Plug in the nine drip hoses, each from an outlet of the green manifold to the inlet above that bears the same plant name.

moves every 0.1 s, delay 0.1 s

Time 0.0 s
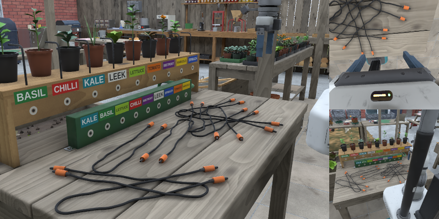C517 R588534528500600501553500585110e619415465

hold
R500502500
R500509500e500509500
R500518500e500518500
R500524500e499523501
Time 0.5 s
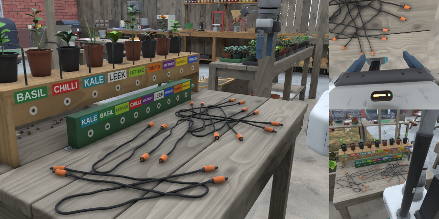C517 R588537528500600501553499585110e619416465

R500525500e499522502
R500524500e499522502
R500521500e500521500
R500518500e501520498
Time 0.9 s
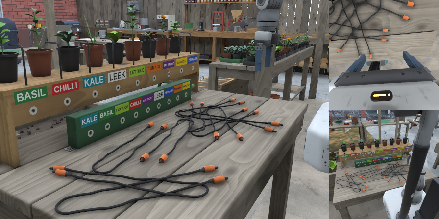C517 R588548528500600501553500585110e619428466

R500512500e502517495
hold
hold
R500499500
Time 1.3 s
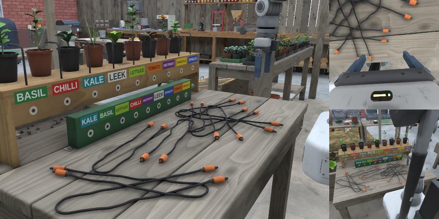C517 R588551528500600501553499585110e619433464

hold
hold
R500503500501506501460
R499507500502514502460
R498511500503524503460
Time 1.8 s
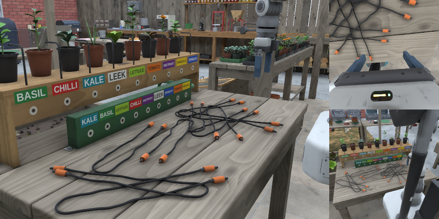C517 R588552528499600502559499581110e619433465

R498514500504532504460
R498516500506536504460
R498516499507537504460
R497516499507538503460
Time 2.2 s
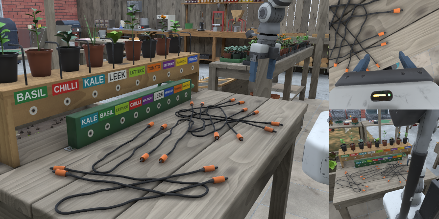C517 R587558528496599510589499546076e618433465

R497516500507538502460
R497516500507536501462
R498514499507534500500
R498514500507533499500
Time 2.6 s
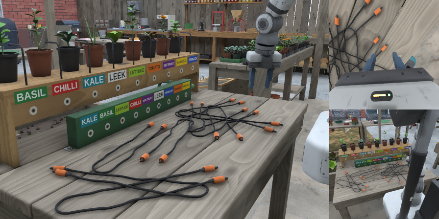C517 R586565528502598521600500494040e614434468

R498514500506533498500
R498516500506533497500
R499518501506532497500
R500520502505526498500
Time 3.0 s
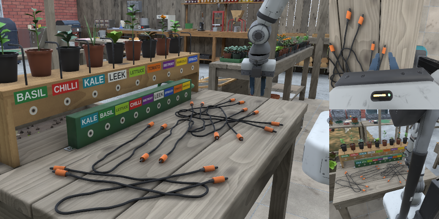C517 R585571528516595526586499448025e605439475

R502520503503515499500
R503515502501506499500
R502507501500502500500
hold
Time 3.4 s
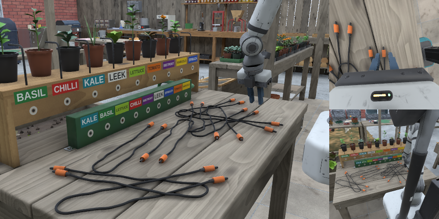C517 R586579529523594525574500433025e600442480

hold
R498511500
R497523500
R497527500
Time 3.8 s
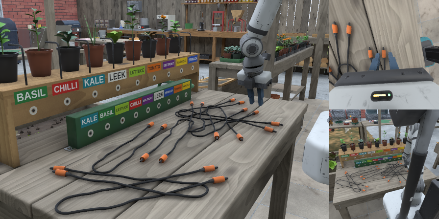C517 R585582529523594525574500432025e597445484

R499522499
R500512499
hold
R501502500
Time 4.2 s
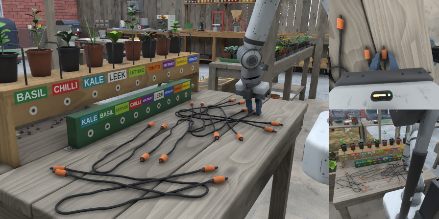C517 R585588529523594525574500433025e594448487

hold
R500500500
hold
hold
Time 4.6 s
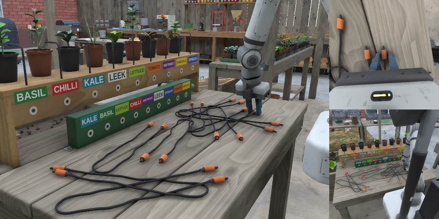C517 R585589529523594525574500432024e594448487

R500501500
R500501500500500500476
hold
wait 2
R502502499
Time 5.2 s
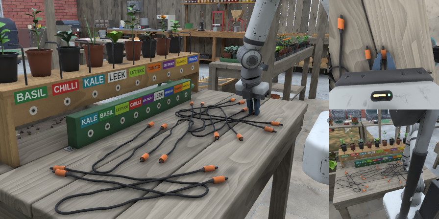C517 R584589530523594525574500432013e594448487

hold
hold
hold
hold
R501492499
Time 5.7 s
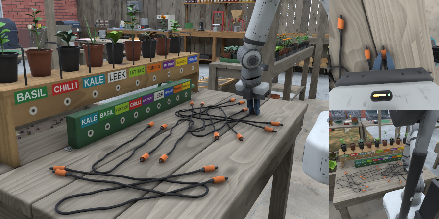C517 R584589529523594526574501433012e594448487

R499481500499499499500
R489470501500492500500
R478467502500483500500
R468477502500475500500
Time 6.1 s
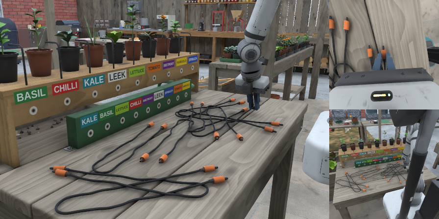C517 R583582529522594526577500436012e597444482

R461491503500469500500
R457498504500467500500
R456499503500466501500
R456498503499466501500
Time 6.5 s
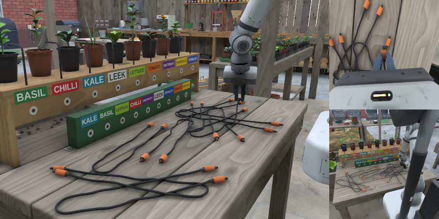C517 R567576531510594533596499473012e596442476

R457498503499467501500
R457498503500467501500
R458498503500466501500
R460498503500468500500
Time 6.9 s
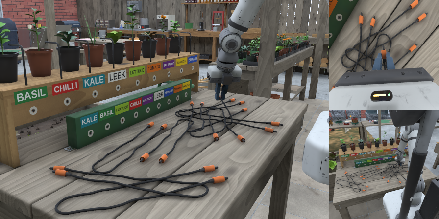C517 R546575532491594533596500528012e591444477

R461499503500470500500
R462499502500470501500
R463500502500470501500
R463505505500473500500
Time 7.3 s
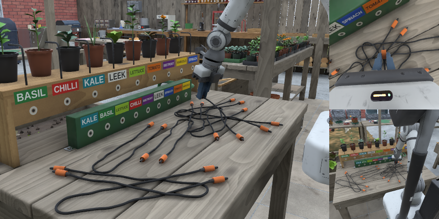C517 R532574533479594526578500563012e588447479

R464515508500479500500
R469521510500487501500
R480519509500494501500
R490512505500498500500
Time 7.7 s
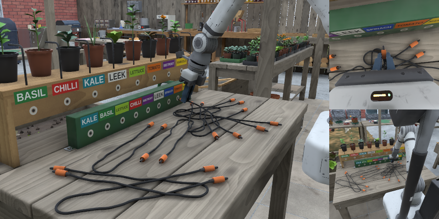C517 R516581536471594518554500584012e578457486

hold
hold
hold
hold
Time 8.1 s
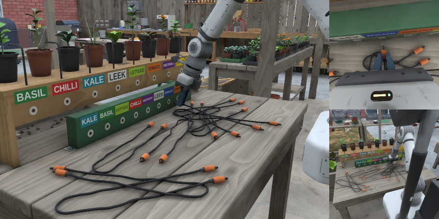C517 R514583537471594518554500584012e577458487

R495499503500500501500
R489497506501500501500
R488498507
R490499506
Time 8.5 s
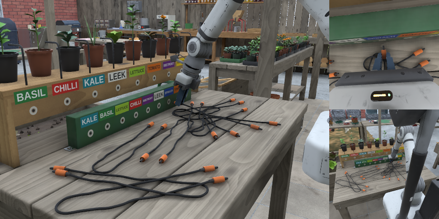C517 R512582538471594518554500584012e577458488

R491500506500500501500
R491500506
R492501506501500501500
R491501506
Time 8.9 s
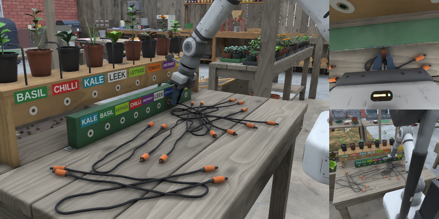C517 R508582540470594518554500584012e575460489

R492501506
hold
hold
R490501507502500503500
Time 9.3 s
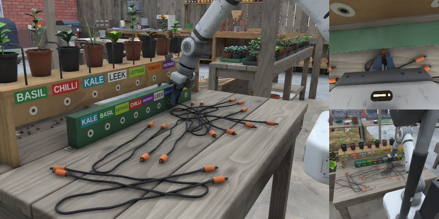C517 R508582541471594518553500585012e574461489

R488502508
R487501509501500502500
R489500507501500500500
R489501507502500502500
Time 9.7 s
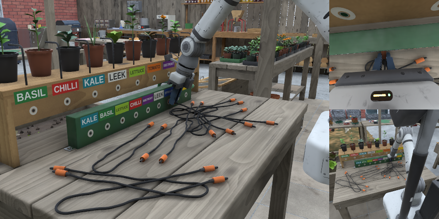C517 R507582541471594518553501585012e574462489

R490502506503500505500
R494501504502500504500
R499500501501500501500
R501499499500500500500
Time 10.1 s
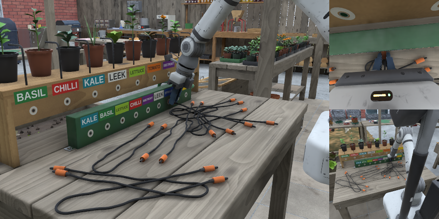C517 R507582541470593519553501585012e574461489

R503499499
R503499498
R503499498500500499500
hold
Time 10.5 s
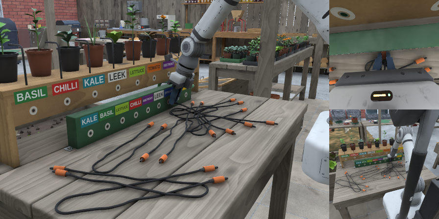C517 R507582541469593519553501585012e574461489

hold
R503499498500500500512
hold
hold
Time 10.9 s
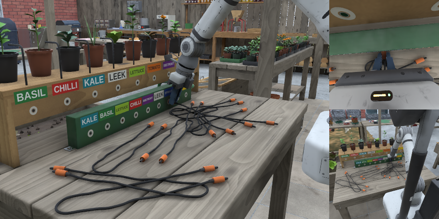C517 R507582541470593519553500585013e574461489

hold
R501499500
R505492497
R512483494500502500500
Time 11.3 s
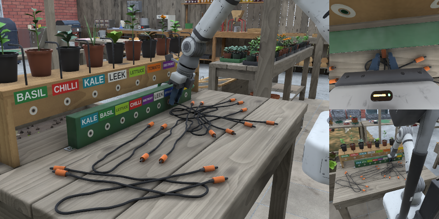C517 R508581541470594519553500585024e576460488

R526478492500511500500
R538480492500521499500
R543488495500528499500
R543495498500532500500
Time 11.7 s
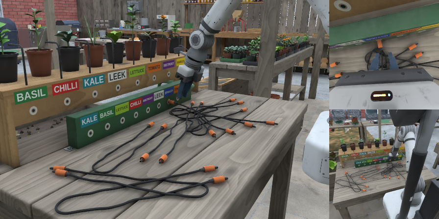C517 R518574538474594523566500575024e582452483

R544500499500534500500
R545500499499535499500
R545500499499536499500
R545500499500536499500
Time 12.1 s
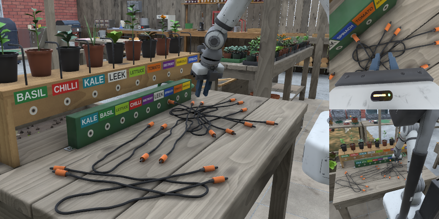C517 R539573537490594533595500530024e589446479

R545500499500536499500
R545500499500536500500
R545500499500536500500
R545500499500535499500
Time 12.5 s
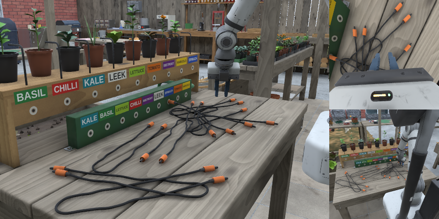C517 R556573537505594534599500484024e593444478

R541503500500532499500
R537507500500528499500
R526512501500519500500
R513514503500509500500
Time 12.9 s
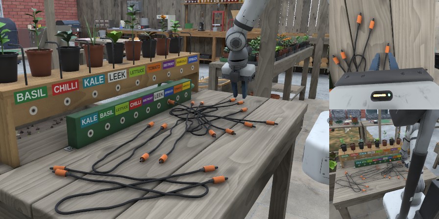C517 R573575537520594527581500441024e596444481

R504510502
R501504501
hold
hold
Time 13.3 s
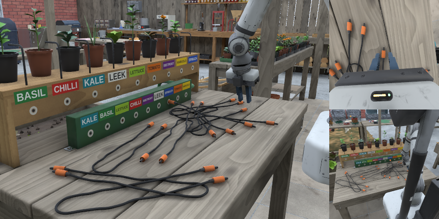C517 R577579538522594526576500435024e596446484

R498508500500506500500
R497516501500511500500
R498522501500510500500
R499522501500506500500
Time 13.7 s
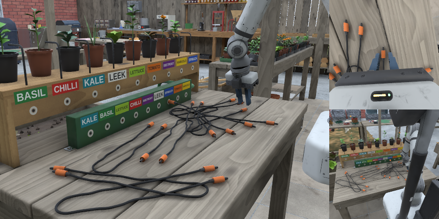C517 R576582538524594524570500429024e593448487

R500516500
R500508500
R500503500
hold
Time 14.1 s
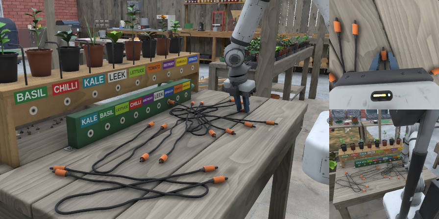C517 R576589538526594523566500425024e589452491

hold
R500502500500500500476
hold
hold
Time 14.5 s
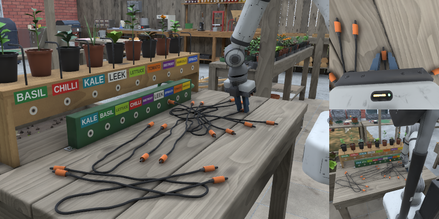C517 R576589539525594523566501425014e589452491

hold
hold
R501502499
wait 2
R501491499
R500480501499499499500
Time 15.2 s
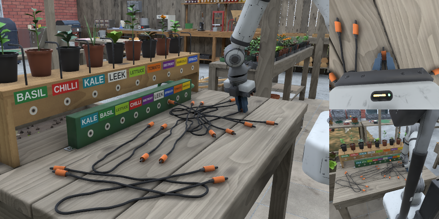C517 R576589538526594523566500425013e590452490

R496467510500491500500
R490462520500483500500
R486468530500474500500
R483479536500468500500
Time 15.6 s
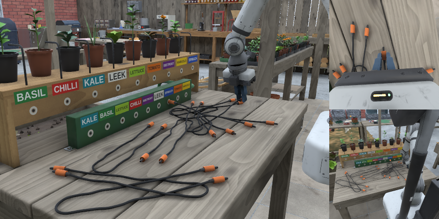C517 R574577542523594526575500434013e595447485

R482485540500466500500
R481486540500465500500
R481485539500465501500
R481485539500465501500
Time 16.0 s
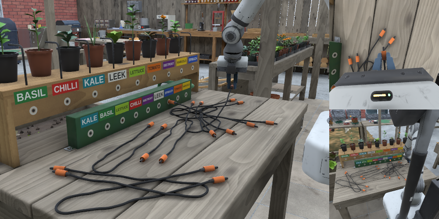C517 R565568560506594533599499483013e599447489

R481485540500465500500
R481485540500465500500
R481486539500465500500
R482485539500464501500
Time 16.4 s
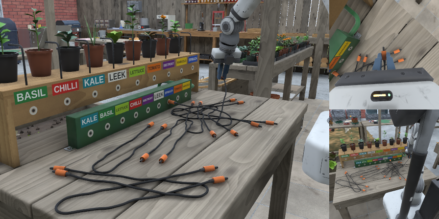C517 R558562575491594532596500527013e600450494

R482485539500464501500
R481487539500466501500
R478494537501471500500
R476502533501477500500
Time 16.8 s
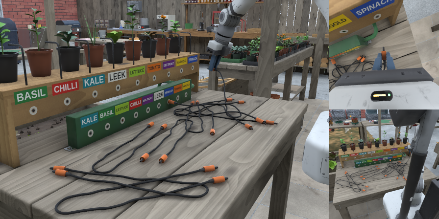C517 R549556594475594522567501574013e599461508

R479508523501486500500
R485509513
R492505505
hold
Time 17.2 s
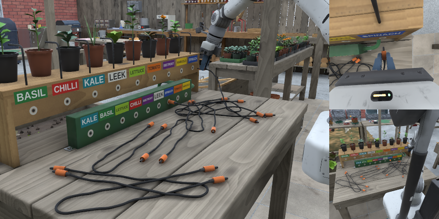C517 R542559602472594518554500584013e596469514

hold
hold
hold
hold
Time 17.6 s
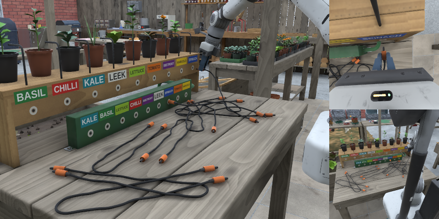C517 R541559602472594519554500584013e595470514

hold
hold
hold
hold
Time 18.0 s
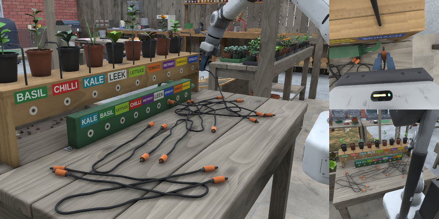C517 R541559602472594519554500584013e595470514

hold
hold
hold
R495498504500499501500
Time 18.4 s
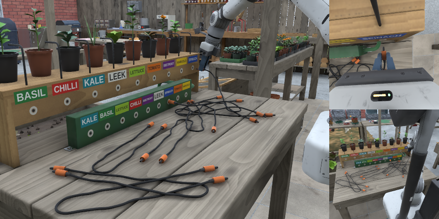C517 R541559602472594519554500584013e595470514

R491496507501499502500
R489498507
R490499506
R491499506
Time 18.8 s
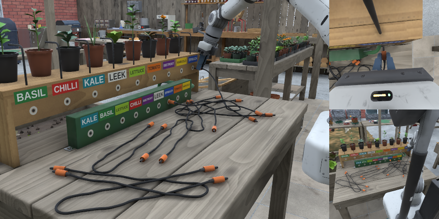C517 R537558605470593519553500585013e594473516

R492500506501500501500
R490501507
R488501508
hold
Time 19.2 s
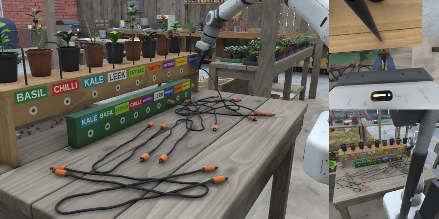C517 R536558606470594519553500585013e593475517

hold
hold
hold
hold
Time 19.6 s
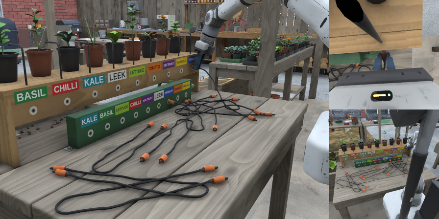C517 R535558606471594518553500585013e592476517

hold
hold
R488502508503500503500
R485502510
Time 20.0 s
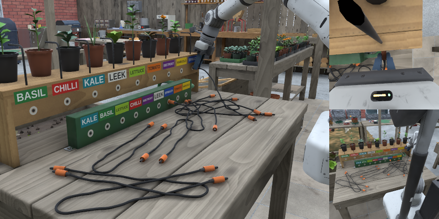C517 R535558606470594518553500585013e592476517

R484501510
R485501509502501502500
R486502509503500504500
R487503509504500505500
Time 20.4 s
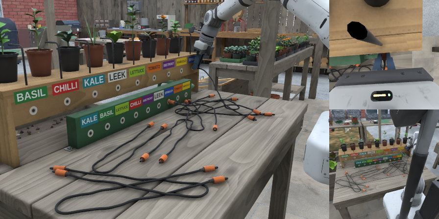C517 R534558607471594518553500585013e592477518

R492502506503500503500
R497501502502500501500
R499500501501500500500
R501500500
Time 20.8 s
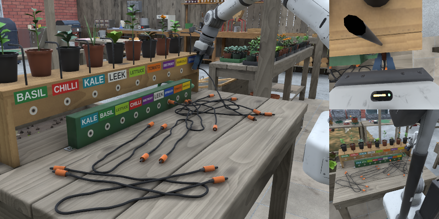C517 R534558607470593519553500585013e592476517

hold
hold
R501500500500500500512
hold
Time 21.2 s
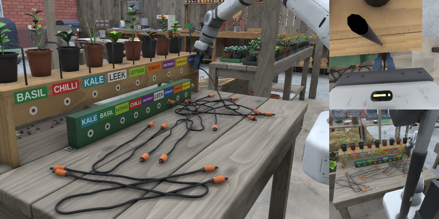C517 R534558607470593519553500585013e592475517

hold
hold
R500499499
R504492496
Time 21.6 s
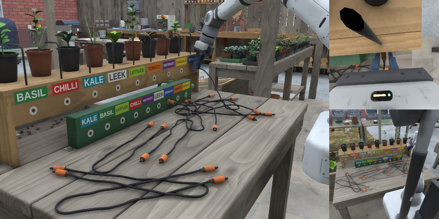C517 R535558607470593519553500585025e592475517

R508485491500501500500
R507484477500505500500
R501490462500509500497
R492504452500512499500
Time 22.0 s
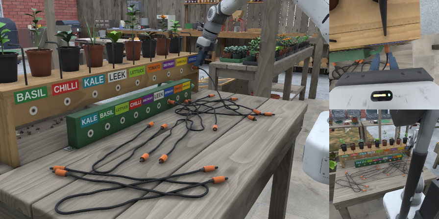C517 R537553600471593521557500582025e594468513

R486518449499514499500
R483526450499515499500
R483527450500515499500
R483527450500515499500
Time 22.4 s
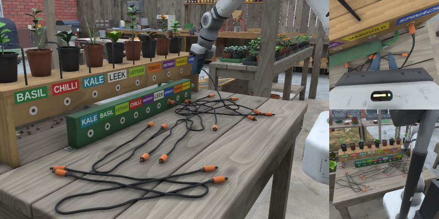C517 R530562576477594527575499566022e590457498

R483528452499515500500
R484530460499513500500
R487531470499510500500
R492527485499506500500
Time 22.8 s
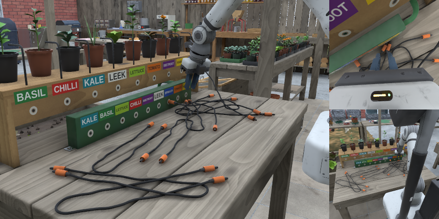C517 R523575559483594530586500551022e582458492

R496519497
R499509501
R500503500
hold
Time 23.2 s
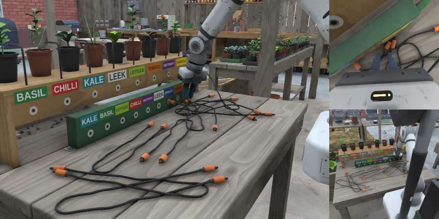C517 R522580558483594530587500549022e579461494

hold
R498506493500504500500
R495513487500508500500
R495518488500506500500
R498519494500503500500
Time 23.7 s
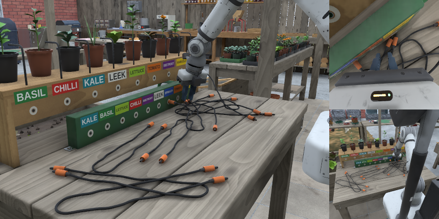C517 R521583555485594530590500544022e577462493

R500514498
R500507500
R501504500
hold
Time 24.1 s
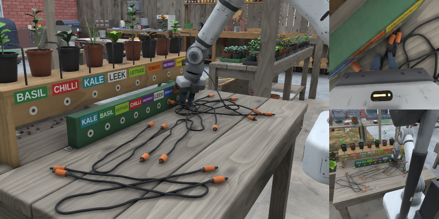C517 R521588554486594531591500542022e575464494

hold
R500503500500500500490
R500503500500500500490
R500503500499500500490
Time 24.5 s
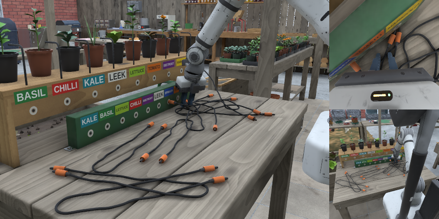C517 R521588554486594532591500542017e574465494

R500503500499500500494
R500503500500500500494
hold
hold
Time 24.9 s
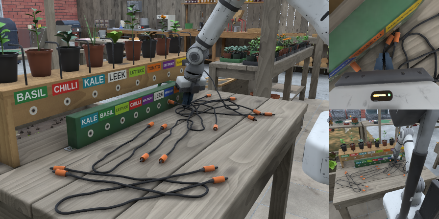C517 R521588554486594532591500542006e574465494

hold
R500503500499500499490
hold
hold
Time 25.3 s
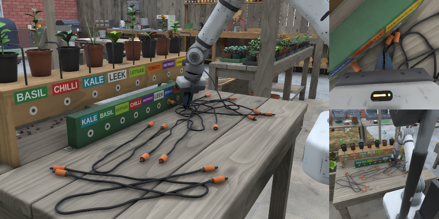C517 R521588554486594531591500541004e574465494

hold
R502500495500495500500
R503497490500490500500
R504495487500486500500
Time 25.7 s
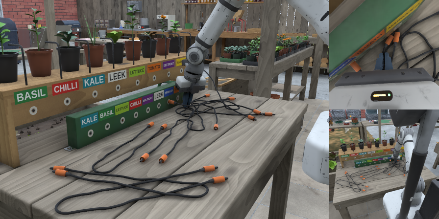C517 R521588553485594531589500545004e575463493

R505494488500485500500
R506496491500484500500
R506498494500483500500
R505500495499483500500
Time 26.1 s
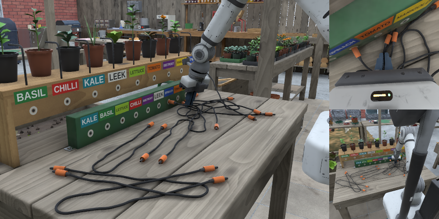C517 R523587548479594527579500562004e578460492

R505500496499483500500
R506499496500483500500
R506500495500483500500
R505500496500486500500
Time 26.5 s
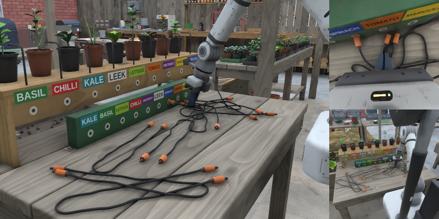C517 R526587546472594520559500581004e582459493

R503500498500489500520
R502500498500493500500
hold
hold
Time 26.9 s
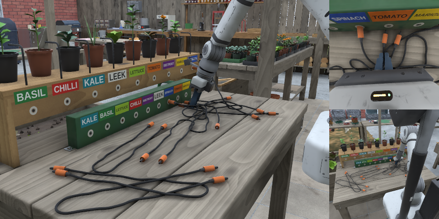C517 R527587545470594516548500588004e583458494

hold
hold
hold
hold
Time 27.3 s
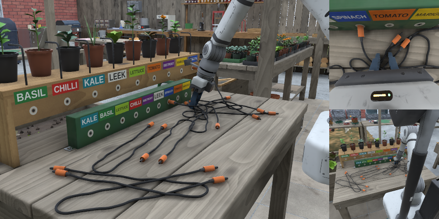C517 R527587545470594516547500588024e583458494

hold
hold
R500490501500501500500
R499482502500503500500
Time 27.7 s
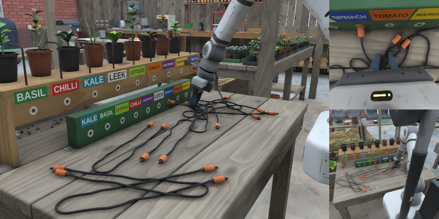C517 R527587545470594516547500588024e583458494

R497482508501511501500
R495489514501519502500
R494495517502524502500
R495498518502525502500
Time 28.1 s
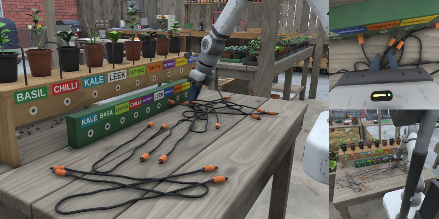C517 R525580549472593523564500577024e583456491

R494498518502525502500
R495499517502524501500
R496499513502519501500
R497500508502513501500
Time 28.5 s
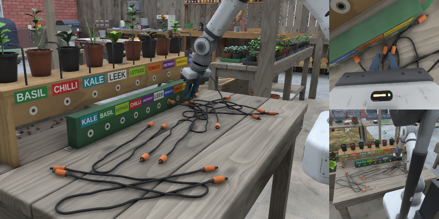C517 R523580557480592534586500551024e580459492

R499499505
hold
hold
hold
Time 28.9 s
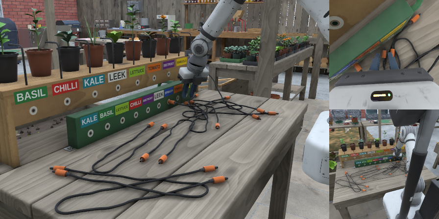C517 R523580558482591537590500544024e579460492

R506501504499503499497
R513503508498506499500
R515509510497507499500
R512515508498506499500
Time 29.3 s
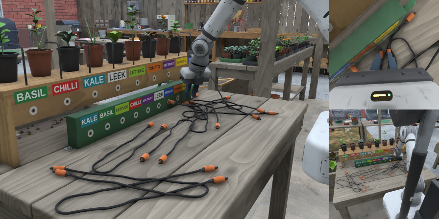C517 R527581561486592535593500537021e580461494

R507518505499504499500
R503515502
R501510500
R500505500
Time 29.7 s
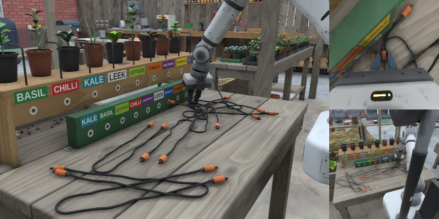C517 R528587563488593535594500534021e579464497

R500504499
hold
R500504500499500500479
hold
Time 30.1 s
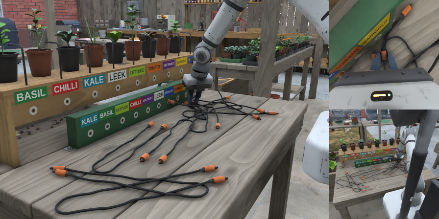C517 R528587563487593535594500534021e578464497

hold
hold
hold
hold
hold
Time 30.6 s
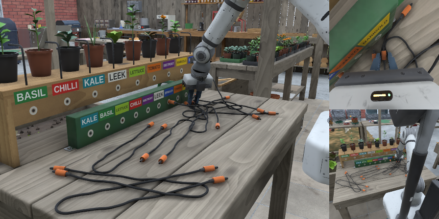C517 R528587563487593535594500534014e578464497

hold
hold
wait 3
R501492499
R499478498500499499500
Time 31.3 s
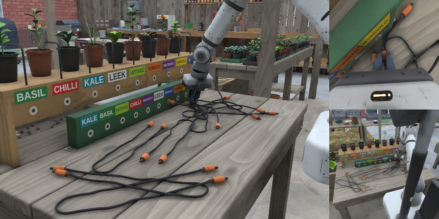C517 R528587563487593535594500534013e578464497

R493461492500494500500
R486452482499488500500
R477455470498482499500
R469464461498476499500
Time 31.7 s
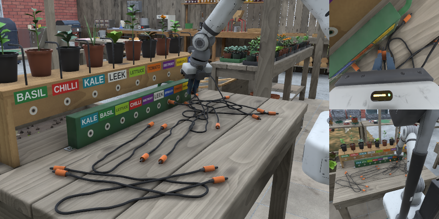C517 R524571557484593532589500545012e583454488

R466469457498473499500
R466471458497473498500
R464478465497476498500
R463488474498479499500
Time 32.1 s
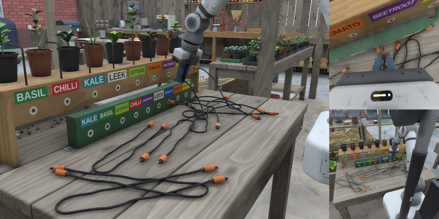C517 R512559541477594523569499572012e584450480

R471500489499487500500
R482507501
R492506504
R497502502500500500500
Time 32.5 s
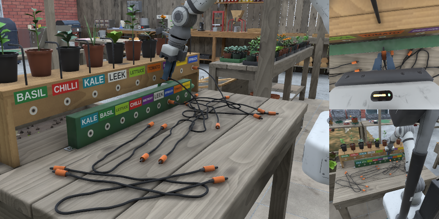C517 R500557535474595517554500584012e579452480

hold
hold
R495499503501500501500
R490498506501500502500
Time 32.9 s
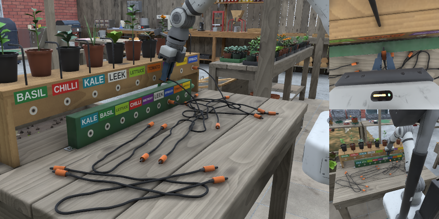C517 R499558536474595517554500584012e578453480

R489498507
R491499506
R493499505
R494500504
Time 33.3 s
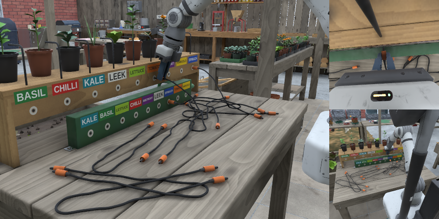C517 R495557539472594517554500584012e576456482

R494500504
R494500504501500501500
hold
hold
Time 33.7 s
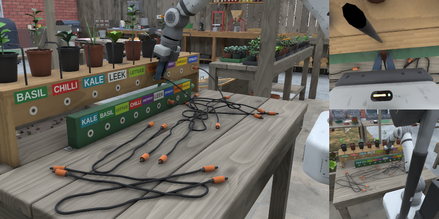C517 R493557539473595517553500585012e575457482

R490501506501500502500
R485501509502500503500
R485501510
R486500509501500502500
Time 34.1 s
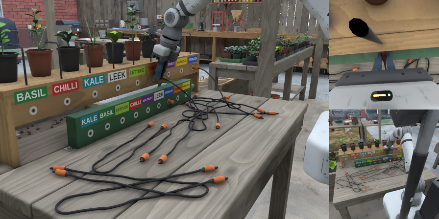C517 R492557540472594518553500585012e573458483

R488501508502500503500
R489501507504500505500
R494500504503500504500
R499499501500500501500
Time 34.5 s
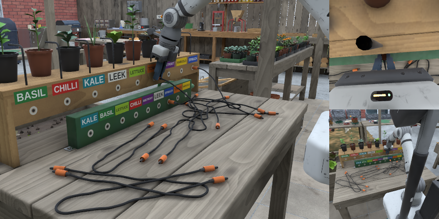C517 R492558540472594518553500585012e573458483

R501498499499500500500
R502498499
R503498498
hold
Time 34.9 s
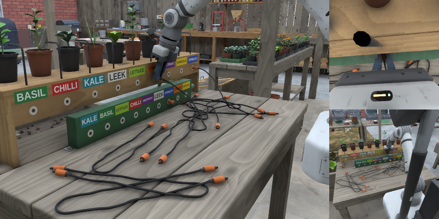C517 R492558540471594517553500585012e574457483

hold
R503498498500500499512
hold
hold
hold
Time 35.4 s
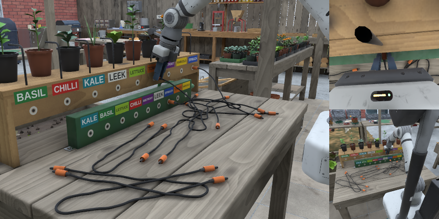C517 R493557540472594518553500585024e575457482

R501499500500500500497
R504493498
R511485496500502500500
R524485501501509501500
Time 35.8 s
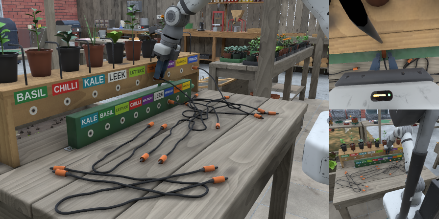C517 R495554539472594518554500584021e577454481

R536492510501517502500
R540508519502522502500
R537524524503524502500
R533536525503524502500
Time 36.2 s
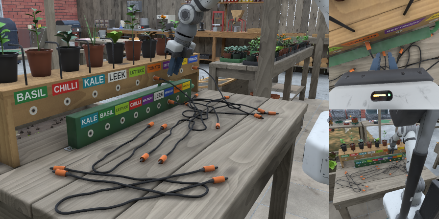C517 R508555545475593527573500568021e583450480

R532539524503522502500
R527539521503519501500
R520536517502515501500
R511528511502509501500
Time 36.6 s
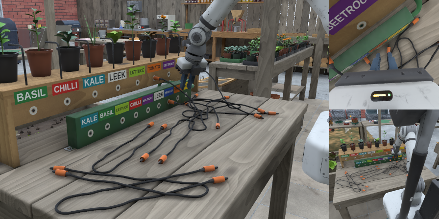C517 R521573555483591537591500541021e581456488

R505519506
R501509503
hold
hold
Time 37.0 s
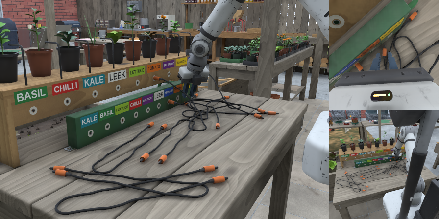C517 R523579557484591539592500539021e579459491

R500499499
R499500500499499499500
R499506504497495498500
R498512508495490498500
R497519509495489498500
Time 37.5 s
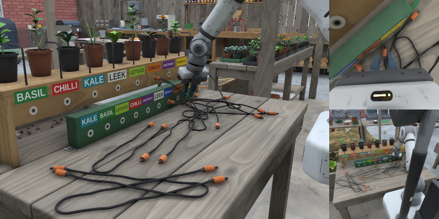C517 R522580558483592536590499543021e578461493

R498522507496491498500
R499517504497494499500
R500509502499498500507
R502503501
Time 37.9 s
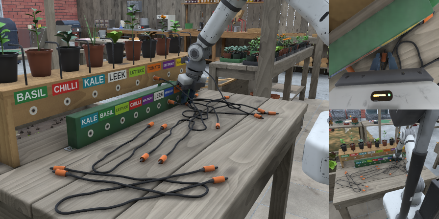C517 R521588561482594529585500553021e577466498

R503504502500500499513
R504504502
R505504502500500500504
R505504502
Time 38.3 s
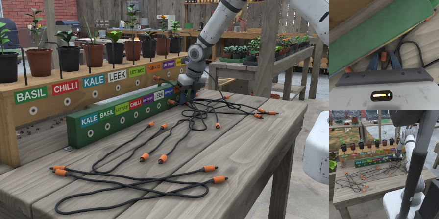C517 R522587561482594529585500553037e577466498

R504502502
R503495501
R502488500499501500485
R499483495500500500500
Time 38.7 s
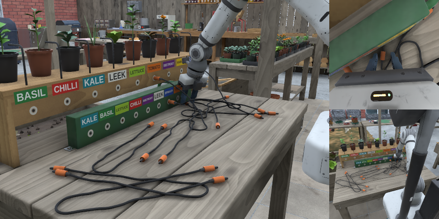C517 R523587562482594529585500553038e578465498

R496485491
R496491493
hold
hold
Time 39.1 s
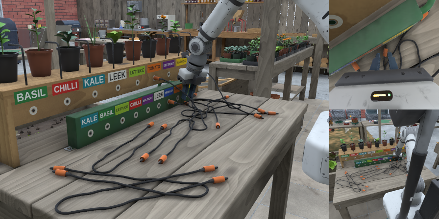C517 R522581559482594529585500553022e579462495

hold
hold
R500507504500498500505
R500514507500496500500
R500517506
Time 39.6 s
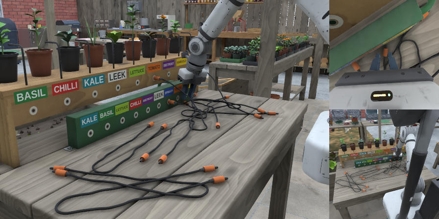C517 R522582560482594529584500554022e579462495

R500515502
R501511499
R501506500
R500506500499500500473
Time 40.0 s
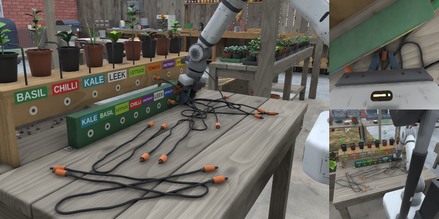C517 R522588561481594529583499556027e577466498

R500506500
hold
hold
hold
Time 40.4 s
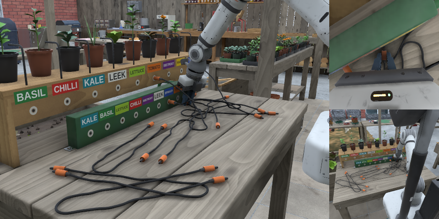C517 R522588561481594528583500556013e577466498

hold
hold
hold
R500494500
R501484499500499500500
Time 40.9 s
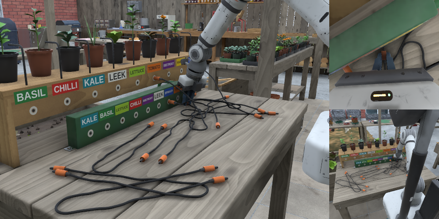C517 R522588561481594528583500556013e577466498

R502468496500496500500
R505459490499491499500
R510470480497482498500
R513489473496475497500
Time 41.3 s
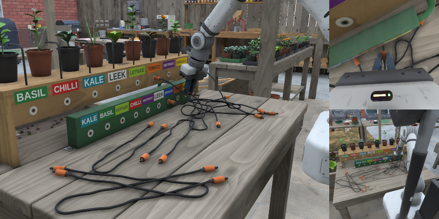C517 R523575558479594525577500564013e581459494

R506509479497477497500
R495520491498483498500
R491522499498491498500
R492515503
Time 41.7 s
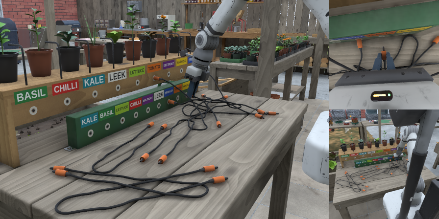C517 R524580551477596515555500584013e583458493

R496507502
hold
hold
R500499500
hold
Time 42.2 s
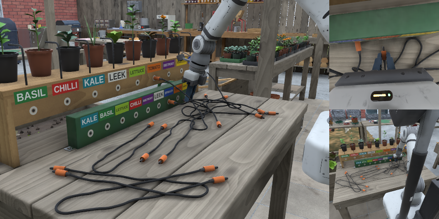C517 R523583552477596514554500584013e581461496

hold
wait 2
R495499504501499501500
R490498507502499502500
R489499507
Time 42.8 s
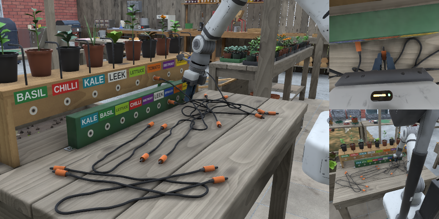C517 R521582553476596515553500585013e580462496

R491499506500500501500
R493500505500500501500
R494500504
R493500505
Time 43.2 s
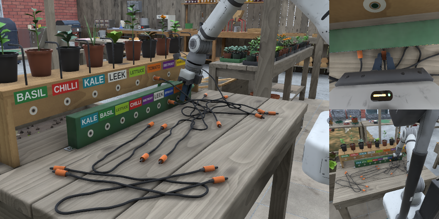C517 R518582555475596515553500585013e579463497

R492500505
hold
hold
R495501503
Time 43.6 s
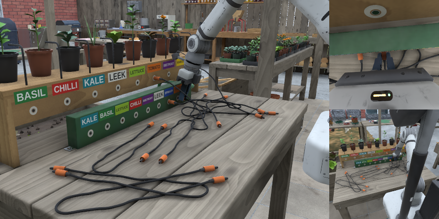C517 R517582556476596515553500585013e578464497

hold
R494501504
R489501507502500503500
R484502510
R484502510
R487501509
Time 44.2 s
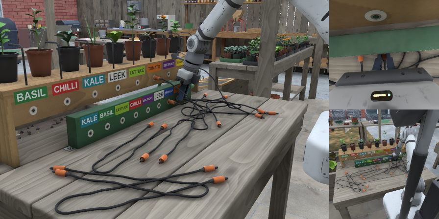C517 R516582556476596515553500585013e577466498

R486502509503500504500
R487503508504500505500
R492502505503500503500
R497501502501500501500
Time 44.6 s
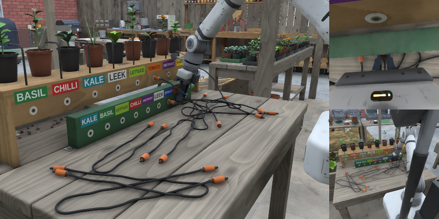C517 R516582556475596516553500585013e578465498

R499500501500500500500
R501500500
hold
hold
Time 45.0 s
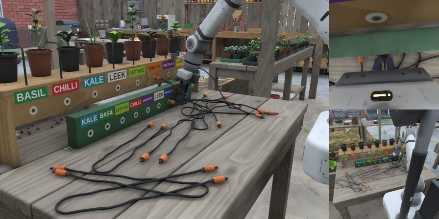C517 R516582556475596516553500585013e578465497

R501500500500500500512
hold
hold
hold
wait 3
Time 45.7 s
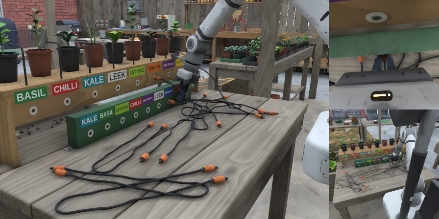C517 R516582556475596515553500585017e578464497

hold
R501498499
R505491497
R510482496500502500500
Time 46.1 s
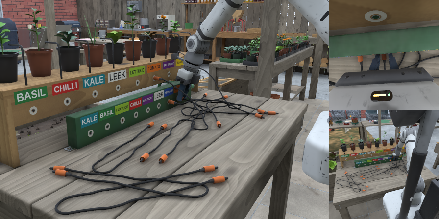C517 R516582556475596515553500585025e579463497

R518473504500511501500
R524469514500520501500
R525472526501527500500
R523478533501532500500
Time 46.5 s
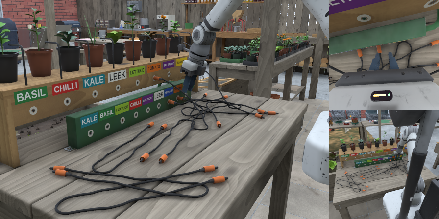C517 R523572558477595519565501576025e584457494

R521482537501534500500
R521482538501534500500
R521482537502534500500
R522482537502534500500
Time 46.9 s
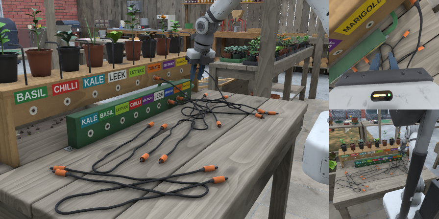C517 R533563573488595529593500537025e588457496

R522485537502535499500
R521492536501534499500
R518510532501529500500
R515529527502523500500
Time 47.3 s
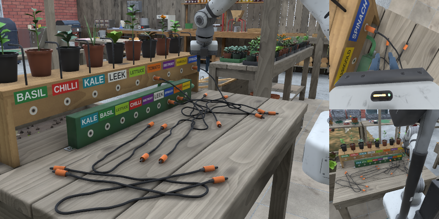C517 R543557591506594532598500482025e587464505

R510542517501513500500
R504546507
R501537501501501500500
R501524500
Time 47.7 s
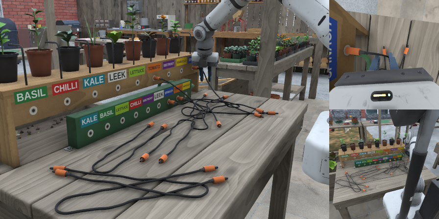C517 R546572597512594531594500466024e585473511

R500510500
R500503500500499500500
hold
hold
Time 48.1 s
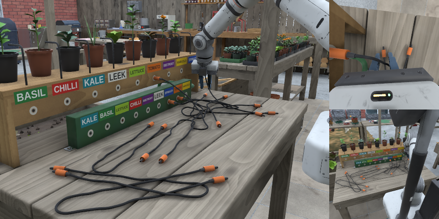C517 R546579597512594532594500466025e583476512

hold
hold
R500489500
R500477500
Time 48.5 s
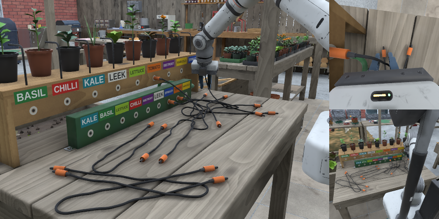C517 R546579597512594532594500466025e583476512

R499462499
R498456495
R492471481
R488496468
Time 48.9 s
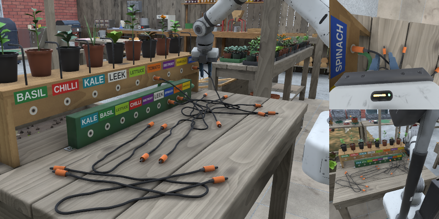C517 R546563596512594533594500466025e586469508

R491525475
R498542492
R505542511
R509530522
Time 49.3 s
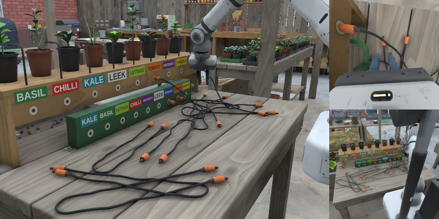C517 R543576589512594532594500466025e582471508

R509516523
R507507519
R504502510
hold
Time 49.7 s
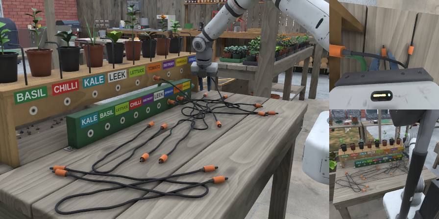C517 R546581597512594532594500466025e583476512

R500499500
hold
R500501500
R500508501
R500515502500499500500
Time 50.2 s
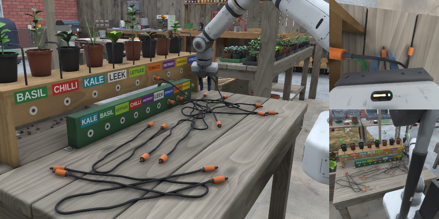C517 R546581597512594532594500466024e583478513

R500518502
R500516501
R500512500
R500509500
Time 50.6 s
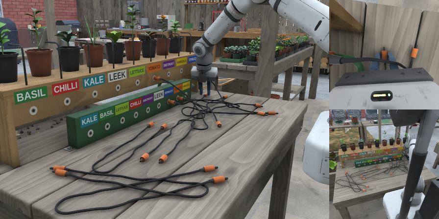C517 R546587598512594533594500467024e582481515

hold
hold
hold
R501503500499500500476
hold
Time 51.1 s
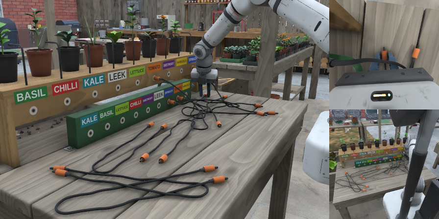C517 R546588598511594533594501467024e582481515

hold
R500503500499500499500
hold
hold
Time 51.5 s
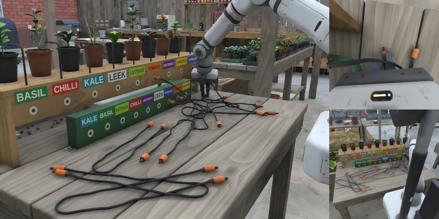C517 R546588598512594532594500467012e582481515

hold
hold
R499492500
R499478500
R499456501
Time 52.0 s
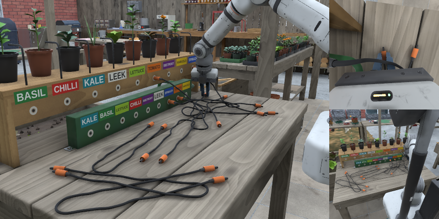C517 R546585598511594532594500467012e583479514

R499441500500499500500
R498436497500496500500
R498442491500491500500
R496464481499479500500
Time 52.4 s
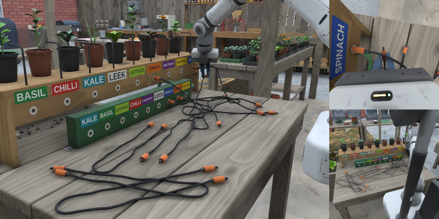C517 R546563597510594533596500471012e586470509

R494488471499468500500
R492504466500463500500
R492509465500462501500
R492516466499462501500
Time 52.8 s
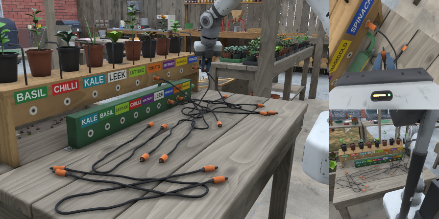C517 R543558585495594534599500517012e591458500

R493520467499462500500
R492525467500462500500
R491528468500464500500
R487534477500470500500
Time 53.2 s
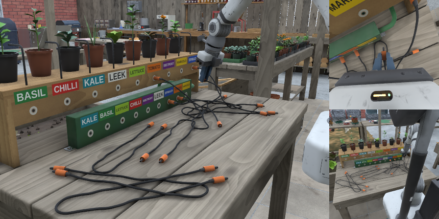C517 R539567570478594526575500566012e593454496

R483536488499477500500
R484530498499487500500
R488519503500495500500
R494508503
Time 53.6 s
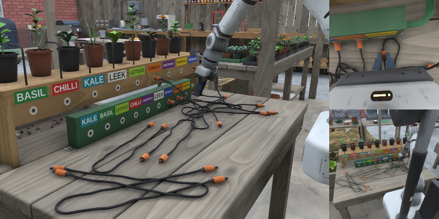C517 R533581566472594518554500584012e589460501

R498503501
hold
hold
R495499504500500501500
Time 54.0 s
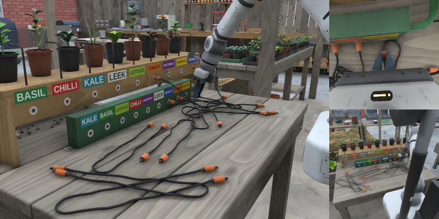C517 R532582567472594518554500584012e587462503

R490499508501500501500
R489499508501500501500
R491499506
R492499505
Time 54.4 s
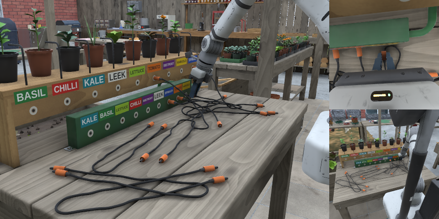C517 R528582570470594519554500584012e585465504

R491501505500500501500
R491501506
R490501507501500501500
R488502508502500502500
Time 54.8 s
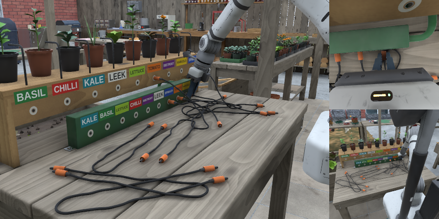C517 R526582571470594518553500585012e585466504

R486502510
R486502510
R489501508501500501500
R488502508502500503500
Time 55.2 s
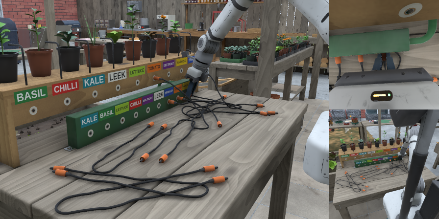C517 R525582571470594518553500585012e584467505

R489502508504500505500
R493501505503500503500
R498500502501500500500
R501500500
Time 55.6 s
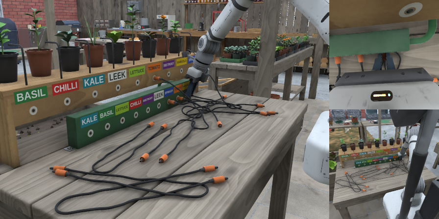C517 R525582571470594519553500585012e584467505

R502500499500501500500
hold
hold
R503500499500500500512
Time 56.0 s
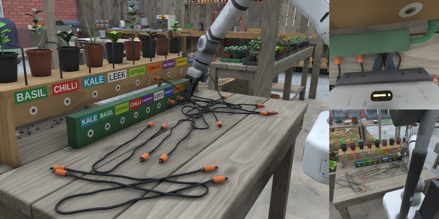C517 R525582571470594519554500584012e584466504

hold
hold
hold
R501498500
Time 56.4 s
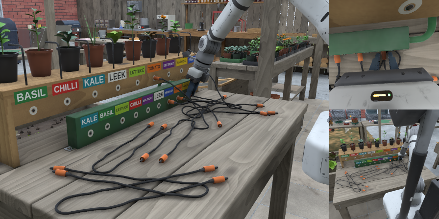C517 R526582571470593519554500584024e584466504

R505491497
R511481495500502500500
R519470497500511500500
R526464502500521499500
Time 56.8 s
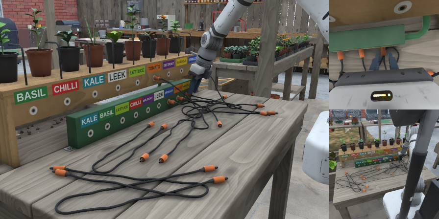C517 R530575570471593521559500581024e588460501

R528467509499529499500
R527474514499534499500
R527482517500536500500
R527487516500537500500
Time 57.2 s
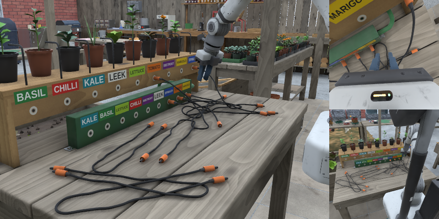C517 R542563575484594531589500545024e594453496

R527495516500538499500
R527501517500538499500
R527505517500537500500
R527506516500537500500
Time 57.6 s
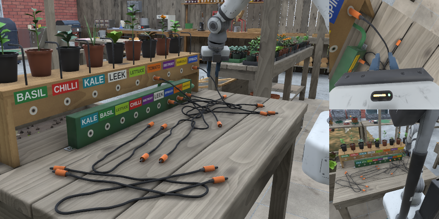C517 R554563582503594534600500492024e594455498

R527507516500538500500
R526511516500536499500
R521524513500527499500
R515536510500517500500
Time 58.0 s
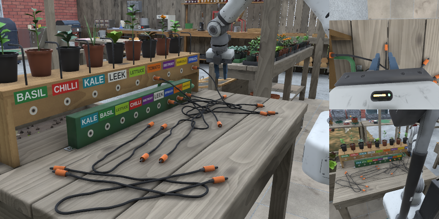C517 R564568589519594528584499446024e592462506

R508534506500508500500
R503522502
R500510500501500500500
hold
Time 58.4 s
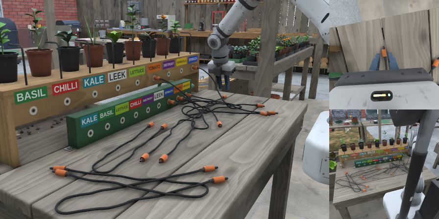C517 R566579590521594527580499440024e591468511

R500500500
hold
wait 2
R505505507500498500500
R509512513500497500500
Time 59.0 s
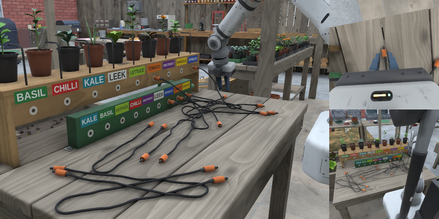C517 R566579590521594527580500440024e591468511

R510519514500497500500
R507521510500497500500
R503516505
R500510499
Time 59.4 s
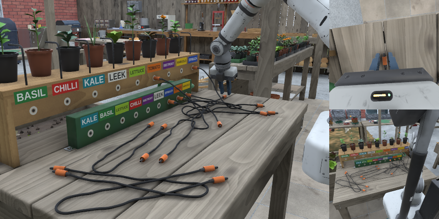C517 R570587596520594528583499444024e592474516

R496504493
R493502488
R491502487
R491502488
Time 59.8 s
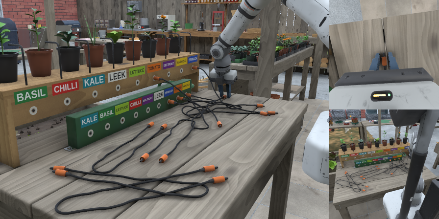C517 R568588593520594529583500444024e590473515

R494502491499499500476
hold
hold
hold
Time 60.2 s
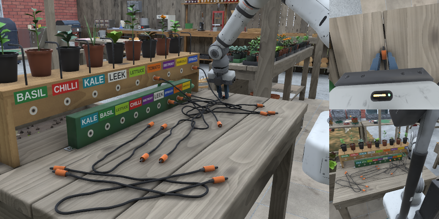C517 R566588591519594529583500444014e589472513

hold
hold
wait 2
R501492499
R501480499
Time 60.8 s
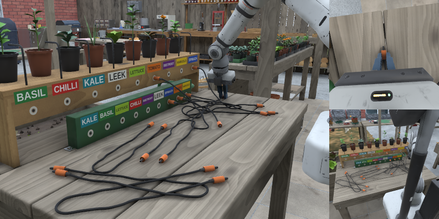C517 R566588591519594529583500444012e589472513

R500460501
R498448500500498500500
R492449497500489500500
R486458493500479500500
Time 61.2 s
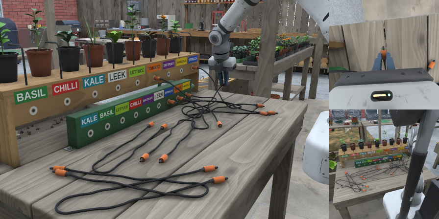C517 R565571590518594529585500447012e592465508

R480471490500471500500
R477481489499466501500
R476486488499464501500
R476486488499464501500
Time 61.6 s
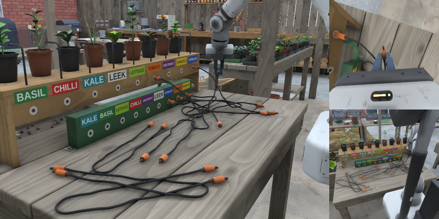C517 R557560586504594533599500488012e595456500

R476486488500464500500
R476486488500464500500
R476486488499463500500
R476486488499463500500
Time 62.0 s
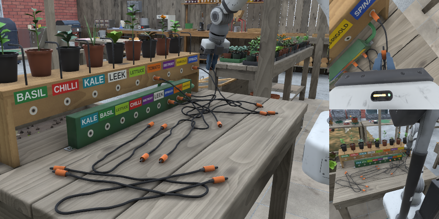C517 R545553580485594530589500546012e597451495

R475488489499464500500
R473492491500466500500
R471507500500475500500
R471522509500486500500
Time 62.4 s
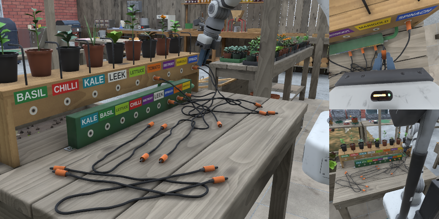C517 R535550576474594521561499580012e596452495

R478524511499494500500
R486516507500498501500
R495507503
hold
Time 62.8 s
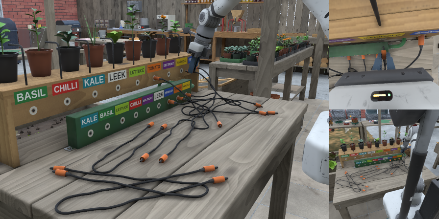C517 R527558580472594518554500584012e590460502

hold
hold
hold
hold
R495498503
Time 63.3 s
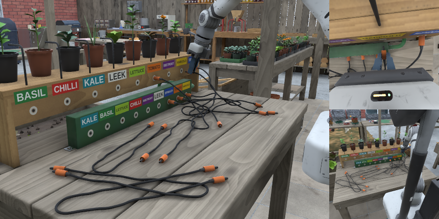C517 R527559580472594518554500584012e590460502

R491497505501500501500
R490499506
R492499506
R493499505
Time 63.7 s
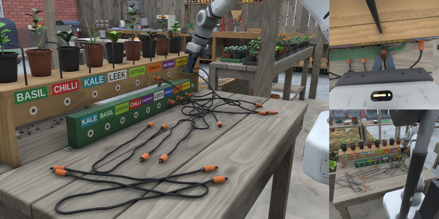C517 R524558582471594518554500584012e588462503

R494500504
R494500504500500501500
R493500505
R494500504
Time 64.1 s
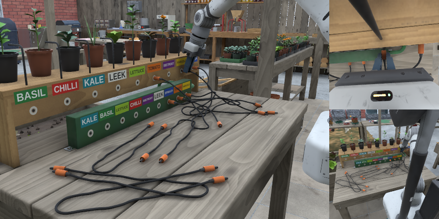C517 R522558583471594518554501584012e587464504

hold
hold
R489501507502500503500
R484502510503500503500
R484501511
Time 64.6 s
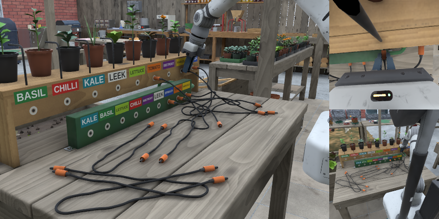C517 R522558584471594518554501584012e587465505

R486501509502500501500
R487501508503500504500
R488502508504500506500
R493501504503500504500
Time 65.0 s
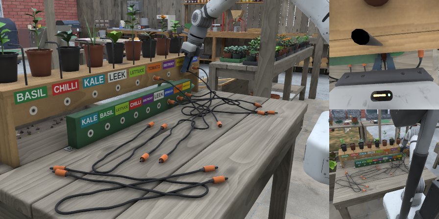C517 R520558585471594518553500585012e586466505

R498500501501500500500
R501499499
R502499499500500500500
R502499498
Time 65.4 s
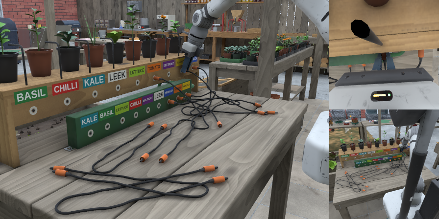C517 R520558585471594519554500584012e586465505

hold
hold
R502499498499500500512
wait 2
R502499499
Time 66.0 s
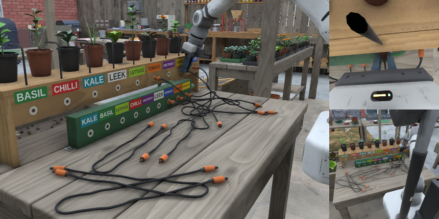C517 R521558584470594518554500584021e587465505

hold
hold
R503495498
R508486495
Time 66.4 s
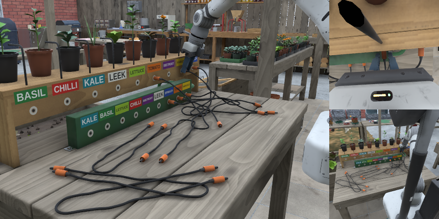C517 R521557584470594518554501584024e587464504

R516481489501507500500
R525483482501519500500
R528491478500528499500
R528501478499534499500
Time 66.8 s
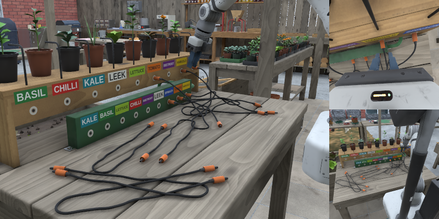C517 R531551577476594525572500569024e592454496

R526508479500537499500
R525509479500538500500
R525509479500538500500
R525509479500538499500
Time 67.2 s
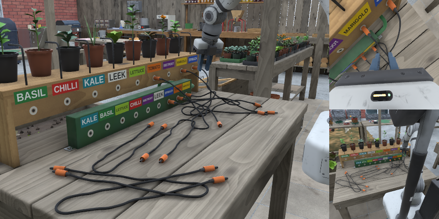C517 R540554570490594533596500528024e594449490

R525509479500538499500
R526509479500538500500
R526510480500538500500
R526509480500538500500
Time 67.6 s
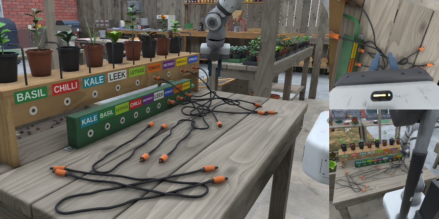C517 R551558561509594534597500474024e594447485

R525509479500538500500
R525509479500538500500
R526509479500538499500
R526509479500538499500
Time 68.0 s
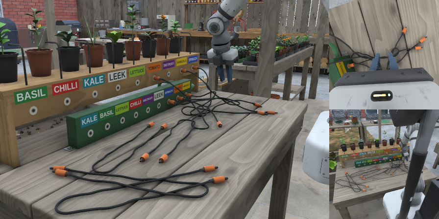C517 R562563552525594524568500427024e593447485

R525509479500538500500
R525510479500538500500
R526510479500538500500
R525509479500537500500
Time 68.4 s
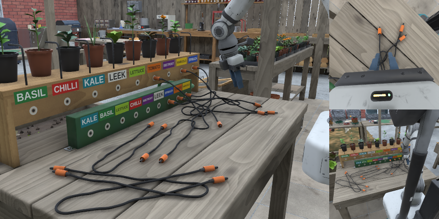C517 R574567542534594504511500401024e595448487

R525508479500537500500
R525509479499537500500
R524511480500536500500
R523513481500533499500
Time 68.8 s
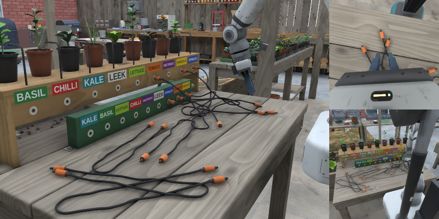C517 R584571534532594488464500407024e599447489

R519515484500524499500
R512517491500512500500
R505513495500504500500
R502507498500501500500
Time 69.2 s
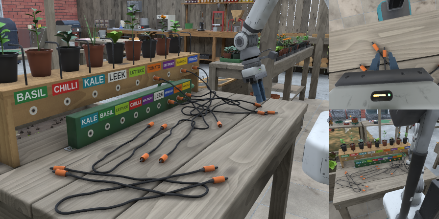C517 R591578528527594479438500421024e602449493

hold
hold
hold
R501507500500503500496
R503516499500506500500
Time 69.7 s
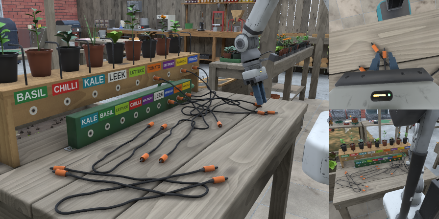C517 R591579528527594479438500422024e601449494

R503522499500505500500
R502521499500503500500
R501514499
R500507500500501500507
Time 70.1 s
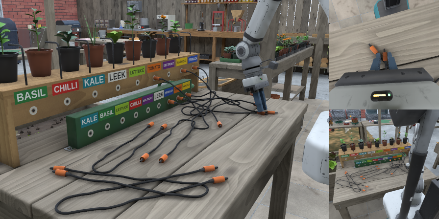C517 R592587528526594477433500426020e600454499

R501503501
R502503502500500500512
R504503503
R505503504500500501504
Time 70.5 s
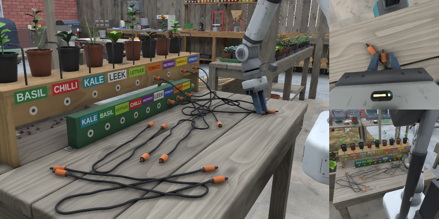C517 R592588528526594477432500426033e600454500

hold
R503502502
R502495502
R501487501500499500485
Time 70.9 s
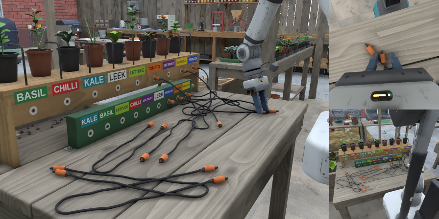C517 R593588529525594477432500427037e601453500

R496483499
R491485497
R492492499
R497497500
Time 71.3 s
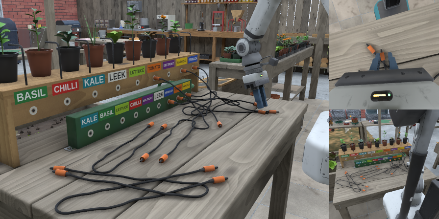C517 R591582529525594477433500426022e601451496

hold
hold
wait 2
R509503495
R518506491
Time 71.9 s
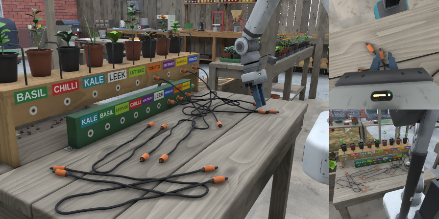C517 R591581529525594477433500426022e602450496

R521512490
R518517492
R509516497
R501510502
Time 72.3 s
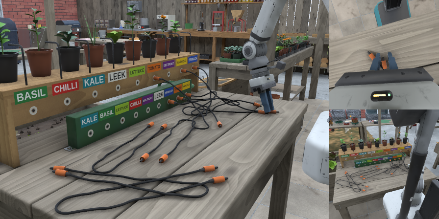C517 R598586525525594477433500426022e603451498

R494505506
R489502509
R487501512
R486501512
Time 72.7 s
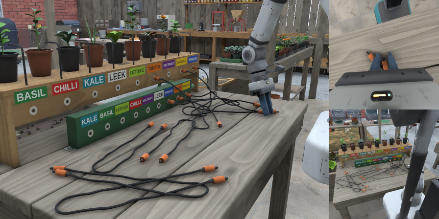C517 R596589528526594477433500426022e601454501

R487501511
R488502511500500501478
hold
R496502504
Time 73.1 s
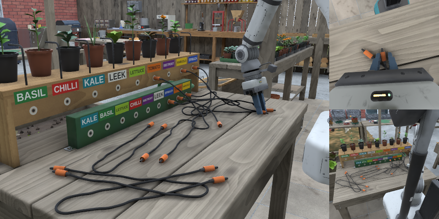C517 R592589531526594476432500426022e599456502

hold
hold
hold
hold
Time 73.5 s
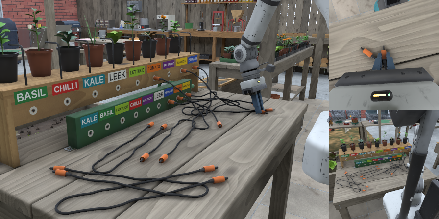C517 R591589533526594477433500426013e599456502

hold
hold
R499491500
R498479500500499500500
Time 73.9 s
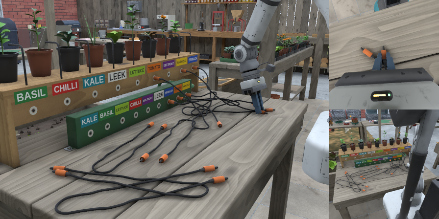C517 R591589533526594477433500426013e599456502

R493467502500490500500
R486463505500480500500
R479471507500471500500
R475483507499465500500
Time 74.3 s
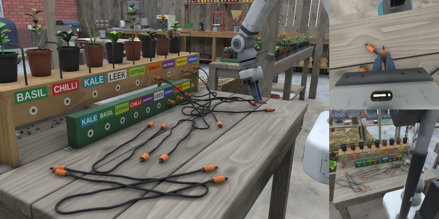C517 R588577534528594481444500417013e600450495

R473489508499463499500
R473489508500463500500
R474489508500463500500
R474489508500462500500
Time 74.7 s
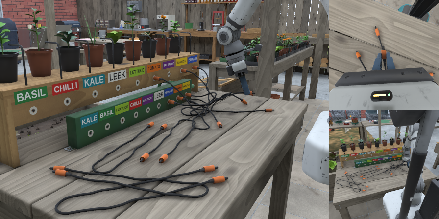C517 R577571537535593497494500400013e595448488

R473490508500462500500
R473489508500463501500
R473488508500463501500
R473489508500463500500
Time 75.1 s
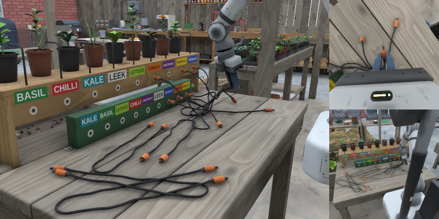C517 R564565541530593519554500416013e592446481

R473490508500463500500
R473489508500463501500
R473488508501463501500
R473489508501462500500
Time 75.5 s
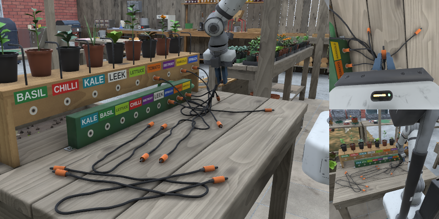C517 R552560544516593532590500456013e593444477

R473489507500462500500
R473489508500463501500
R473489508500463501500
R473489508500462500500
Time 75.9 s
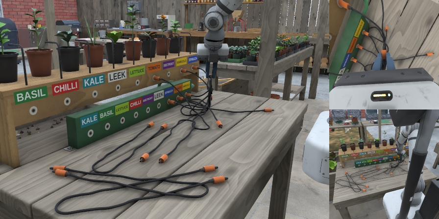C517 R542556547499593537600500504013e595443476

R473488508500462500500
R474489508500462501500
R473490508500462501500
R471494510501464501500
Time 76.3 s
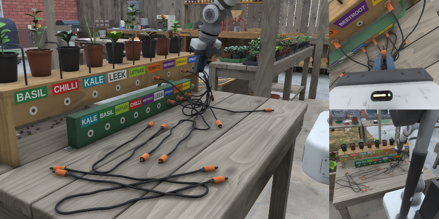C517 R529551550477593529579500561013e595444479

R469508513501473501500
R469522515500484500500
R475524513500493500500
R485517509
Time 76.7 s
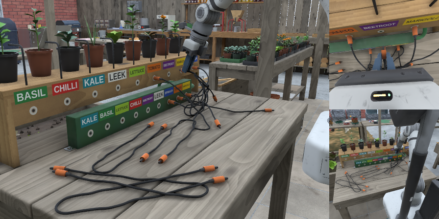C517 R518554555469593521555500583013e589450486

R494508504
hold
hold
hold
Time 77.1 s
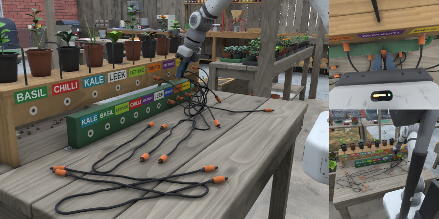C517 R514559558468592521554500584013e586454490

hold
hold
hold
hold
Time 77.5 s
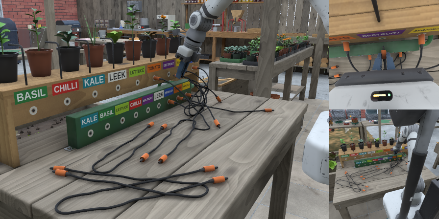C517 R514559558468592521554500584013e586454490

hold
hold
R495498503501499501500
R489497507501499503500
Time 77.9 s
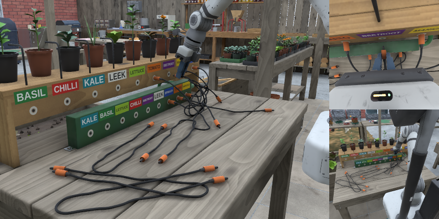C517 R514559558468592521554500584013e586454490

R488498507501500502500
R491499506501500501500
R493499505
R494500504
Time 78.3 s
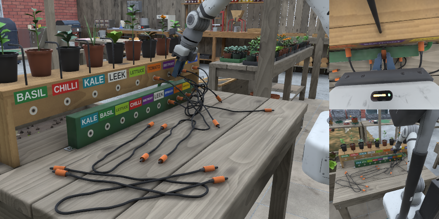C517 R509558560466591522553500585013e584456491

R494500504
R493500505
hold
hold
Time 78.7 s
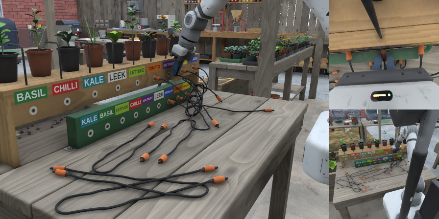C517 R508558561466592521553500585013e583457492

hold
hold
hold
R489501507502500503500
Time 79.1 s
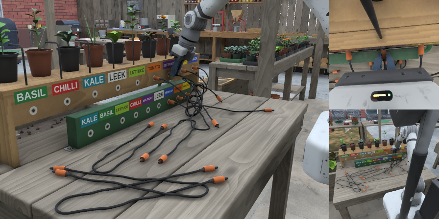C517 R508558561466592521553500585012e583457492

R484502510
R484501510
R487501509
R487502509503500504500
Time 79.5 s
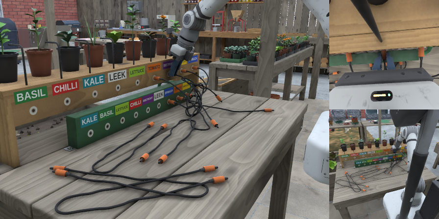C517 R507558562466592521553500585013e581459493

R488502508504500505500
R492501505503500503500
R497500502501500501500
R500500500500500500500
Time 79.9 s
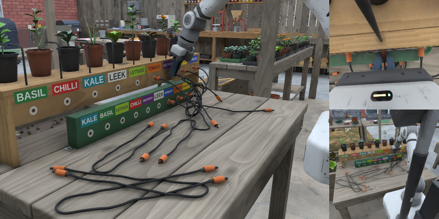C517 R507558562465591522553500585013e582458493

R501500499
hold
hold
R501500499500500500512
hold
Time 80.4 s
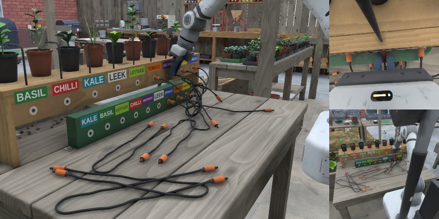C517 R507558562465591522553500585012e582457492

hold
hold
hold
hold
R503494498
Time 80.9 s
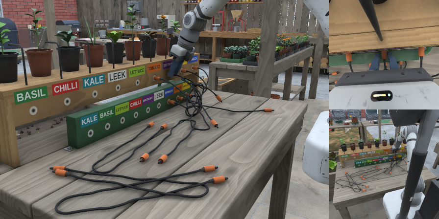C517 R507558562465591522553500585024e582457492

R509485495
R515481486499492500500
R520486475499480499500
R521495468499470498500
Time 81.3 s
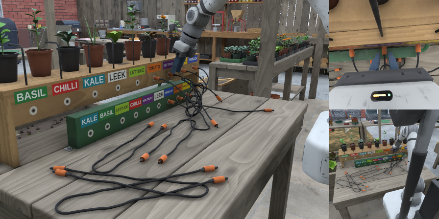C517 R510554559465591520550500587024e586453489

R518505466499464498500
R516511467499462498500
R515513467499462498500
R515512466500461498500
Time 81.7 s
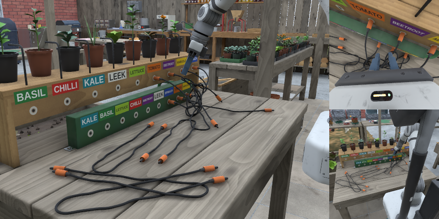C517 R519555544462593498496500600024e592449487

R515512466500461498500
R515513466501461498500
R516513466501462498500
R516512466501462498500
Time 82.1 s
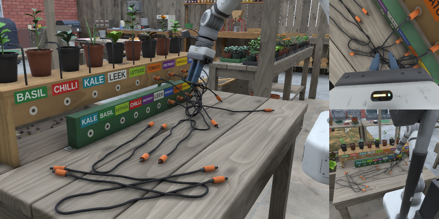C517 R526561529472594480442500582024e591449486

R516512468501462499500
R515513467501461499500
R515512467502461499500
R516512467502462499500
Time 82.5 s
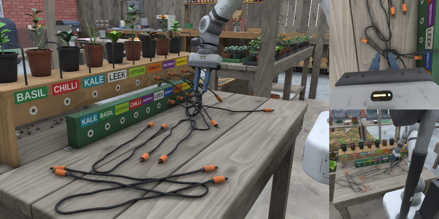C517 R532566515488595471407500538024e588449483

R516512467502462500500
R515514468501464500500
R514516469501467500500
R511518476501475500500
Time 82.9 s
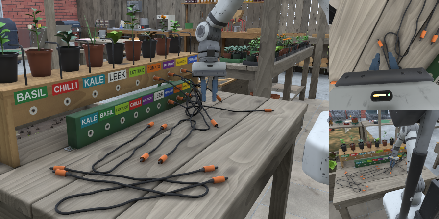C517 R538571503503596471400500490024e586448479

R507518484501486500500
R504514493500495500500
R501506498
hold
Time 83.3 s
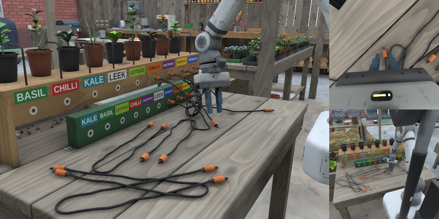C517 R541579495510596474406500466024e582450477

hold
R503505494500496500500
R506511488500492500500
R508518485500491500500
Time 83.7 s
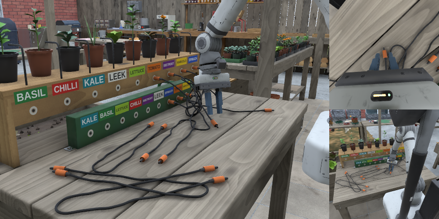C517 R542580494510596474407500464024e581450477

R507521487500492501500
R505518492500495501500
R501511498500498500500
R498506505
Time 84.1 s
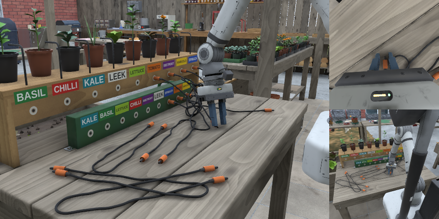C517 R545588489513596475411500454024e577452477

R495503510
R493501513
R493501514
R493502514
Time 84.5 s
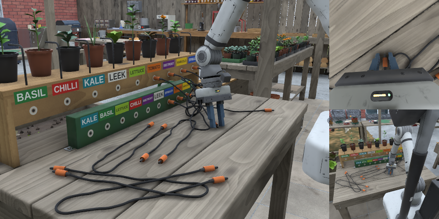C517 R543589493513596475411500453025e576455480

R494502512501500500476
R495502509
hold
hold
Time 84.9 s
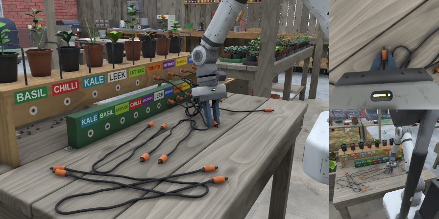C517 R540589497513596475412500453013e575456482

hold
hold
R501502501501500500511
hold
hold
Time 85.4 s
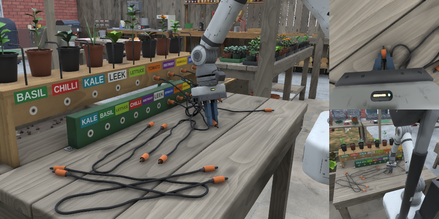C517 R540589497513596475412500453011e575456482

R500502500
hold
hold
hold
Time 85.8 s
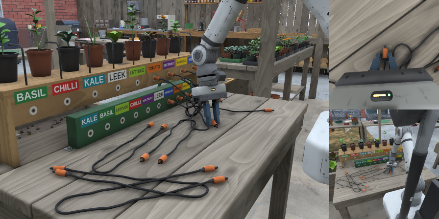C517 R541589497513596476412500453022e575456482

R499501499502500501500
R499501499503500502500
R499500499503500502500
R500500499503500502500
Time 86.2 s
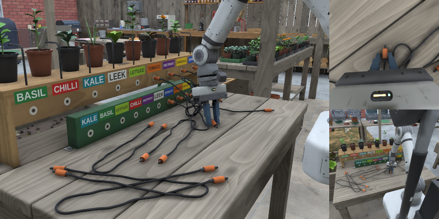C517 R540589497511597479412500453022e576455480

R500499499503500502500
R500499499503500502500
R500499500503500502500
R500499500504500501500
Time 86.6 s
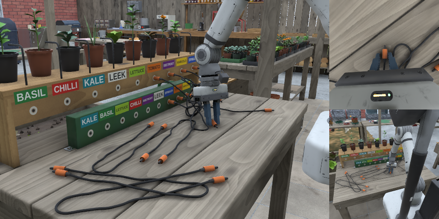C517 R540589497509598483412500453022e577454479

R500499500504500501500
R500499499503500502500
R500499500503500502500
R500498500503500502500
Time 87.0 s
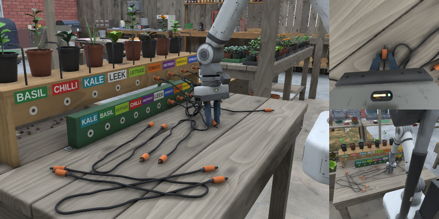C517 R540589497506599488412500453022e577452477

R500499500504500502500
R501499500504500502500
R500499500503500502500
R500499500503500502500
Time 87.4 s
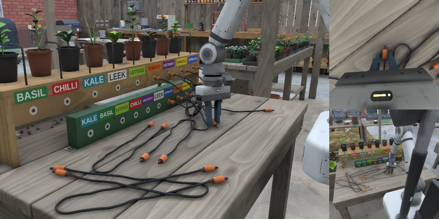C517 R540588497503600493411500453022e579450475

R500499500503500501500
R500499499503500501500
R500499500504500502500
R500499500504500502500
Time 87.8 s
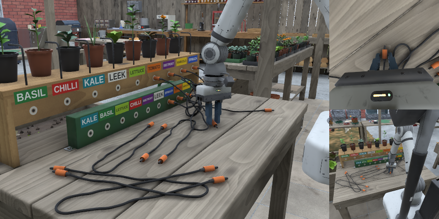C517 R540588497501600498412500453022e579450474

R500499500503500502500
R500499500502500501500
hold
hold
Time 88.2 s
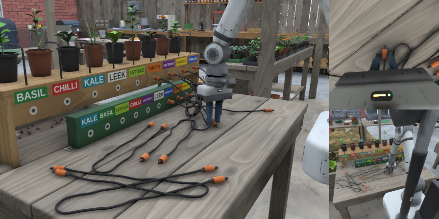C517 R540587497499600502411500454022e580448472

hold
R500500500500500500478
hold
hold
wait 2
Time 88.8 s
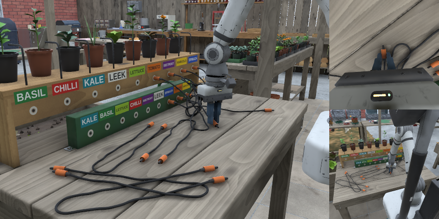C517 R540587497499600502411500454013e580448472

hold
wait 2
R500489500
R499478500500502500500
R494471501498513499500
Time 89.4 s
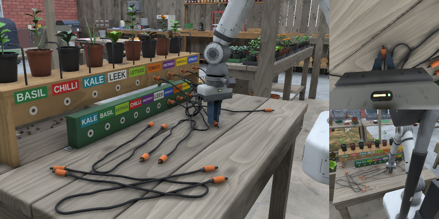C517 R540585497499600502411500454012e583446470

R487472502497524499500
R482479504496531499500
R481488503495535499500
R481493504495537499500
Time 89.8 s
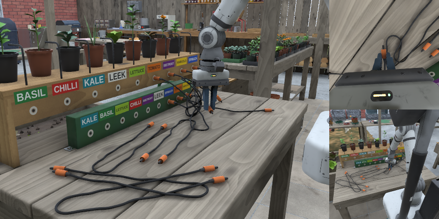C517 R536575498500600498402500482012e586444469

R481494504495537500500
R481493503495537502500
R481493503495537503500
R481493504496537503500
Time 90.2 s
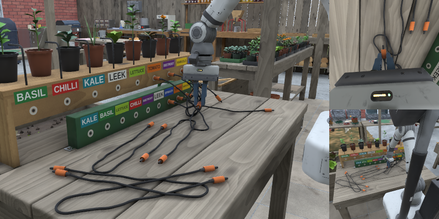C517 R527571499495599490409500542012e584446472

R480493504496537503500
R480493503497537503500
R480492503497537504500
R481492503498537505500
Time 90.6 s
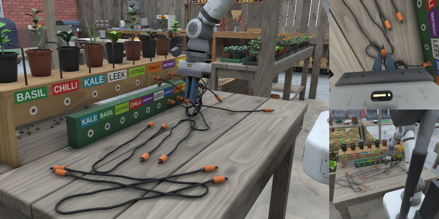C517 R518569501485598490445500583012e583446471

R481493504499537505500
R481493503499537505500
R480493503500537505500
R481493503501538505500
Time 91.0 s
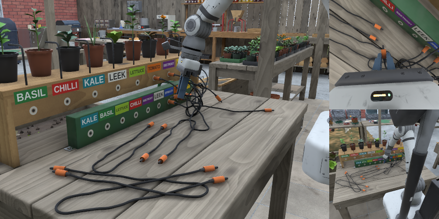C517 R510565502474597499496500600012e583445469

R481495504501537506500
R480507505502533505500
R479522507502527504500
R480536508501516502500
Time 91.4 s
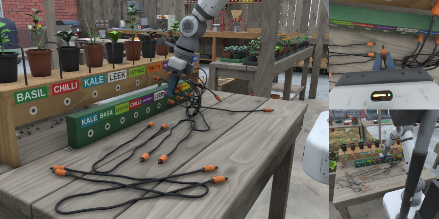C517 R501566504470594515545500589012e577448467

R485542508500506501500
R491535507
R495522504
R497510502
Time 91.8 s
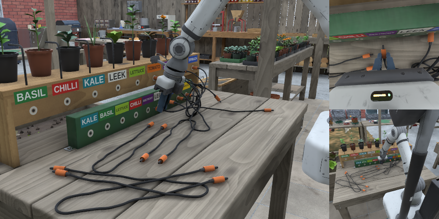C517 R496581507471594518553500585012e569456471

hold
R500500500
hold
hold
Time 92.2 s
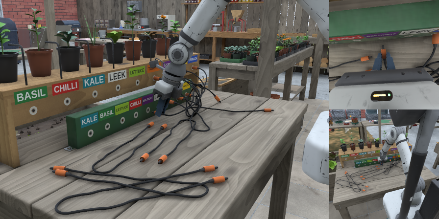C517 R495583508471594518553500585012e567458471

hold
R495498503
R490497506500501501500
R489498507
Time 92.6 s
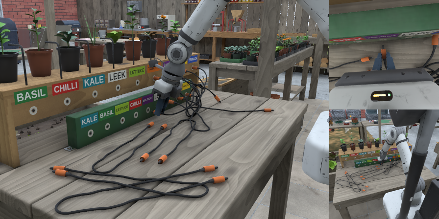C517 R493583508471594518553500585012e567458472

R491499505
R493499504
R494500504
R493500504
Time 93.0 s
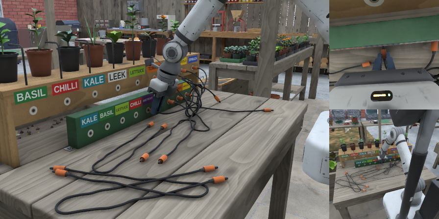C517 R490582510471594518554500584012e565460473

R492501505501500501500
R492501505
hold
hold
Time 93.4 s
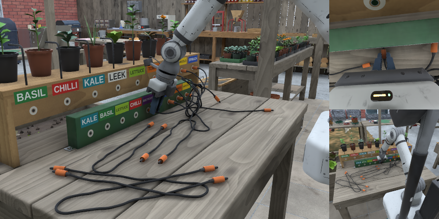C517 R490582511471594518554500584012e564461473

R489501507502500503500
R484501510
R483501511
R483500511501500503500
R485500510503500505500
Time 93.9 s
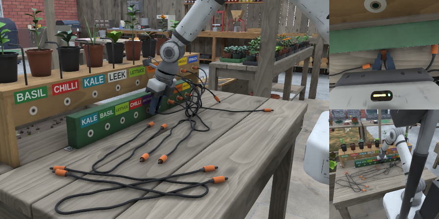C517 R489583511472594518554500584013e563462474

R487501509504500507500
R492500505503500504500
R497499502501500501500
R499498500500500500500
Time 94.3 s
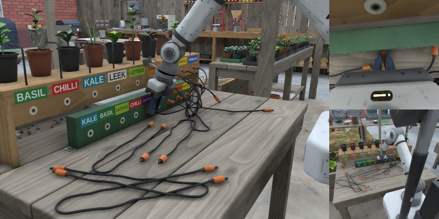C517 R488583511470594519554500584013e564461473

R501498500
hold
hold
R495498503
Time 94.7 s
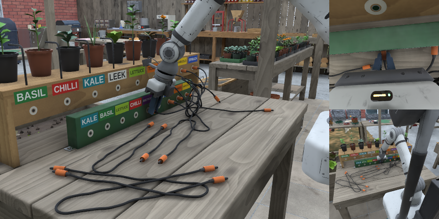C517 R488583511471594519554500584012e564461473

R489499507
R487498509500500501500
R485498509
R485498510
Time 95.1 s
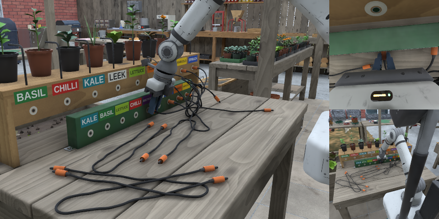C517 R488582511473595517553500585012e563463474

R487499509
R488500509504501506500
R487502508505501508500
R487503508506500509500
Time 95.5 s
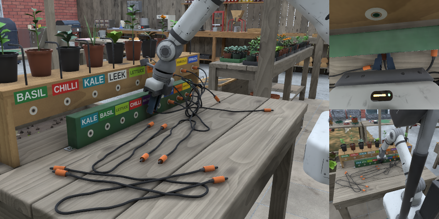C517 R487582512473595517553500585013e563463474

R488503508
R493501505501500503500
R498499502499500499500
R500499500499500498500
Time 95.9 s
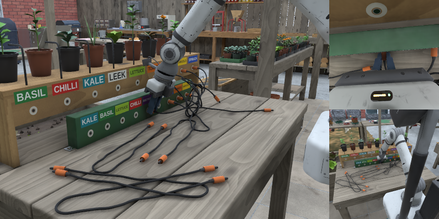C517 R487582512469593520553500585012e564462473

R502499499
hold
hold
R502499499500501500512
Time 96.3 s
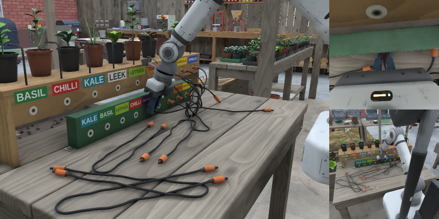C517 R487582512470593519553500585012e564462473

hold
hold
hold
R501499499499500500506
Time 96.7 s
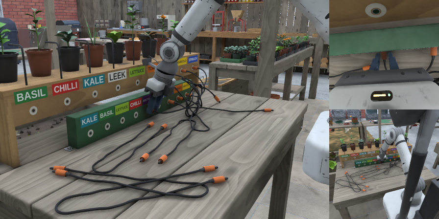C517 R488582512470593520554500584024e564461473

R505492497
R509484494500502500500
R510479487502510501500
R508479482502520502500
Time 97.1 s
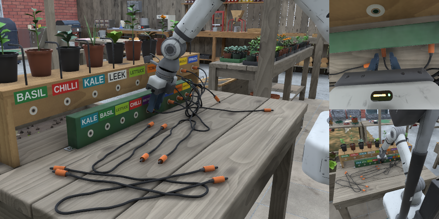C517 R490579511470594519555500584030e566459472

R503487481503526503500
R498495484504529502500
R495499485504532502500
R495500484504534502500
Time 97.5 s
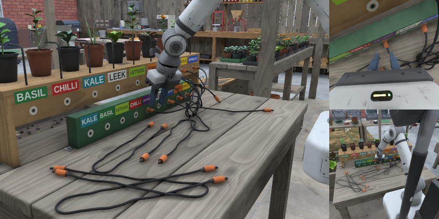C517 R491573503476591533580499560030e568454463

R495500483505535502500
R495500482506536501500
R495502484506535501500
R496505486505531500500
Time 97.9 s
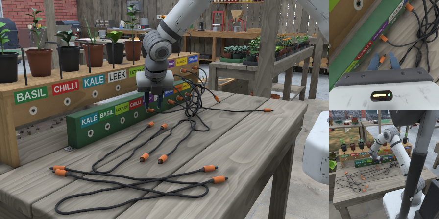C517 R489573496494588547599499514030e560460456

R497510491503523500500
R499514498501512500500
R501512502500504500500
R501506502500501500500
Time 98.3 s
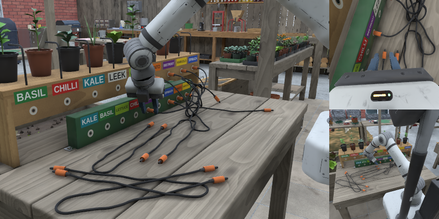C517 R488578492511586550598499479030e552469453

hold
hold
R499509499500500500500
R498518499500501500500
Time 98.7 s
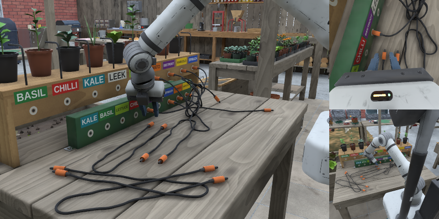C517 R488579493511586550598500478030e551470453

R498522499
R500520500
R501514499
R500507500
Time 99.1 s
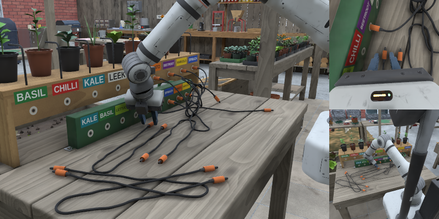C517 R487587492512586550597499477030e548474454

hold
hold
R500502500500500500470
hold
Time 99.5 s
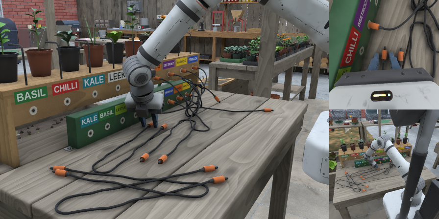C517 R487588492512586550597500477030e547475454

hold
hold
hold
hold
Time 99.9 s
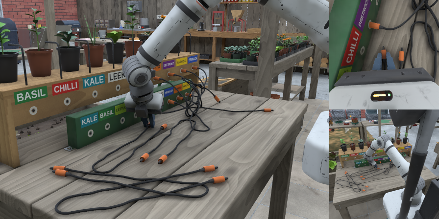C517 R487588492511586550597500478012e547475454

hold
hold
R501491500
R501478499500499499500
R499465495500491500500
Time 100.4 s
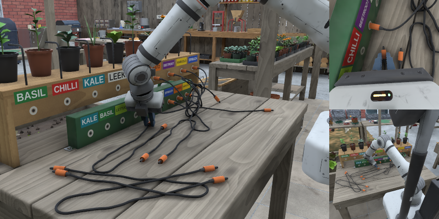C517 R487584492512586550598500478012e549472453

R497463490500481500500
R495475485500471500500
R494491482499465500500
R494499481499462500500
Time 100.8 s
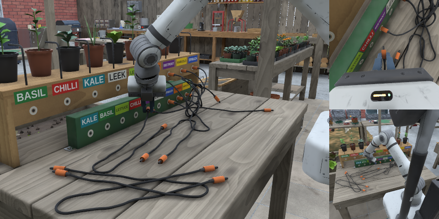C517 R486574487495586551600500510012e556463450

R494499480500461500500
R495499480500460501500
R493502481499461500500
R488510487499467500500
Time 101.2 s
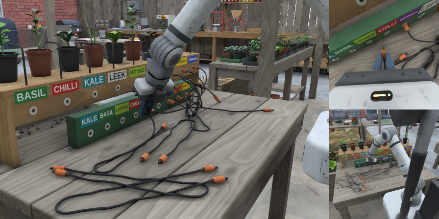C517 R483574478465586538573500568012e564455449

R484518494499474500500
R484520501499485500500
R488515505
R493508504500499501500
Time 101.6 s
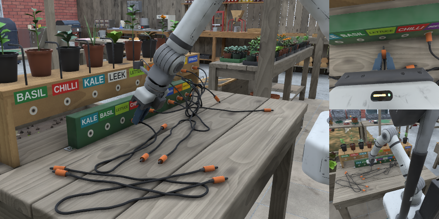C517 R477580477457586528554500584012e561458452

hold
hold
hold
R495500504
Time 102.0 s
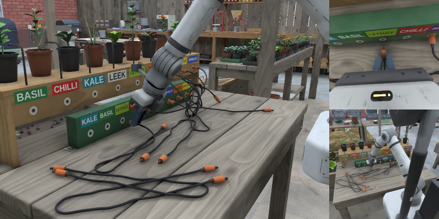C517 R476582478456586527553500585012e559460453

R491499507501500501500
R489499507
R490499506
R491500506500500501500
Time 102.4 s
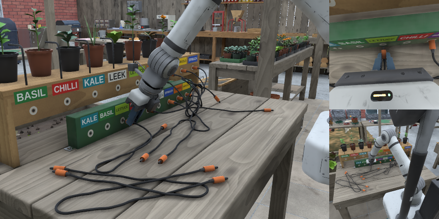C517 R472582481456585528554500584012e558462454

R491500506
R491500506
R489500508501500501500
R487500509502500502500
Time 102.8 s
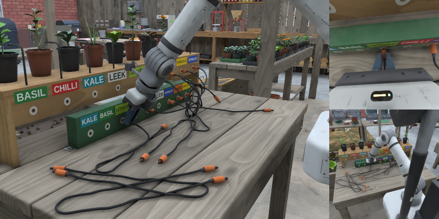C517 R470582481456585528553500585012e557463455

R484500511502501503500
R484500511501501502500
R484499511
R485500511502500504500
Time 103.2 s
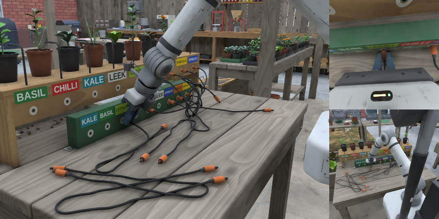C517 R469582482456585528553500585012e556464455

R487501510503501505500
R492500506502501503500
R496498503500501500500
R499498501499500499500
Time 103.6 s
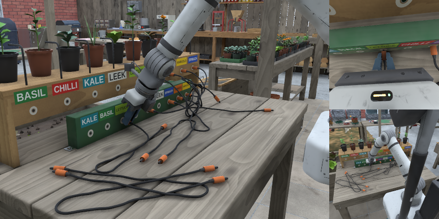C517 R469582482455585528553500585012e556463455

R500498500
hold
hold
R501498500501501500510
R501498500501501500507
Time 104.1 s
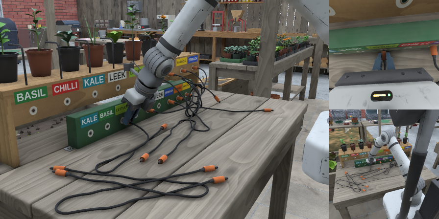C517 R469582482455585528553500585012e557463455

R501498500500500501500
hold
R500500501500500500500
R500501501498500496500
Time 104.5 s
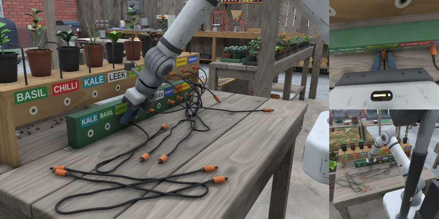C517 R470581482455585528553501585019e557463455

R501500500496501493500
R501500499495500491500
R501501498494500489500
R501501498493500490500
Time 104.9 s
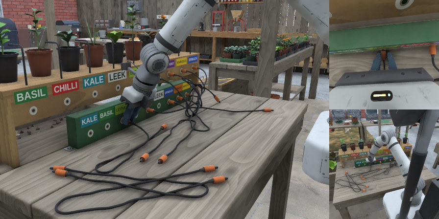C517 R470582482463590524554500584019e556464456

hold
hold
R500499499
R500499499500500500481
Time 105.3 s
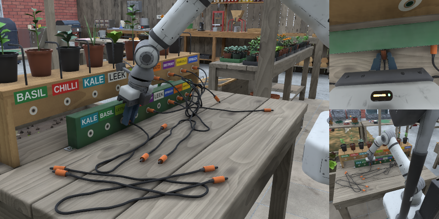C517 R470582482471594518554500584019e555466457

hold
hold
R500500500
hold
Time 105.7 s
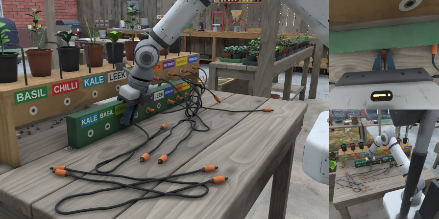C517 R470582481471594518554500584013e555465457

hold
R493500505
R486501509
R483500511
R482500511501499502500
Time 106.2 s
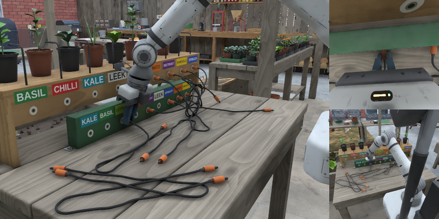C517 R469582482475595517554500584013e553468458

R483500511
R484500510502500505500
R485501510504501507500
R485502509505500510500
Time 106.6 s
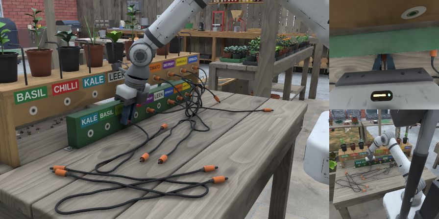C517 R469582482474595517554499584013e553468458

R486503509505500510500
R487503508504500508500
R494502504501500503500
R500500500499500499500
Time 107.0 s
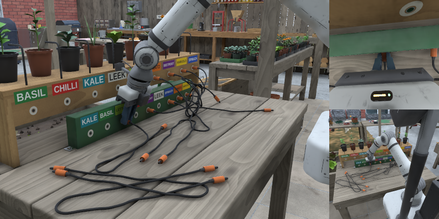C517 R468582483469593520554500584013e554467458

R502499499499500498500
R503499498499500499500
hold
hold
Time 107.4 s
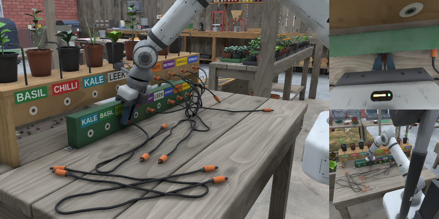C517 R468582483470594519553500585013e554466458

R503500498500500499510
R503500498500500499507
hold
hold
R502499499
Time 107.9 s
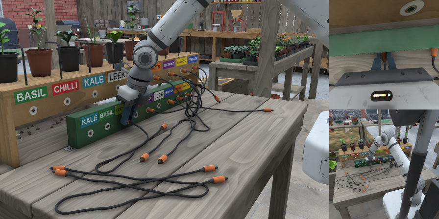C517 R469582482471594519553500585020e554466457

R503500498497500496500
R506500496494500491500
R509500495491500486500
R511501493489500483500
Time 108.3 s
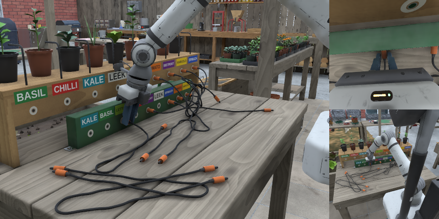C517 R471582481479597513553500585020e553468459

R509501494490500485500
R506500496493500490481
R503500497497500495500
R501500499499500498500
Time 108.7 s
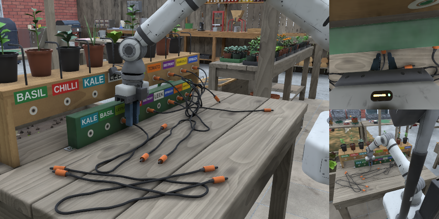C517 R474582479497600502553500585020e551472461

hold
R500500500
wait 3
R497500502500500501500
R494500504501500501500
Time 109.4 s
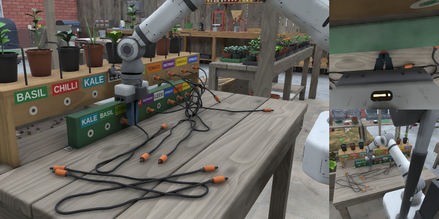C517 R474582479499600501553500585006e550473461

R490499506502500502500
R488499508502500504500
R487499509
R486499509
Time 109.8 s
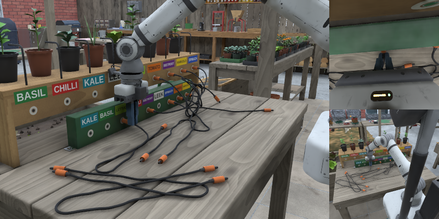C517 R474582479500600501553500585006e550474461

R486499509503500505500
R486500509
R491500506502500503500
R495499503500500502500
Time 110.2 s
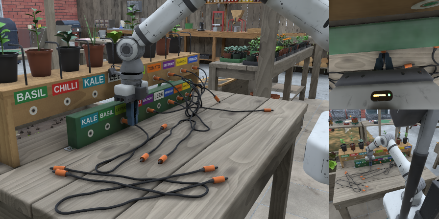C517 R474582479499600501553500585006e549474461

R497499502
R498499501
R499499501501501501500
hold
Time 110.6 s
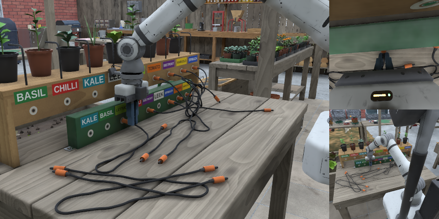C517 R474582479499600501553500585006e550473461

hold
R494500504498500504500
R490500506495500507500
R487500508494500509500
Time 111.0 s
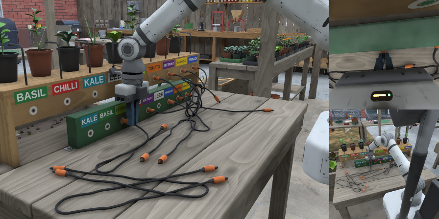C517 R474582478497600498553503584006e550473461

R485500509496501508500
R485499510504501504500
R485500510513500498500
R485500510518500495500
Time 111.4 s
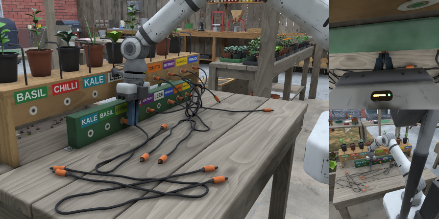C517 R474582479498600498553503584006e550474462

R486499510517500496500
R486499509505500503500
R487499508494500510500
R492500504493500509500
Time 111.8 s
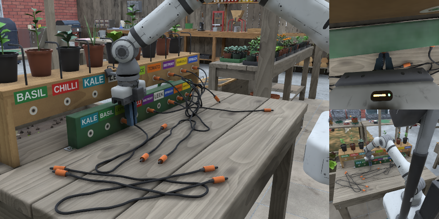C517 R474582479501600504554496584007e549475460

R498500501497500504500
R501500499
R502500499
R502500499500500500500
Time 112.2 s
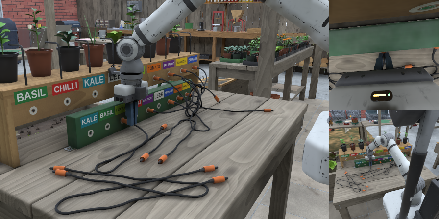C517 R474582479498600501554500584007e550472461

hold
hold
R502500499499500499518
hold
hold
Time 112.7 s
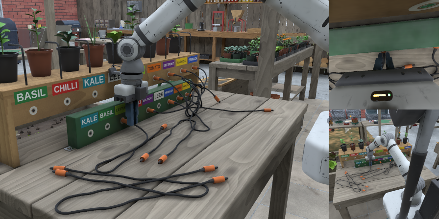C517 R474583479498600501554500584014e550473461

hold
R500497500
R501488500501501500500
R503478500501504501500
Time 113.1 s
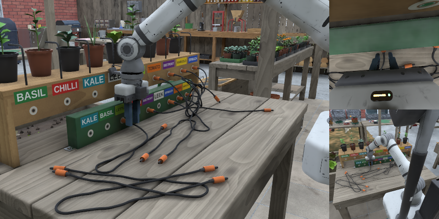C517 R474581479499600501554500584025e551471461

R510478502503516503500
R518484506505530505500
R521491507507537505500
R522496507508538505500
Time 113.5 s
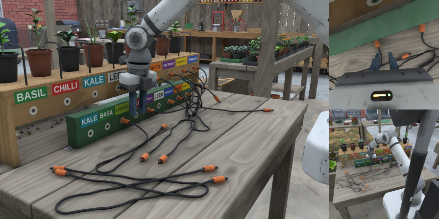C517 R479574480494600507577500564025e556465459

R522499506508538504500
R523500507508539503500
R523500508509539501500
R522500507510538500500
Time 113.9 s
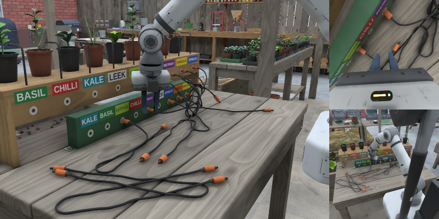C517 R490573484499597523600500506025e561458456

R522502507509536499500
R520506507508533498500
R514512507505522498500
R507515505502510499500
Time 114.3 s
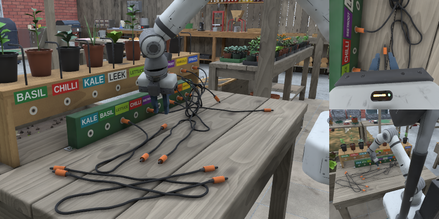C517 R498575486512594531593500464025e560459455

R503510503
R501503501
hold
hold
R499509500
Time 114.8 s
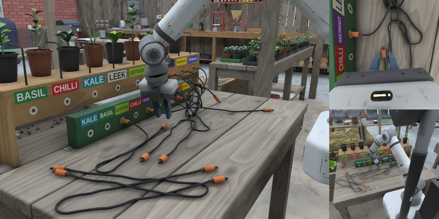C517 R499579487514594531591500460025e558462456

R499518500500499500500
R499523501
R500520500500499500500
R500514500
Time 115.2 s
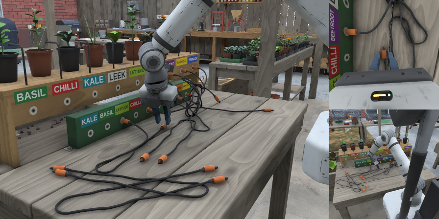C517 R498586488514594531592499460025e554466457

R500507500
hold
R500502500500500500476
hold
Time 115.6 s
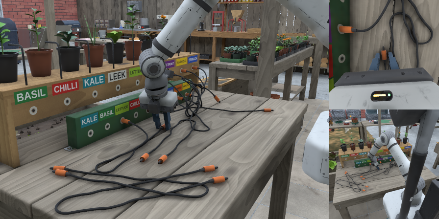C517 R498589488513594531592500461024e554467457

hold
hold
hold
hold
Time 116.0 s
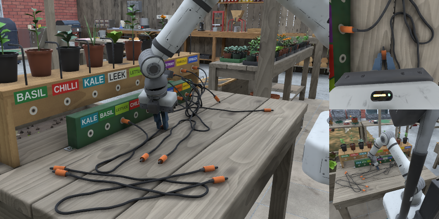C517 R498589488513594531592500461012e554467457

hold
hold
R501490500
R501477500500498499500
R500460504500492500500
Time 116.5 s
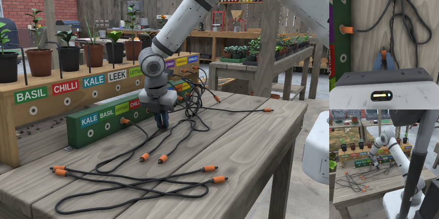C517 R498586488514594531592500461012e554466457

R498451508500484500500
R497456514499474500500
R496468518499466500500
R495475520500462500500
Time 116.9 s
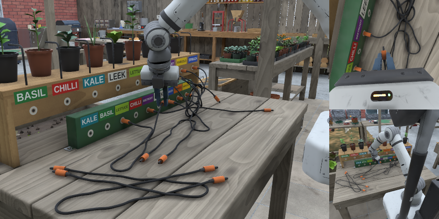C517 R497568492504594533599500490012e564456456

R495475520500461500500
R495474520500461501500
R495475520499461501500
R494475520499461500500
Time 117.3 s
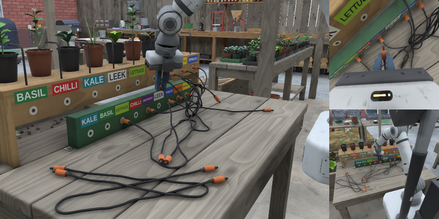C517 R495556501482594529586501551012e577447460

R492479520500462500500
R484497522500470500500
R477515522500480500500
R478522518500490500500
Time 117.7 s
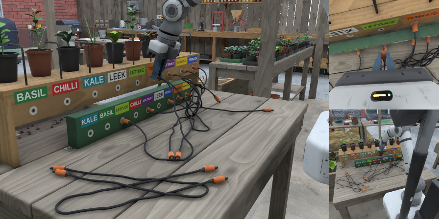C517 R489554511472594518556501583012e576449467

R486517511
R494508504
R498502500501500500500
hold
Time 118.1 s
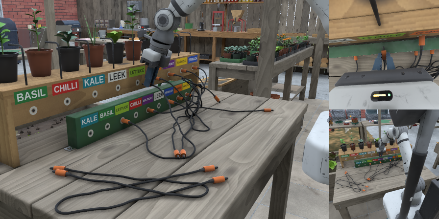C517 R485559514472594518554500584012e572453470

hold
hold
hold
R496499504
R491498507500499501500
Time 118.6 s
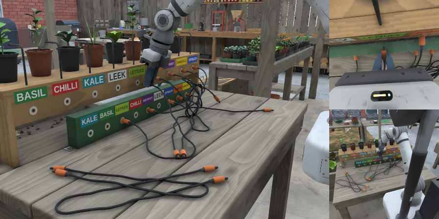C517 R485559513472594518554500584012e571454470

R490499508
R491499507
R491500505
R491500505501500501500
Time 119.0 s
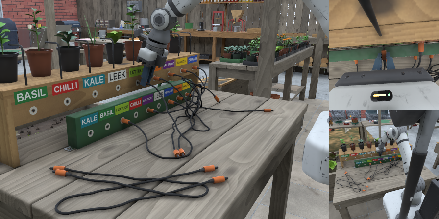C517 R481558516471594518553500585012e569456472

R491501506
R489501507
R488501508501500502500
R485502510502500503500
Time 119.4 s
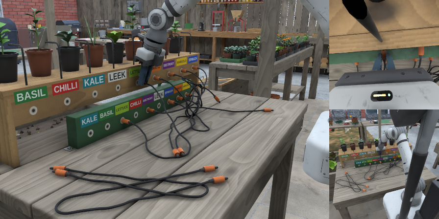C517 R479558517472594518553500585012e568458472

R485502510
R487501508501500502500
R488502508502500504500
R489502507503500506500
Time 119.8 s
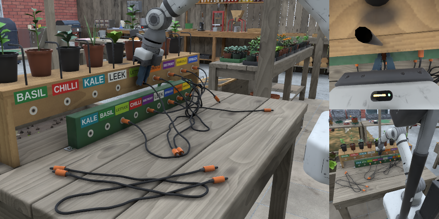C517 R478558518472595517553500585012e567459473

R493501504503500504500
R498500501501500501500
R501500500500500500500
R502500499
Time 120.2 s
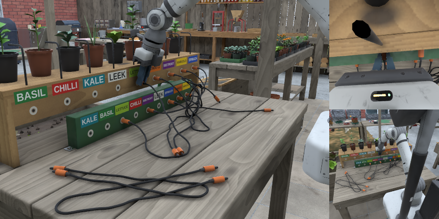C517 R478558518471594518554500584012e568458472

hold
hold
R502500499500500499512
hold
hold
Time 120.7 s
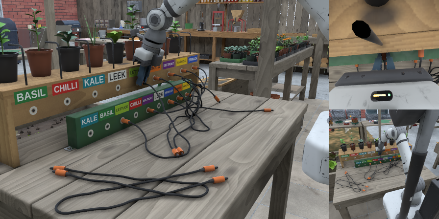C517 R478558518471594519554500584012e568457472

hold
hold
hold
R503495498
R508487495
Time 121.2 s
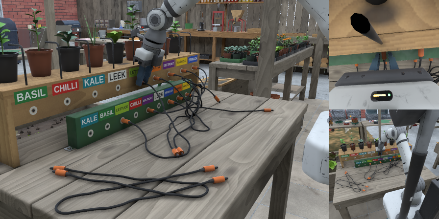C517 R479558518471594518554500584024e568457472

R507482483500499500500
R501484465500497500500
R491493451500495500500
R483504446500494500500
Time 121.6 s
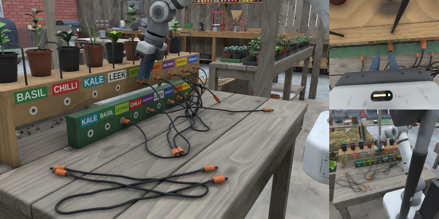C517 R480552507471594518551500586024e572452467

R478512445500494500500
R476514444499494500500
R476513444499493500500
R477513445500493500500
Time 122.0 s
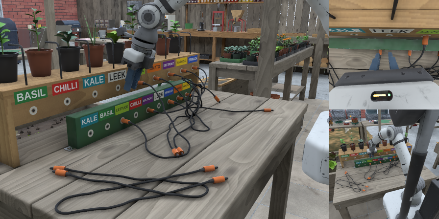C517 R469557481469594514542500591024e565455456

R476513445500494500500
R477513444500494500500
R477513444499494500500
R477513445499493500500
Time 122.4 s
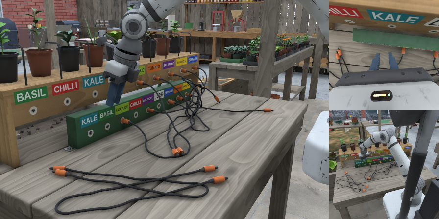C517 R461562460468594512534499594024e560459448

R476513445500493501500
R476513444500494501500
R476513444500494500500
R476513445499494500500
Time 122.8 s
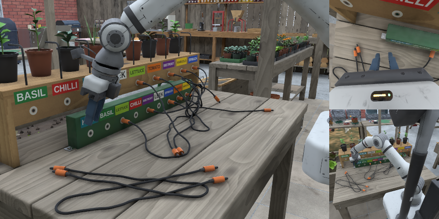C517 R449568433467594509524500597024e550470435

R478514449499494500500
R480517454500494500500
R483518467500496501500
R489518484
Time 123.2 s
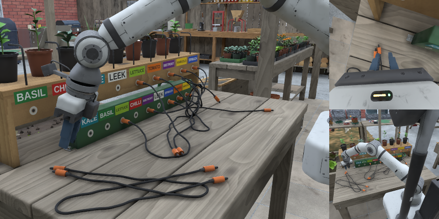C517 R441576414467594506517500599024e543483426

R495512496
R498505500
hold
R500500500
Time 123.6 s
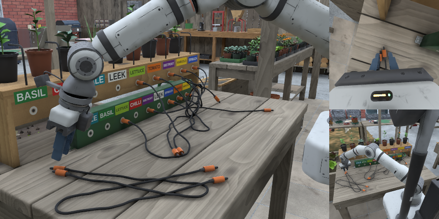C517 R439579412466594506517500599024e542486425

hold
R496502501
R489506502500499500500
R483513503
R481519503
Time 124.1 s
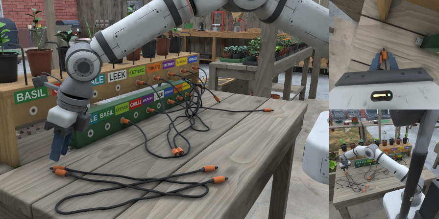C517 R437580413466594505516500599024e541489425

R486520502
R493515501
R501508500
R509503499
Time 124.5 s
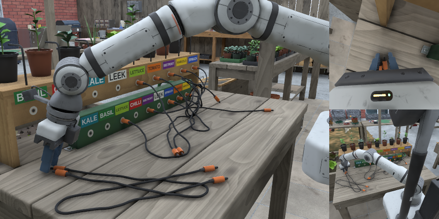C517 R431588414467594505516500599024e536499426

R514501498
R516502497
R516502497
R515502497
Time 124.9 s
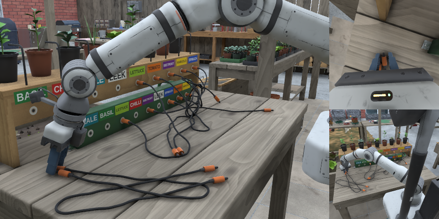C517 R435588413466594505516500599024e538494425

R512502498
R507502498
hold
hold
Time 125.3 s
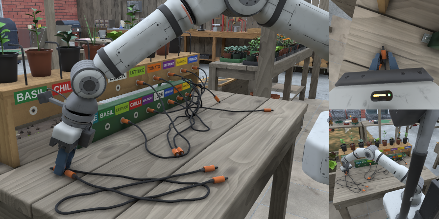C517 R440588412466594505516500599024e540490425

R501502500500500499476
hold
hold
hold
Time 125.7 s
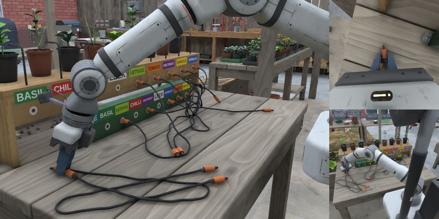C517 R440588412466594505516500599013e540490425

hold
hold
hold
hold
R500491501
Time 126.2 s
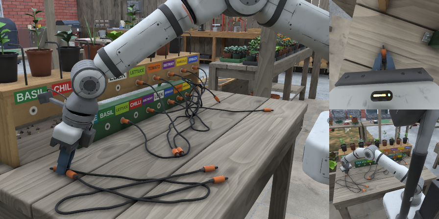C517 R440588412466594505516500599012e540490425

R501479503500501499500
R509467514500504500500
R519465527500507500500
R529474540500510500500
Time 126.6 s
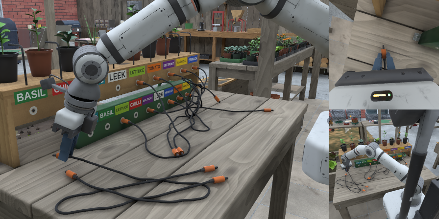C517 R443579416467594507519500598012e543484426

R535487548500512500500
R538495552500513499500
R538497553500513499500
R538499552500513499500
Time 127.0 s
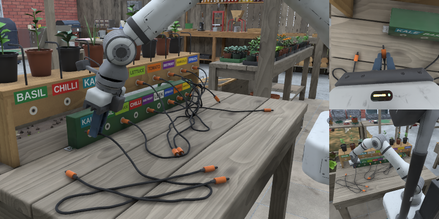C517 R459573439469594512538501592012e554466437

R535501551501513500500
R523510546501511500500
R510519539500508499500
R498521526500504499500
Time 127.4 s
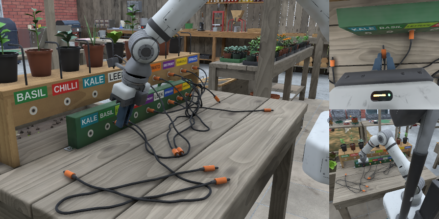C517 R469576457471594517552500586012e557461444

R493516513
R495508504
R498503501
hold
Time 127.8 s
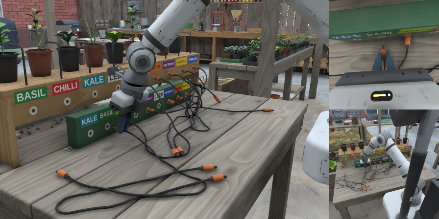C517 R467582463472594518553500585012e554466447

hold
hold
hold
R495499502
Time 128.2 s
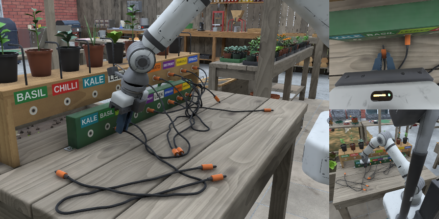C517 R467582463472594518553500585012e553466447

R490499505501500501500
R489499506
R491499505
R493500505
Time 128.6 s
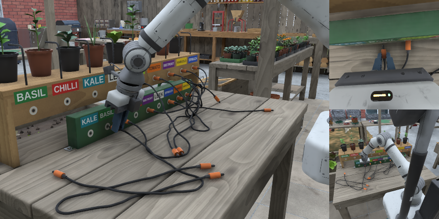C517 R463582465471594519553500585012e552468448

R494501505
R494500504
R494500504500500501500
hold
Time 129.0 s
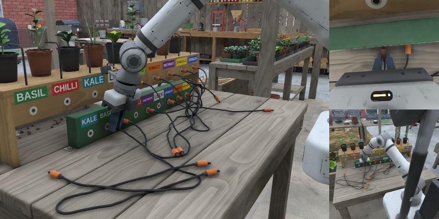C517 R461582466471594518554500584012e551470449

hold
hold
hold
hold
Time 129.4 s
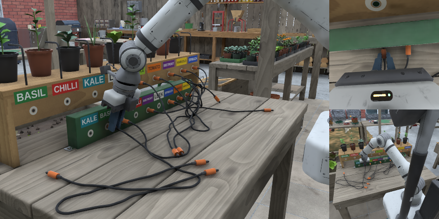C517 R461582466471594518553500585012e551470449

hold
R491501506501500502500
R486501509502500503500
R486501509501500502500
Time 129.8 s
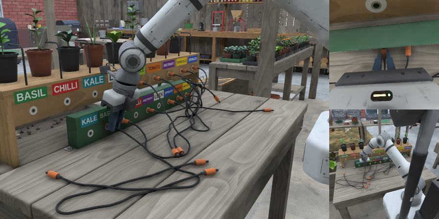C517 R460582467471594519553500585012e550470449

R489500507
R489501507502500504500
R490502506503500505500
R494501504501500503500
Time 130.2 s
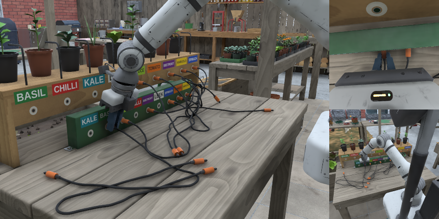C517 R460582467471594519554499584013e550471450

R499500500499500501500
R501499499499500500500
R503499498
hold
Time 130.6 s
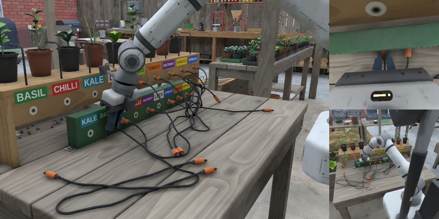C517 R460582467470594518554500584012e550470449

hold
R503499498500500499512
hold
hold
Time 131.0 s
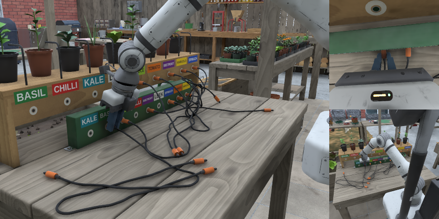C517 R461582467471594519554500584020e550470449

hold
R501499499
R505491496
R508483490
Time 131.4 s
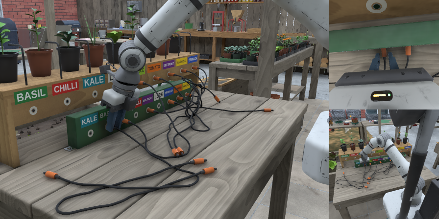C517 R462580466471594519554500584024e551468449

R504478474
R497481457500501500500
R487488446500502500500
R481497443500502500500
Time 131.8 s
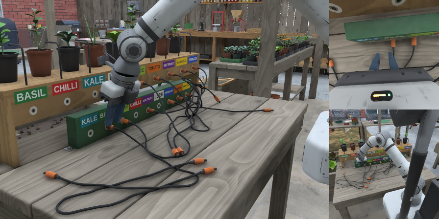C517 R461573450471594519555500584024e554465440

R478501442500502499500
R477501441500502499500
R477500441500502500500
R477501443499502501500
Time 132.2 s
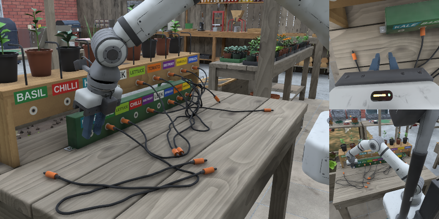C517 R451573425473594520558499582024e548475427

R478504447499502500500
R480508455500502500500
R486513473
R492515490
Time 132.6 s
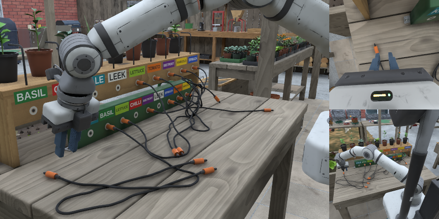C517 R443575407473594521560499580024e543486419

R497509499
R499503500
hold
hold
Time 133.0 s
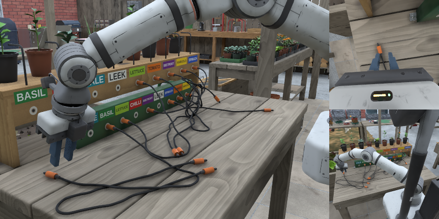C517 R442579406473594521560500580024e541491417

hold
hold
R493504501500496500500
R485509501500493500500
R480516502500491500500
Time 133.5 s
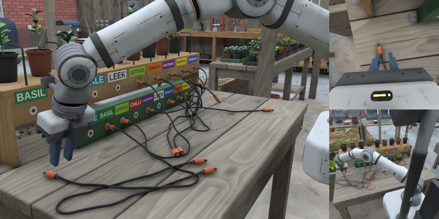C517 R440580406472594519557500582024e540494418

R479518503500490500500
R487517502
R496513500
R504507497
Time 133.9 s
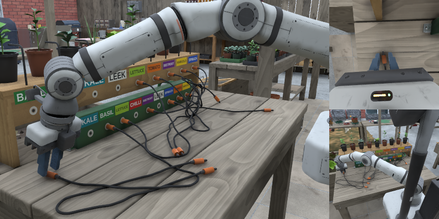C517 R433587407471594517548500588024e536504419

R508504495
R511502494
R512502494
R508502496
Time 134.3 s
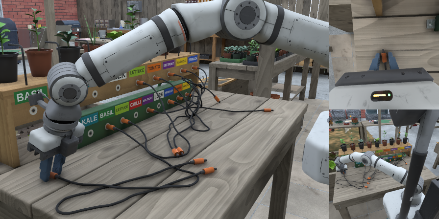C517 R436588405470594517548500588024e538501418

R504502498
R502502499500499499476
hold
hold
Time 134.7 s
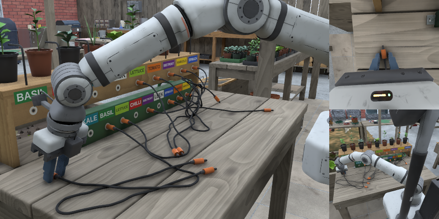C517 R438588404470594516548500588024e538499417

hold
R501502502
hold
hold
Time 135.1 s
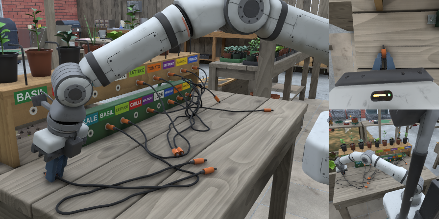C517 R438588404470594516547500588013e538499417

hold
R500492501
R500479503499501500500
R498460507496501502500
R498448514493502504500
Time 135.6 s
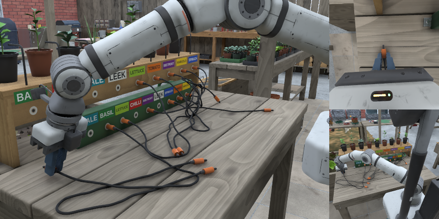C517 R438583405470594515548501588013e539496418

R497445523489503506500
R495449530485504508500
R490461534485504509500
R485475533488503507500
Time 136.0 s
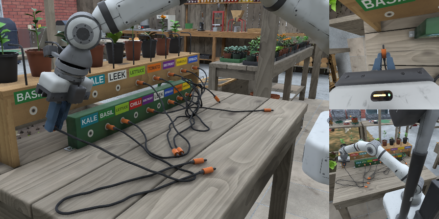C517 R436560415461592500551521584013e545480427

R484493523493502504500
R486504512
R493506504
hold
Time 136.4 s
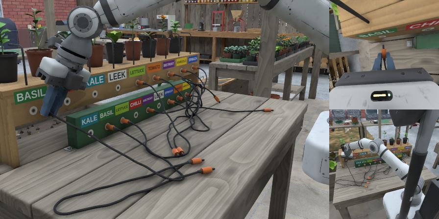C517 R430558424456590493551531580013e544479435

hold
hold
R495500503501500501500
R490499507
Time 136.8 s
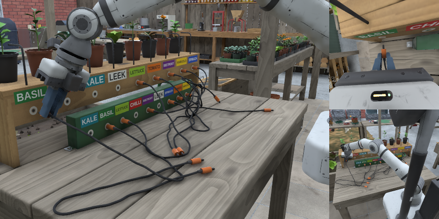C517 R430558424456590494551531580013e544479435

R490499508
R491500506
R493499504500500501500
R494500504
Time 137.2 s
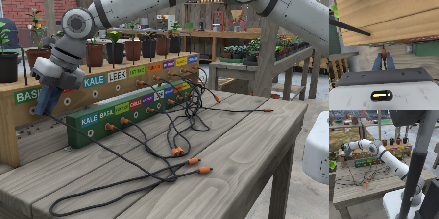C517 R425558427455589494551531580013e541484436

R495500505
R494501505
R494501505
hold
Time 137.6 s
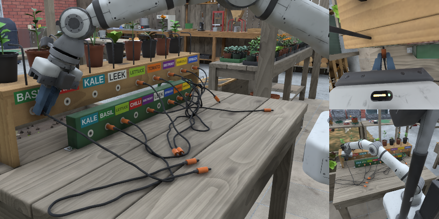C517 R424558427455589493550531581012e541486437

hold
R490502507502501503500
R485502511
R484502511
R484501511500501502500
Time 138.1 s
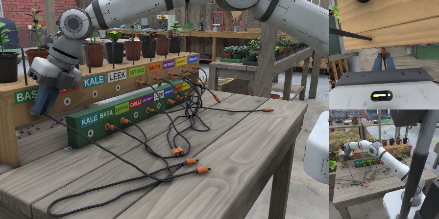C517 R424558428455589494550530581013e540488437

R486501510502501504500
R488502509503501506500
R494501505502501505500
R499499502500501501500
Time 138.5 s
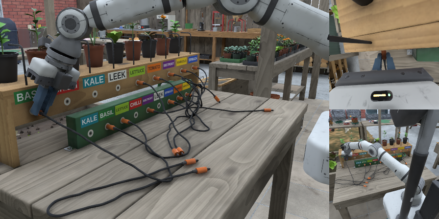C517 R423558428455589494550531581013e539488437

R501499500
R503499500500501500500
hold
hold
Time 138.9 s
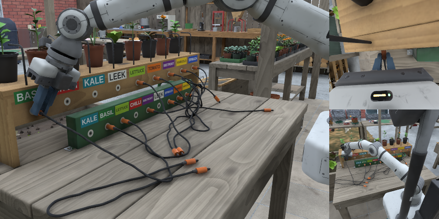C517 R423558428455589494550531581013e540487437

R496499504
R491499508
R488499509500500500500
R486499510500501501500
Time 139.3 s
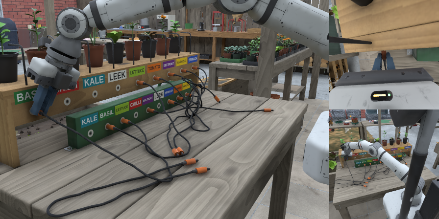C517 R423558428457590493551530581013e538491438

R486499510
hold
R487501509503501507500
R487503509505501509500
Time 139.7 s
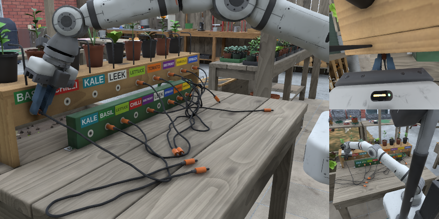C517 R422558429459591492552530580013e538492438

R488503509505501509500
R489504508504500507500
R494502505501500503500
R499500501499501499500
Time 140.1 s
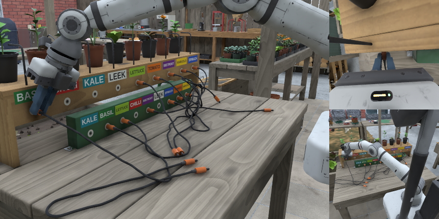C517 R422558429453588495549531581013e539488437

R502500500498501498500
R503500499
R504500499
hold
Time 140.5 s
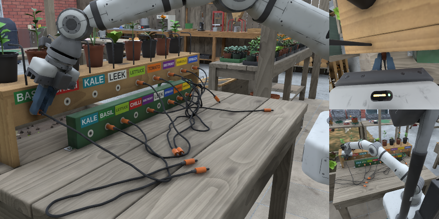C517 R422558429454589494550532581013e540487437

hold
R504500499500500499512
hold
hold
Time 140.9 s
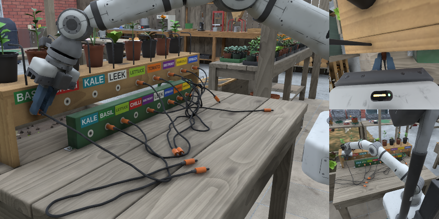C517 R422558429454589494550532581020e540487437

R500499499
R500499499500500499507
R505491497
R513484494500502500500
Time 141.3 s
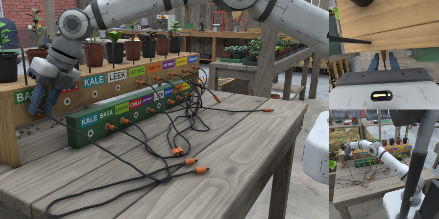C517 R423558428455589494550531581032e541486437

R527482490502509499500
R541487488503518498500
R549497488503525497500
R551507491503528496500
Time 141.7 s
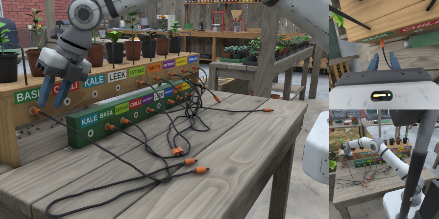C517 R436552424456590504565528571032e551470431

R551513492503530495500
R551513492503530495500
R551512493503530495500
R551513493502531495500
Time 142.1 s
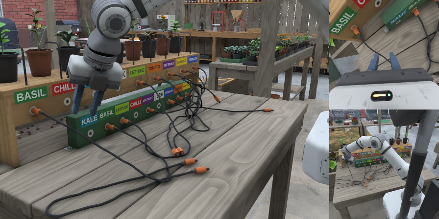C517 R455556421466591522588523543032e557463426

R551514493501531494500
R551513492501531494500
R551513492500531494500
R552513492499531494500
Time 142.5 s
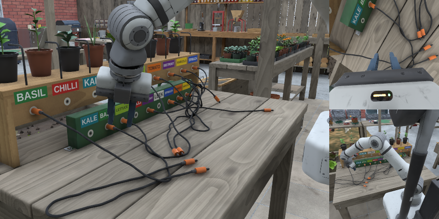C517 R477561418485593534599515500032e561460421

R552513492499530494500
R551513492498530495500
R551513492497531495500
R550513492497530495500
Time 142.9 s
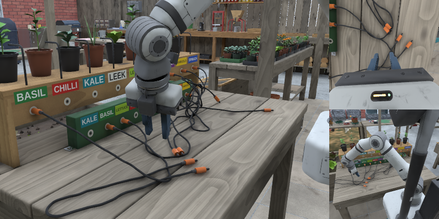C517 R498567415508594534590508457032e565458419

R546515493497527496500
R540518495497523497500
R526518498498514498500
R512516501499506498500
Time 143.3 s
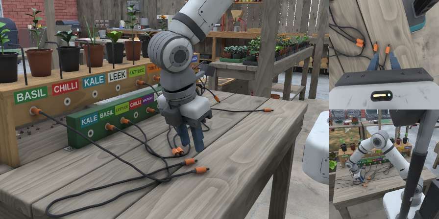C517 R520575412525594522565501424032e567455420

R504510501
hold
hold
hold
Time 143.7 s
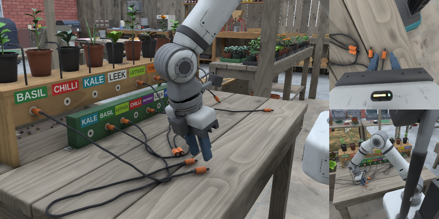C517 R521578412527594521563499422032e566456420

R499509500500503500500
R498519500500506500500
R498524500500506500500
R499522500
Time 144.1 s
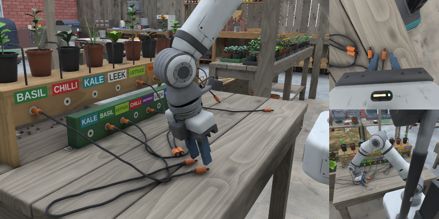C517 R521584412528594520558499419032e562460420

R501514500500501501500
R500507499
R500503500
hold
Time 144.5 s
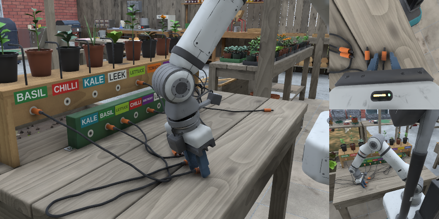C517 R521589412528594519557500418032e560462419

R500501500500500500469
hold
hold
hold
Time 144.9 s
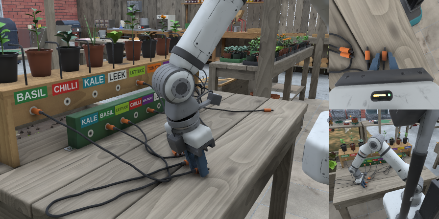C517 R520589412528594520557500418015e560462419

hold
hold
hold
hold
R501490500
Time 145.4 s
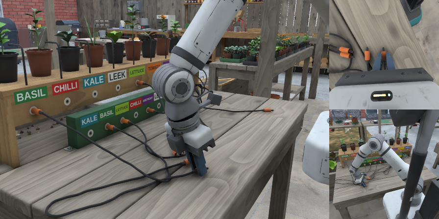C517 R521589412528594519557500418012e560462419

R499478501500498499500
R489468506500490500500
R478467512500479500500
R469477517500470500500
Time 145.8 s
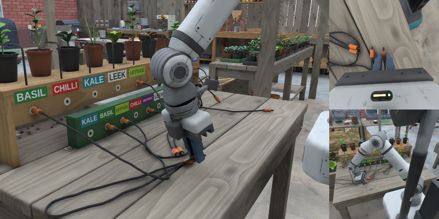C517 R516577415525594523569500427012e564457421

R465488520500466500500
R463494521500464500500
R462495522500463500500
R463495522500462500500
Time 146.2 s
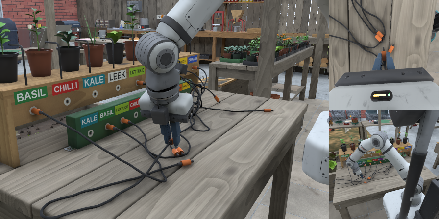C517 R503574422512594532594499465012e563458423

R463495521500463500500
R463495521499463501500
R462496521499463501500
R463498521500463501500
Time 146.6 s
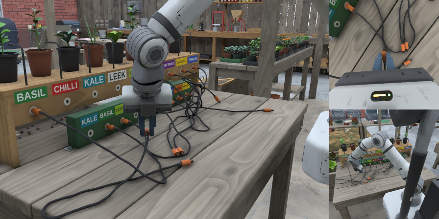C517 R485571433491594533597500526012e561459428

R463501521500463500500
R463504521500463500500
R463508522500464500500
R464516521500470501500
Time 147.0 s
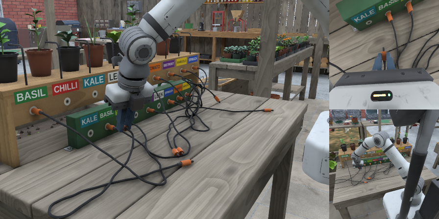C517 R471573440477594525574500567012e558461433

R466523520500479501500
R475523515500488500500
R485517509
R494508503
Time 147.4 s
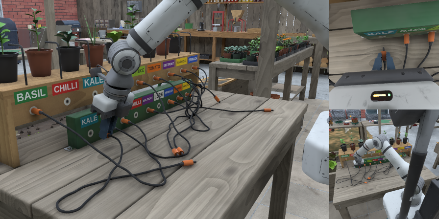C517 R458582448471594518553500585012e549472440

hold
hold
R501500500
R500500501
R495499503500500501500
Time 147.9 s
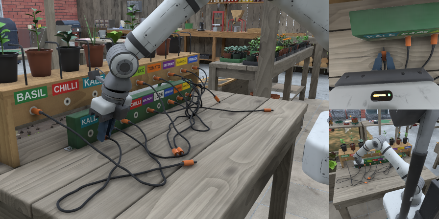C517 R457583448471594519553500585012e548472440

R489498506501500502500
R488498507
R490499506
R491499505500500501500
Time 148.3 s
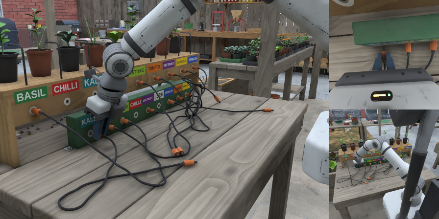C517 R453582451470593519553500585012e547474441

R491500506
R492501506501500501500
R490501507
R488502508501500502500
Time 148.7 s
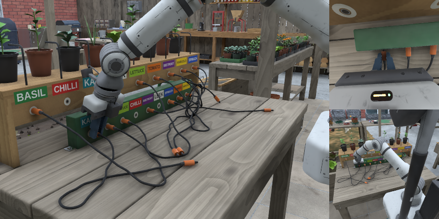C517 R451582452470593520554499584012e545477441

R486502509501500503500
R485502509
R485502509500500502500
R485502510501500504500
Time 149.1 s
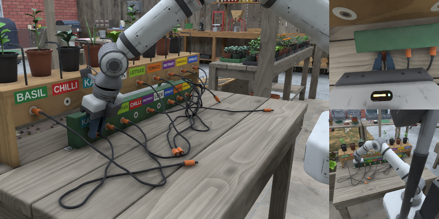C517 R450582452471594519554499584012e545478442

R487503509503500506500
R492502505502499504500
R498501501500499500500
R501500499499500499500
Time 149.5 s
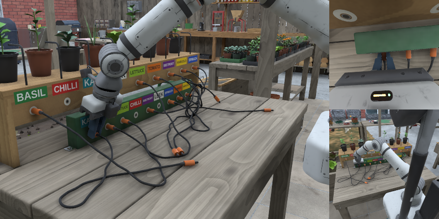C517 R450582453469593520553500584012e545477442

R502500498
R503500498
hold
hold
R503500498499500499512
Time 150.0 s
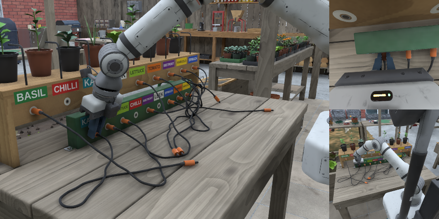C517 R450582453468593520554500584012e545476442

hold
hold
hold
R503496499500500500507
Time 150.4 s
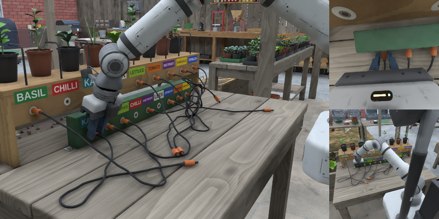C517 R450582452469593520554500584024e546476441

R507487496
R516480490500505500500
R527477485500515499500
R535482481500524499500
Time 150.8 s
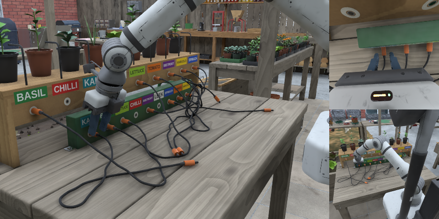C517 R455576450470593521558500581031e551469439

R537490481500531500500
R536497482500534500500
R535499482500535499500
R536499482500535499500
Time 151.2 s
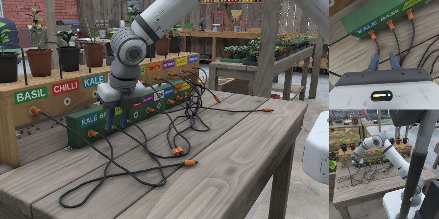C517 R471572442483593531588500547031e556464432

R536499482500535499500
R536499482500535500500
R536500482500535500500
R536500482500535500500
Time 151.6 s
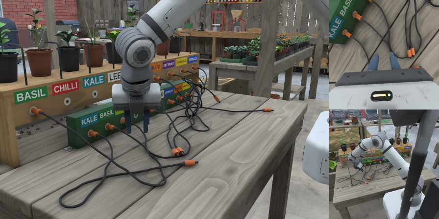C517 R484572435498593535600500504031e558462428

R536500483499535500500
R536501482499535500500
R535501482500535499500
R534504483500533499500
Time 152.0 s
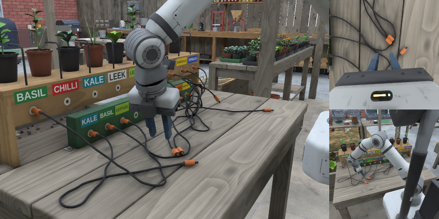C517 R500572427515594531589500454031e561460426

R532507486500530500500
R525510491500522500500
R515513496500511500500
R506513500500504500500
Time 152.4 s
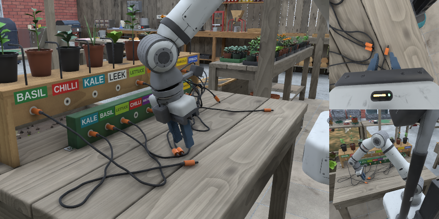C517 R513576421528594521561500420031e562458425

hold
hold
hold
hold
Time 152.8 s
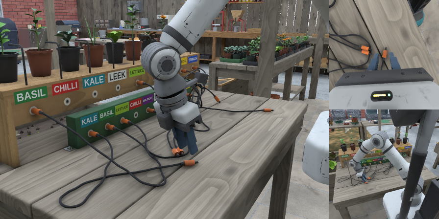C517 R514579421528594520559500419031e562459425

R500508499500506500500
R501516499500511500500
R500522500500509500500
R500522500500506500500
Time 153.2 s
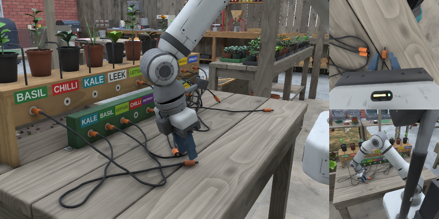C517 R514584421530594517550500414031e558462425

R501516500
R501509500
hold
hold
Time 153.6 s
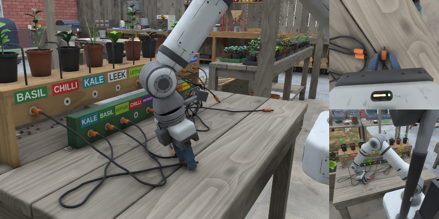C517 R514589421530594517548500412031e556464425

R500501500500500500469
hold
hold
hold
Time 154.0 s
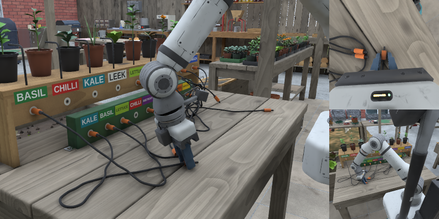C517 R514589421530594517548500412014e556464425

hold
hold
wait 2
R501491500
R500480501499499500500
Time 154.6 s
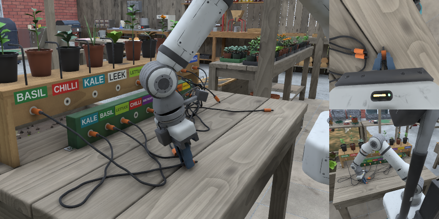C517 R514589421530594517548500412013e556464425

R493467506499492500500
R486462512500483499500
R478470519501475499500
R473481523501469500500
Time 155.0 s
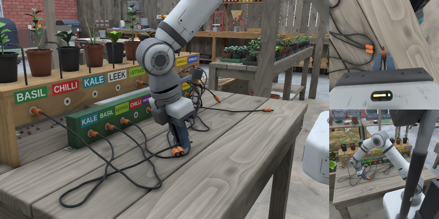C517 R510575425527594521562499421013e561459427

R470487525500466500500
R470487526500465500500
R470487526501465500500
R471487525501466500500
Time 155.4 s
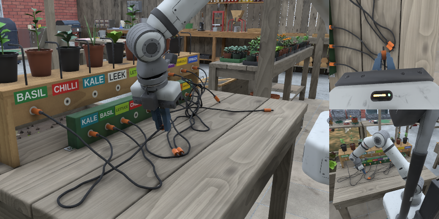C517 R496568437512594533594499467013e562458430

R470487525501466500500
R470487526500465500500
R471487525500465501500
R471486525500466501500
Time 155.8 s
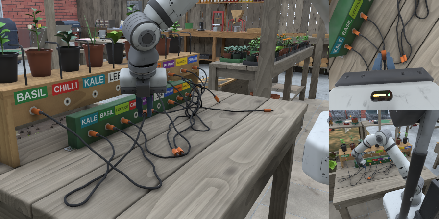C517 R485564446497593536599499511013e562457433

R471486525501466501500
R470487525501465501500
R470487525500465501500
R470488525500467500500
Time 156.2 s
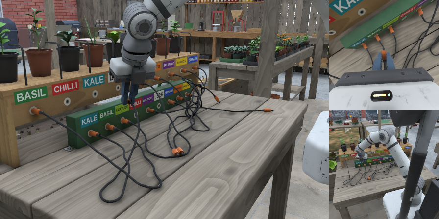C517 R472558457478593530582500558013e564455440

R469495525501472501500
R470504524501479501500
R477509518500488500500
R485509510500495500500
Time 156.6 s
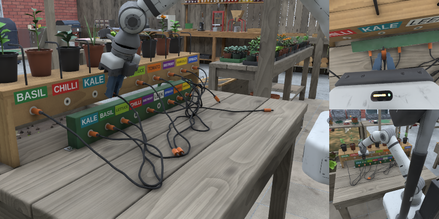C517 R459557468468593521555500584013e559460449

R493506504
hold
hold
hold
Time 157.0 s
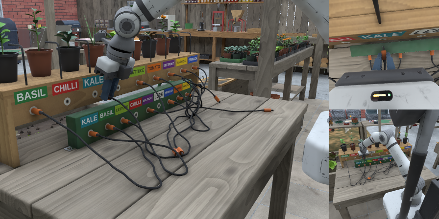C517 R457559469468592521554500584013e557462449

hold
hold
R495498503
R491497506500500501500
R490498507
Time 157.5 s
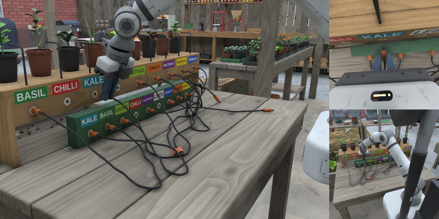C517 R455558470468592521554500584013e556463450

R491499506
R493499505
R494500504
R494501504
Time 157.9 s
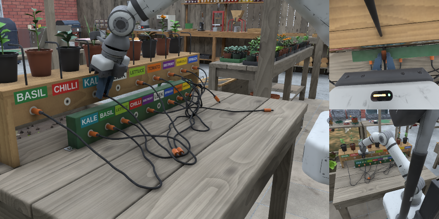C517 R452558472467592520554500584013e554465451

R493501504501500501500
R494501504
R495501503
hold
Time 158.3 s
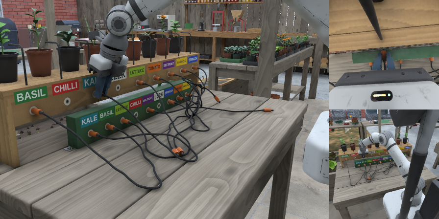C517 R451558473467592521554500584013e554466451

hold
R489502507501499502500
R484502510502499503500
R484502510501500503500
R485502509500500502500
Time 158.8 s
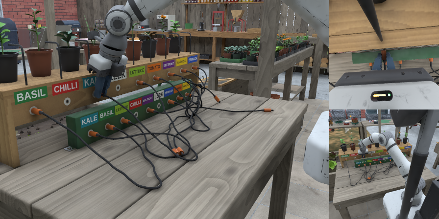C517 R450558473467592521554499584013e552468451

R487502508502500504500
R488502507503500505500
R493501504501500503500
R498500501500500501500
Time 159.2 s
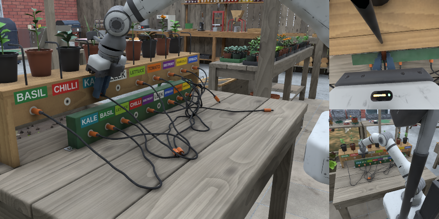C517 R450558474467592522554499584013e553467451

R500500500
R502500499500500500500
hold
hold
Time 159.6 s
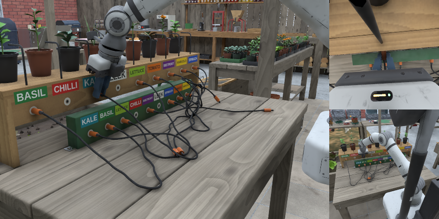C517 R450558474467592521554500584013e553466451

R502500499500500500512
hold
hold
hold
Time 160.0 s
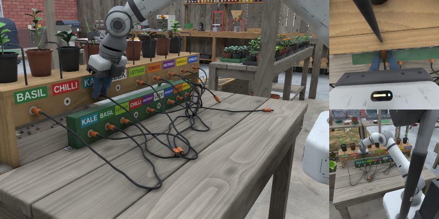C517 R450558473467592521554500584025e554466451

R501498499
R506490496
R512483492500497500500
R522483487499487500500
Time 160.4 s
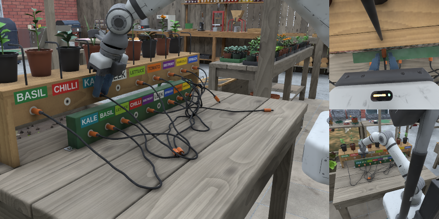C517 R453555472467592521552500585025e556463450

R530489483499475499500
R532498482499467499500
R531507483499464499500
R529513484500462499500
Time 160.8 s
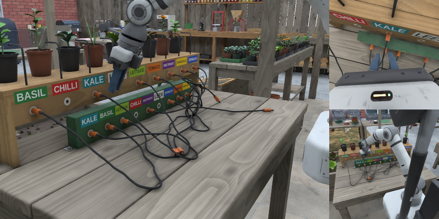C517 R464553465462592507518500598025e565454450

R529513484500461499500
R529512484500462499500
R529512484500462499500
R529513484500461499500
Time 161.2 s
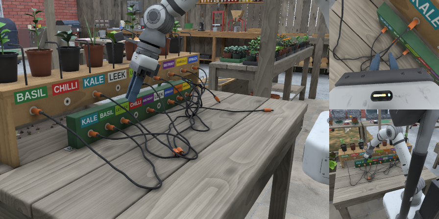C517 R478559458467593484457500590025e571450453

R530513484500461499500
R529512484500461499500
R529512484500461500500
R529513484500462500500
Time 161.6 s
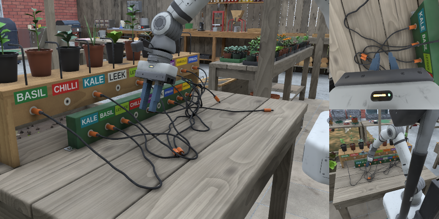C517 R489564452479593471419500559025e571450454

R530513484500462499500
R530512484501462499500
R529512484501462500500
R527515484500465500500
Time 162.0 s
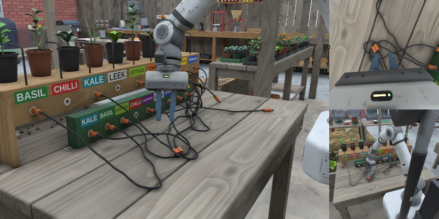C517 R503570444500594465400500499025e569451453

R524517486500470500500
R516518489500481500500
R508516493500491500500
R503511497
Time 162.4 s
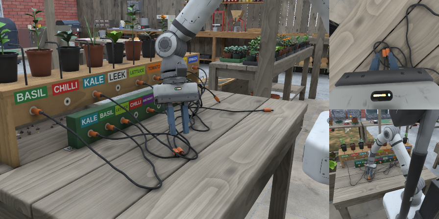C517 R510578439511594467405500469025e566454451

hold
hold
hold
hold
R500509502500501500488
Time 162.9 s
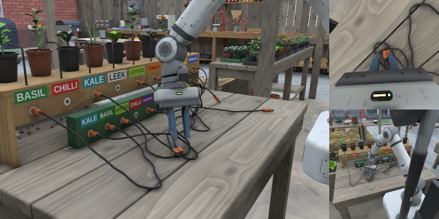C517 R510579439511594467405500469025e565454451

R501517506500502500500
R499519513
R496515517
R496512513
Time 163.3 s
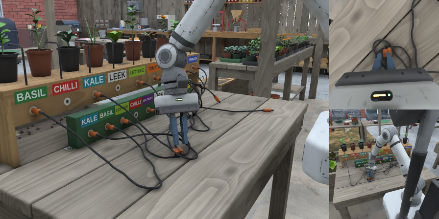C517 R510585443511594467404500471013e561459454

R498510505500500500508
R498505501
R498504500501500500516
R496504499
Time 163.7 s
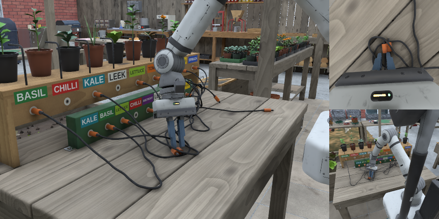C517 R509587445510594466404500471015e559460455

R496502498500500500508
R496502498
R497502498
hold
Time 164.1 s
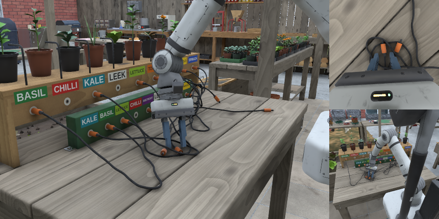C517 R507588445510594467404500471032e559461455

hold
R499502499
hold
hold
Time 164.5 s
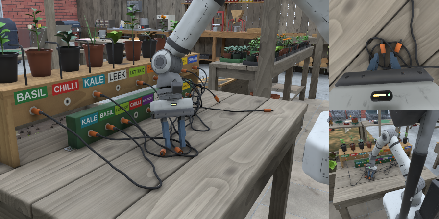C517 R507588445510594467404500471032e559461454

R502500493501499500490
R505499488501498500500
R506501487
R505503491500499500500
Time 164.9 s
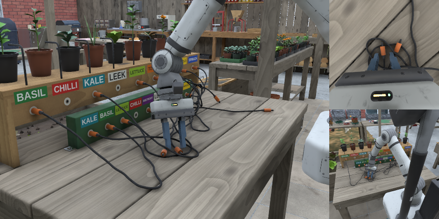C517 R508588442510594468405500469027e559460453

R502504496499499500500
R501503499
R500502500
R500502500500500499490
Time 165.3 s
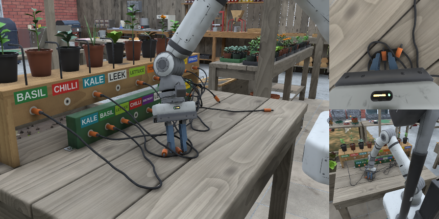C517 R509589440511594467405500468022e559460452

R500502500501500499490
R500502500501500500490
R501502500500500500490
R502502501500500499493
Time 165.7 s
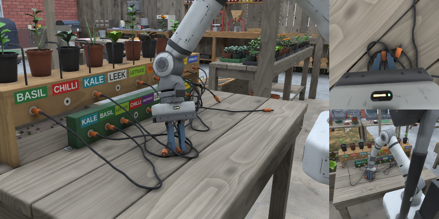C517 R509589440511594468405500468013e559461452

R501502500500500499494
R501502500500500500494
hold
hold
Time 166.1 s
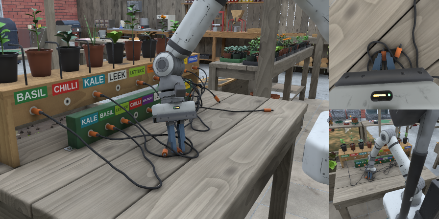C517 R509589440511594467405500468012e559461452

hold
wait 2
R498496508
R496487516
R494467516500502500500
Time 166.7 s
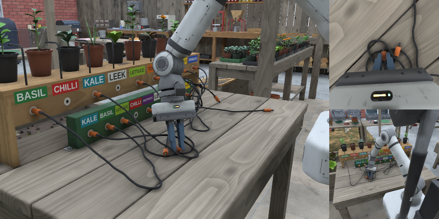C517 R508587443511594467405500468012e560460453

R495452512501506500500
R495459514501517500500
R493476520501529500500
R491489523501536499500
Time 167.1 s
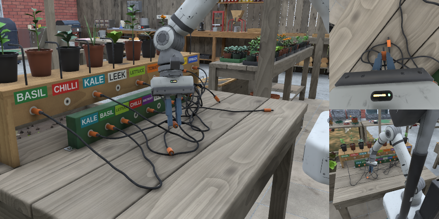C517 R506572449505594467401500485012e567453454

R491493523502538499500
R492495523502538500500
R492495523502537500500
R492495523502537499500
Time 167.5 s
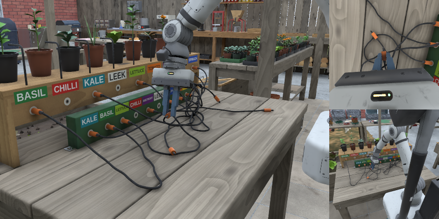C517 R502568460486595472411500546012e574448458

R491494523502538499500
R491495523502538499500
R492494523501537499500
R492494523501537499500
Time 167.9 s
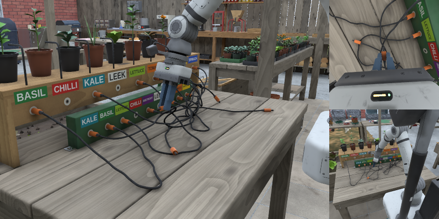C517 R498566470475596485449500586012e577446459

R492494523501538498500
R491495523501538498500
R491495523501538499500
R492495523500538499500
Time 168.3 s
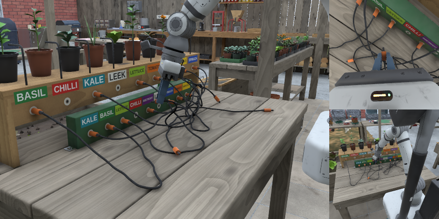C517 R495564478472596499495500600012e578446459

R491497523500537499500
R489509523500534498500
R487522521500529499500
R486536516500518500500
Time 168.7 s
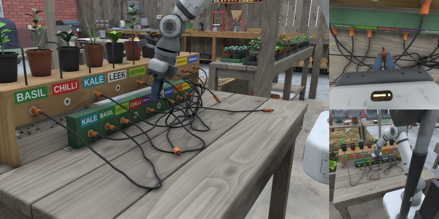C517 R490565488477597511545500590012e574449460

R487543511
R490536507500501500500
R494524504
R498510502
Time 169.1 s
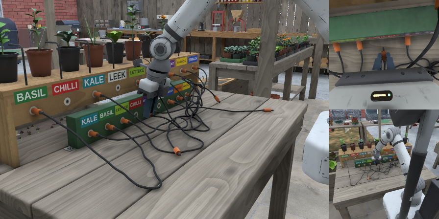C517 R485581493479597514554500584012e562460464

hold
hold
hold
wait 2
R494498503501500501500
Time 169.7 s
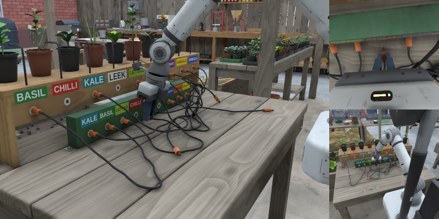C517 R485583493479597514554500584012e561461465

R489498507501499502500
R488499507
R491500506
R493499504
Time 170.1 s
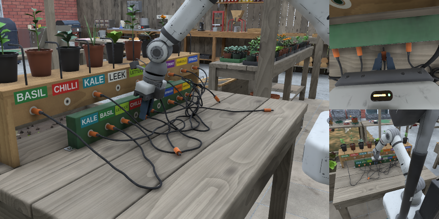C517 R482582495477596514553500585012e560463465

R494499504
R494500504
R493501504
R494501504
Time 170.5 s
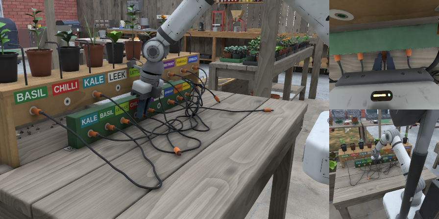C517 R479582496477596514553500585012e558464466

hold
hold
R489502506502500503500
R484502509
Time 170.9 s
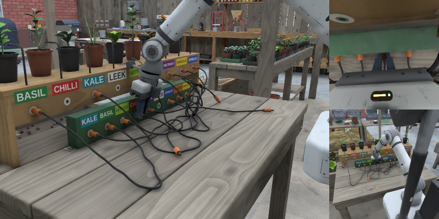C517 R479582497478596514553500585012e558465466

R484502510
R485501509501500502500
R488501507502500504500
R489502507503500506500
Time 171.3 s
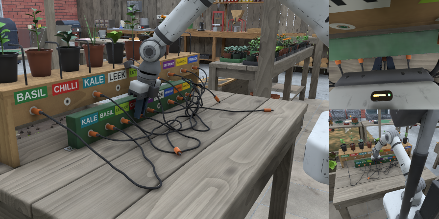C517 R478582497478597514553500585012e557466467

R493501504502500504500
R499500500500500501500
R501499499500500500500
R503499498
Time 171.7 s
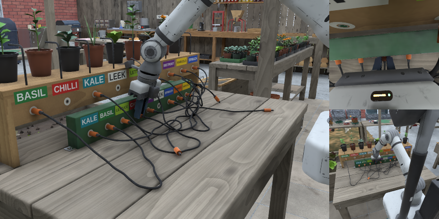C517 R477582497477596515553500584012e558465467

hold
hold
R503499498500500500512
hold
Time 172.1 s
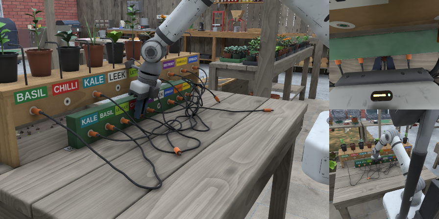C517 R477582498476596515553500585012e558465466

hold
hold
R500499500500500499506
R502490498
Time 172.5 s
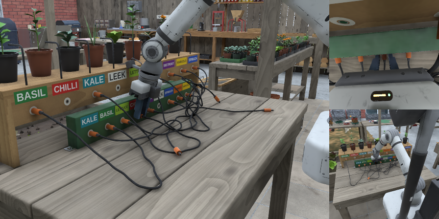C517 R478582497477596515553500585029e558465466

R505477497
R508460495
R511449492499498500500
R513454485500489501500
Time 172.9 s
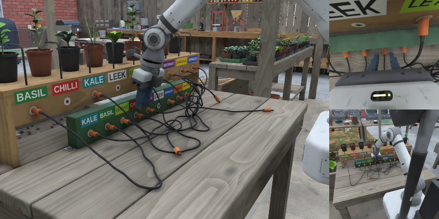C517 R481570495477596515553500585030e563459464

R515469477500478501500
R515488472500469500500
R514502471500465501500
R513509471499463501500
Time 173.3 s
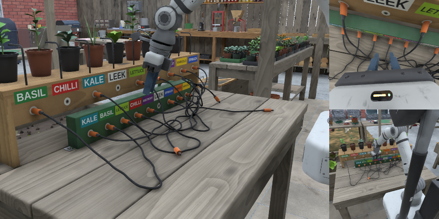C517 R487559485472596506521500598030e574449460

R513509471499463501500
R514509470500463501500
R514508470500462501500
R514508470499462501500
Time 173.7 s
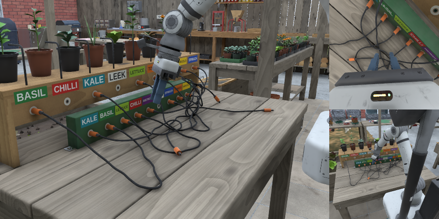C517 R493564471472595488461500592030e577447458

R513509470499462501500
R513509469499462501500
R514508470498462501500
R514508470498463500500
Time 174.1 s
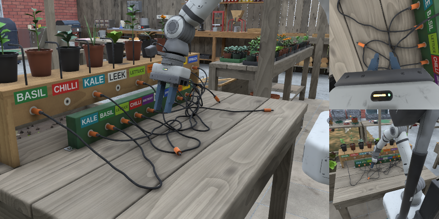C517 R499567458482595474418500557030e575448457

R514509470499463500500
R514509470499462501500
R514509470498463501500
R513512472498466500500
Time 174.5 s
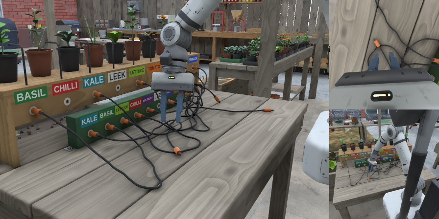C517 R504571447496594467401500512030e572450454

R511515475499471499500
R507516482499482500500
R504515490499492500500
R502509496500498500500
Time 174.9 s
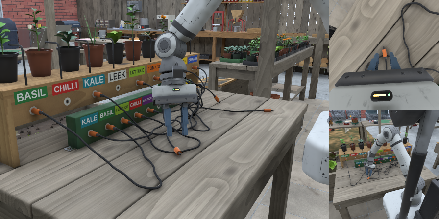C517 R508577438508594466403500477030e566453450

hold
hold
R500500501
hold
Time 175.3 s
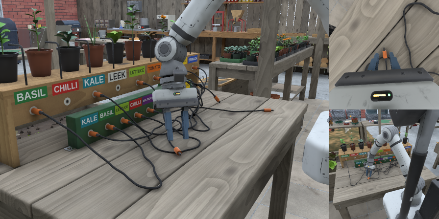C517 R509579437508594467403500476030e565454450

hold
R500508501500501500500
R499518502500503500500
R499523502
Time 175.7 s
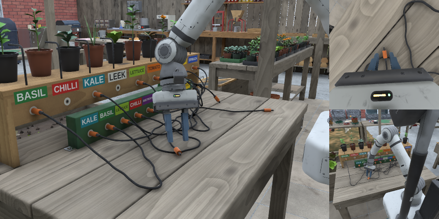C517 R509581437508594467403500478030e564455450

R500521501
R500514501
R500507500
R500506500500500500490
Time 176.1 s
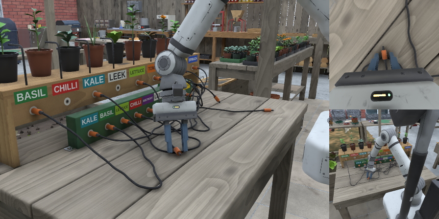C517 R508588438508594466402500479030e560459451

R500505500500500500490
R500505500500500500490
R500505499500500500490
R499505499500500500490
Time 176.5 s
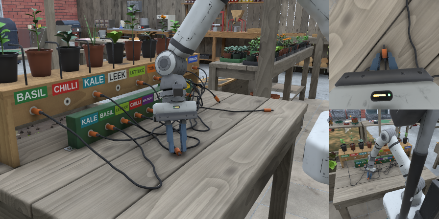C517 R509588438508594466402501479016e559460451

R499505499500500501492
R499505499500500501493
R499505499500500501494
R498505499500500500494
R498505499500500500494
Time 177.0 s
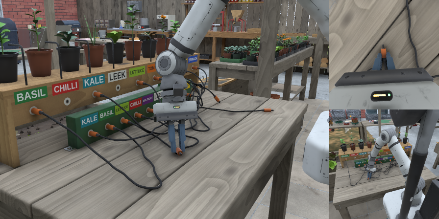C517 R509588438507594466402500479013e560460451

hold
hold
R499495499
R497484499500502501500
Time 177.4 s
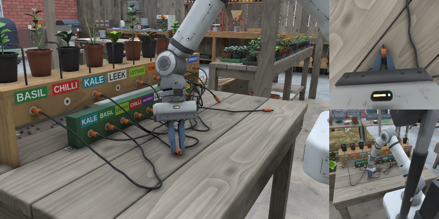C517 R508587438508594466402501479013e560459451

R492469499500509501500
R485461500501518500500
R477467501501526500500
R472479502501532499500
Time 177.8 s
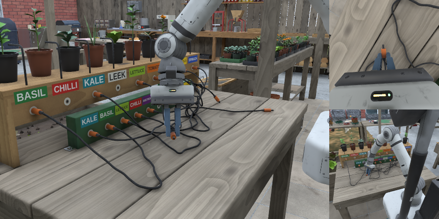C517 R502574438499594466400500503013e567452450

R470485502501535500500
R470485502501536500500
R471485501501536500500
R470486502501536500500
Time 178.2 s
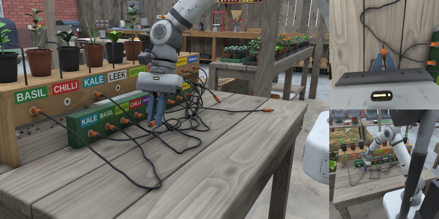C517 R491568439485595471412500547013e569451449

R470486502501536500500
R470485502501536500500
R470485502500537499500
R470485501500537499500
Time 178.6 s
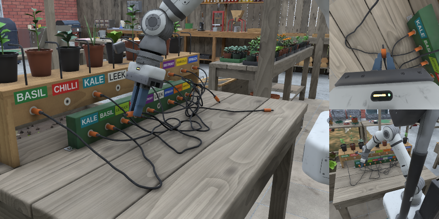C517 R477561440472595485454500589013e568451445

R470486501501536499500
R471486501501536500500
R470485502500537500500
R470486502500537499500
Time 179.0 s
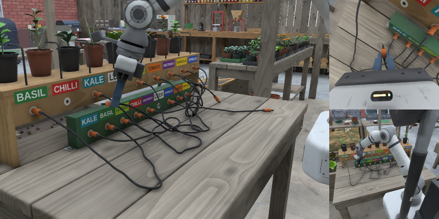C517 R466555440469595499498500600013e565454442

R469488503500536499500
R468492504500534500500
R468506509500525500500
R469521514500514500500
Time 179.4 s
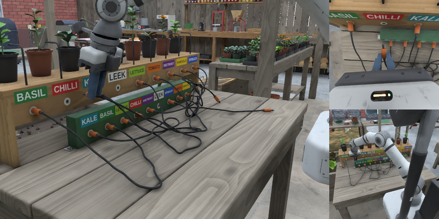C517 R451552442475596515549500587013e553466438

R477524513
R486516509
R495506503
hold
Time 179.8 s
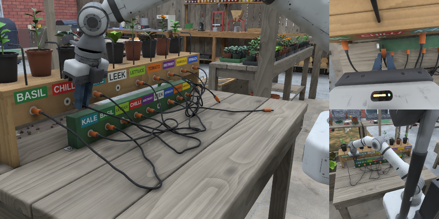C517 R444559446475596516553500585013e547475440

R500501500
hold
R499500500
R495498503501501501500
R491497506
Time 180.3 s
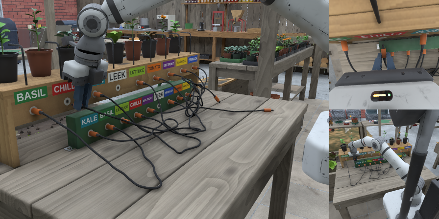C517 R443560447475596516553500585013e546475440

R490498507500500501500
R491499506
R493500505
R493499504
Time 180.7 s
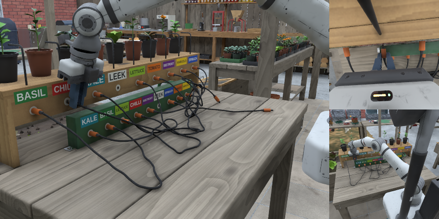C517 R440559449474595516554500584013e544479441

R491500506501500502500
R489500507
hold
hold
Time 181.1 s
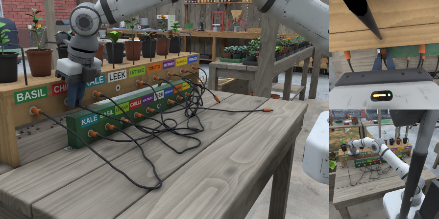C517 R439559450475595516554500584013e543481441

R489501508502500503500
R484500511502500504500
R484500511
R486500510501500503500
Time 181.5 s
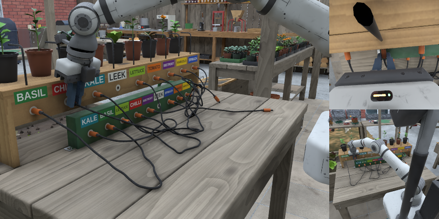C517 R437558451474595517554500584013e542483442

R489502507502500504500
R490503507503500505500
R495502504501500503500
R500500500499500500500
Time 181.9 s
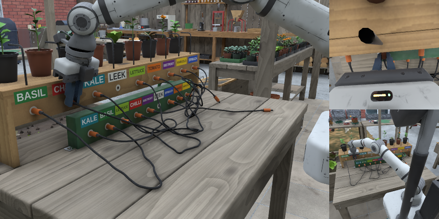C517 R437558451473595518554500584013e542482442

R503500499
R504500498
hold
hold
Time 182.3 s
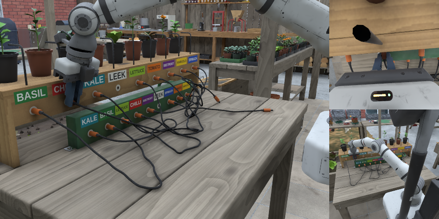C517 R437558451473595517554501584013e543481442

R504500498500500499512
hold
hold
hold
hold
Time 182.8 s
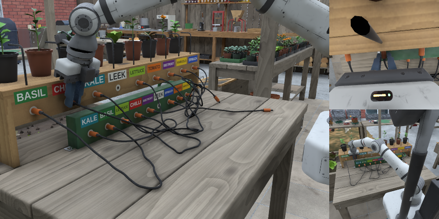C517 R438558450473595517553500584024e543480441

hold
R502498499
R506490497
R513482497500502499500
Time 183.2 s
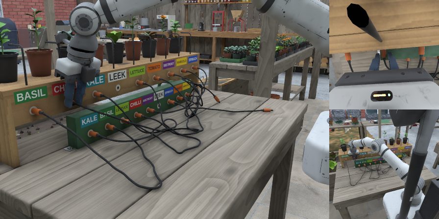C517 R438558450474595517554500584025e544479441

R528480508498509497500
R541485522496516496500
R546494536495522495500
R545502541495524494500
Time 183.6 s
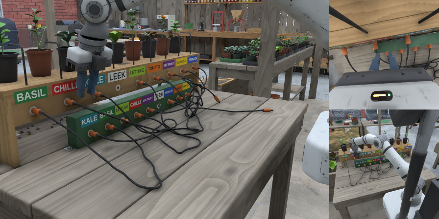C517 R451551456480596517567501575025e552467445

R544506543494525494500
R544506544493525495500
R545506545493525495500
R544507544493525496500
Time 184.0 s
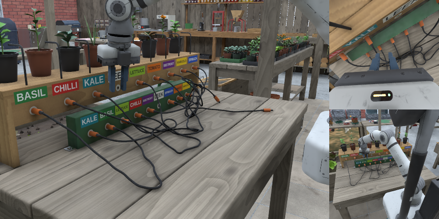C517 R468553472491599513587501549025e558461452

R544506544492525497500
R544505544492525498500
R544506544492525498500
R544506543492525499500
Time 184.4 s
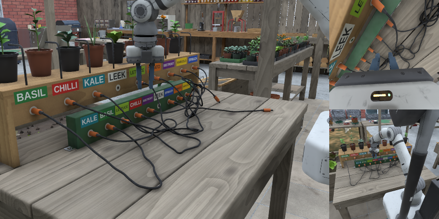C517 R489556494499600502600500510025e568455466

R544507543492524500500
R544506544492524501500
R544506544492525501500
R544506544493525502500
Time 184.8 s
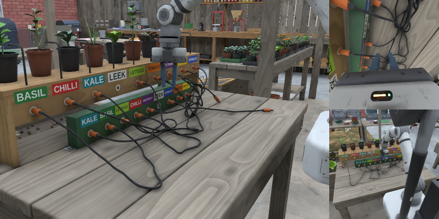C517 R505559510498600491598500478025e575453475

R544506544493525503500
R543506544493525504500
R543507544494524504500
R543507544495524505500
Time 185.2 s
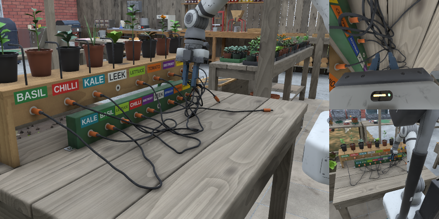C517 R526562532486597482580500440025e588452489

R544506543495525506500
R544506544495525506500
R544507544496525506500
R542508543496524506500
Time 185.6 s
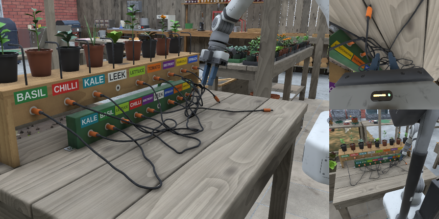C517 R545565550471594482553500415025e600453499

R536513539497522506500
R527519533499519506500
R512520518500512504500
R500518505
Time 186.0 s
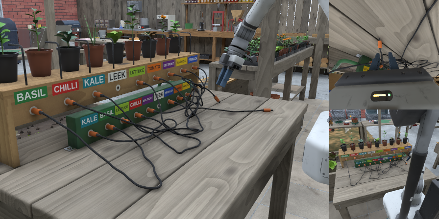C517 R559571566458590489525500403025e607458508

R495511500
R497504500500500499500
hold
hold
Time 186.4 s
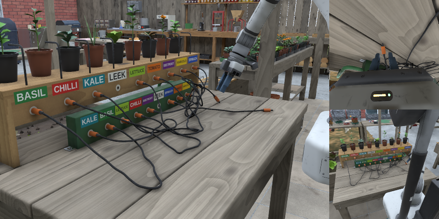C517 R557575566458590489524500403025e606459509

R495509500500495500500
R491519500500491499500
R490523499500493499500
R491519498501496499500
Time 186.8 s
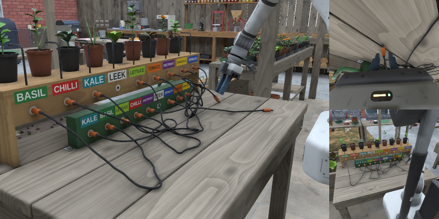C517 R555580566460590486531499405025e603464513

R495510498
hold
hold
R501499500500500500476
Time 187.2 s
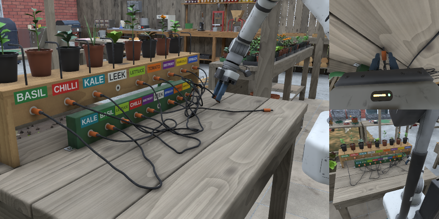C517 R553584566461591486533500406025e601466513

R500500500
hold
hold
hold
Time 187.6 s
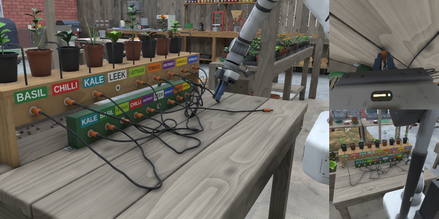C517 R553584566461591486533500406012e601466514

hold
R500489500501496498500
R500477499502490496500
R498462497503483493500
R495454495505476491500
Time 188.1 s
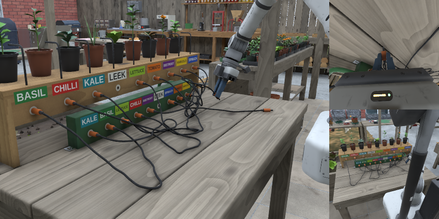C517 R553578565466593484542500409012e601462510

R488456489507471490500
R480465482508468490500
R474473479509467491500
R472478477510466492500
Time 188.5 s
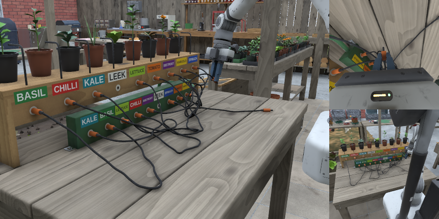C517 R548562561484597484572500431012e597457502

R471480476511466494500
R471482475512466496500
R472487473512466498500
R473493470511465499500
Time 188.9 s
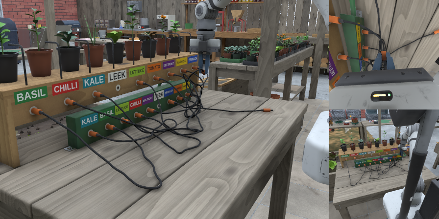C517 R536554551499600497597500475012e590452490

R474499468510465500500
R475505466510466502500
R476507465510466504500
R477509464509466504500
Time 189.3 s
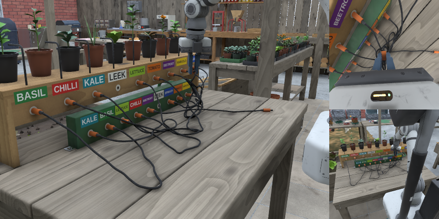C517 R524553536495599514595500532012e587446476

R477511466508465505500
R476515469507466507500
R476526477506470508500
R477538487505476507500
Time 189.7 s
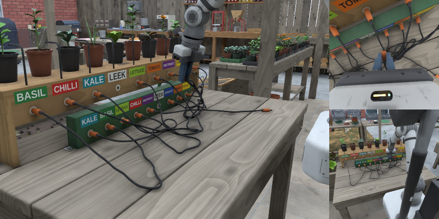C517 R513559522478596520567500574012e585445471

R480547498503486504500
R485548505
R490537506
R494524504
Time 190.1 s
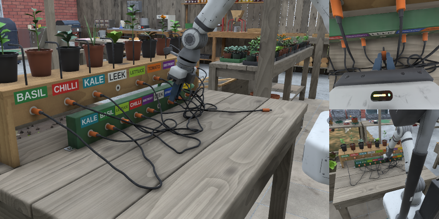C517 R505578521471594519553500585012e574455478

R497510502
hold
hold
hold
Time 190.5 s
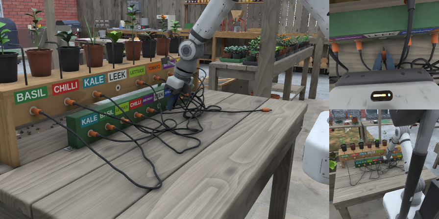C517 R504582522470594519554500584012e572457479

hold
R494499504501500502500
R489499507502500503500
R488500508
R491500506
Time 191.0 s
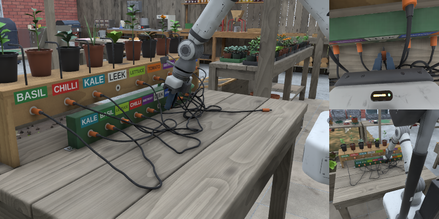C517 R502582523468593520554500584012e572458479

R493500504
R493499504
R494500504
R494500504500500501500
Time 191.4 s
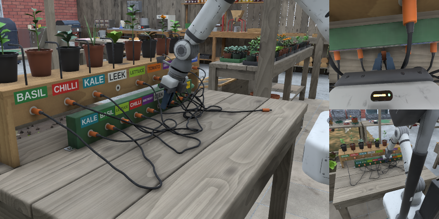C517 R499582526468593521554500584012e570459480

hold
hold
hold
R491501506502500502500
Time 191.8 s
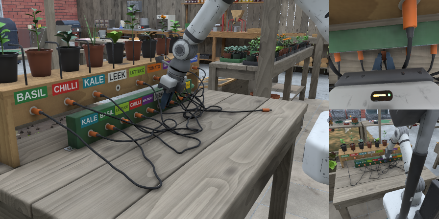C517 R498582526468593520554500584012e570460481

R486501509502500503500
R486501509
R486500509501500502500
R486501509502500503500
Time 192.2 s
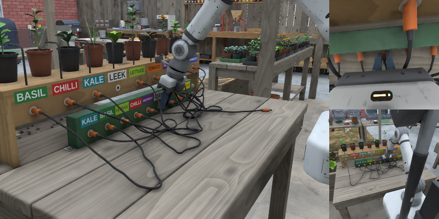C517 R497582527469593520554500584012e569461481

R488502508503500505500
R493501504502500504500
R499499500500500500500
R501499499
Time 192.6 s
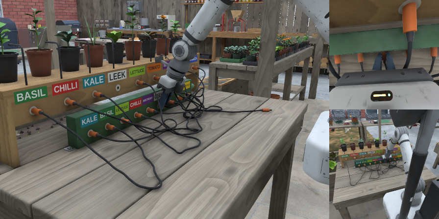C517 R497582527467592521553500584012e569460481

R503499498
hold
hold
R503499498499500499512
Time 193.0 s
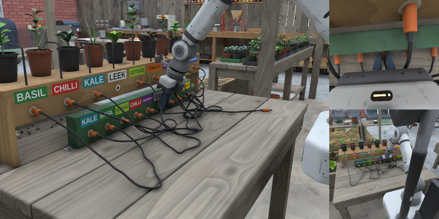C517 R497582527467592521553500585012e569460481

hold
R502499498500500500500
hold
R501498500
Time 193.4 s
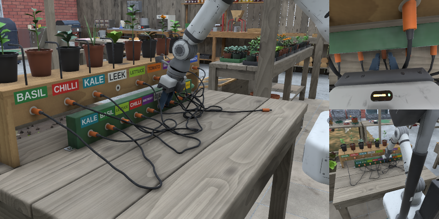C517 R497582526468592521553500585024e570460481

R503489499
R505476497
R508458494
R513447493500502500500
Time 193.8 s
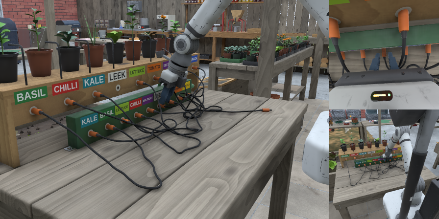C517 R499575525468592521553500585024e572457479

R525455496500512500500
R536473501500523499500
R543491505499531499500
R545502506499535499500
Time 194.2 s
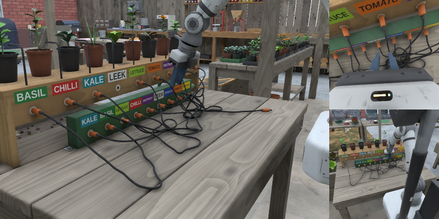C517 R513559525475593529575500566024e587444470

R545507507500537499500
R545508507500537499500
R546508507500537499500
R546508507499537500500
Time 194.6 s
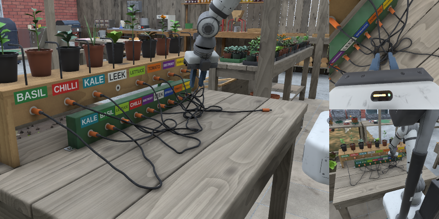C517 R533562528494593537598500518024e590442470

R546507507499537500500
R546507507500537500500
R545507507500536499500
R545508507500536499500
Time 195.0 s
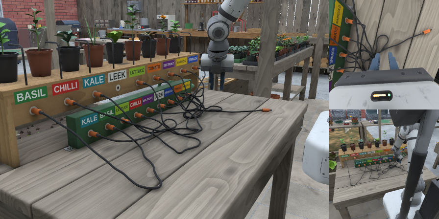C517 R550565531510593535596500471024e592442471

R546508507500537500500
R546507506500537500500
R545507506499536500500
R545508506499536500500
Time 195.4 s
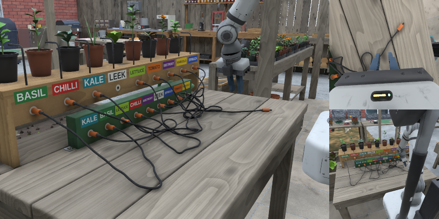C517 R570569534527593524567500426024e595443477

R545508507500536500500
R545508507500535500500
R542510506500533500500
R538513505500528500500
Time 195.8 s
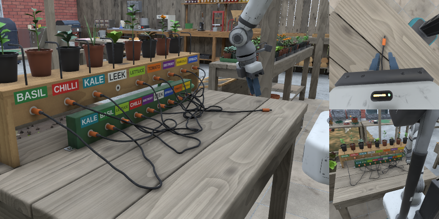C517 R589572537534594506520499402024e600444485

R526515503500518500500
R514515501501508500500
R505510500
hold
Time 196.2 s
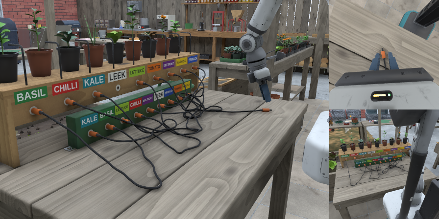C517 R599579538534594499497500400024e603447492

hold
hold
R497508502500495500500
R496517504500492500500
R497523503499493500500
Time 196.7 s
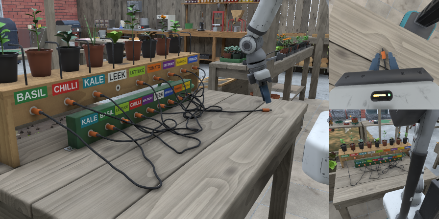C517 R598581538534594501502500400024e602449494

R498522502500495500500
R499515501
R500508500
hold
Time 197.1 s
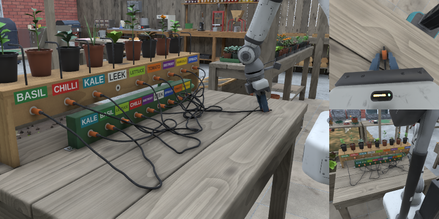C517 R597589539534594503508500400024e599453498

hold
R501502500499500500476
hold
hold
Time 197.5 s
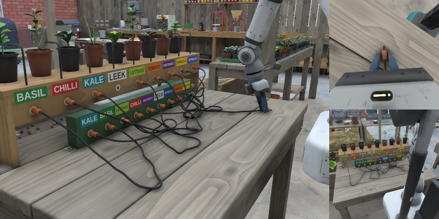C517 R597589540534594503508500400020e599453498

hold
hold
hold
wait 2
R501491499
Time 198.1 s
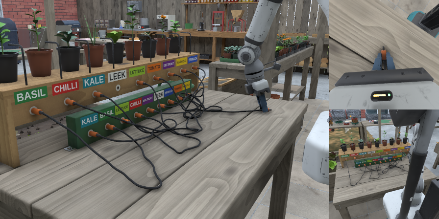C517 R597589540534594503508500400013e599453498

R498479498500499500500
R487467494500492500500
R473463487500484500500
R460470482500476500500
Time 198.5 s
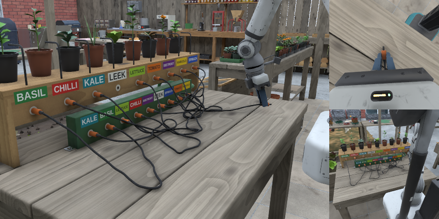C517 R595581538534594504512500401013e601448492

R453481479500472500500
R450488478499470500500
R450489478499469500500
R450488478499469501500
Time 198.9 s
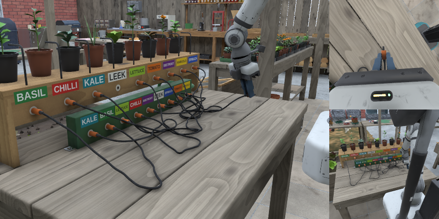C517 R573571529529594519555500416013e595442476

R450488478499469501500
R449488478500469501500
R449488478500469501500
R449488478499470501500
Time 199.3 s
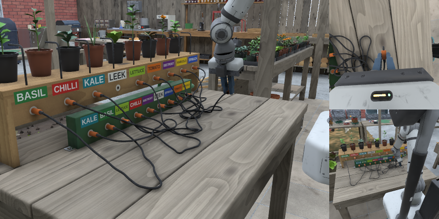C517 R555566520519594528583500445013e593441469

R450488478499470500500
R450488478499469500500
R450488477499469501500
R449488478499469501500
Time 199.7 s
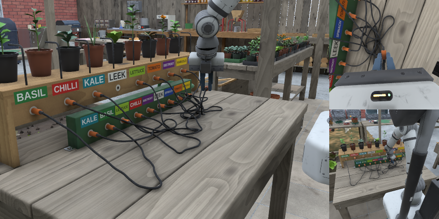C517 R530560509503594534600499493013e588441461

R449488478500469501500
R449488478500469501500
R450488477499469501500
R450488478499469500500
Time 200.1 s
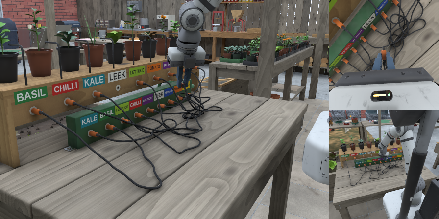C517 R508555499488594531593500538013e584443457

R449488478499469500500
R449490478500470500500
R449493481500471501500
R453507492499478501500
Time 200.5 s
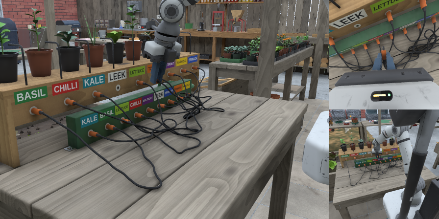C517 R487550490476594523567499574013e576447456

R460521504499487501500
R472524509
R484517507
R494507504
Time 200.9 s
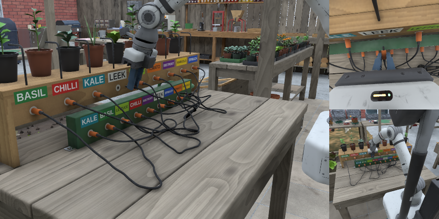C517 R472557490472594518554500584013e566455459

R499502502500500500500
hold
hold
hold
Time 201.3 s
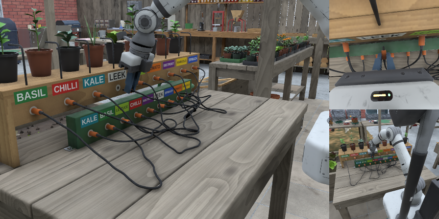C517 R471559492472594518554500584013e564457460

R500500500
R498499501500500501500
R493497504501500502500
R490497506
R490498506
R491500506
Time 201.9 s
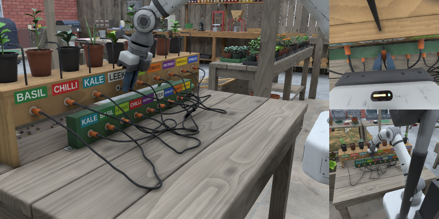C517 R468558493470594519553500584013e563458461

R492500506500500501500
R491500505501500501500
R490501507
R488501508501500502500
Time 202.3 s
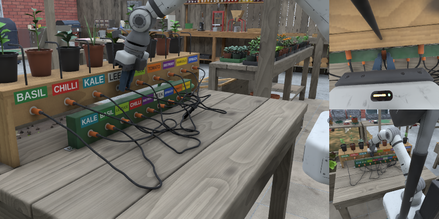C517 R466558495471594519553500585013e561460462

R486502509502500504500
R485502510
R485501510501501502500
R487501508501500502500
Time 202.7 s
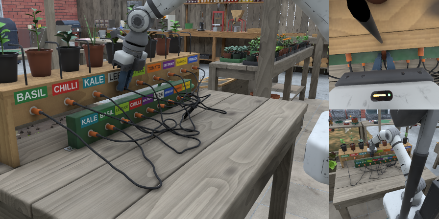C517 R464558496471594519553500585013e560462462

R487502508503500505500
R490502506
R496501503501500503500
R499500500499500501500
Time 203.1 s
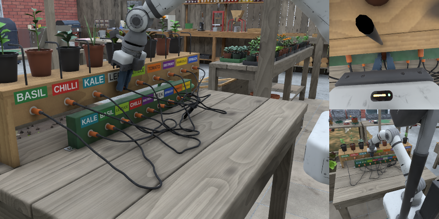C517 R464558496471594519554499584013e560461462

R501500499
R502500499
R502500499500500500500
hold
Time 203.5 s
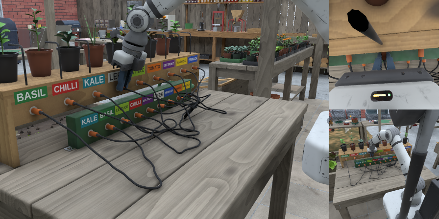C517 R464558496470594519553500585013e561460462

hold
R502500499500500499512
hold
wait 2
R503496498
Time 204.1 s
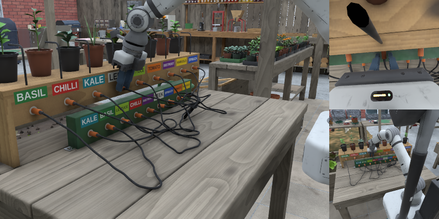C517 R465558495471594519553500585025e561460462

R508487495
R519477488
R532471480
R542472473
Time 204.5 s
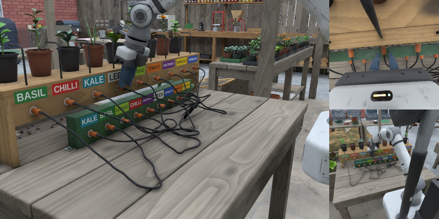C517 R470552492471594519553500585025e569452458

R548477469500500500500
R551481467
R552483467
R550484468
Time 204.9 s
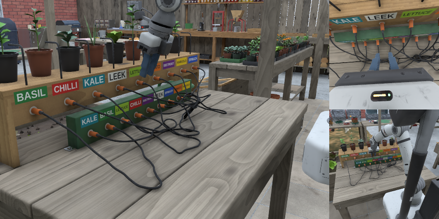C517 R488543481470594519553500585025e584442452

R546485470
R537488476
R526492483
R514496491
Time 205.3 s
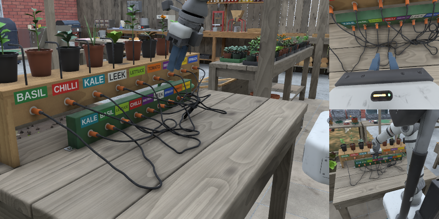C517 R507537468470593519553500585025e603434446

hold
hold
hold
hold
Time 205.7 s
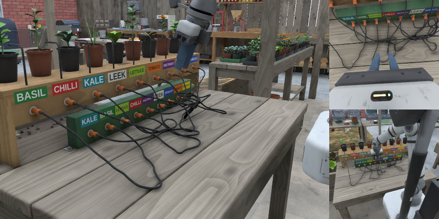C517 R511536466470594519553500585025e606433445

hold
hold
hold
hold
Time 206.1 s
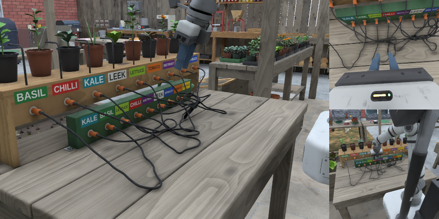C517 R511536466470594519553500585025e606433445

hold
hold
hold
hold
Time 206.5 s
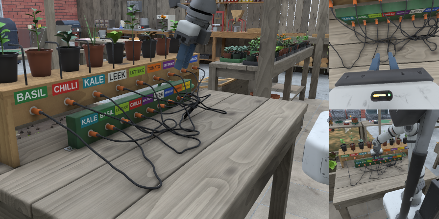C517 R511536466470594519553500585025e606433445

done
